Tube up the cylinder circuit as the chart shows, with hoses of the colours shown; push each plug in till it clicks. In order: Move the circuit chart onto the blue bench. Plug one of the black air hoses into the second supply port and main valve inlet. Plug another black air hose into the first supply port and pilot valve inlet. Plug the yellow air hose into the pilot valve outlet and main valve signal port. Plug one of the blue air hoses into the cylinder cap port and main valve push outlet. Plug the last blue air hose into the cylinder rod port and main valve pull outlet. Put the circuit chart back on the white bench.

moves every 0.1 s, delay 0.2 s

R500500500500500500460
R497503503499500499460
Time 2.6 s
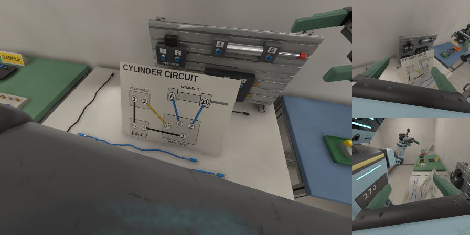C554 R551530304402517503501488599110e617579252 L413523321575535556560500420110e361575266

R492507508497500497465
R485513515493501493500
R477520522490502490500
R472524527488502488500
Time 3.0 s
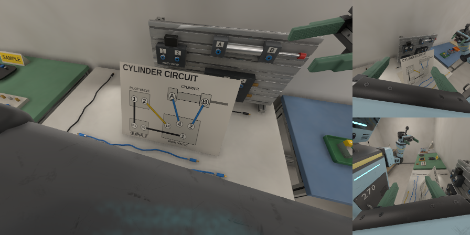C554 R549532307402520502501492600065e617578254 L413523321575535556560500420110e361575266

R470527530487501486500
R469527531487502486500
R469527531486502486500
R469527530486502486500
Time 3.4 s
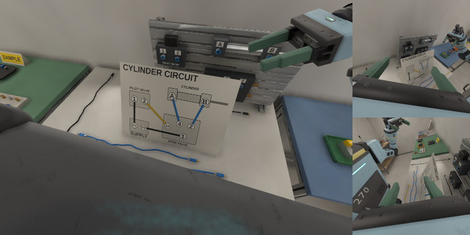C554 R537543319408539499503510599065e611572263 L413523321575535556560500420110e361575266

R469527530487502485500
R469527530487503485500
R470527531487503486500
R472525529487502487500
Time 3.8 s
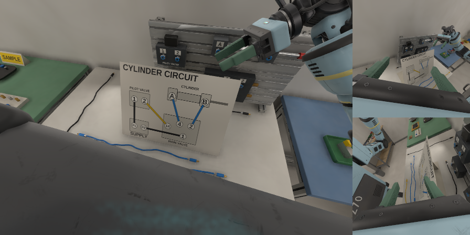C554 R523554332418556491509529595065e599564275 L413523321575535556560500420110e361575266

R473523527488502488500
R477519523491502489500
R483514516493501492500
R490508510496501495500
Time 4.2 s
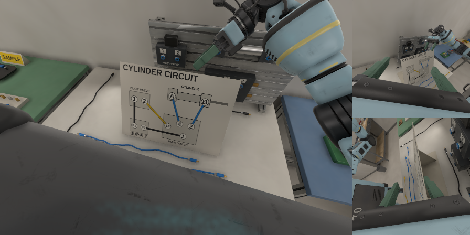C554 R511565344429568481519545588065e580555286 L413523321575535556560500420110e361575266

hold
hold
hold
hold
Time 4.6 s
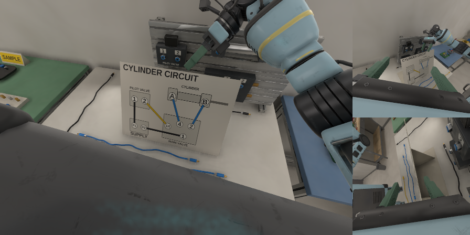C554 R507568347433571478522548585065e568549289 L413523321575535556560500420110e361575266

R496506502
R493512504500500500470
R489517504
R487519503
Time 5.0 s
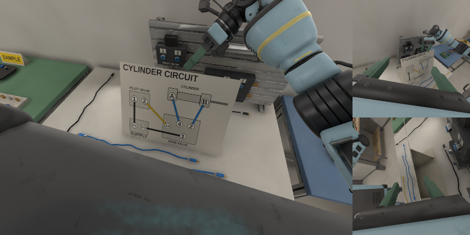C554 R506569348433571478522548585065e568549289 L413523321575535556560500420110e361575266

R486518499
R487515497
R487514496
R487514496
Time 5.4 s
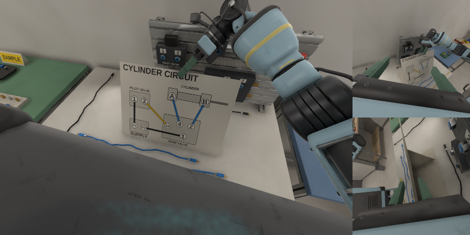C554 R501577348433571478522548585035e564552289 L413523321575535556560500420110e361575266

R490511496
R493507497
R497504499
hold
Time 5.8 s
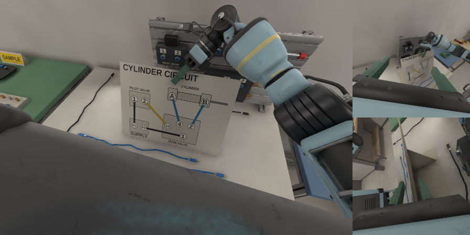C554 R496582347433571478522548585035e563556289 L413523321575535556560500420110e361575266

hold
hold
R500500500500500500465
R500500499
hold
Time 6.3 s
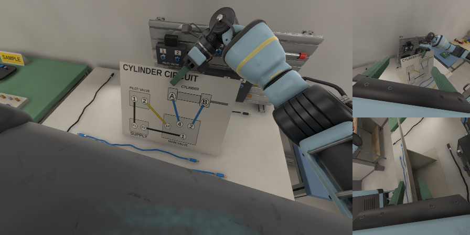C554 R495583347433571478523548585034e563557289 L413523321575535556560500420110e361575266

hold
hold
hold
hold
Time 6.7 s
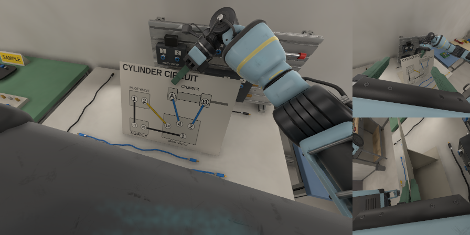C554 R495583346433570477522549584002e563557289 L413523321575535556560500420110e361575266

hold
R500498501 L503507501500503501500
R500494501 L507516502501506502500
R502488500503500499500 L511528504501510502500
R505483498502501499500 L515538506501514503500
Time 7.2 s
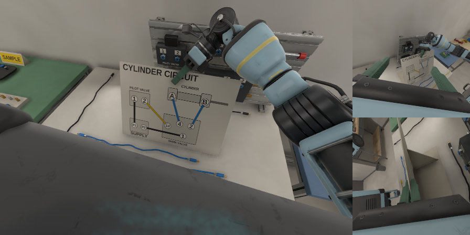C554 R495582346433570477522549584002e563557289 L414524321576536555558500419110e361575266

R512485492500503500500 L518545507502517504500
R520489486499505501500 L519547507502518505500
R529495481499507501500 L519548507502518505500
R534497477500509501500 L519547506502518505500
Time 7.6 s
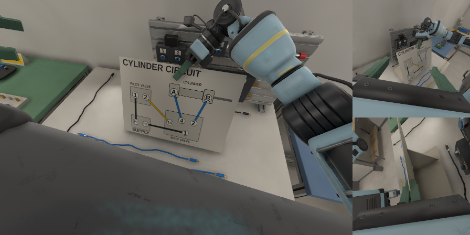C554 R498577345434572481525546585002e568556288 L420539324583538540541505409110e365584264

R537500474499509500500 L518547506502518505500
R536500475499509500500 L517543505503517506500
R536499476499509501500 L516534505503514509500
R536499476499509501500e539514471 L516523504504512512500
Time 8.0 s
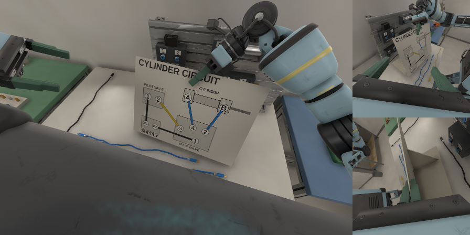C554 R512576336432572490536545581002e589563281 L429559326588543517514510402110e368589264

R537499475499509500500 L516513502506510514500
R537500475500510500500 L515506501507508515500
R537499475500510501500 L515502501507507516500
R537500476499509501500 L515501502507507516500
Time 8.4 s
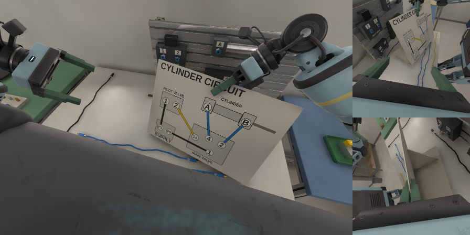C554 R527576325431572500547546575002e607569268 L436570328582557504492518402110e367584269

R537499476499509500500 L515501502507507516500
R536499477499509500500 L514502502507507515500e493453516
R532499479500508500500 L511502502506506513500e498462515
R527500482500507500500 L508501501505505511500e506487518
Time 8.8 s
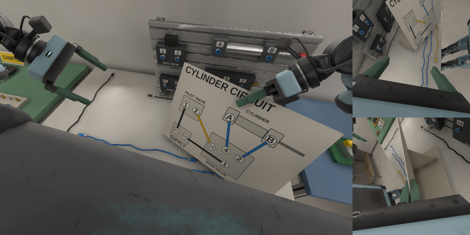C554 R543576315431572510558546567002e621570252 L443571329567574502477524406110e362567276

R525499484500507501500 L508501502505505511500e514509524
R529501482499508501500 L511503502505506512500e521515531
R535499480499510500500 L514501502507507514500e526511534
R537499479499512500500 L515501502507507516500e528505535
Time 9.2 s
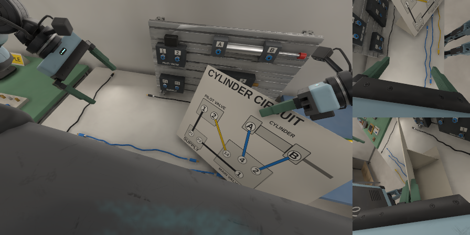C554 R556576307432571519565546560002e630569236 L448572329552585504463527411110e365560284

R537498481500514500500 L514500503507507516500e526496533
R536501485500516500500 L513501503507507516500e523489529
R536500487499518500500 L513500503507508516500e523485527
R537498487499519500500 L514499503507508516500e524482525
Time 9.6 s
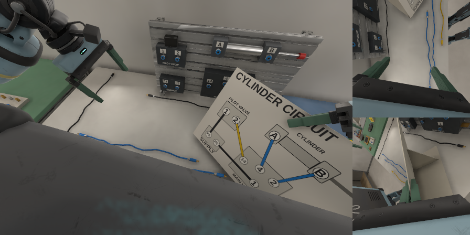C554 R571576298437571531575546547002e637563215 L454572331532594509448526418110e376562299

R537499487499518500500 L515500503507507515500e524481523
R537499487500518500500 L514499503507507515500e524479521
R537500486500518499500 L514499504506508516500e525477520
R538499486499519499500 L514498504507508516500e526475518
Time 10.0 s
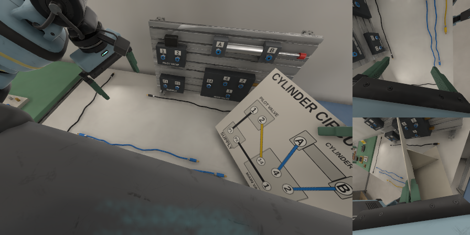C554 R587576293447571547585547525002e639549194 L460572332511598518434521428110e386555310

R538499486499519500500 L515499504507508515500e527476516
R538500486500519501500 L515500504507508515500e527475514
R538499486500518500500 L516500505507508514460e527473512
R537499488499517500500 L518504506506510511460e525477509
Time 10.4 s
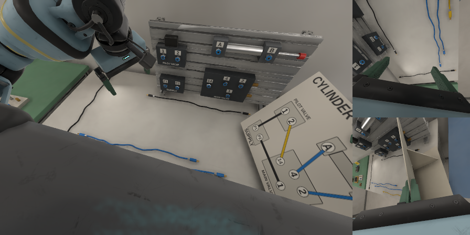C554 R604576287463571560588547500002e633531178 L466571334490595529422510438110e398545318

R534499493499515500500 L522510508505513508460e522484507
R528499504500511500500 L526517512505516504460e518487505
R521499515500505500500 L528522514504518501460e515488503
R516500525 L529524514504518500461e513493503
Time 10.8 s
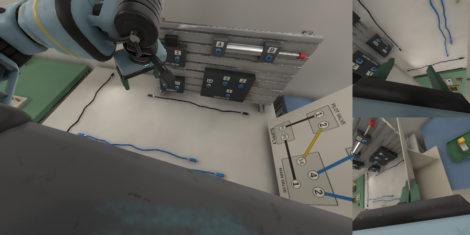C554 R620576282479571568585547477002e627521170 L474573336478589540413501451078e409535322

R514498532501499500500 L530524514504519500500e514501504
R512499534501498500500 L530525514504519500500
R512499534501497501500 L529525513503519500500
R512497535502497501500 L530524513503519500500
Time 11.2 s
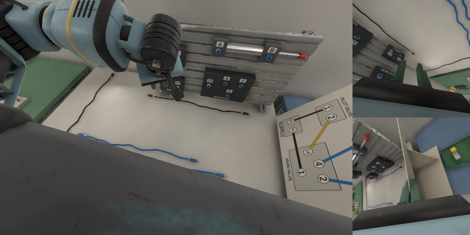C554 R628575292482571568585546474002e633528177 L487583342488586550403501476025e415532323

R512498535502498500500 L530525513504519500500
R511498533502498500500 L529524513504518499500
R510498530 L527522511503517499500
R508497523501499500500 L520517508502513499500
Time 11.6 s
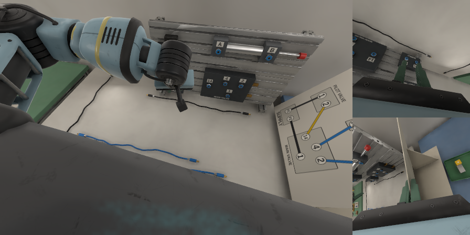C554 R633575306479571567586546477002e639549193 L500593348502583556400500503025e421538325

R505498515501499500500 L513511505501509500500
R502499507 L506505502501505500500
hold
R500499499500500501500
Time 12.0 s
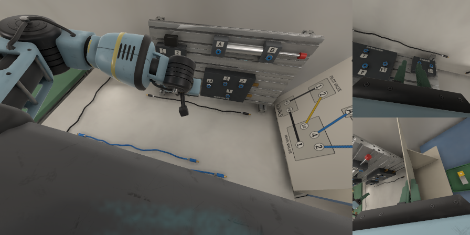C554 R637574316478571567586546479002e638560206 L509601352513581557403500523025e425542326

hold
hold
R498502500 L505509505501500499500
R496505500 L511519511502500499500
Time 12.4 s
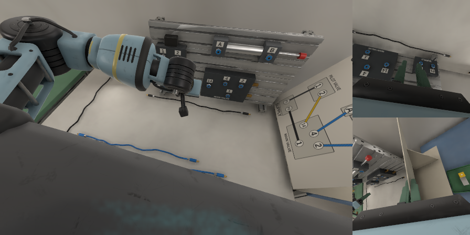C554 R637575316477571567586547480002e638561207 L509601352514581557403500525025e425542326

R495508501500500501500 L518531518503499499500
R495509501 L523538523504500499500
R496509500499500501500 L525543524505500499500
R498506500 L524541524505500499500
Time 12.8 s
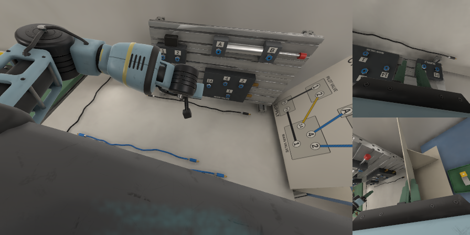C554 R636577317477570567586547480002e638561206 L514608356515579559403500524025e430547327

R499504500500500501500 L518536522504500499500
R499504500 L513531522503500499500
R499504499 L508526520
R500504499 L505522518
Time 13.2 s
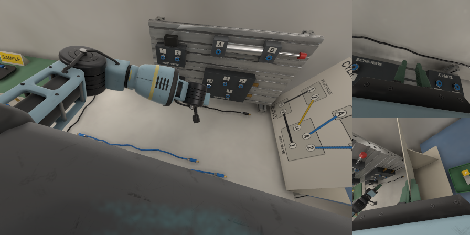C554 R635580317477571567585548479002e638562206 L524626366516575564403500524025e442559326

R500503500 L502516514
R500502500 L502511509
R500502500 L501507506
L501505505
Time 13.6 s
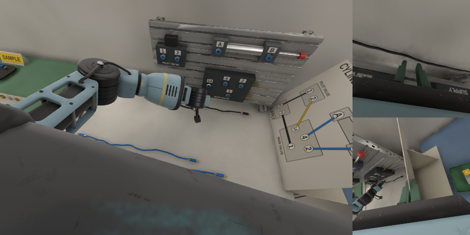C554 R635582317476571567585548479002e638562206 L527635374516575565403500524025e448565324

hold
hold
hold
R500501501500500499538 L500502501
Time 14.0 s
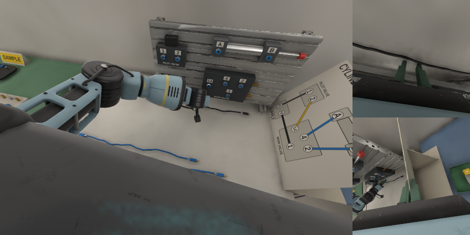C554 R635582317476570567585549479002e638562206 L528637376516574565403500524025e449566324

L500500500
hold
R500498499
R501495496 L500500500
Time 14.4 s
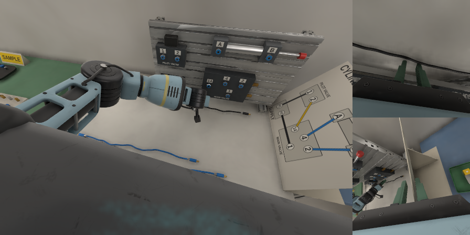C554 R634583317476571567585549479029e638562205 L528637375516574565403500524025e449566323

R503491492 L500500498
R505485487 L498500493499500500500
R506480482 L497499487498500500500
R507474479 L495499480497500500500
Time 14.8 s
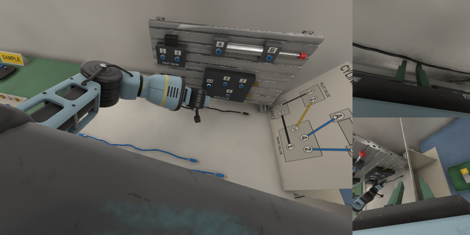C554 R635580314477571567585548479040e638561203 L527637375516574565403500524025e448566323

R505471479499499499485 L494499475497500501500
R498473484497495497500 L494500473497500501500
R488479491495491495500 L494501473496500501500
R477490498492486493500 L494501473496500501500
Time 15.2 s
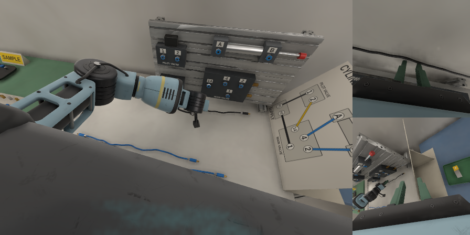C554 R638568306477571566586547480025e639553197 L525637366516577562403501524025e445565324

R468499502490481490500 L494500472496500501500
R463504504489479488500 L494500472496500501500
R462504504489478488500 L494500473496500501500
R463504504488478488500 L494500472496500501500
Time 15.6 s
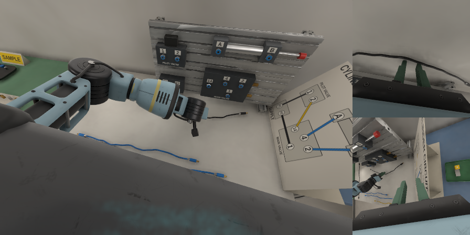C554 R627565305473582551594534496025e639556206 L522637354515581557403501524025e441564324

R464504504488479488500e492498544 L494500472496500501500
R464504504488479488500e491490540 L494500472496500501500
R464504503489478488500e491484536 L494500472496500501500
R464504503489478489500e489481535 L494500472496500501500
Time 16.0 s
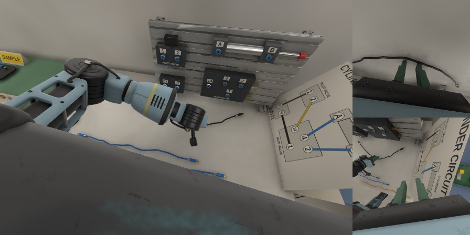C554 R610567306476593527596518522025e636558226 L519637342514584553403501524025e439564325

R465505504488479489500e487480536 L493501472496500501500
R466503505488479489500e484478537 L494500475497500501500
R466504505489478488500e481477536 L495499479497500501500
R469507506491478489500e480478532 L497493489497500501500
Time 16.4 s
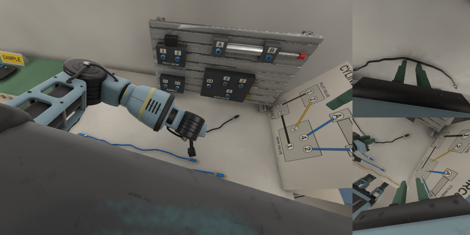C554 R595568308489599504586508550025e632551242 L516637330513587548403501524025e438565325

R473512508492477490500e480480528 L498488499
R479524511494476492500e483486522 L496483508499499500500
R484532514498475493500e487490516 L493478515
R488539516500474495500e489491513 L485480519499496500500
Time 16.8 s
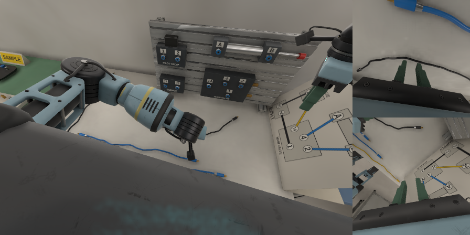C554 R582573312507599490565503576025e624542256 L515634327512588545403500524025e437564325

R491542517501474496500e489497512 L477485522498491500500
R491542519501474496500e488507513 L469491526497485500500
R490543519501473495500e487514514 L463497529497481500500
R490545518501473495500 L460504529496480500500
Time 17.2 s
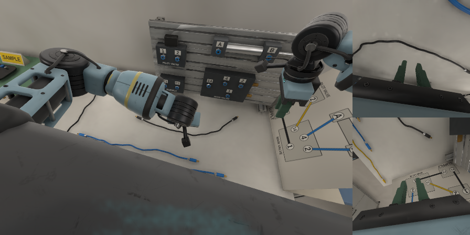C554 R577590319519598494532500595025e618538263 L507626335508589544401501515025e430558326

R490543519501473496500 L460503529496479499500
R490542519501473496500 L460503529496478499500
R489543519501473496500 L460503529496478500500
R489541518501474496500 L462503528496480500500
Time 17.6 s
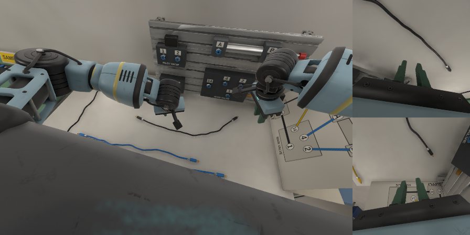C554 R573609327527596504492499600025e612545269 L490626348496592539401502484025e418557324

R490538516501476496500 L465502525497481500500
R493528513501482497500 L473502518498486500500
R495519508501489498500 L483501512499491500500
R497509504501495499500 L492501506499495500500
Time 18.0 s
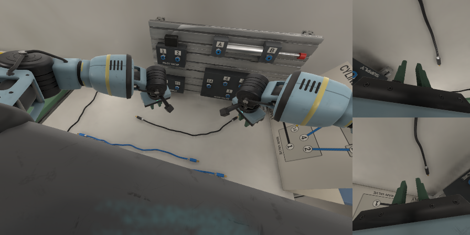C554 R569626335530594515456500590025e606553273 L475628360486594531410501456025e410557322

R499503501 L498501502
hold
hold
hold
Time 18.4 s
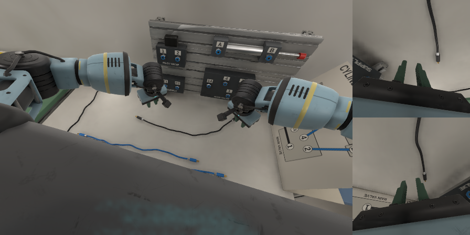C554 R568629337530594518450500587025e604556274 L472628362484594529413500450025e409557322

R500500506500497500500 L494501495500495501500e498497500
R500501513500495500500 L488502490500488501500
R499502520500492500500 L481503485501481501500
R499503525500490500500 L476505480501476501500
R499505523500491500500 L474507478500474501500
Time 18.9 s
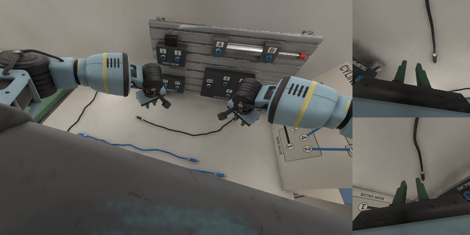C554 R568629339529594519447500585025e603556275 L469628360481594528418500443025e408557321

R499508518500494500500 L476508479500476500500
R499511510500496500500 L484511486500484500500
R500512503 L491514492500491501500
R501511500 L497514497
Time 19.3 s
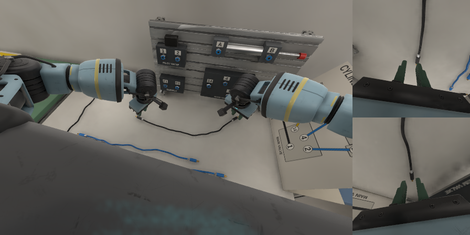C554 R567631348527594521437500578025e598557278 L459631352472594520443501418025e402559318

R501509500 L500512499
R500507500 L500509500
R499505500 L499506501
R500503500 L500503500
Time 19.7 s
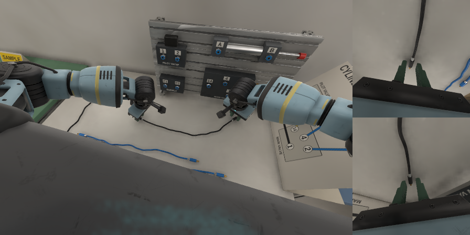C554 R567636349526594522436500576025e596560278 L457637350470594518450500413025e402562318

hold
hold
hold
R499501500 L500501500
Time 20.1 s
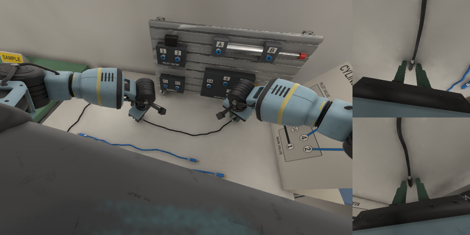C554 R568638349526594522436500576025e596561278 L457639350470594518450500414025e402563318

R499502500 L500502500
hold
hold
hold
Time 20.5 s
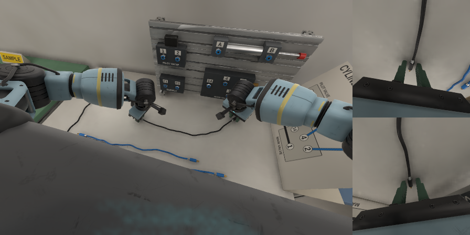C554 R567638349526594522436500576025e596561278 L457639350470594518450500414025e402563318

R500501500
R500502500
hold
hold
R500502500 L500502500
R500503500
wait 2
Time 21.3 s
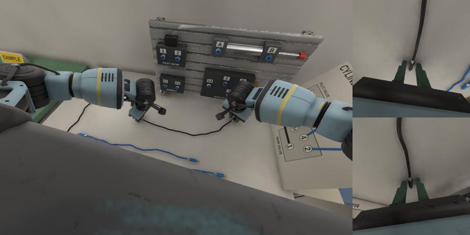C554 R567639350526594522436500576025e596561278 L457639350470594518450501414025e402563318

hold
R500502500500500500475 L500502500499500500475
hold
hold
R502502499
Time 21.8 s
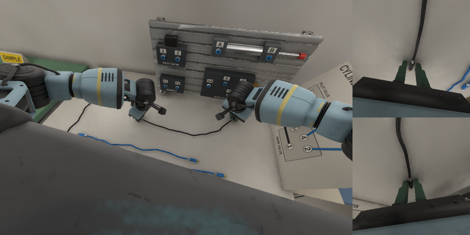C554 R567639350526594523435499576017e596561278 L457639350470594518450500414023e402563318

hold
hold
hold
hold
R501497500500500500500 L499496500500500500500
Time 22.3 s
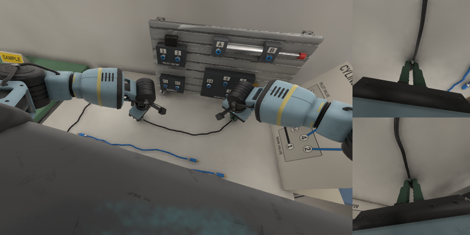C554 R567639350526594523435499576010e596561278 L457639350470594518450500414010e402563318

R500493500 L500489500500501500500
R499486501 L502479501
R500482500 L503475501500503500500
R500480499500499500500 L506476503500508500500
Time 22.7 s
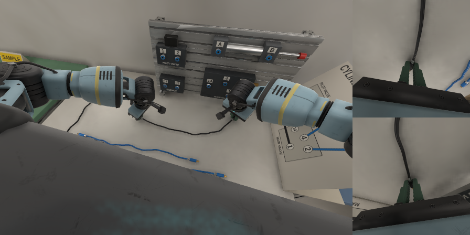C554 R567637349526594523435499576010e597561278 L457637350470594518449500414010e401562318

R499480499500497500500 L510481504500514500500
R498483497500494500500 L515486506500520500500
R498485495500490500500 L519489507500524500500
R497487493499486501500 L520491507500525500500e506491504
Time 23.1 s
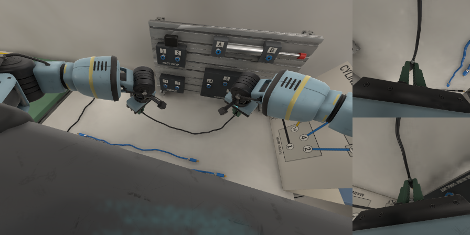C554 R567628349525594524433499574010e599556277 L460626351473594523436501423010e401557318

R496487493499484501500 L520491507500525500500e505490504
R496488492499483500500 L520491507499526500500
R496489492500483500500 L520492506499526499500
R496488492500483500500 L520491506500526499500
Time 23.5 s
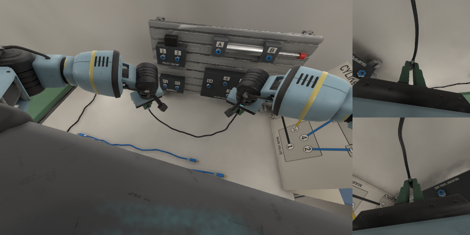C554 R565622346519594528419499558010e604552275 L468622354483593531412500452010e403553320

R496489492499484500500 L520491506500526499500
R496489494499485500500 L521491506500526500500
R497490497499486500500 L520492507500525500500
R500494503500490500500e503494498 L519493509500523499500
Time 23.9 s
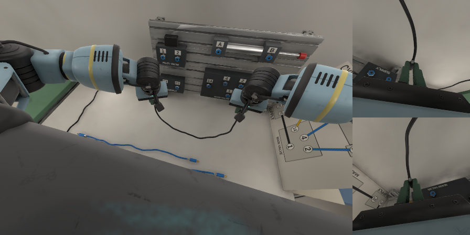C554 R564617343512594532407500537010e609548271 L477618356496594535401500489010e404551321

R502498510500494501500e498496501 L516494513500519499500
R503501515 L513497518500512500500
R504502518500499500500 L510500522500506500500
R504504514 L506504519
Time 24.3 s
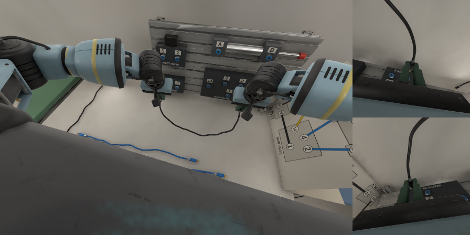C554 R563615344508594533403500524010e610546270 L484615360506594534402500518010e406550322

R502501510 L503502514500501500500
L501500507
hold
hold
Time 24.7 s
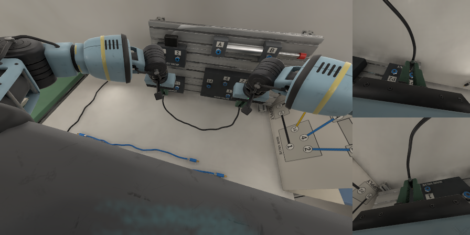C554 R565615351507594533403500524010e607547272 L488616368508594533403499524010e411550323

hold
hold
hold
hold
hold
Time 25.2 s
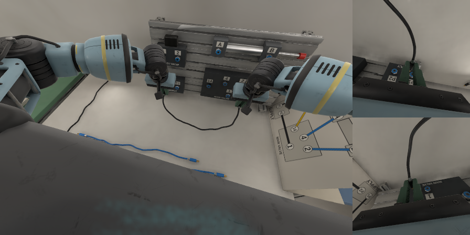C554 R565615351508594533403500524010e607547273 L488616368508594533403499524010e411550323

hold
hold
hold
hold
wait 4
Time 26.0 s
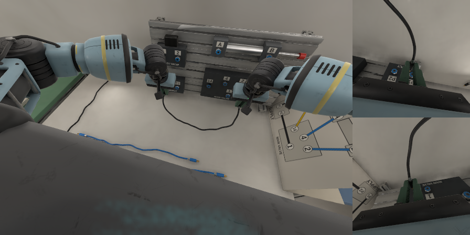C554 R565615351508594533403500524010e607547273 L488616368508594533403499524010e411550323

hold
hold
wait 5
L504501500
L509503501
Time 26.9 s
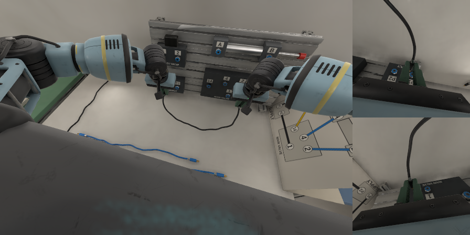C554 R565615351508594533403500524010e607547273 L488616368508594533403499524010e411550323

L515504502
L520505503
L521505503499501500500
L519505504
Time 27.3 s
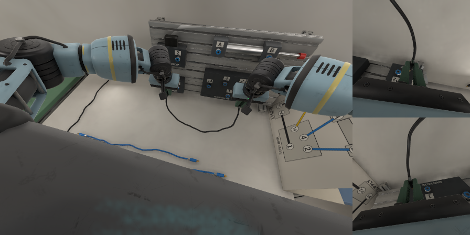C554 R565615351508594533403500524010e607547273 L493617369508594533403499524010e415551324

L513503505500500499500
L508502506
L503500507
L502500506
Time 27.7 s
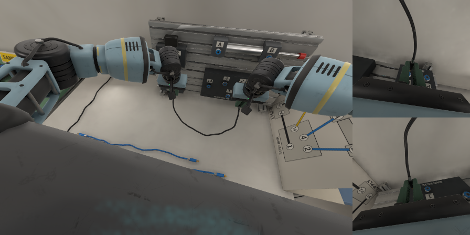C554 R565616351508594533403500524010e607547273 L499619371508594533403500524010e422552326

L502500506
L502500506
L501499506
L501500508
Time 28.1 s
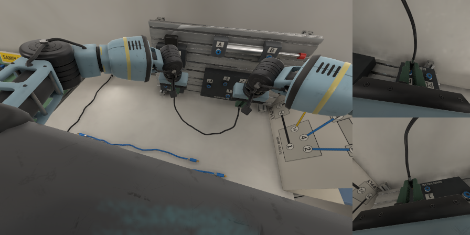C554 R565615351508594533403500524010e607547273 L501619373508594533403500524010e424553326

L502500509
L502500510
L502501510
L502501510
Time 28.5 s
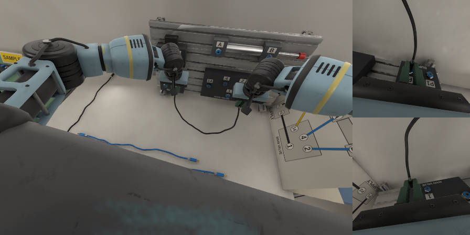C554 R565615351508594533403500524010e607547273 L501619375508595531403500524010e426553327

hold
hold
L501501506
hold
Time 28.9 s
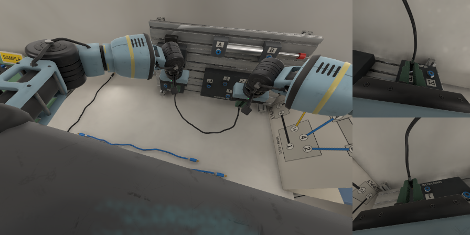C554 R565615351508594533403500524010e607547273 L501618376508595531403500524010e427553327

R500501502
R497502505
R493504508499500500500
R487506511498500500500
R483507514498500500500
R483507516498501500500
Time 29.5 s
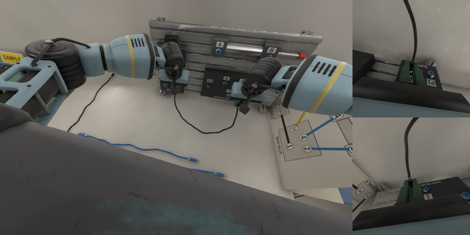C554 R563616352508594532403500524010e605548275 L501619376508595531403500524010e427553327

R487505516
R494504513499500500500
R499502511
R501501509
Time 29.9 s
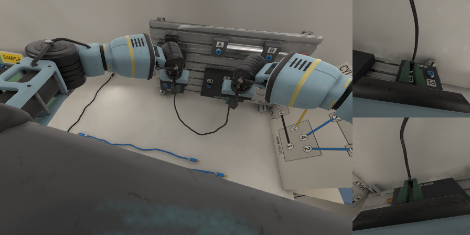C554 R557618358508595529403500524010e596550280 L502618376508595531403500525010e427553327

R502500508
R502501507
R503502509
R503501509
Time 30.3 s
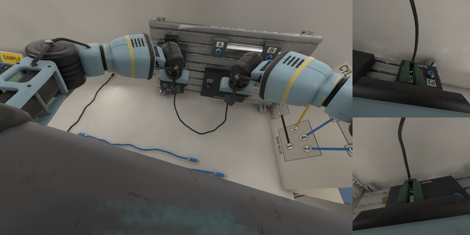C553 R556619361508595529403500524010e593551282 L501619377508595531403500524010e427553327

R503501508
hold
R503502507
hold
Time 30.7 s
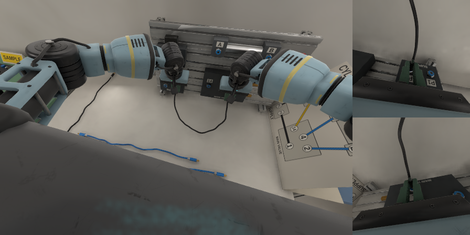C553 R556619363507596528403500524010e592551283 L502619377508595532403500524010e427553327

hold
R504502510
R504502512
R505502513
R504502511
hold
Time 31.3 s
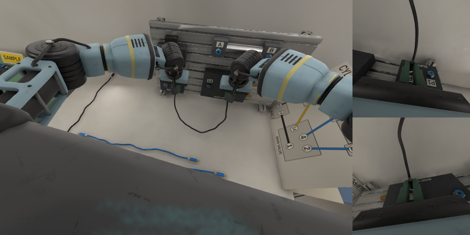C553 R557619364507596527403500524010e591552283 L502619377508594532403500524010e428553327

hold
R503501505
R501501500
hold
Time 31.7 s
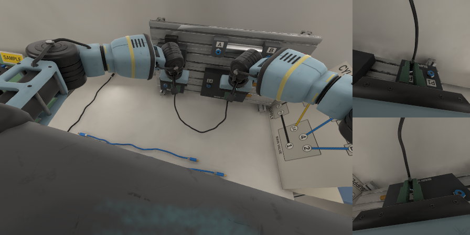C553 R557619364507596527403501524010e590552284 L502619377508594532403500524010e428553327

R500501500
hold
hold
L500500503
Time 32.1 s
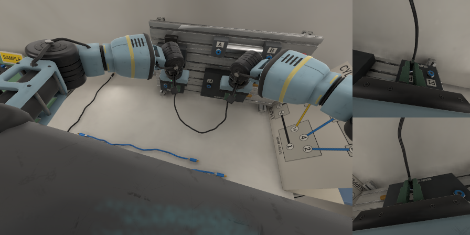C554 R557619363508595529403500524010e592551282 L502619376508595531403500525010e427553327

R501501501500500500515 L500500500501500500515
hold
R501501501 L500500500
hold
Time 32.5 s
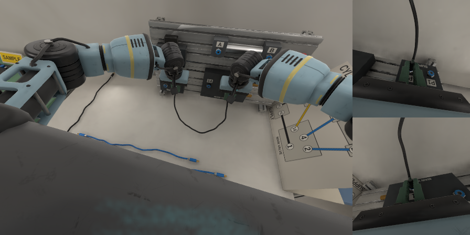C554 R557619363508595529403500524020e592551282 L501618376508594532403500525019e427553326

hold
hold
L500500499
R500497498 L499497497
R499493495 L499493495
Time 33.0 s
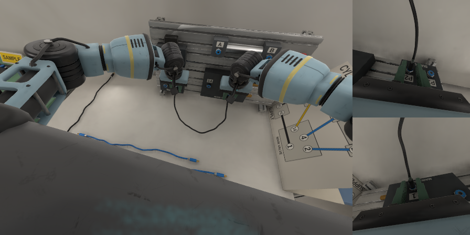C554 R557619363508595529403500524025e592551282 L501618376508594532403500525025e427553326

R498488490 L498488490
R497486486 L497484483
R495485480 L494483476
R493485474 L492484471500499500500
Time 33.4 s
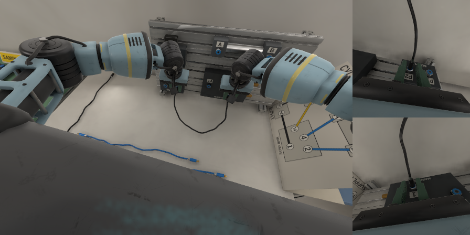C554 R556616361508595529403500524025e594549281 L501616373508594532403500525025e425551326

R491485468 L487486471500495500500e481489497
R488485465 L481489473500490500500e481490496
R485485464500500500500 L475491479499484500500
R482483465501500500500 L470491486499479500500
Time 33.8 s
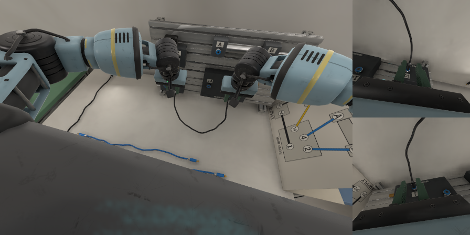C554 R553609350508595530403500524025e601544277 L497609362507594533402500522025e417547325

R481483465501500500500 L469493489500477501500
R483483468502500500500 L471493490500479501500
R486487475 L478495492500484500500
R491492484 L485497495500489500500
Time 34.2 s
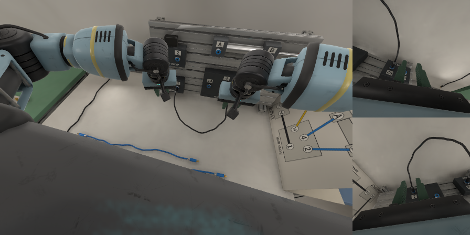C554 R546602335508594532403500524025e605540274 L484605355498594534400500493025e409545323

R495497493 L493499498
hold
R500500500500500500500
hold
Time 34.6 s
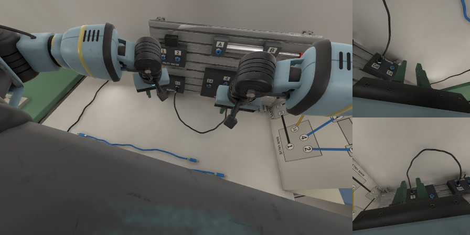C554 R542598327508594533403500524025e606537273 L477603353492594534403501476025e405544321

hold
B501502503
B502506508
B504510513
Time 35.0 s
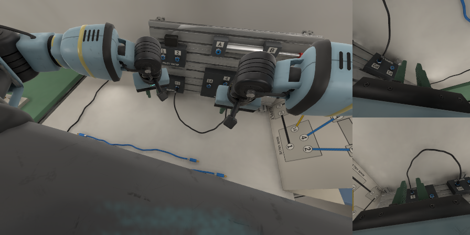C554 R542598327508594533403500524025e606537273 L477603353492594533403500476025e405544321

B506514518
B507518524
B508521529
B509524533
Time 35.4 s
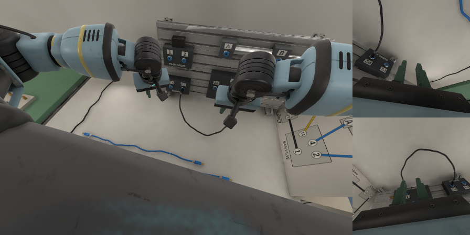C554 R542598327508594533403500524025e606537274 L477603353492594533403500476025e405544321

L499500500 B511528537
B512531541
B512533545
B513535547
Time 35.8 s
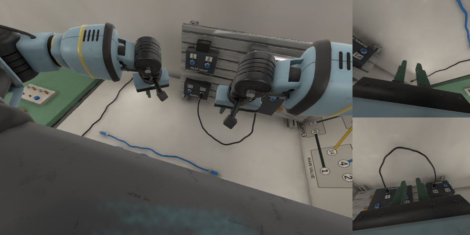C554 R542598327508594533403500524025e603537276 L477603353492594533403500476025e401544321

L500500499500499500500 B514537549
B514538551
B514539552
L499500500 B514539552
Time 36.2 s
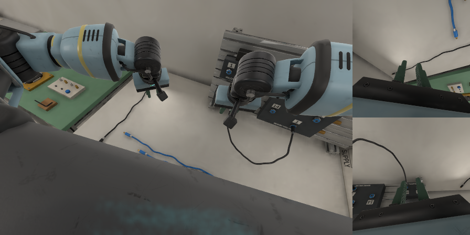C554 R542598327508594533403500524025e605537273 L477603353492594533403500476025e405544321

B514539552
B514538552
B514538551
B513536548
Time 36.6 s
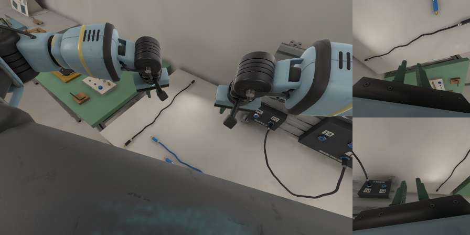C554 R542598327508594533403500524025e603537277 L477604353492594533403500476025e401544320

B512535546
B512532543
B511529540
B510526536
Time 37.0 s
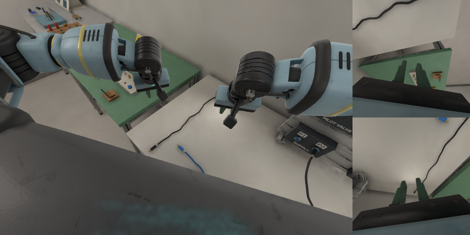C554 R542598327508594533403500524025e606537273 L477604353492594533403500476025e405544321

B509523531
B508520527
B506516522
B505512517
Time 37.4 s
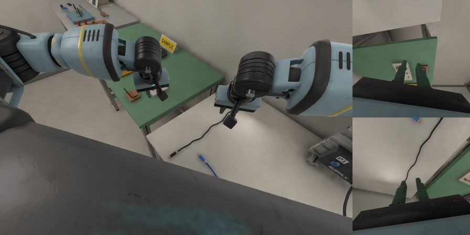C554 R542598327508594533403500524025e606537273 L477603353492594533403500476025e405544321

B504508511
B502504505
hold
hold
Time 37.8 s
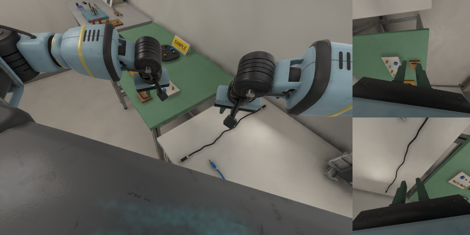C554 R542598327508594533403500524025e606537273 L477603353492594533403500476025e405544321

hold
hold
hold
R505502503500502500500 L502502496500496500500
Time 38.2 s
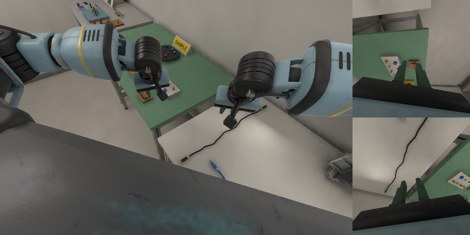C554 R542598327508594533403500524025e606537274 L477603353492594533403500476025e405544321

R513505506500504500500 L505504490500491500500
R523509512500506500500 L509507483500484500500
R530512517500509500500 L512509478500478501500
R534514519500510500500 L513511474500474501500
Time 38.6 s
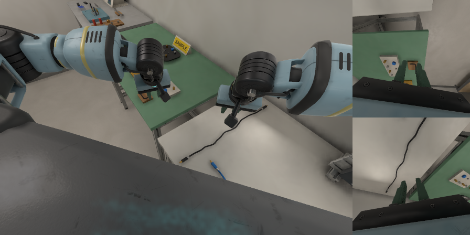C554 R544599328509594533404500527025e607538273 L478604351490594533405501469025e407545322

R536514519500511500500 L513512472499473501500
R536515519500511500500 L514512471499473500500
R537515520501511499500 L515511471500472500500
R537515520501511499500 L515512471500472501500e528502504
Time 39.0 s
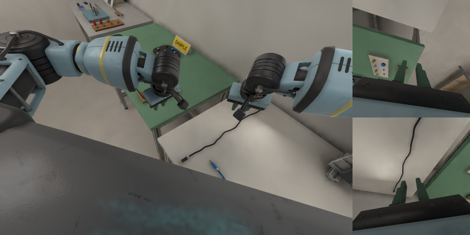C554 R558605336513594531409500540025e610541270 L483609340479594527422500438025e417548325

R537514520500511500500 L515512470500472501500e528499504
R537514520500511500500 L515511471500472500500e525501502
R536516520500511500500 L515512470499472500500e524502501
R536513521501511499500 L516511471500472500500e523503500
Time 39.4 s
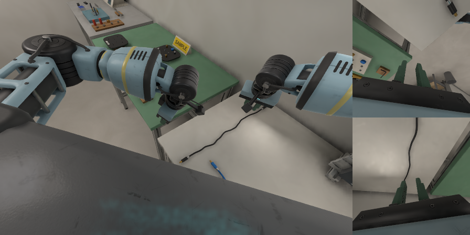C554 R575611345519594528417500555025e611545269 L489614327469594516454500411025e429551327

R536515519500511499500 L515512471500473500500
R537515519500511500500 L515513470499472501500
R536513520501511500500 L516511471500472501500
R535513520501511499500 L516511472500474500500
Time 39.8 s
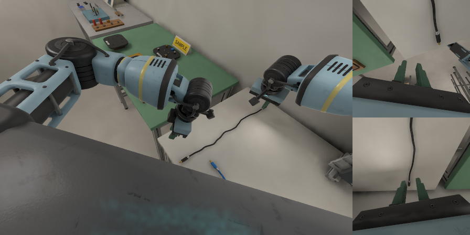C554 R591618353523594524427501568025e609550271 L496619314466594503493500400025e439554327

R532512518501510499500 L515510474500476500500
R524509513501507500500 L511508480500481500500
R516506509501504500500 L507505487500488500500
R508503505500502499500 L503502494500494500500
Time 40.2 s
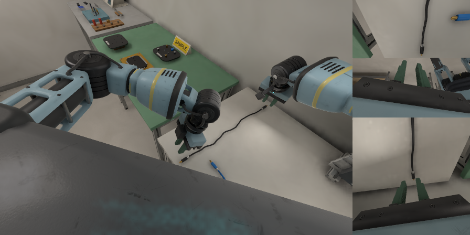C554 R606624361527594520439500579025e602555275 L502624302467594489532500405025e445560325

L501501498
hold
hold
hold
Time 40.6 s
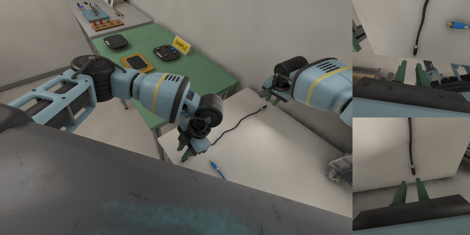C554 R610626364528594519442500582025e598557278 L504625299469594485543500410025e446562325

R499504501500501500500 L501505500500499500500
R499510503500502500500 L502511499500497500500
R498517506500503500500 L503518499500495500500
R499519508501503500500 L504521499500494500500
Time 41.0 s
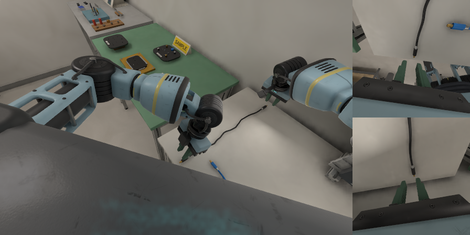C554 R610627364528594519443500582025e598557278 L505627299469594485544500410025e446563325

R498519506501503500500 L504521498500495500500
R500517504 L503518499500496499500
R500513503 L502514499
R500510502 L500511500
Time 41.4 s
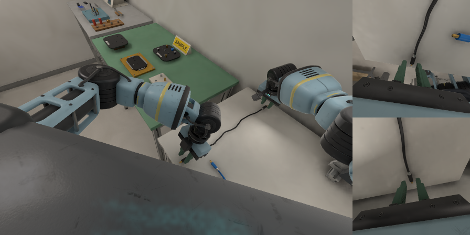C554 R609635366529594518447500585025e588563281 L506635298470594483551500414025e447568323

R500508501 L500508500
R500506499e479506504 L500506500
Re486504503 L500506500
R500503500
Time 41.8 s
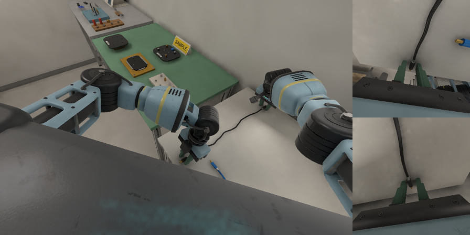C554 R609639367529594519447499585025e578567284 L507639298471594482552500415025e447570323

hold
hold
R500502500 L500504500
R500502500499501500475 L500501500499500500475
hold
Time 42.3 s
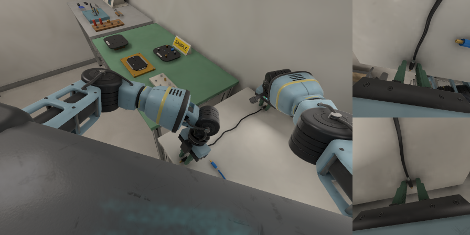C554 R609639367529594519447499585025e575568285 L507639299471594483552500415025e448570323

R501501500
hold
hold
hold
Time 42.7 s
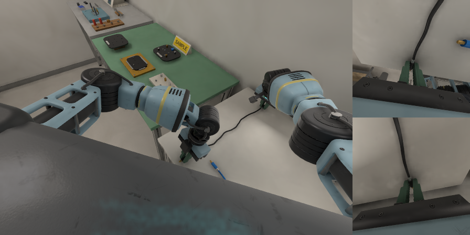C554 R609639367529594519448499585010e575568284 L507639298471594482552500415010e448570322

hold
hold
R500497501500500500500e517496497 L500495500
R500491500e532490494 L500488500
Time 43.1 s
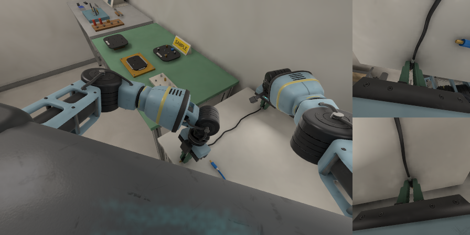C554 R609639367529594518448499585010e576568284 L507639298471594482552500415010e448570322

R500482500e532485493 L501479502500501500500
R499477498 L500474503500504500500
R496476495500500501500 L498476505500510500500
R493475492 L497480510500516500500
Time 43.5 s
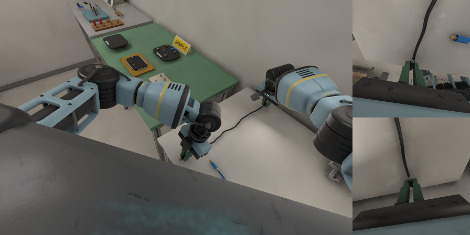C554 R609633367529594519448499585010e585564282 L507632298471594482551500414010e447567323

R488472487 L497483513500522500500
R484471481 L497486516500526500500
R481470478 L496489516500528499500
R480470477 L496489517500528499500
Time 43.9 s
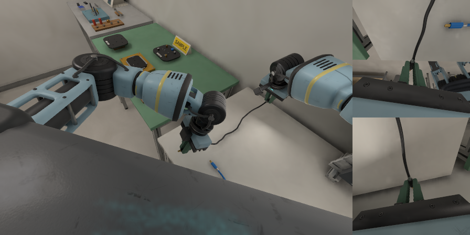C554 R605622363529594519448499585010e598555278 L505624303467594491526500403010e448561325

R479470478 L496489517500527500500
R479469478 L497489517500528500500
R480470478499499500500 L498488517500528499500
R480470478 L498488517500528499500e493483502
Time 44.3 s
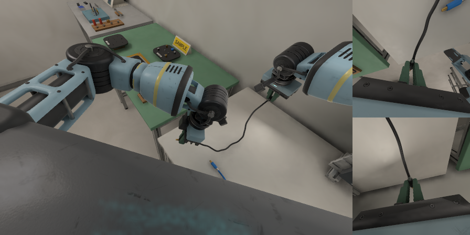C554 R597608353529594520447499585010e608546272 L504619310466594505485500401010e447555326

R479470478 L497488516500527499500e491483502
R480469478 L497489516500527499500
R480470478 L498489516500527499500
R480469479 L499488517501528499500
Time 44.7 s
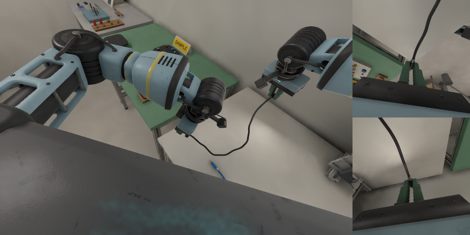C554 R588595343530593520447499585010e613538268 L503614318471594518446500416010e444548327

R479469478 L499488516501528500500
R479469478 L498488515500528500500
R481470479499499500500 L499489515500526499500
R483473481 L499490514500524499500
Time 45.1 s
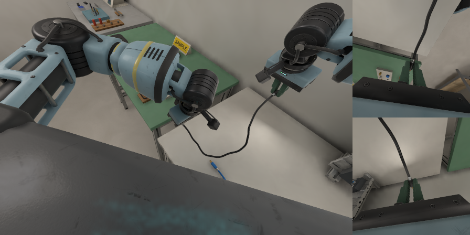C554 R579581334529594520446499584010e614531265 L502609324481594529416500445010e438543327

R487480486 L499492510500519500500
R491487491 L500495507500512500500
R495494496e498493499 L500498503500506500500
L500499501
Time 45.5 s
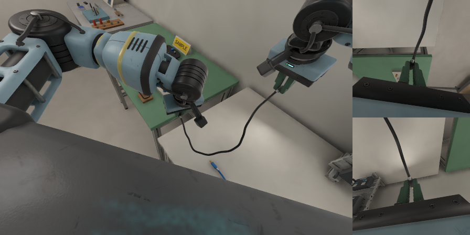C554 R573571326529594519446500584010e614525263 L502605330491594533403500475010e431540327

L500500500
hold
hold
hold
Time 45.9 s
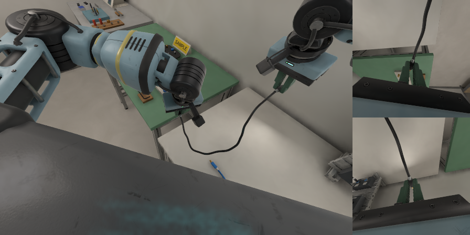C554 R572571326529594519446500584010e614524263 L502605330493594533402500478010e430539327

hold
B499499498
B497495490
B495489477
B492483464
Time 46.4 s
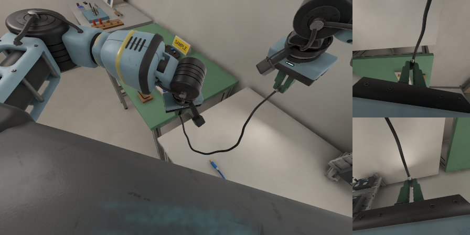C554 R572571326529594519446500584010e614524264 L502605330493594533403500478010e430539327

B489477453
B486473444
B484470437
B483467431
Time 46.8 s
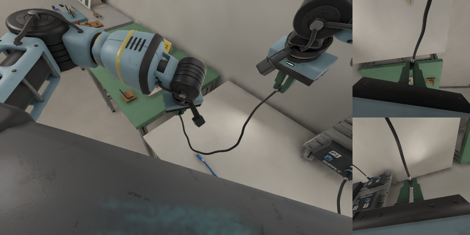C554 R572571326529594519446500584010e611524267 L502605330493594533403500478010e427539326

B482466428
R501500499 B482466428
B482467429
B483469434
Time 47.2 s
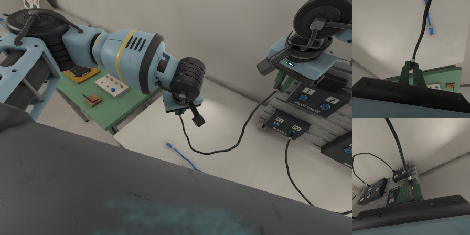C554 R572571326529594519446500584010e611524268 L502605330492594533403500478010e425539326

B485471440
B487475448
B490480457
B493486469
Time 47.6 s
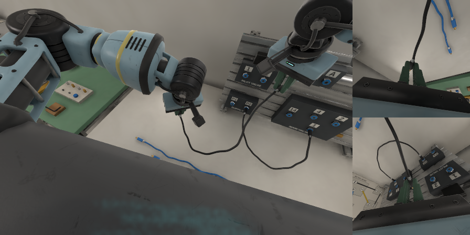C554 R572571326529594519446500584010e611524267 L502604331492594533403500478010e427539327

B496492482
hold
hold
hold
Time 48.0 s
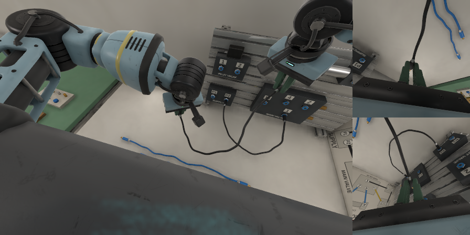C554 R572571326529594519446499584010e613524264 L502604331492594534403500477010e430539327

hold
hold
hold
hold
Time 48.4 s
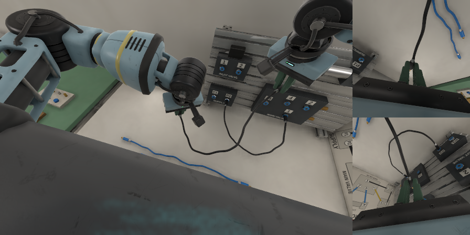C554 R572571326529594519446500584010e614524263 L502605330493594533403500478010e430539327

hold
hold
L505502503500504500500
L511505508500509500500
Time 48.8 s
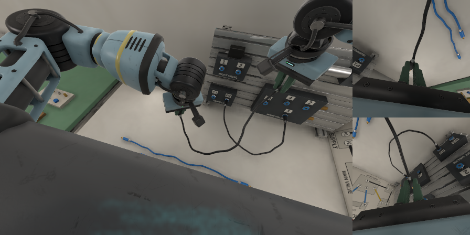C554 R572571326529594519446500584010e614524263 L502605330493594533403500478010e430539327

L519509514500515500500
L526512518500520499500
L530514521501524499500
L532514523501525499500
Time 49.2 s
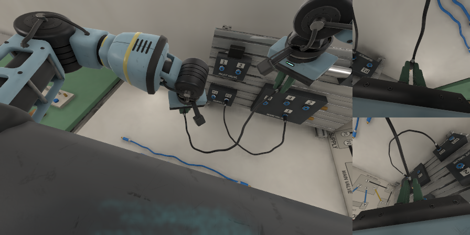C554 R572571326529594519446500584010e614524263 L508607335498594534400500494010e433541327

L530513523501523499500
L527512525501519499500
L521509526500513500500
L516506525500507500500
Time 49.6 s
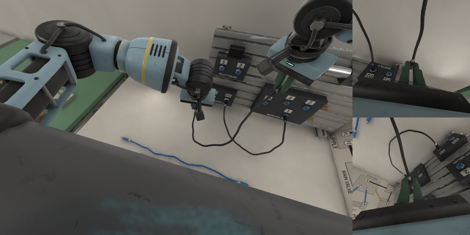C554 R572571326529594519446500584010e614524263 L521613344510594533404500528010e439545327

L510503520
L505502513
L502501506
L501500502
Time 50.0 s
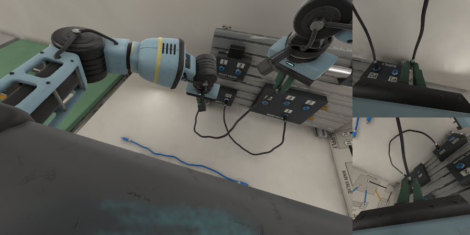C554 R572571326529594519446500584010e614524263 L528616354512594532407500537010e444547327

hold
hold
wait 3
L504501500
L509502500499500500500
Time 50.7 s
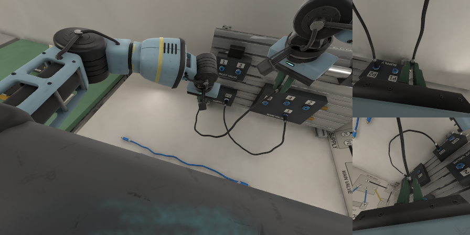C554 R572571326529594519446500584010e614524263 L528616355513594532407500537010e445548327

L515504500
L520505501498501501500
L521505501
L519504502
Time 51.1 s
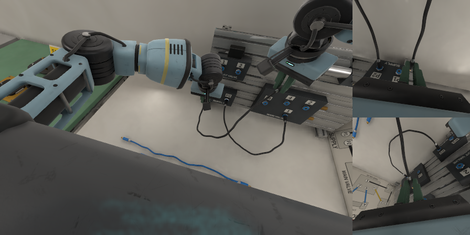C554 R572571326529594519446500584010e614524263 L533617355512594531407500537010e449549326

L513503504499500500500
L507501506
L504500506
L503500506
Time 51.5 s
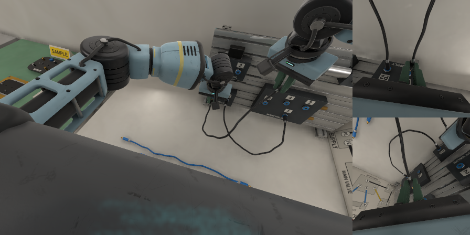C554 R572571326529594519446500584010e614524263 L540618356512595528407500538010e458551324

L502500505
L502500505
L502500505
L502500507
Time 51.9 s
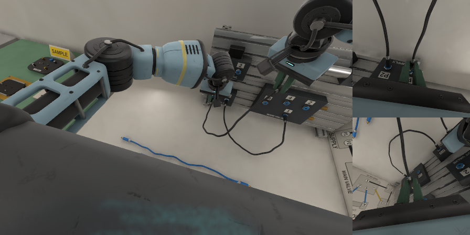C554 R572571326529594519446500584010e614524263 L541618358512595528407500538010e460552323

L503501509
L503501510
L503501510
L503501510
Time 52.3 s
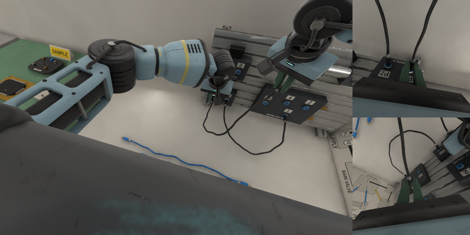C554 R572570326529594519446500584010e614524264 L542618360511596527407500538010e462552323

L503501510
hold
hold
L501500503
L500500500502500499515
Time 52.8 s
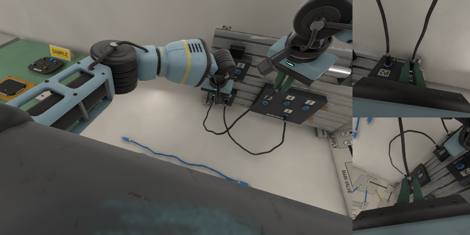C554 R572570326529594519446500584010e614524264 L543618361511596527407500538010e464552323

hold
hold
L499500499
hold
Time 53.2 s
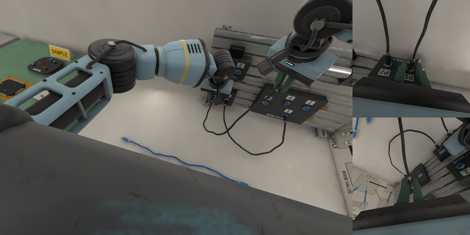C554 R572571326529594519446500584010e614524263 L542618360512595528407500538025e462552322

hold
L500499500
L499496498
L497492495
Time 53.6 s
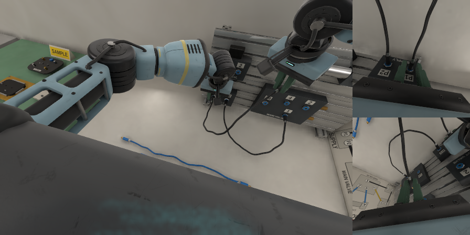C554 R572571326529594519446500584010e614524263 L542618360512595529407500538025e462552323

L491487491
L485483487
L476483485499499500500
R498500501500499500500 L467487485499498500500
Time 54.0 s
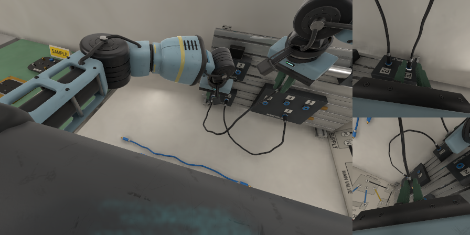C554 R572571326529594519446500584010e614524263 L539614357512595529407500538025e459550324

R492502505500494500500 L459491485500494500500
R485504510500489500500 L452495484501488500500
R477506514499484500500 L447497483501482500500
R471508518499479501500 L444499482501477501500e459491499
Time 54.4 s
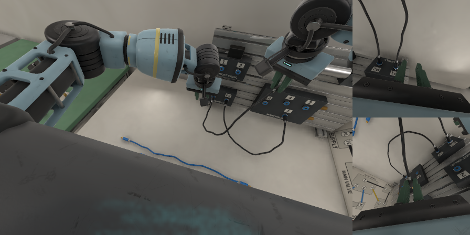C554 R570571328528594521441500580010e613524264 L524609351510595530405500532025e444544327

R468509520500477501500 L446500480501475501500
R468509520500477501500 L450502477500474501500
R470507521500479501500 L456502473500473501500
R474508522500482501500 L460504470500473501500
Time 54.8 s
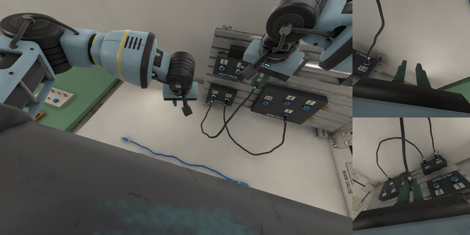C554 R558575335520594527419500559010e607526270 L501608343500594534400500499025e426541326

R481507523500488500500 L465505469500473501500
R488505523500494500500 L469504471499475501500
R493503519 L476503477499480501500
R497502513501499500500 L484503485499487501500
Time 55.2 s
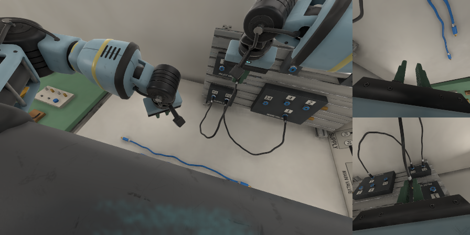C554 R548577343514594530408500540010e600529276 L486610332489594533406501465025e416542325

L493502492500493501500
R500500502
hold
hold
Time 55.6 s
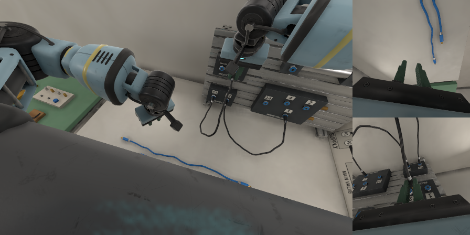C554 R546578349513594531407500537010e596530279 L478611325482594529416500446025e413544324

R500500500
hold
L500500500
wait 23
R497501502499500501500
R492502505
R487504509499500500500
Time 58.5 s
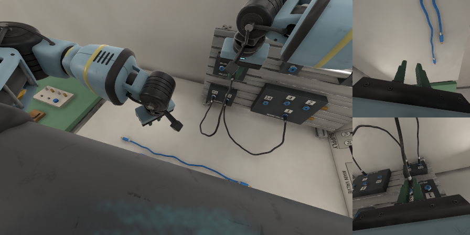C554 R546578349513594531407500538010e595530279 L478611325481594529416500446025e413544324

R484505512499499500500
R483505513498499501500
R486504512
R492502510
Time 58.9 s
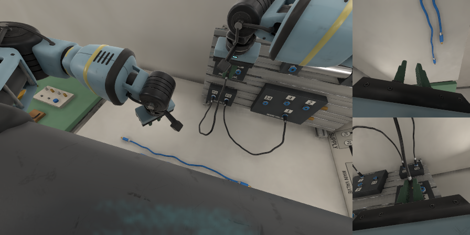C554 R541580353512595529407500537010e590531282 L478611325481594529416500446025e413544324

R498501509500500500500
R502500507 L500500500
R502500506
R502500505
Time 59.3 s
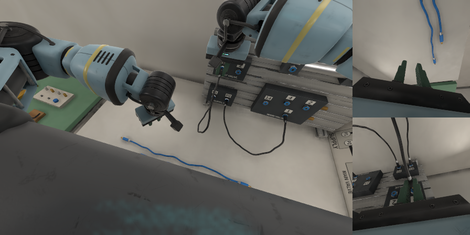C554 R538581358511595528407500537010e583532284 L478611325481594529416500446025e413544324

R502500505
R502500506
R503500508
R504500509
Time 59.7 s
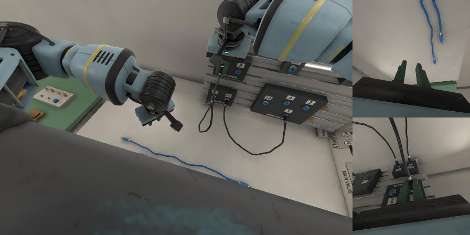C554 R538581360511596527407500537010e582533285 L478611326481594529416500446025e413544324

R504500510
R504500510
R504500511
hold
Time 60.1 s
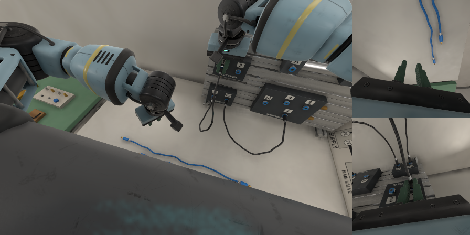C553 R539581361510596526407500537010e580533286 L478611326481594529416500446025e413544325

R503500507
hold
hold
R501500504 L501502499499498500500
R500500501502500500515 L503504495499496500500
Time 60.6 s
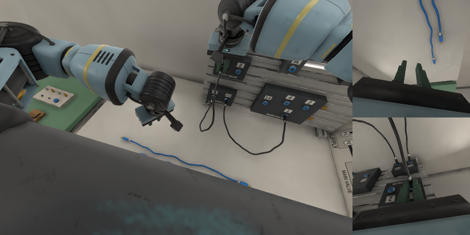C553 R539581362511596526407500537010e580533286 L478611326481594529416500446025e413544325

R500500500 L505506490500493500500
L506507485500490500500
L508508481500488500500
R500499499 L508509480500487501500
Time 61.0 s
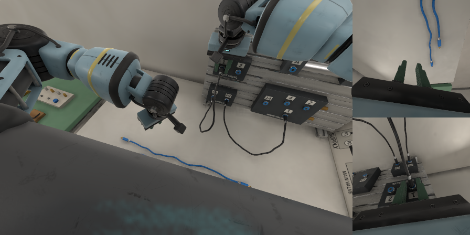C554 R539581362511596527407500537025e581533285 L480612322479594527421500439025e416545324

R499496498 L508510480500487501500e520507503
R498492495 L508510480500487500500
R495486487 L508509480500487500500
R492484480 L508509480499487500500
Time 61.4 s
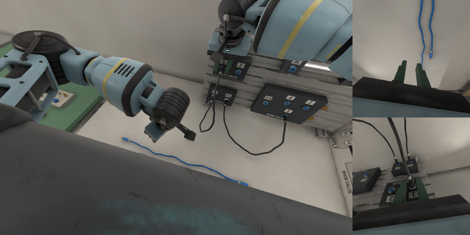C554 R539580361511596528407500537025e581533285 L483617314474594523434500425025e424549326

R491483472500501500500 L509508480499487500500
R494488465500503500500 L509509480500488500500
R504498462500506500500 L509509480500488500500
R516509462499510500500 L508509480500487501500
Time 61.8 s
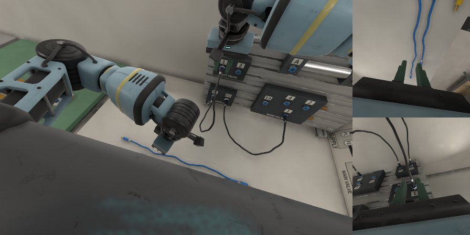C554 R536574352511595528407500538025e585528283 L487621305471594517449500414025e431554327

R528519462499515500500 L508509480500487501500
R536525463499518500500e535505481 L509509480500488500500e517505499
R539527463499518499500 L509509481499488500500e518498500
R539526462500518499500 L508508483499488500500e515500499
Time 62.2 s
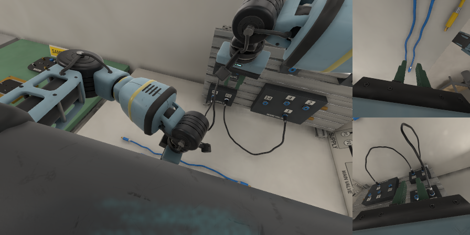C554 R542577337515595526413500550025e597528278 L490624297468594512465500406025e439559326

R539527462500518499500 L506506487500491500500
R538527463499519500500 L504504491500495500500
R538527463499518500500 L501502495500498500500
R538526463499518499500
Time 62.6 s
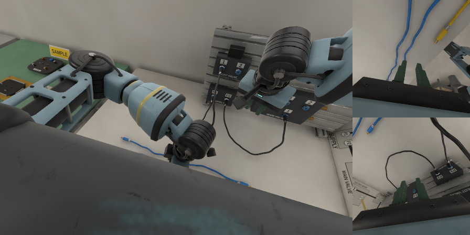C554 R561590319523595521433500574025e612531268 L493628290466594506481500402025e445560325

R538526463500518499500 L500500500
R537526463500518499500
R537526463500518499500
R537525463499518499500e521511463
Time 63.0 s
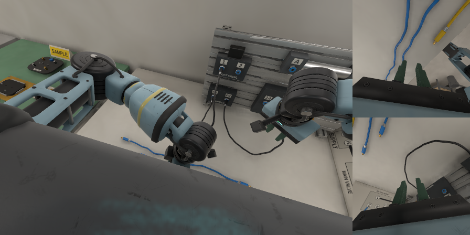C554 R577601304529595514455500589025e624538255 L493628289466594506482500402025e446561325

R537525463499518499500e519510461
R537526463500518499500e517511459
R537527463500518499500
R536525463500518499500
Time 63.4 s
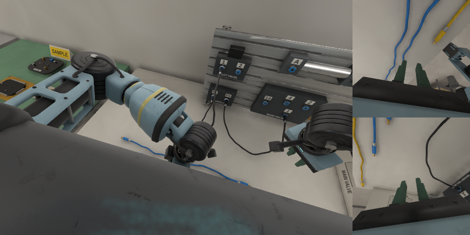C554 R594613288532594505481501598025e633544239 L493628289466594506482500402025e446561325

R535524465500517499500
R532523468500516500500
R524517476500512500500
R516511484500508499500
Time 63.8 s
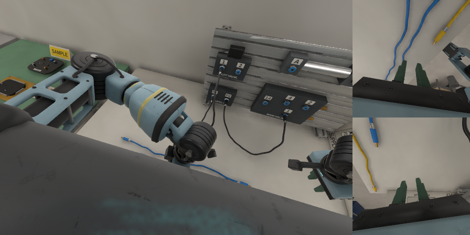C554 R610624272534594497507501600025e639548220 L493628289466594506482500402025e446561325

R508505492500504499500
hold
R500500500
hold
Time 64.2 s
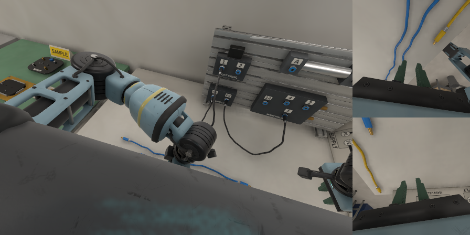C554 R616628266533594494518500598025e640550210 L493628289466594506482500402025e446561325

B499500499
B493497489
B483492472
B474488456
B469486448
B470487452
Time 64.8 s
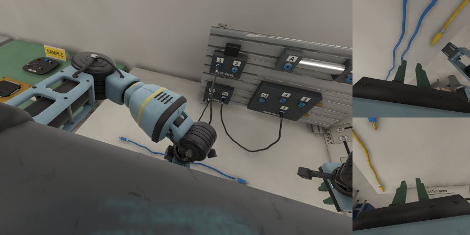C554 R616628266534594493518501598025e640550209 L493628289466594505482499402025e446561323

B478491466
B491496485
hold
hold
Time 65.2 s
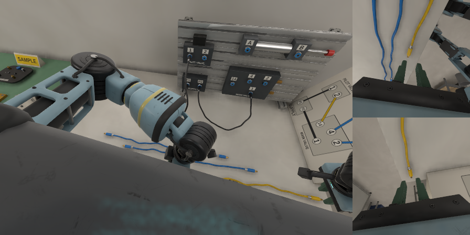C553 R615628267533594494517500598025e639550212 L493628290466594506482500402025e445561327

hold
hold
hold
hold
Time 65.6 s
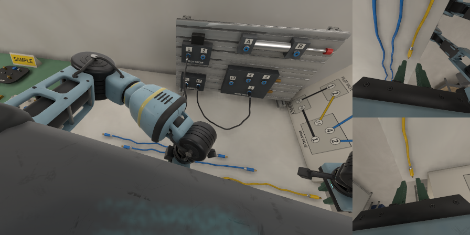C554 R615628266533594493517501598025e640550210 L493628289466594506482499402025e446561324

hold
hold
hold
R499505501500501500500 L502505502500501500500
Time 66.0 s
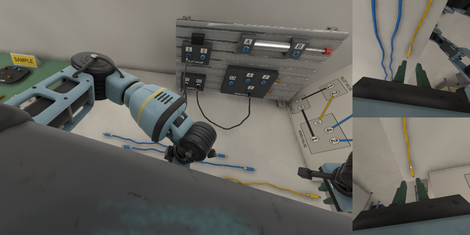C554 R616628266534594494518501598025e640550210 L493628289466594506482500402025e446561325

R498511504500502500500 L503511504500502500500
R498517505500503500500 L504517505500503500500
R498519505 L505519506501504500500
R498517503500502500500 L504518504
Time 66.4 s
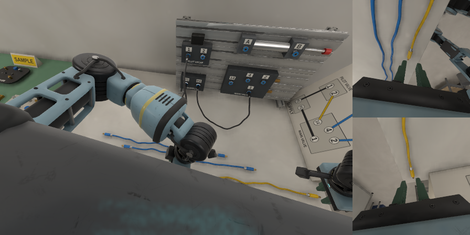C554 R615630267533594493519500598025e640551212 L494630290466594506481500402025e446562325

R499513502501501500500 L502514501
R499509500 L500509500
R499506500 L500506500
R500503500 L500504500
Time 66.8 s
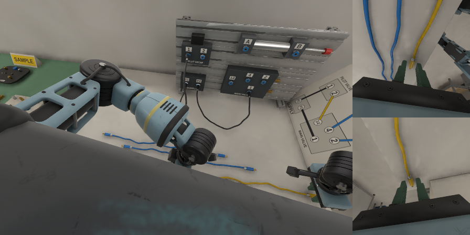C554 R614637268533594492522500598025e639553216 L495638291466594508477500403025e448565324

hold
hold
hold
R500501500
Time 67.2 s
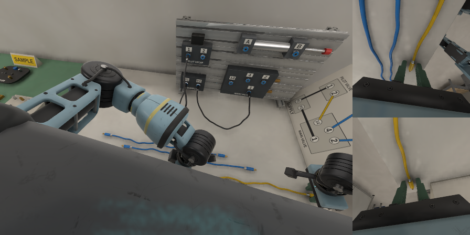C554 R614639269533594493522500598025e639554217 L496639292467594508477501403025e448566324

R500502500
R500502500
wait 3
R500501500499500500475 L500501500499500500475
hold
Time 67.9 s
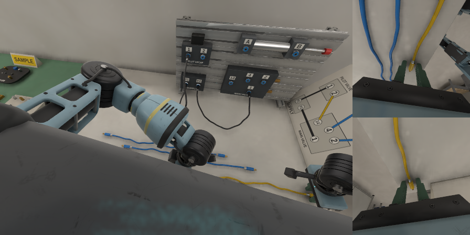C554 R614640269533594493522500598025e639554217 L496639292467594508477501403025e448566324

hold
hold
hold
hold
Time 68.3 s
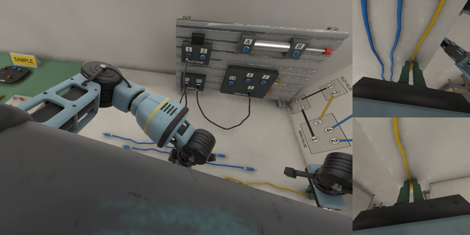C554 R614640269533594492522500598010e639554217 L496639292467594508477500403010e448566323

R500501499500500500500
hold
hold
R500496499 L500495500500500500500
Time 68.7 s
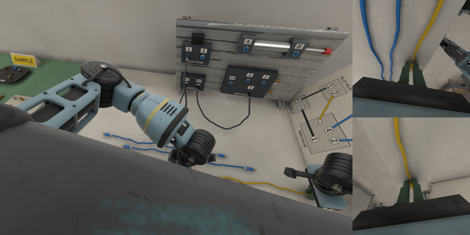C554 R614640269534594493522500598010e639554217 L496639292467594508477500403010e448566323

R500489499 L500487500
R499480502500499500500 L501476501500501500500
R497476505500498500500 L501468501500503500500
R493476513500493500500 L501459504500508500500
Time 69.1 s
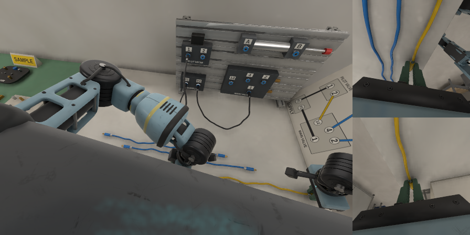C554 R614637268533594493522500598010e639554216 L496637292467594508477500403010e448565324

R488479523500488500500 L501451506500513500500e499463505
R481483534500482500500 L501445508500517500500e500448504
R477486540500477500500 L501443509500520500500e498447502
R475487544500475501500e491493539 L501442509499522500500e494443498
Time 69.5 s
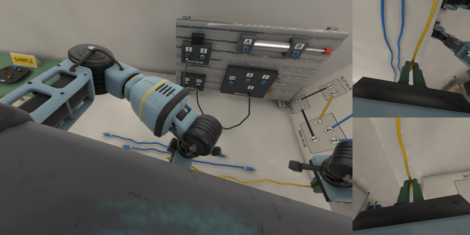C554 R611627274534594496511500599010e639551219 L496620293468594512466500406010e447554326

R474488545500475501500e489491538 L502443510499521500500e491447495
R474487545500475501500 L503446513500521499500e486456493
R474488544500475501500 L503453519500522499500e483458490
R473487545500475501500 L506467531500523500500e481472493
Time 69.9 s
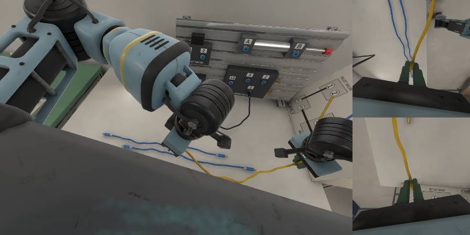C554 R601621292533594508476500597010e635548235 L496595297473594521439500421010e445530325

R473488544500475501500 L510480543500524500500e481492498
R473488545501475501500 L512491553500525499500e481505502
R473488545501475500500 L513497558500525499500e483509503
R473486544500475500500 L513499559501525499500e487509502
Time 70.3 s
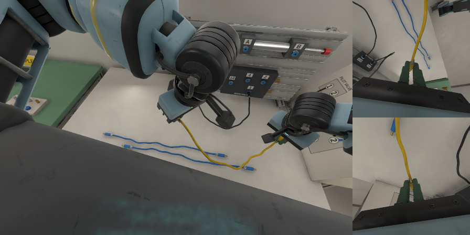C554 R589616312527595518442501581010e628545249 L499580310481594529416500446010e437519323

R473486544500475501500 L514498559501525499500
R473488544500476501500 L514499558501525499500
R474489543500476500500 L513500558501525499500e497517504
R478489542501478500500 L513500557501523499500
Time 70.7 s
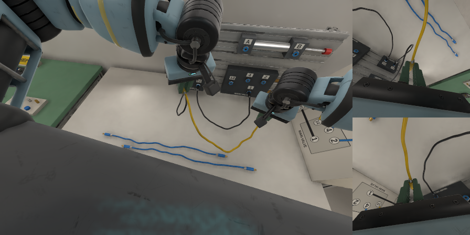C554 R577610331518595527416500554010e620542261 L505578334493594533402500480010e431522324

R483492539501482501500 L512501553501519499500
R491497535500489501500 L511503546501514500500
R499500530500495500500 L509503538501508500500
R503502521 L506503526
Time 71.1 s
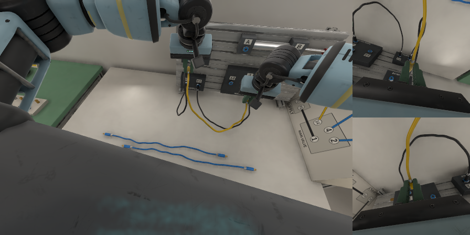C554 R568606349508595531403500525010e610542271 L511577358504594532401500513010e432528325

R503501513501499500500 L504502516
R501500506
L501501501
hold
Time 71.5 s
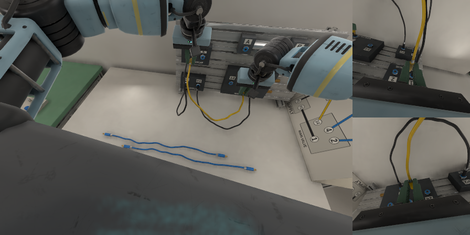C554 R567606358506595531402500520010e604544275 L514578370506594533402500520010e437530326

hold
hold
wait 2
L504501501
L509503502500501500500
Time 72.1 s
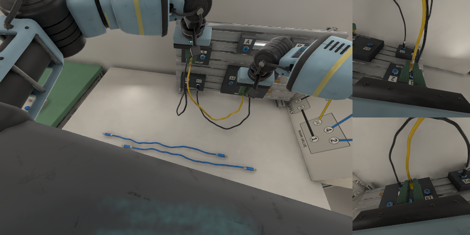C554 R567606359506595531402500520010e604544276 L514578371507594533402500520010e437531326

L516505503
L520506504
L520506505499500500500
L517505506
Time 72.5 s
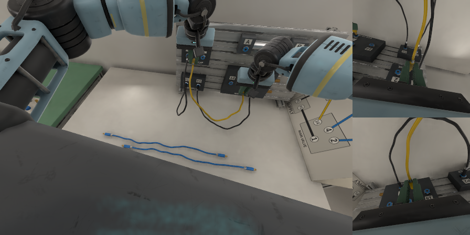C554 R568606359506595531402500520010e604544276 L518580371507594533402500521010e441531326

L512503506500501500500
L507501506
L503500507
L501500506
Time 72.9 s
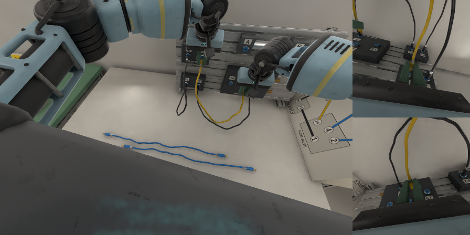C554 R567606359506595531402500520010e603544276 L525582373507595531402500521010e450533325

L501500506
L501500506
L501500506
L502501508
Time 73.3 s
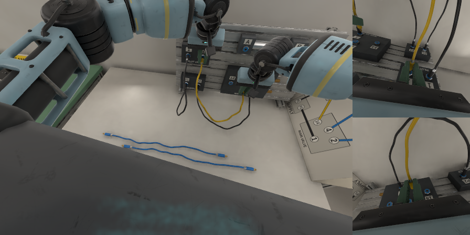C554 R567606359506595531402500520010e604544276 L526582376507595532402500522010e452534325

L502501509
L502501510
L502501510
L502502511
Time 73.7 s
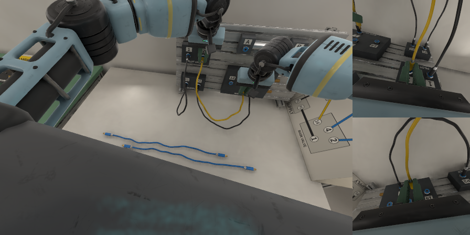C554 R568606359506595531402500520010e604544276 L527581378506595531402500522010e455534325

hold
hold
hold
R498502505
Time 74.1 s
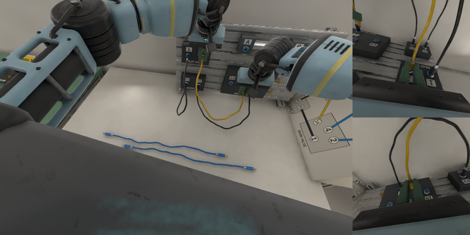C553 R568606359506595532402500520010e604544276 L527581380506595530402500522010e456534325

R494503509
R489505513
R486507516
R485507517500500499500
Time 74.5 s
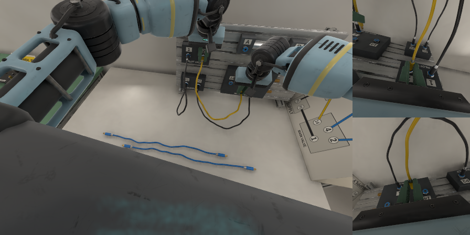C553 R566606361506595531402500520010e602544277 L527581380506595530402499522010e456534325

R487506516
R492504514
R497503512
R501501510
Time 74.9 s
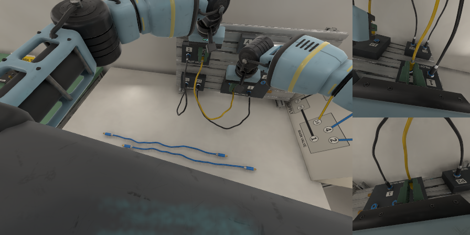C553 R560609367507595531402500520010e593547282 L527581380506595530402499522010e456534325

R502501509
R502501508
R501502507
R503501508
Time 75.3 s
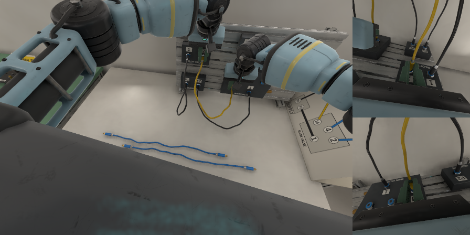C553 R559609371506595531402500520010e589548284 L527581380506595530402499522010e456534325

R503501510
R503501512
R504501513
R504501513
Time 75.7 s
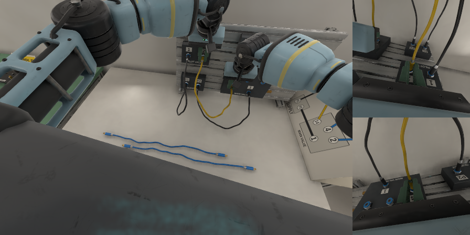C553 R560609372506595530402500520010e586548286 L527581380506595530402500522010e456535325

R503501511
hold
hold
R502501506 L501501503
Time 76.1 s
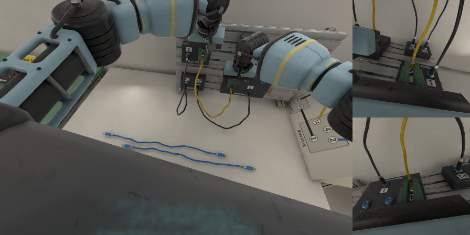C553 R560609374506596529402501520010e584549287 L527581380506595531402500522010e456535325

R501501503502500500515 L501500500501500499515
R501501502502500500500 L501500499
hold
hold
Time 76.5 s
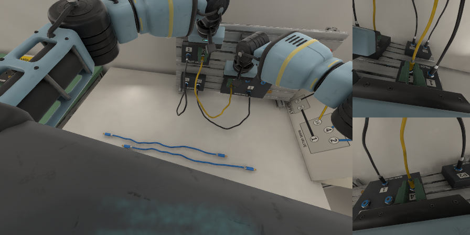C554 R560609373507595530402500521024e585548285 L527581379507595531402500521019e455534324

hold
hold
L500500500
L499497498
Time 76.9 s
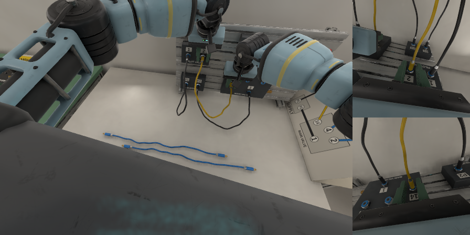C554 R560609373507595531402500520025e585548285 L527581379507595532402500522025e454534325

R500498499 L499492494
R499494495 L498486487
R498490491 L496482480
R496485484 L492482472500499500500
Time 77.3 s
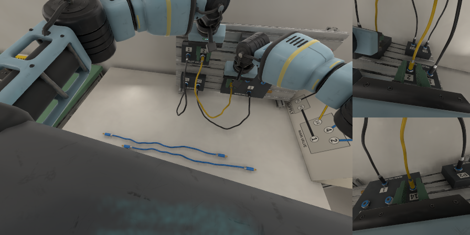C554 R560609373507595531402500520025e586548285 L527579377507595532402500522025e453533325

R495483476 L487485467499497500500
R494484468500502500500 L476491468499492500500
R493488463499505500500 L464497473500487500500
R493493462499511500500 L453503479500483501500
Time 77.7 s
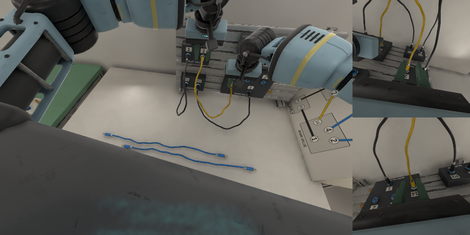C554 R558602365507595532402500521025e593544282 L522572365506594532402500518025e445528325

R494498463500518500500 L446505484500479501500
R495502465500523500500 L443507486500477501500e457498495
R495504466499526500500 L443509485499478501500e457499493
R496505465499527499500e501495500 L446515484499478500500e459504491
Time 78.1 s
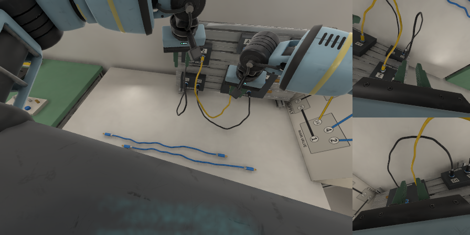C554 R555600349513594530408500540025e601539277 L501573357497594534400500491025e428526325

R496504465500527499500 L450522484500479500500
R496504466500527499500 L454529483500479501500
R496505465500527500500 L456535482499480501500
R495505465500527500500 L458537482499481501500
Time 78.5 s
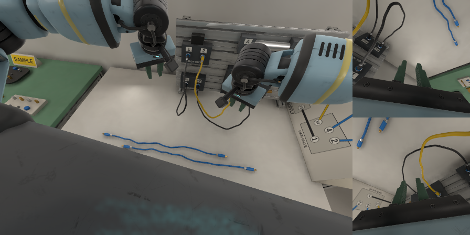C554 R553601333525594523431501572025e602537276 L479580350487594532408501461025e410527321

R495504465500527499500 L458537482499481501500
R494505466500527499500 L458537482499481501500
R494507467500526499500 L459536481500481501500
R492514469500525500500 L459537481500481500500
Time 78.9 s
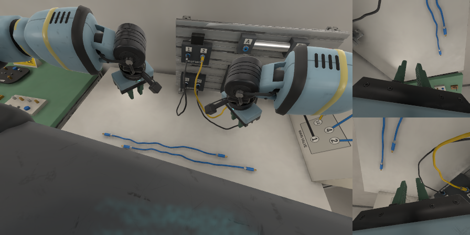C554 R551603318532594512465500594025e602538276 L460596343478594526423500436025e397535317

R489521473500524500500 L459537481500481500500e473514481
R488529479499521500500 L458537481499481501500
R489535484499516500500 L459535482499481501500
R493537489500511500500e491521504 L461534482500482500500
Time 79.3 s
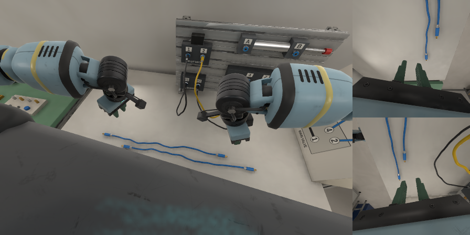C554 R547610306534594500501500600025e600543278 L442612335472594519445501417025e384543309

R495536493500507500500e492519502 L464532484500483500500
R497528496500504500500 L472524487500487501500
R498519498500502500500 L482516492500492501500
R500509500 L492508496500496500500
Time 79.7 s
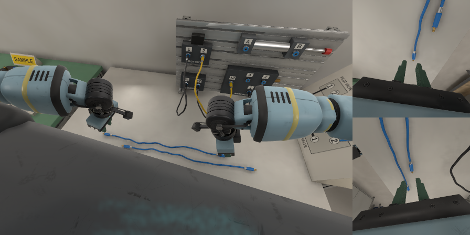C554 R544626302534594494516500599025e596552280 L426627329468594511468500405025e375548300

R500503500
R500500500
hold
hold
R499504502500501500500 L501505501500499500500
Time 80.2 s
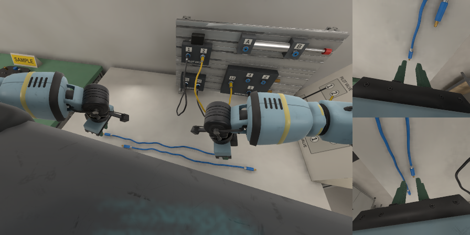C554 R544630302534594494517500598025e595555280 L423630327467594509474500404025e372550297

R497510505500502500500 L503510502500498500500
R495515506500503500500 L504515503500497500500
R495516507 L503517503500497500500
R496514504501501500500 L502515501
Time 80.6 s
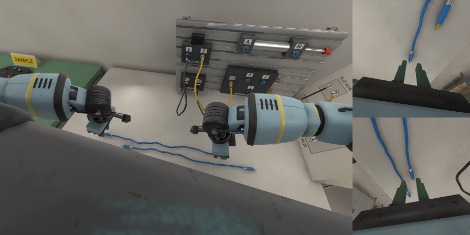C554 R543632303534594493519500598025e594557280 L423632328467594509475500403025e373550299

R499512501 L501512500
R500508500 L500508500
R500506500 L500506500
hold
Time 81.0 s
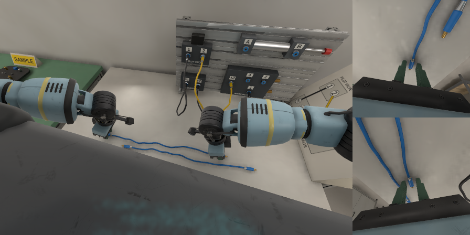C554 R542638304534594493521500598025e591561281 L425639328467594508478500403025e376553301

hold
hold
R500502500
hold
R500503500
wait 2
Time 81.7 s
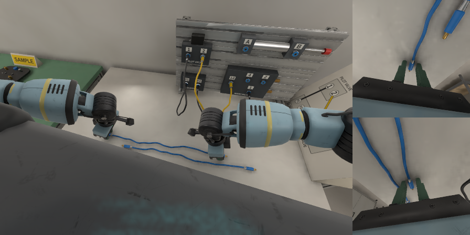C554 R542639305534594493521499598025e591561281 L424639328467594508478500403025e376553302

R500502500
R500501500499500501475 L500501500500500500475
hold
hold
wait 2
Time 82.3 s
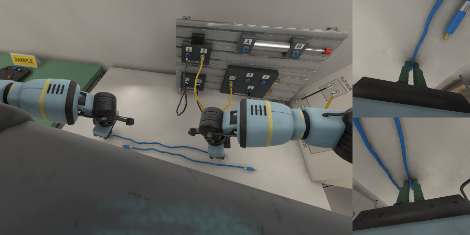C554 R542639305533594493521500598011e591561281 L425639328467594508478501403011e376553301

hold
hold
hold
R500496500 L500495500
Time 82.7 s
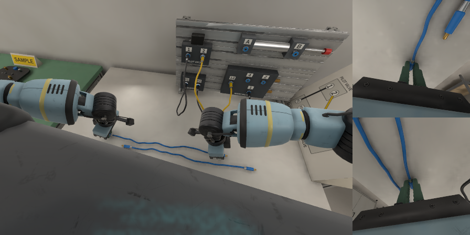C554 R542639305533594493521500598010e591561281 L425639328467594508478501403010e376553301

R500490500500500500500 L501488501
R501480501 L502478502500501500500
R502474501500499500500 L505471502500503500500
R504467502500496500500 L512465506500509500500
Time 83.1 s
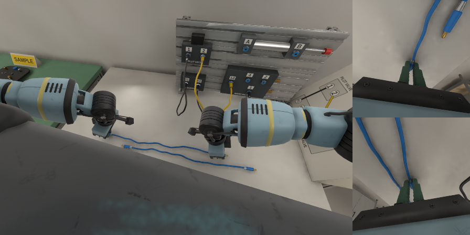C554 R542637304533594493521500598010e592560281 L425637328467594508478501403010e376553301

R507464503500492500500 L519462510500515500500e504486506
R511462506500488500500 L526460513500521500500e510483511
R515464507499484500500 L532458515500525500500e513482514
R518470508500480500500 L535457517500527500500
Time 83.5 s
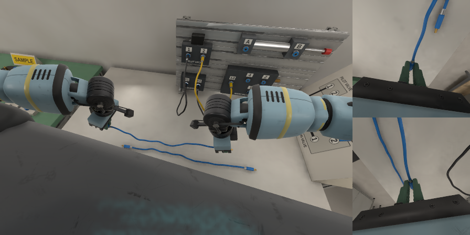C554 R544624305533594496515499599010e595552280 L429623331468594513465501406010e375548301

R519479508500478500500 L535458517499527500500
R519484509500477500500 L534458516500526499500
R520488510500477500500 L534458516500527499500
R520489509500477500500 L534457516500527500500
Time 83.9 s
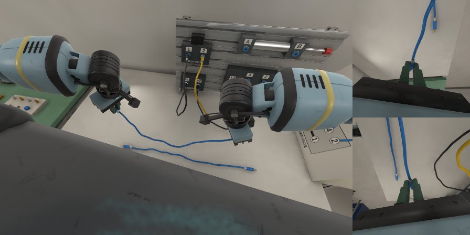C554 R551611308533594505486500599010e602543276 L443604337475594524432500427010e382540307

R520489509500477500500 L535457516500526500500e518479510
R519490509500478500500 L533459515500525499500e518480508
R517490508500479500500 L530463514500524499500e515482506
R513493506500484500500 L523472510500518499500
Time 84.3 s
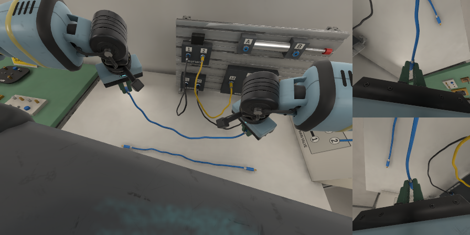C554 R559605312530594516453500588010e611538269 L458585343486594531409500459010e389532312

R508495504500489500500 L515481507501512500500
R504497502 L507491504501506500500
Re500496498 L502497502500502500500
L500500500
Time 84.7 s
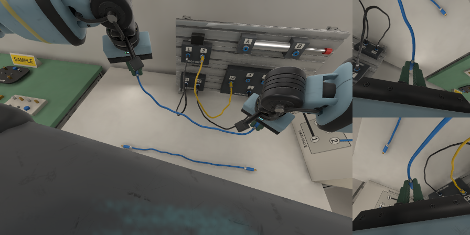C554 R565602315525594523433500574010e617536263 L468572347495594534401500485010e394526314

hold
hold
hold
hold
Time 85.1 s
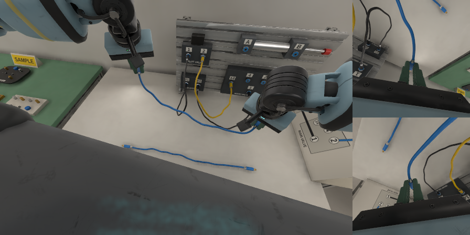C554 R566602315525594523433500574010e617536263 L469572348495594534401500487010e395526314

B500499500
B501495501
B502489503
R502501500500499500500 B503483505
B504478507
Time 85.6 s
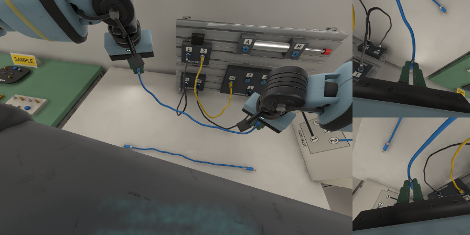C554 R566602315525594523433500574010e618536263 L469572348495594534401500487010e396526314

B505474508
L500500500 B505470509
R500500500 B506467509
B506465510
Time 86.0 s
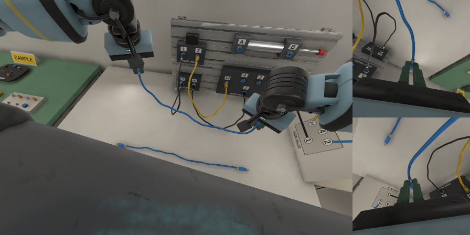C554 R566602315525594523432500573010e617536263 L469572348495594534401500487010e395526314

B506464510
B506464510
B506466510
B506468510
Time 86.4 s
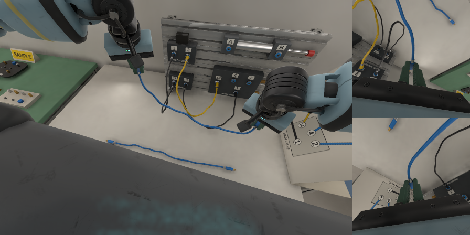C554 R566602315525594523432500573010e617536263 L469572348495594534401500487010e395526314

B505472508
B504476507
B504480506
B503485504
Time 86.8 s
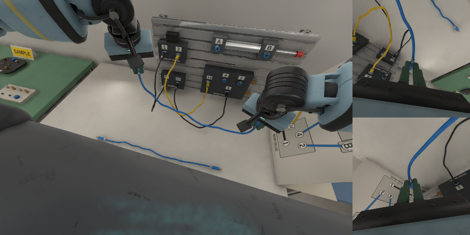C554 R566602315525594523432500573010e617536263 L469572348495594534401500487010e395526314

B501492502
hold
hold
hold
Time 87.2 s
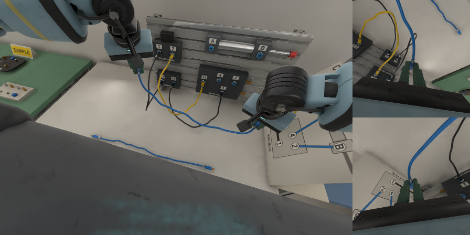C554 R565602315525594523432500573010e616536263 L469572348495594534401500487010e394526314

hold
hold
hold
hold
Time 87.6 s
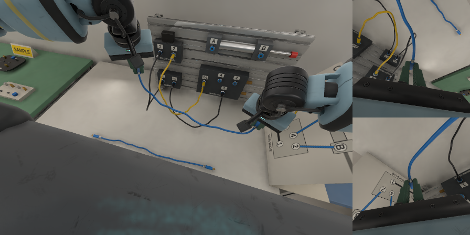C554 R566602315525594523432500573010e617536263 L469572348495594534401500487010e395526314

hold
hold
R496499507500497500500 L505500502500501500500
R491498516500492500500 L510500505500503500500
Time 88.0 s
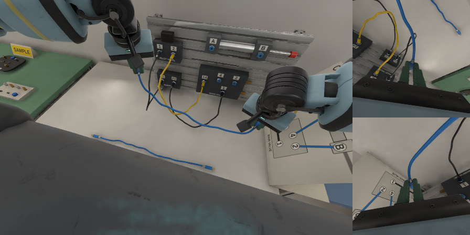C554 R566602315525594523432500573010e617536263 L469572348495594534401500487010e395526314

R484497529500487500500 L517499510500505500500
R479496539500482500500 L524499513500506500500
R476496545500479501500 L528499515501507500500
R475495547500478501500 L530499516501507499500
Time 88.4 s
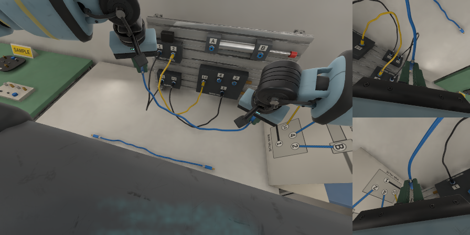C554 R562601322522594525424500566010e614535267 L473572350496594534400500491010e398526316

R478495545500480500500 L530498515501507499500
R483496543500483500500 L530499514500508499500
R492499538500489501500 L528499514500508500500
R500502532501495501500 L526499514501507500500
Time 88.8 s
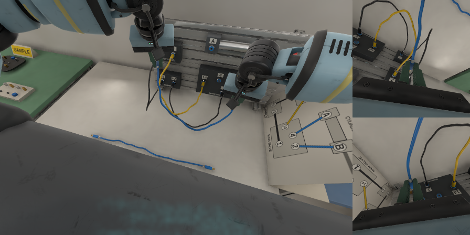C554 R552599341514595530408501539010e603536275 L486571356500594535400500501010e409525320

R504502522501498500500 L521499511501505499500
R504501514 L514499506500503499500
L506499502
R500500502 L501500501
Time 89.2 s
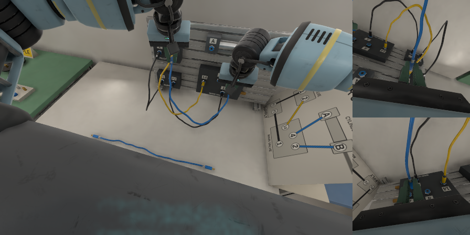C554 R550600355510595531404500529010e596539280 L497571362504594535401500511010e419525323

hold
hold
hold
hold
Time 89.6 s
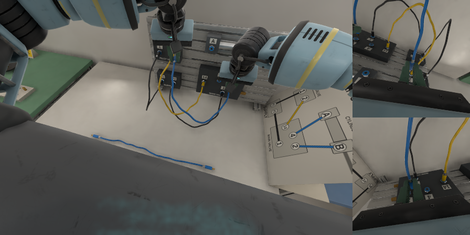C554 R551600357510595531404500529010e595539281 L499571362505594534401501512010e420526324

hold
R497501502
R492503506
R486505510
R482506513 L500500500
R484506514
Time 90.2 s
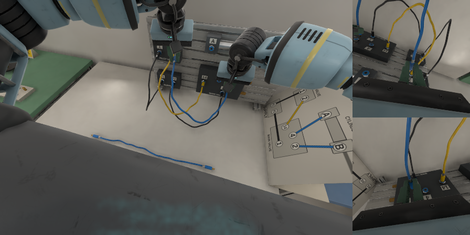C554 R549601358510595531404500529010e593540281 L499571362505594534401500512010e420526324

R488504513
R494502511
R499501509
R501500507
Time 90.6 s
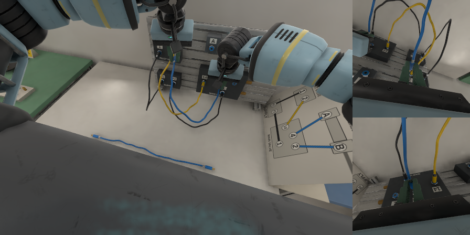C554 R543603364510595531404500529010e584542285 L499571362505594534401501512010e420526323

R502500507
R502500507
R503500506
R503500506
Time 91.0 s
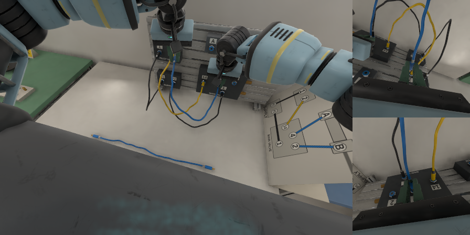C554 R543603367509595531404500529010e581543286 L499571362505594534401501512010e420526324

R503500506
R502500505
hold
hold
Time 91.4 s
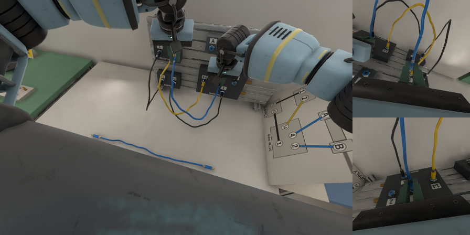C554 R543603368509595530404500529010e580543287 L499571362505594534401501512010e421526324

R503500507
R504500510
R504500511
R504500511
R503500508
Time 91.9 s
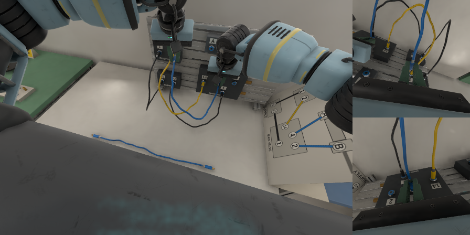C553 R543603369509595529404500529010e579544288 L499571362505594535401501512010e421526324

hold
hold
hold
R502500504
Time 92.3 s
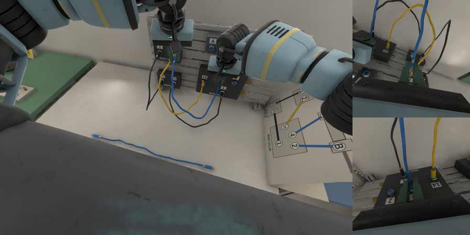C553 R544603370509595529404500529010e577544288 L499571362505594535401501512010e421526324

R501500500502500500515
R500500500502500500500
hold
hold
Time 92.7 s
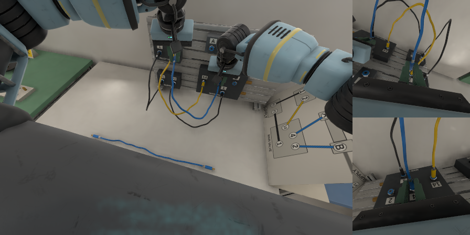C554 R544603369509595530404500530016e579544287 L499571362505594534401501512010e420526324

R500500499
hold
R500499500
R499496497
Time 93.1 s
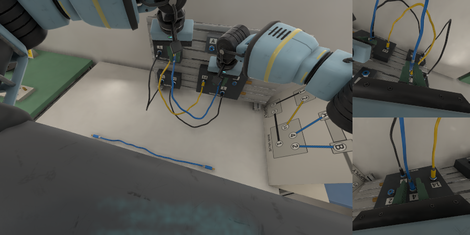C554 R543603369509595531404500529025e579544287 L499571362505594534401501512010e420526324

R499492493
R500487487
R502483481 L501499500500501500500
R507485473 L505498499500502500500
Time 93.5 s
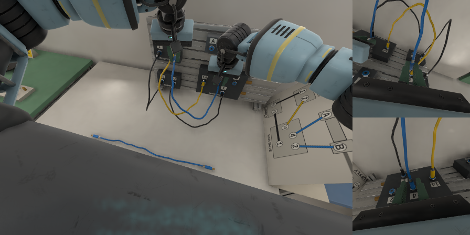C554 R543601367509595531404500529025e581542286 L499571362505594534401501512010e420526323

R513488466499502500500 L510496499500503501500
R519493459499506500500 L516494499500505501500
R523497454500510500500e537488478 L521493499500507500500
R525503450500516500500 L522493499499507500500
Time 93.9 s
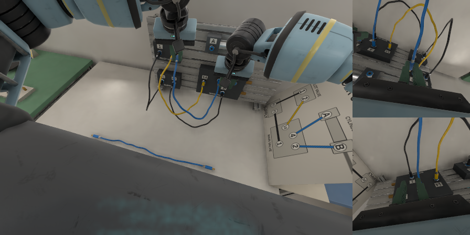C554 R547594355510595531405500532025e592537282 L502570362505594534401500516010e422525324

R524505447500520500500 L521493499499507500500
R521508447500523499500 L519495500500506500500
R516510447500525499500 L516496503500505500500
R507513449499526500500 L513498505
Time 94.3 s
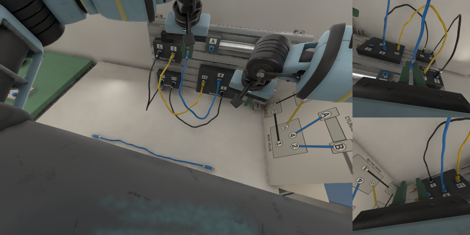C554 R557596333518594529416499554025e607534272 L511567362508594532403500526010e430524324

R499516451499527500500 L510500507
R495517453499527499500e498506503 L509501508
R493516457499525499500e496506505 L508501508
R494513467499519500500 L506501506
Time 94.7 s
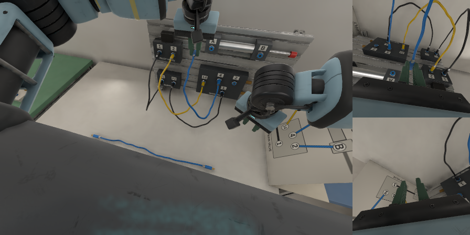C554 R559601312528594521442499582025e613535267 L516566364509594532404500529010e436524325

R496509479499513500500 L504500504
R498504490 L502500502
hold
R500500499500500500500
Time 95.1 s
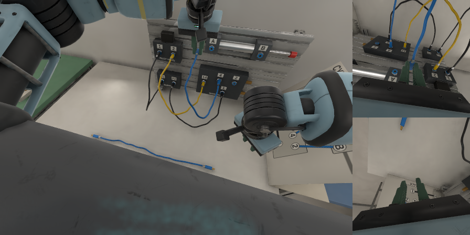C554 R557606300532594512464500593025e612538269 L519567366509594532404500529010e439525325

hold
hold
hold
hold
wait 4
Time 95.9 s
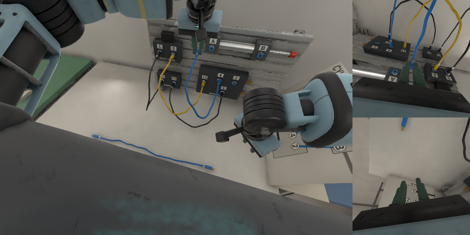C554 R557606299532594512465500594025e612538269 L519567366509594532404500529010e439525325

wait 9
L504501500
L509502501
L516504502499501500500
L520505503
L521505503
L518504504500500500500
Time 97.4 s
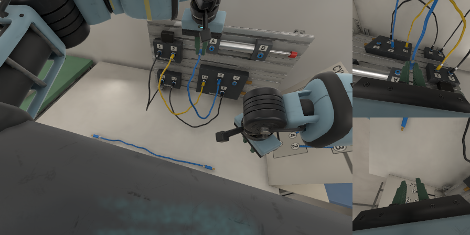C554 R557606299532594512465500594025e612538269 L522567366510595531405500530010e443525325

L512502505
L507501507
L503501507
L502501506
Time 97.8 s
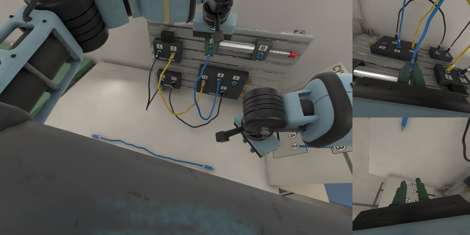C554 R557606299532594512465500594025e611538269 L530569368509595530405500530010e452527324

L502500505
L502500505
L501500506
L502500508
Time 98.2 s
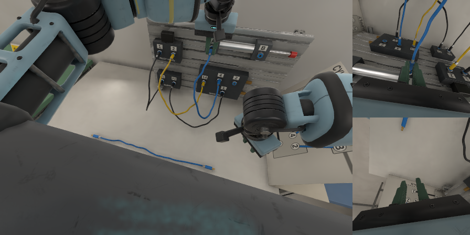C554 R557606299532594512465500594025e612538269 L531569370510595531405500530010e455527323

L502501510
L502501510
L502501511
L502501511
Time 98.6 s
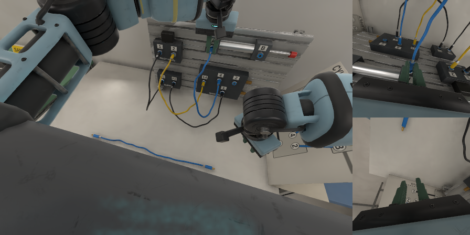C554 R557606299532594512465500594025e612538270 L532569372509595529405500530010e457527323

L502501509
hold
hold
hold
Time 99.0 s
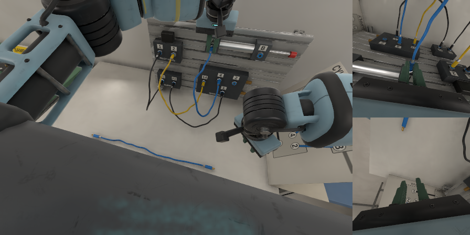C554 R557606299532594512465500594025e612538270 L532569373509595529405500530010e459528323

hold
R501501502 L501500504
L500500501502500499515
L500500500
hold
L500499499500500500500
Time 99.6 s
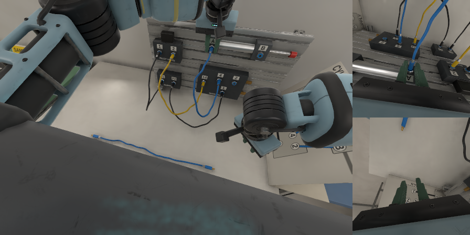C554 R557606299532594512465500593025e612538269 L532569373509595530405500530019e457527323

hold
hold
L500500500
R497501499500502500500 L499497497
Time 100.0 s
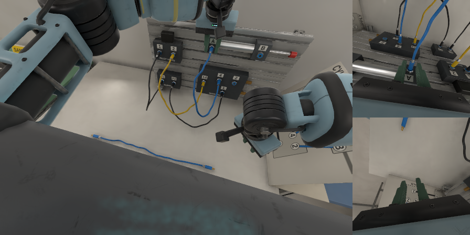C554 R557606299532594512465500594025e612538269 L532569373510595530405500530025e457527323

R493503498500505500500 L498492493
R488505496500508500500 L496486486
R484506495500510500500 L493482480
R482507494500512500500 L488482472500499500500e478483500
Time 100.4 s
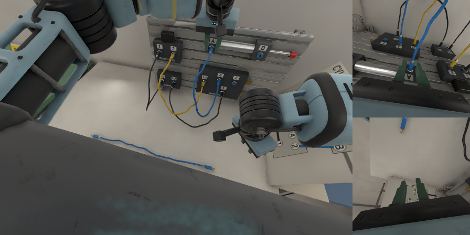C554 R555607299533594511469500595025e610539270 L532567371510595530405500530025e456526323

R481508494500513500500 L482486466500497500500
R480507494500513500500 L471493468500493500500
R480507494500513500500 L460500473500489500500
R480508494499512500500 L450508480500485500500
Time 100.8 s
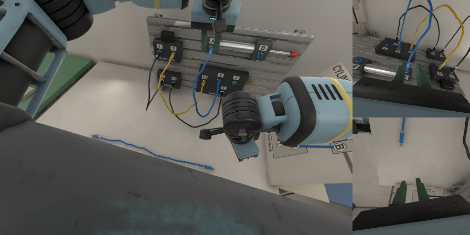C554 R548610296534594506485500599025e604542275 L526561360509595531404500529025e447520323

R480508494499512500500 L445511483500482500500
R481509494500512500500 L442512484500481501500
R483510495501511500500 L442512483500481501500
R486514495500509500500 L442513483500481501500
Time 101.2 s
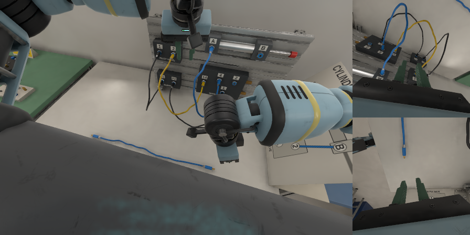C554 R539614293534594498506501600025e596546280 L503563350502594534400500505025e427519323

R489517496500507500500 L443514484500480501500e455504487
R491519497500506500500e490511504 L445519485500480501500e458507485
R492520497500505500500e491510503 L448524485500480500500e461513485
R493519498500504500500 L452531486500480500500e465517486
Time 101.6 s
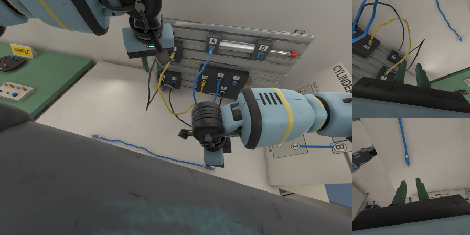C554 R533620291533594493519500598025e590551283 L478569343492593535403500476025e407521318

R493518498500504500500 L455538487499480501500e469520487
R495513498500503500500 L457541487499481501500e471521486
R497509499500502500500 L457541487499481501500
L457541487499480501500
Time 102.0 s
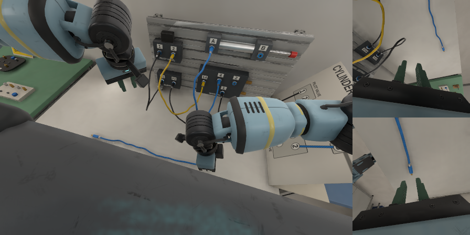C554 R530628291533594491525500597025e586556284 L458583338482593531414501449025e392528312

R499501500 L457541487499480500500
L458541487500480500500
L458541487500480500500
L458541486500481500500
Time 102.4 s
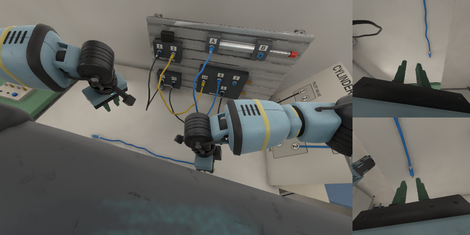C554 R529630290533594491526500596025e585557284 L442599334475594525430500429025e379538304

L458540486500481501500
L460538487500481501500
L463536488500483500500
L472527491500487500500
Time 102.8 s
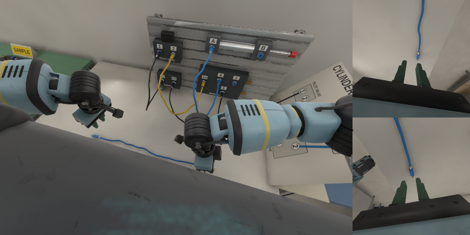C554 R529630290533594491526500596025e585558284 L421619328469594515457500410025e369546294

L482517494500491500500
L491508497
hold
hold
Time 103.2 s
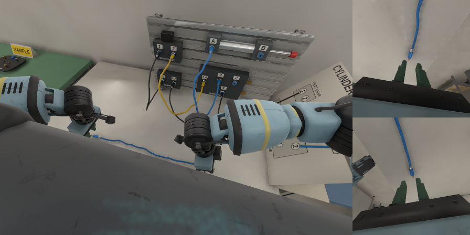C554 R529630290533594491526500596025e585558284 L411629325467594509474500404025e364549287

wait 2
R499505501500501500500 L502505501500501500500
R497510503500502500500 L503511503500502500500
R496515505500503500500 L504516503499503500500e508501512
R496517505 L504517503499503500500
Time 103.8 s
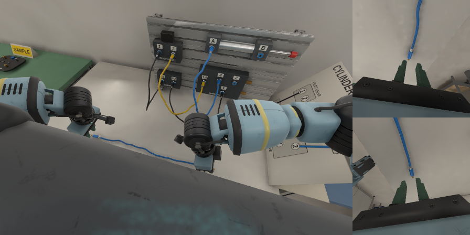C554 R529630291533594491527500596025e585558284 L411630325467594510473500404025e364549287

R498515503500501500500 L502515503
R499512501 L500512501
R499509500 L500508500
R500506500 L500506499
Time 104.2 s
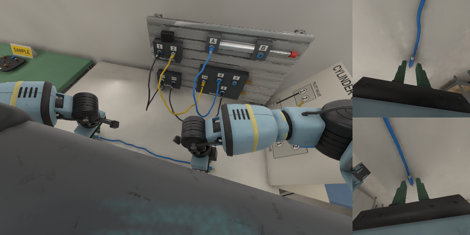C554 R527637292533594489530500595025e582562284 L412637326467594510469499405025e367550291

R500503500
L500502500
hold
hold
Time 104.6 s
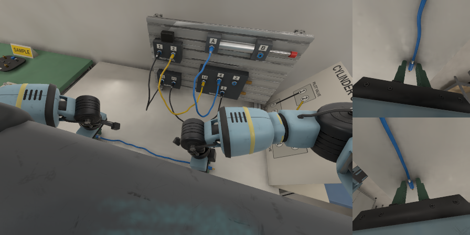C554 R527640293533594490530500595025e582564284 L412640326468594510469500405025e368551292

L500501500500500500500
R500501500500500500475 L500500500500500500475
hold
hold
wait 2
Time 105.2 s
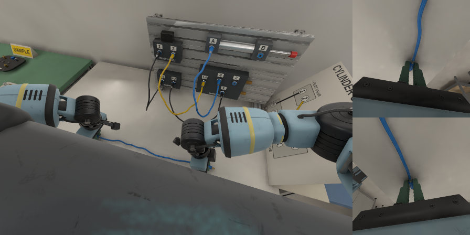C554 R527639293533594490530500595011e581563284 L412639326467594510470500405010e368551292

hold
hold
hold
R500496499 L500495500
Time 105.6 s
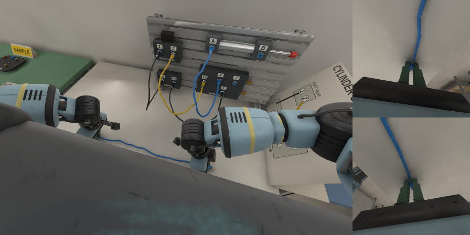C554 R527639293533594490530500595010e581563284 L412639326467594510470500405010e368551292

R500490500 L501488501
R501482501 L503479502500501500500
R502477500 L506471502500502500500
R506474498500495500500 L514465506500505500500
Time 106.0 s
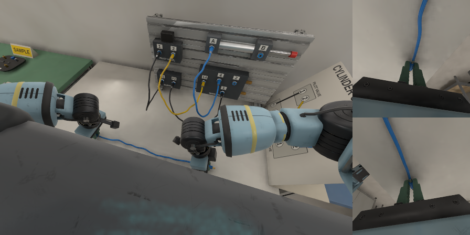C554 R527637292533594490530500595010e582562284 L413636326467594510469500405010e367550291

R510475495500490500500 L523462510500509500500
R515478493500484500500 L532460513500512500500e515487520
R521480491500480500500 L537459515500514501500
R524480493499478500500 L539458516500515501500
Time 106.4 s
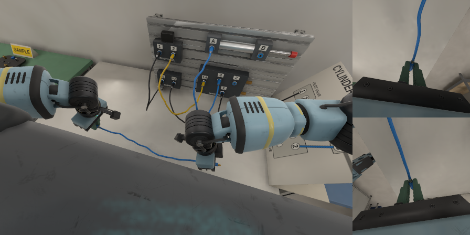C554 R530626291533594494520500598010e586556284 L420620329469594514460500408010e367547291

R525481497499478500500 L539459516500515500500
R527482507500478500500 L538459516500515500500
R530482518500478500500 L538459516500516500500
R532482526500478500500 L539458516501516500500e526477519
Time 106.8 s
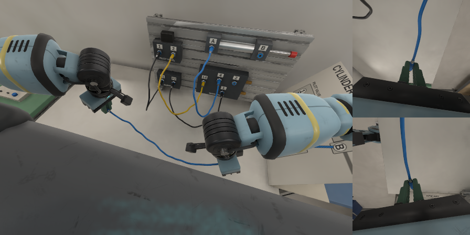C554 R541618289534594505487500599010e595547280 L436602335471593521441500420010e376540302

R532483530500478500500 L538459513501515500500e525475516
R529484533500478500500 L534459504500515500500
R523485535500478500500 L531461493500515500500
R515486539500477500500 L528463483501513500500
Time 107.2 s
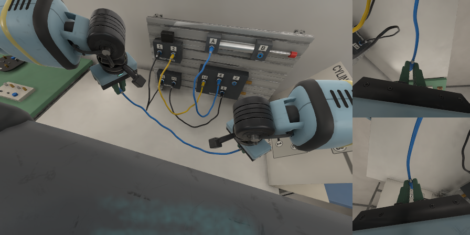C554 R554610301531594515455500590010e608539272 L453584341476593528424500435010e387531310

R510489541500477500500 L527469477501511500500
R507491543500476501500 L533478485500509500500
R506491544501476501500e499495500 L541486498500506500500e537484513
R506491544501477500500 L550492510500503500500e547487516
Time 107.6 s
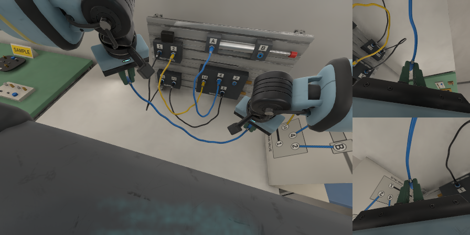C554 R561604317524594524428501570010e613535267 L465569333482593533413500451010e396523313

R505491543500478500500 L554495516500502500500e551491515
R505493541500480500500 L555496519501503500500
R506495538501484500500 L553494520502504500500
R506499532501490500500 L550490520503507500500
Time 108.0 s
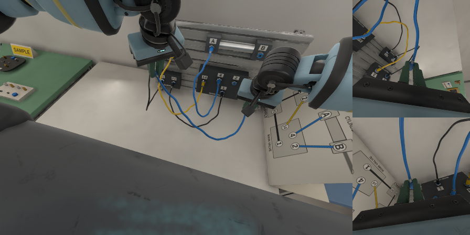C554 R563600336514594530409500542010e612534268 L486566337482593533410499455010e415517320

R506500527 L545485519504509500500
R505502519500499500500 L533485515504509500500
R503502512 L521489510503507500500
R502501506 L510494506
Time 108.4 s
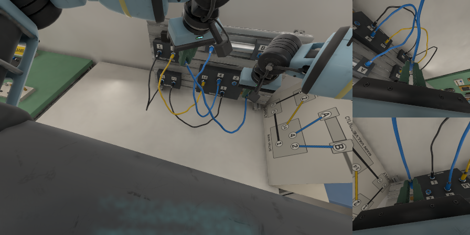C554 R566600349510594532405500531010e608536271 L507561344485591539406499465010e435515322

hold
hold
hold
hold
hold
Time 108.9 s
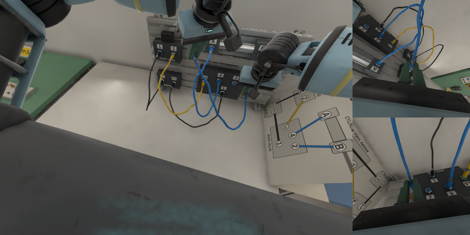C554 R567600352510594532405500530010e607537273 L511559346487590541405500469010e440514321

hold
R497500503
R493502506500499500500
R487504510
R484505513
R483504514
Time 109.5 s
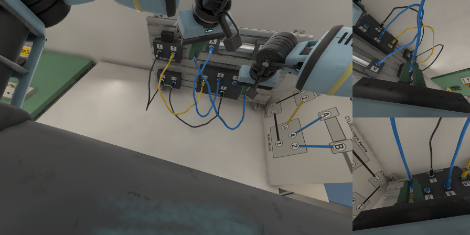C554 R565601353510594532405500530010e606537274 L511559346487590541405500469010e440514321

R486503514500499500500
R491502512
R497502510
R500501507
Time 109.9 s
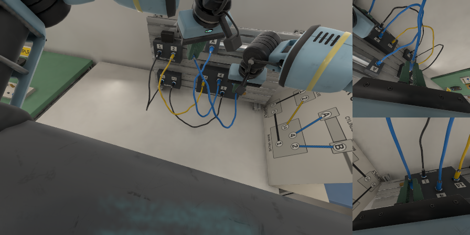C554 R559602359510594532404500529010e598539279 L511559346487590541405500469010e440514321

R501500506
R502500506
R502500506
R502499506
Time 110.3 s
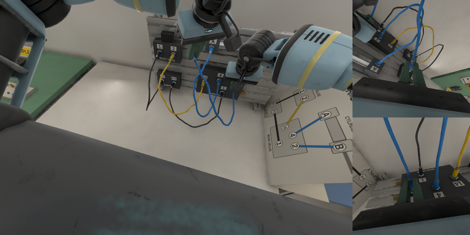C554 R558603362509594532404500529010e595540281 L511559346487590541405500469010e440514321

R503500508
R503500510
R503500510
R503500511
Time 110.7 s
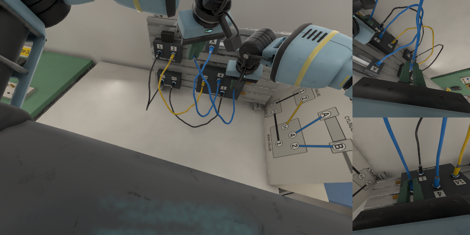C554 R559603364509595531404500529010e594541282 L511559346487590541405500469010e440514322

R504500511
R503500508
hold
hold
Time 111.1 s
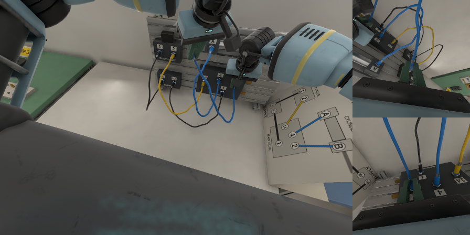C554 R559603366509595530404500529010e592541283 L511559346487590541405500469010e440514322

hold
R501500504
R500500501502500500515
R500499500
hold
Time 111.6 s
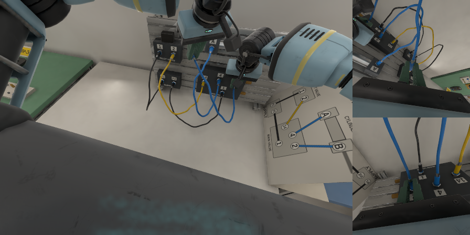C554 R559603365509595530404500529010e592541282 L511559346487590541405500469010e440514322

hold
hold
L501496501499502500500
R500500500 L501491504499503500500
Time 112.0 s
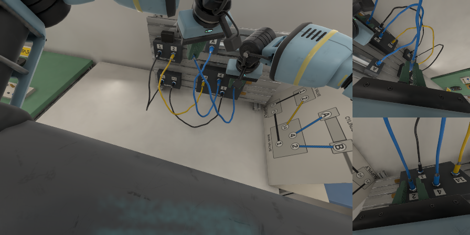C554 R559603365509595531404500529025e593541282 L511559346487590541405500469010e440514321

R499497497 L502483506499505500500
R498492494 L503477508498506500500
R496486487 L503474509497507499500
R494483480 L503473509497508499500
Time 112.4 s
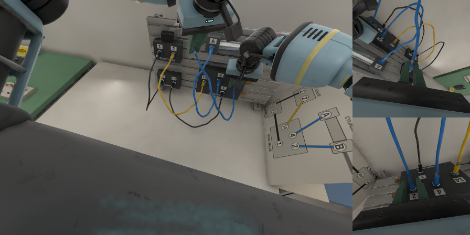C554 R559602364509594531404500529025e594540281 L512554348489591540403499475010e440513321

R494482471 L503472510498509499500
R497483465 L504472510498509499500
R508485462 L504472509498508500500
R520487462500500500500e533485473 L503473509498508500500
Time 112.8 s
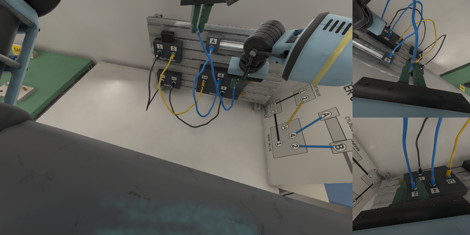C554 R557595354510594532404500529025e599535278 L513542352495593537401500487010e441510319

R531488464 L504473509498508499500
R535491468 L503476508498507499500
R529493476500500500500 L502481506499505500500
R520495484 L501488505499504500500
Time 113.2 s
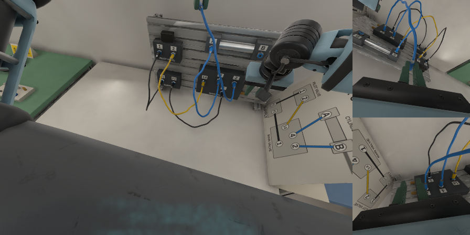C554 R564589340510594533404500529025e612529267 L515531355499594534400500497010e444506317

R510498493 L500494503
hold
R500500500
hold
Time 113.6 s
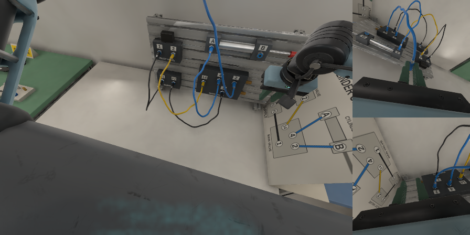C554 R573587333510594533404500529025e620529258 L515525357501595532400500503010e446504316

B500500499
B500498489
B500495473
B499492455
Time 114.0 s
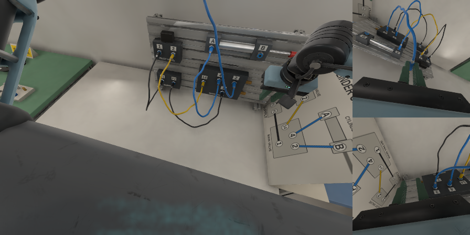C554 R573587333510594533404500529025e620529258 L515525357501595532400500503010e446504316

B499490444
B498490439
B499491443
B499492454
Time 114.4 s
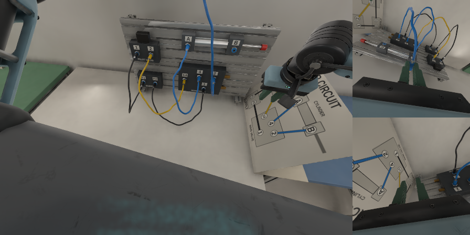C554 R574587333510594533404500529025e619529261 L515525357501595532400500503010e444504315

B499495471
hold
hold
hold
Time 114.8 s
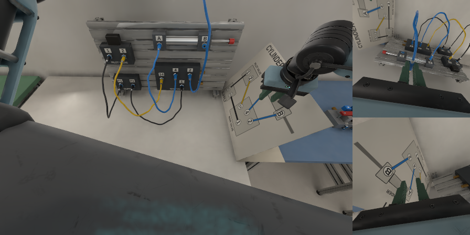C554 R573587333510594533404500529025e620529258 L515525357500595532400499503010e446504316

hold
hold
hold
hold
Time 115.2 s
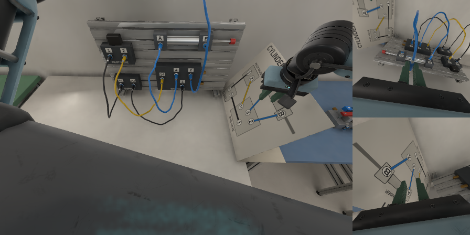C554 R573587333510594533404500529025e621529258 L515525357501595532400500503010e447504316

hold
L500509500
L501519499
L501534499
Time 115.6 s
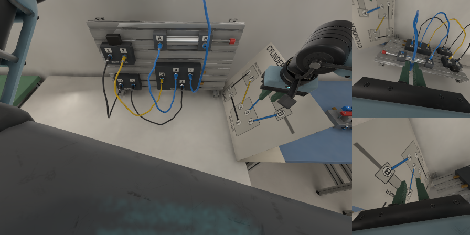C554 R573587333510594533404500529025e621529258 L515526357501595532400500503010e447504316

L500546500
L500554499
L500555499
L501552502
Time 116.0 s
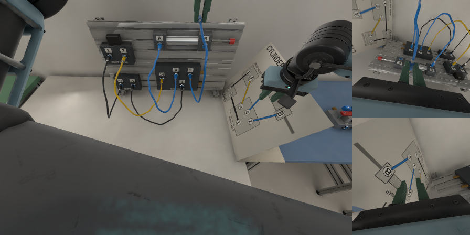C554 R573587333510594533404500529025e620529258 L516542357501595533400500503010e443510319

L501545507
L501532515
L500519521
L500509519
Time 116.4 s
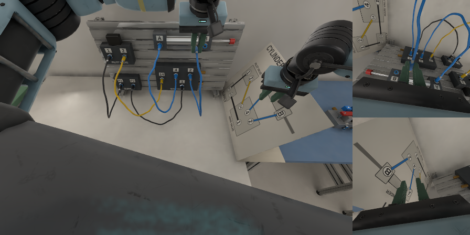C554 R573587333510594533404500529025e620529258 L516563359501595532400500504010e440521324

L500504514
L501500507501500500500
L500500502
L500500500
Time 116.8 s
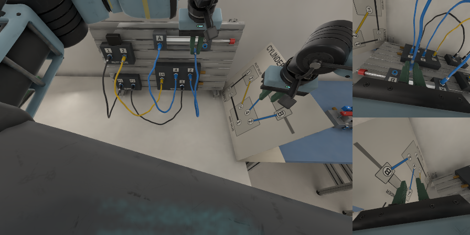C554 R573587333510594533404500529025e620529258 L516566366501595532400500503010e441525325

hold
hold
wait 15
L504501502
L509502504499500500500
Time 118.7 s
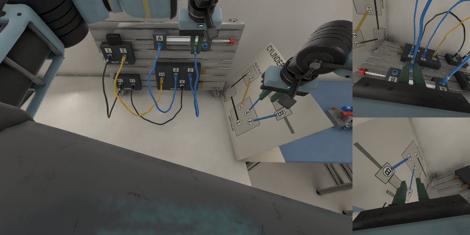C554 R573587333510594533404500529025e620529258 L516566366501594533400500503010e442525325

L514504506
L518505508499500500500
L519506509498500500500
L517505509
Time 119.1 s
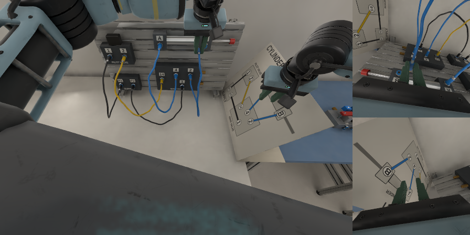C554 R573587333510594533404500529025e620529258 L521567368501595531400500504010e446525324

L511502508499501500500
L505501508
L502501507
L501501507
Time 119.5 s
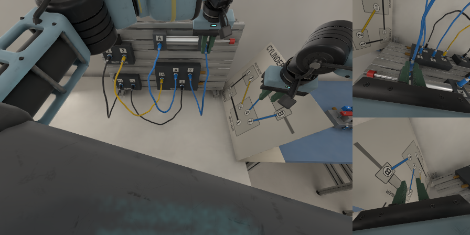C554 R573587333510594533404500529025e620529258 L527569372501596529400500504010e456527323

L500500506
L500500506
L500500507
L500501509
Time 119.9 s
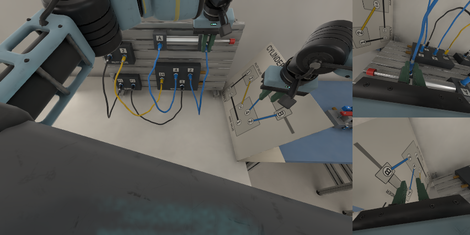C554 R573587333510594533404500529025e620529258 L527569374501596529400500504010e458528323

L500501510
L500501511
L500501512
L500502512
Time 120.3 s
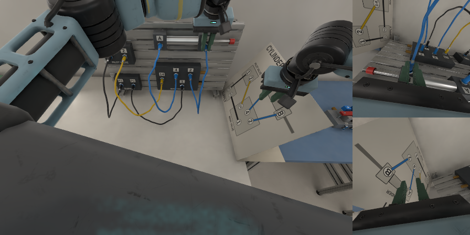C553 R574587333510594533404500529025e621529258 L528569376501596528400499505010e461528322

hold
hold
hold
R501501502500500500540 L500501504
L500500501502499499515
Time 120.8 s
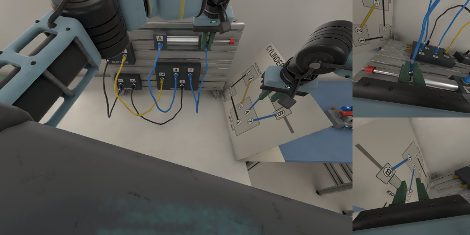C553 R574587333510594533404500529025e621529259 L528569378501596528400499505010e462528322

L500500500
L500499500501500500500
L500499499
R500499500500501500500
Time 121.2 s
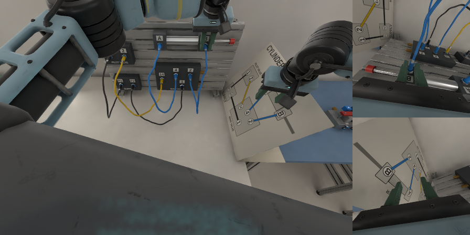C554 R574587332510594533404500529057e621529257 L527569377501596529400500504024e460528322

R500498500500504502500
R500495501500508505500
R501491500500515509500 L500498498
R502487500501522513500 L501494495
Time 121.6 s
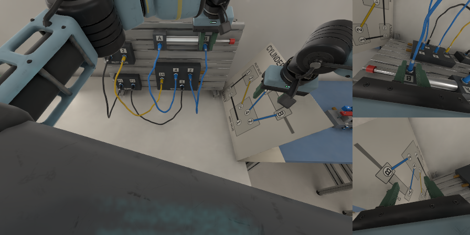C554 R573587333510594533405499531065e621529258 L527569377501596529400500504025e460528322

R502485500501525514500 L501489492
R502485500501526515500 L500486488
R502484501501527516500 L499485483
R502483501501527516500 L499486478
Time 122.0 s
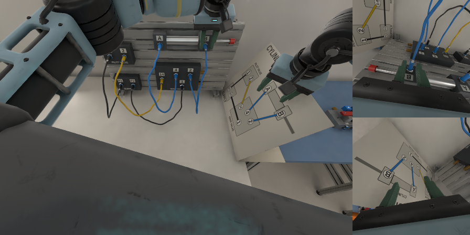C554 R574581333503595532419483557065e622529255 L528566375501596530400500504025e459526322

R504485501500527516500e505496491 L498488474
R505486501499527516500 L495490473
R507488501499527516500 L486494478500498500500
R509491502498526516500 L476499484501497500500
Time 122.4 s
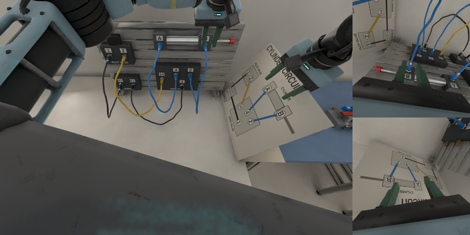C554 R575575333493594534454467583065e625528252 L527561366501595530400500504025e454522322

R510493503498526516500 L467501491502496500500
R510492503498526517500 L462502495503496501500
R511492502497526517500 L460504496503495501500e461497499
R512492502497526516500 L460504496503495501500
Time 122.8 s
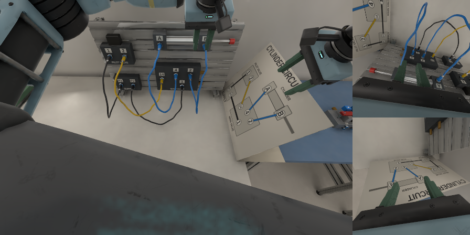C554 R579570334484592536499463593065e627529248 L517559359500595532400500500025e442520323

R511492503498526516500 L459504496503495501500
R511493503498526517500 L459504496503495501500
R511494503497526517500 L459504496503496501500
R511496503496525517500e505501490 L460504496503496501500
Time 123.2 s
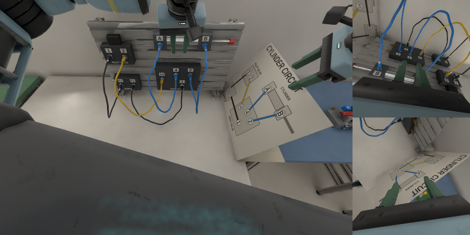C554 R583567335477589540538470588065e630531243 L502561358497593537400499494025e425520323

R511500504496525518500e505502490 L459504496503495501500
R512503504496525518500 L459504497503495501500
R512506503495524519500 L459503496503495501500
R512507503495524519500 L459504496503495501500
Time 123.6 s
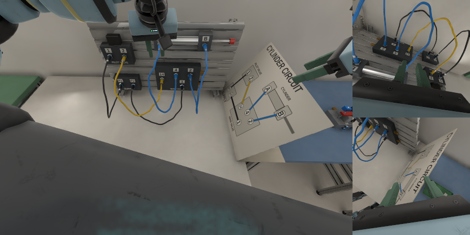C554 R589565336470583547577492563065e632532239 L482562356493591542401499486025e409522319

R512507504495524519500 L459504496504495500500
R512507504495524519500 L459504496504495500500e466505480
R511506504495523518500 L461503496503496501500
R511506503496521517500 L465503497503496501500
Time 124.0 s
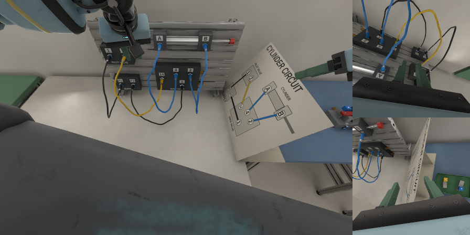C554 R594568338465577553593521531065e635536235 L464564355490588546402500479025e393525313

R509505503497516513500 L473502498502497501500
R506504502498510508500 L482502498501498501500
R503502501499505504500 L491501499
L497501500500499500500
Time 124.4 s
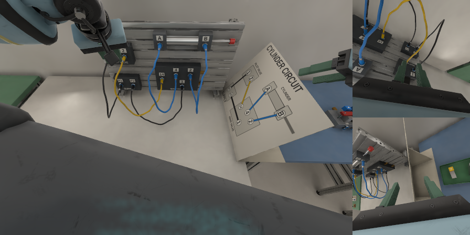C554 R599570339463572559589545501065e636538231 L449565353487586549404500474025e382528305

hold
hold
R497504503
R494509507500500499470
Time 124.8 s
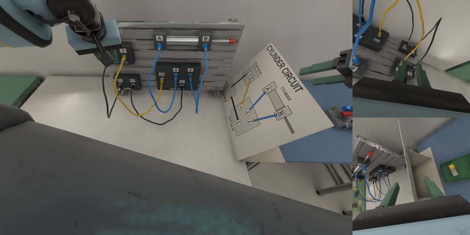C554 R599570339463571560588548496065e636539231 L447566353486586550404500473025e380529304

R492514511e496500511
R491515512e496500512
R491514512
R493514511
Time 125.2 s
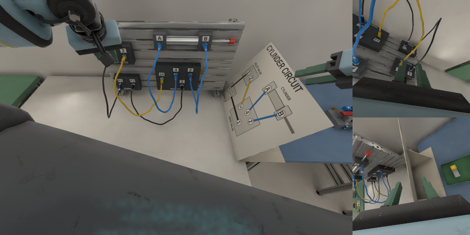C554 R598573341464571560588548496051e635539234 L447566353486586550404500472025e380529304

R494512511
R494513510
R495511509
R496507506
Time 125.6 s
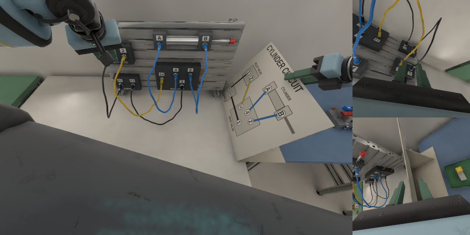C554 R594580347464571560588547496035e633540239 L447565353486586550404500473025e380529304

R498504503
hold
hold
hold
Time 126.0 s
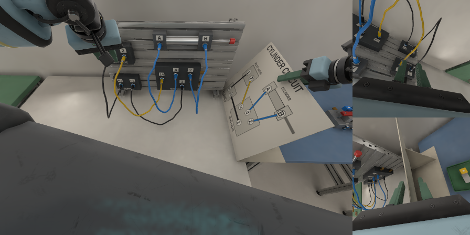C554 R592583350464571560588547496035e632541242 L447565353486586550404500472025e380529304

R500500500501499500465
hold
hold
R501500500
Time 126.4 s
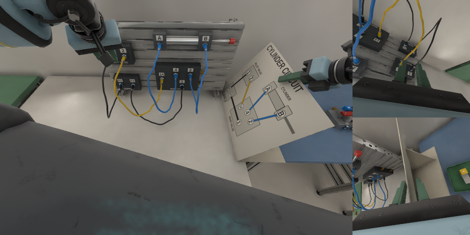C554 R592583350463571560588547497018e632541242 L447565353486586550404500473025e380529304

hold
hold
hold
hold
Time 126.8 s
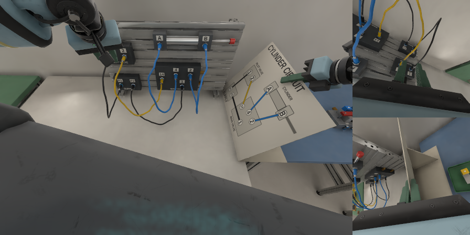C554 R592583350462570561587549497002e632542241 L447565353486586550404500473025e380529304

R500499500
R500496499
R500490498499500497500
R499486495499501497500
R497486489500502499500
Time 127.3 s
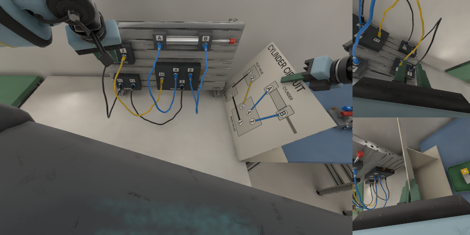C554 R592582350463571560587548497002e632542241 L447565353486586550404500473025e380529304

R496489482501503501500
R496493476501504501500
R495495472500504500500
R494498468
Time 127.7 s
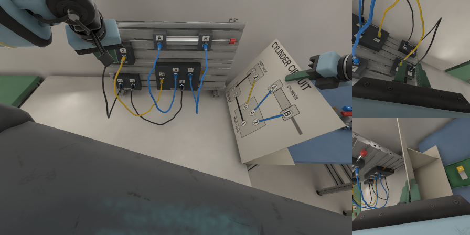C554 R591577345467572561589546494002e634538237 L447565353486586550404500473025e380529303

R494498466500500501500e507498473 L500500500
R494499465500498501500
R494499464500496501500
R493500463500491501500
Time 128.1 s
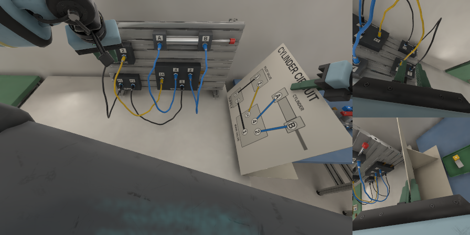C554 R589576334470572562589545491002e637538226 L447565353486586550404500473025e380529304

R493500463500486501500
R493499465500482501500
R492499469500480500500
R491500473500480500500
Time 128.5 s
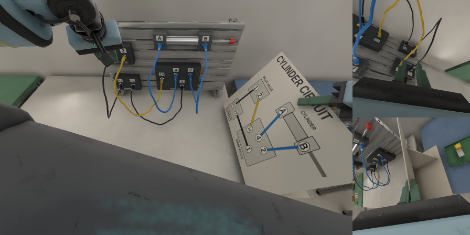C554 R587576318463572559589546500002e639540213 L447566353486586550404500473025e380529304

R489499477500480501500
R487499480500480501500
R484499481500480500500
R480500483499480500500
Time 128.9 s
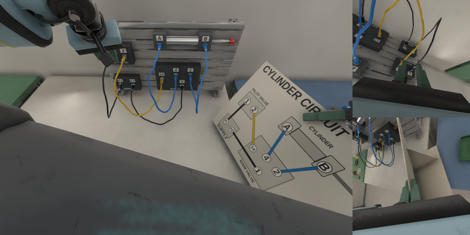C554 R583577304446572543584546529002e640542208 L447565353486586550404500473025e380529304

R477500485499480501500e499497515
R473500487500480501500e498495519
R469499488500480501500
R466500490499481500500
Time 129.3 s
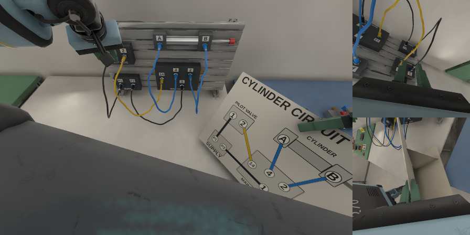C554 R574577296435573524571546552002e640541212 L447565353486586550404500472025e380529304

R467501492499483500500
R474500495500487501500
R483499496500491501500
R492499498
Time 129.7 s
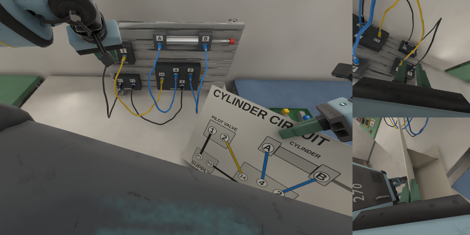C554 R560577292432573504554546570002e638540224 L447566353486586550404500472025e380529304

R498499499
hold
R500499500499500500500
hold
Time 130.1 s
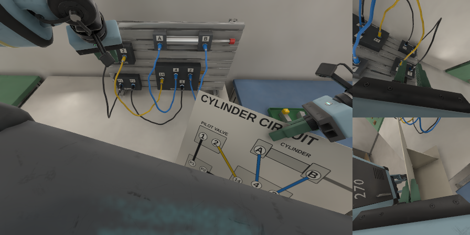C554 R555577291431573499548546575002e637540228 L447566353486586550404500473025e380529304

hold
B500500501
B497501509
B493504523
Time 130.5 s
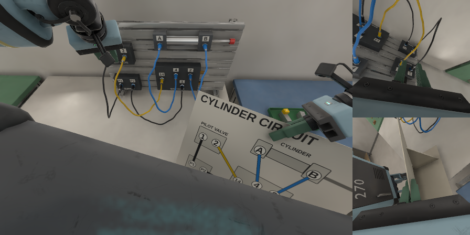C554 R555577291431573498548547574002e637540228 L447566353486586550404500473025e380529304

B488506538
B484508552
B481510562
B479511568
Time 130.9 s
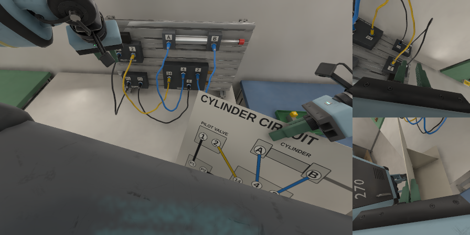C554 R555577291431573498548547574002e636540230 L447566353485586549404500472025e377529301

B478511570
B478510569
B480509562
B484508552
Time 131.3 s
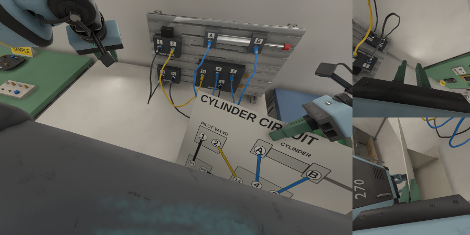C554 R555577291431573498548547574002e637540228 L447566353486586550404500473025e380529304

B489506539
B493503524
hold
hold
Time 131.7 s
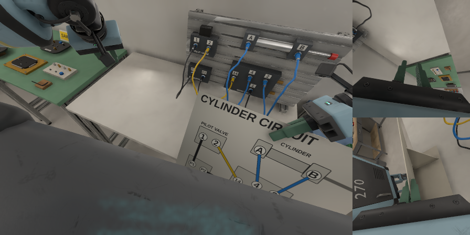C554 R555577291432573498548547574002e637540228 L447566354486586550404500473025e381529304

hold
hold
hold
hold
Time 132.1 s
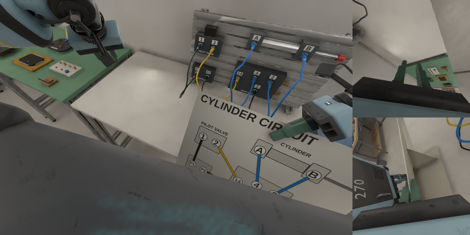C554 R555577291431573498548547574002e637540228 L447566353486586550404500473025e380529304

hold
hold
R496500504
R490500509
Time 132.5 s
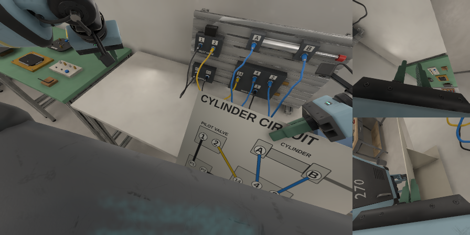C554 R555577291431573498548547574002e637540228 L447566353486586550404500473025e380529304

R482499517500500501500
R476499523
R472500526500499502500
R471500527
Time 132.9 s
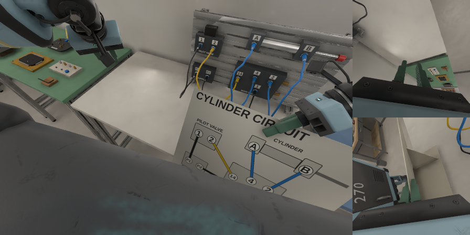C554 R551577295431572498548547574002e635540234 L447566353486586550404500472025e380529304

R471500528500500502500e481497535
R471500528
R471501528500501501500
R471501529500502501500
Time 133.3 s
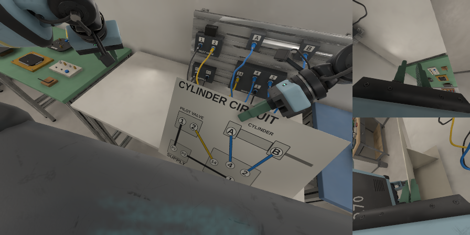C554 R539577307429571498546548575002e628540249 L447566353486586550404500472025e380529304

R471501529500503501500
R471501529500503500500
R472501529500503500500
R474502529500503500500
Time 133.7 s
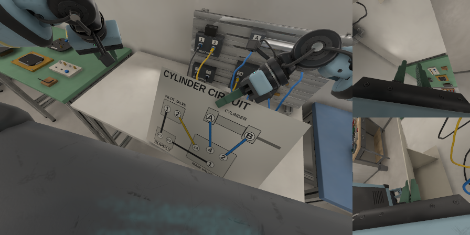C554 R526578319429570500547548574002e618540263 L447566353486586550404500472025e380529304

R481502530500505500500
R489501530500506500500
R496501530500507501500
R501501530500508501500e487498508
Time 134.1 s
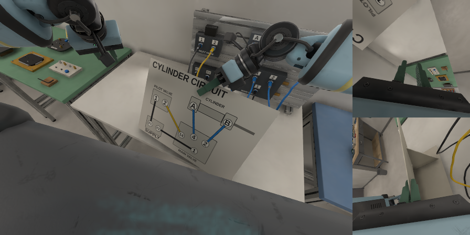C554 R515579332429571503551548571002e607540273 L447566353486586550404500472025e380529304

R505501529500508500500
R505500527501507500500
R507501523500505500500
R509500518500504500500
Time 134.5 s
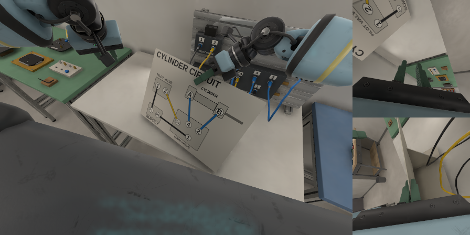C554 R515580345430570511558548565002e600540277 L447566354486586550404500472025e380529304

R511500514
R512500510500501501500
R513500509
R513500510500501500500
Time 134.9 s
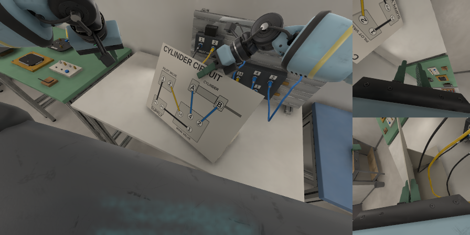C554 R518580354431570516562548562002e598541279 L447566354486586550404500473025e380529304

R513500509
R512501508
R511502507
R509503506
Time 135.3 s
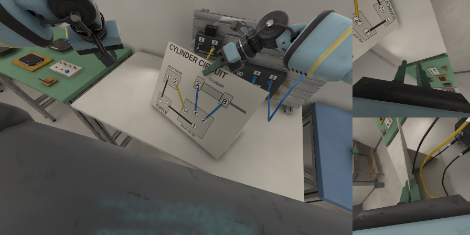C554 R524581358431570516563548561002e597542280 L447566353486586550404500473025e380529304

R506504504
R504504502
R502503501
R501503501
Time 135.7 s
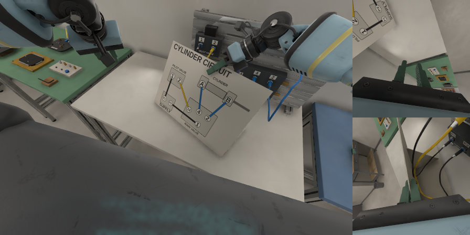C554 R528582360431570516563548561002e596544280 L447566354486586550404500473025e380529304

hold
R500501500
hold
hold
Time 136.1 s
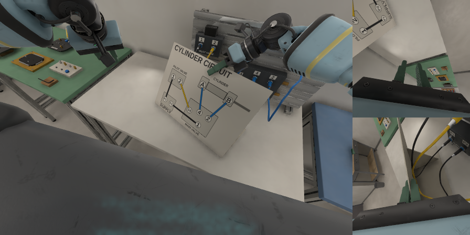C554 R528583361430570515563549560002e596544280 L447566354486586550404500472025e380529304

R500499500500500500500
hold
hold
hold
R500500500500500500538
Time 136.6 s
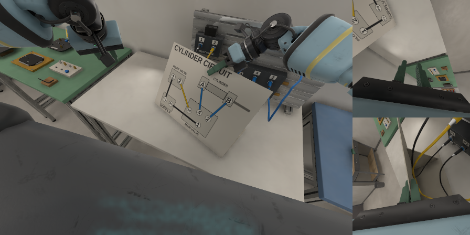C554 R528583360430570515563549560002e596544280 L447566353486586550404500473025e380529304

hold
hold
hold
hold
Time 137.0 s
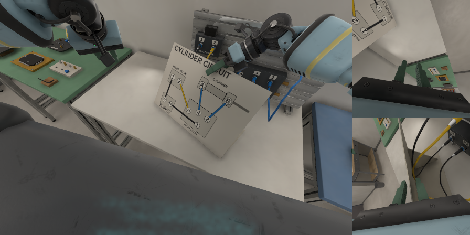C554 R528583361430570515563549560032e596544280 L447566354486586550404500473025e380529304

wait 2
R503498500501500500500
R506495499
R512489498501501500500
R517483496
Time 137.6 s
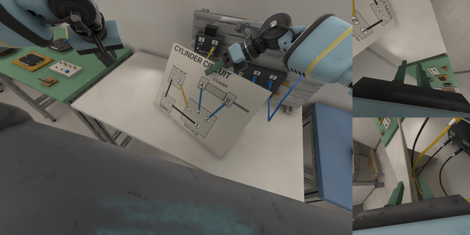C554 R528583360430570515563549561040e596544280 L447566354486586550404500472025e380529304

R521478495
R521476495
R519471492
R518470486
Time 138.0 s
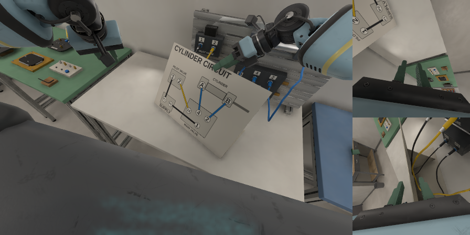C554 R535576359431570517563548561040e601541277 L447566354486586550404500473025e380529304

R516471476
R515475466
R514478460
R513482460
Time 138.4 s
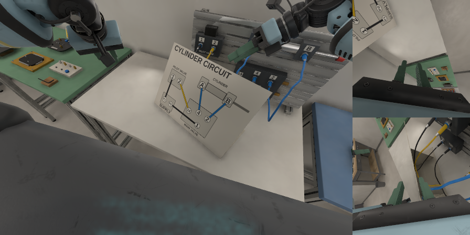C554 R543564353431570517563548561040e608535271 L447566354486586550404500473025e380529304

R510487468
R506491478e513493482
R503496488
hold
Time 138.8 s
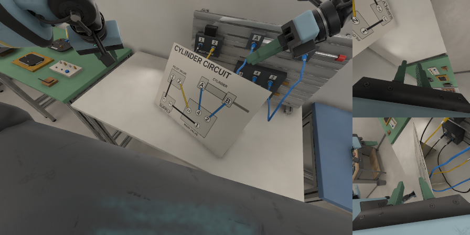C554 R549556337431570517564548561040e620532259 L447566354486586550404500473025e380529304

hold
hold
R500499500
hold
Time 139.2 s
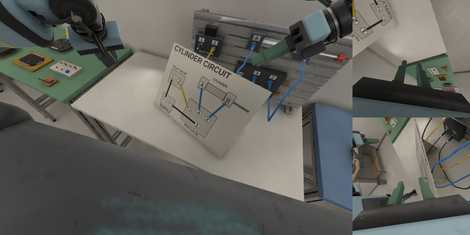C554 R549555334431570517563548561040e622531256 L447566354486586550404500472025e380529304

hold
hold
hold
hold
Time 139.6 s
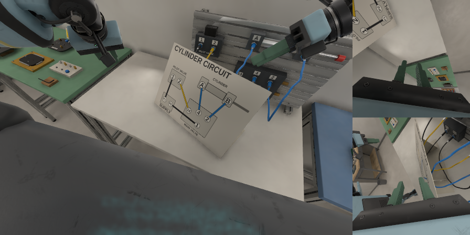C554 R549555334431570516563548561040e622531257 L447566354486586550404500473025e380529304

hold
hold
hold
hold
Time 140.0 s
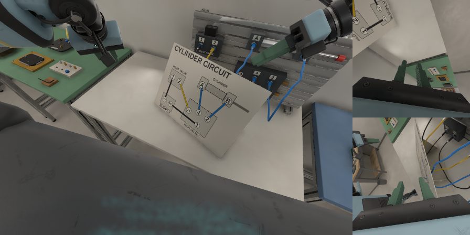C554 R549555334431570516563548561040e622531256 L447566354486586550404500473025e380529304

hold
hold
hold
hold
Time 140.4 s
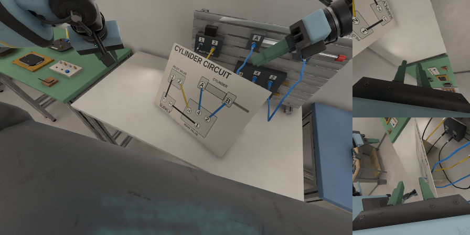C554 R549555334431570516563548561040e622531257 L447566354486586550404500473025e380529304

done
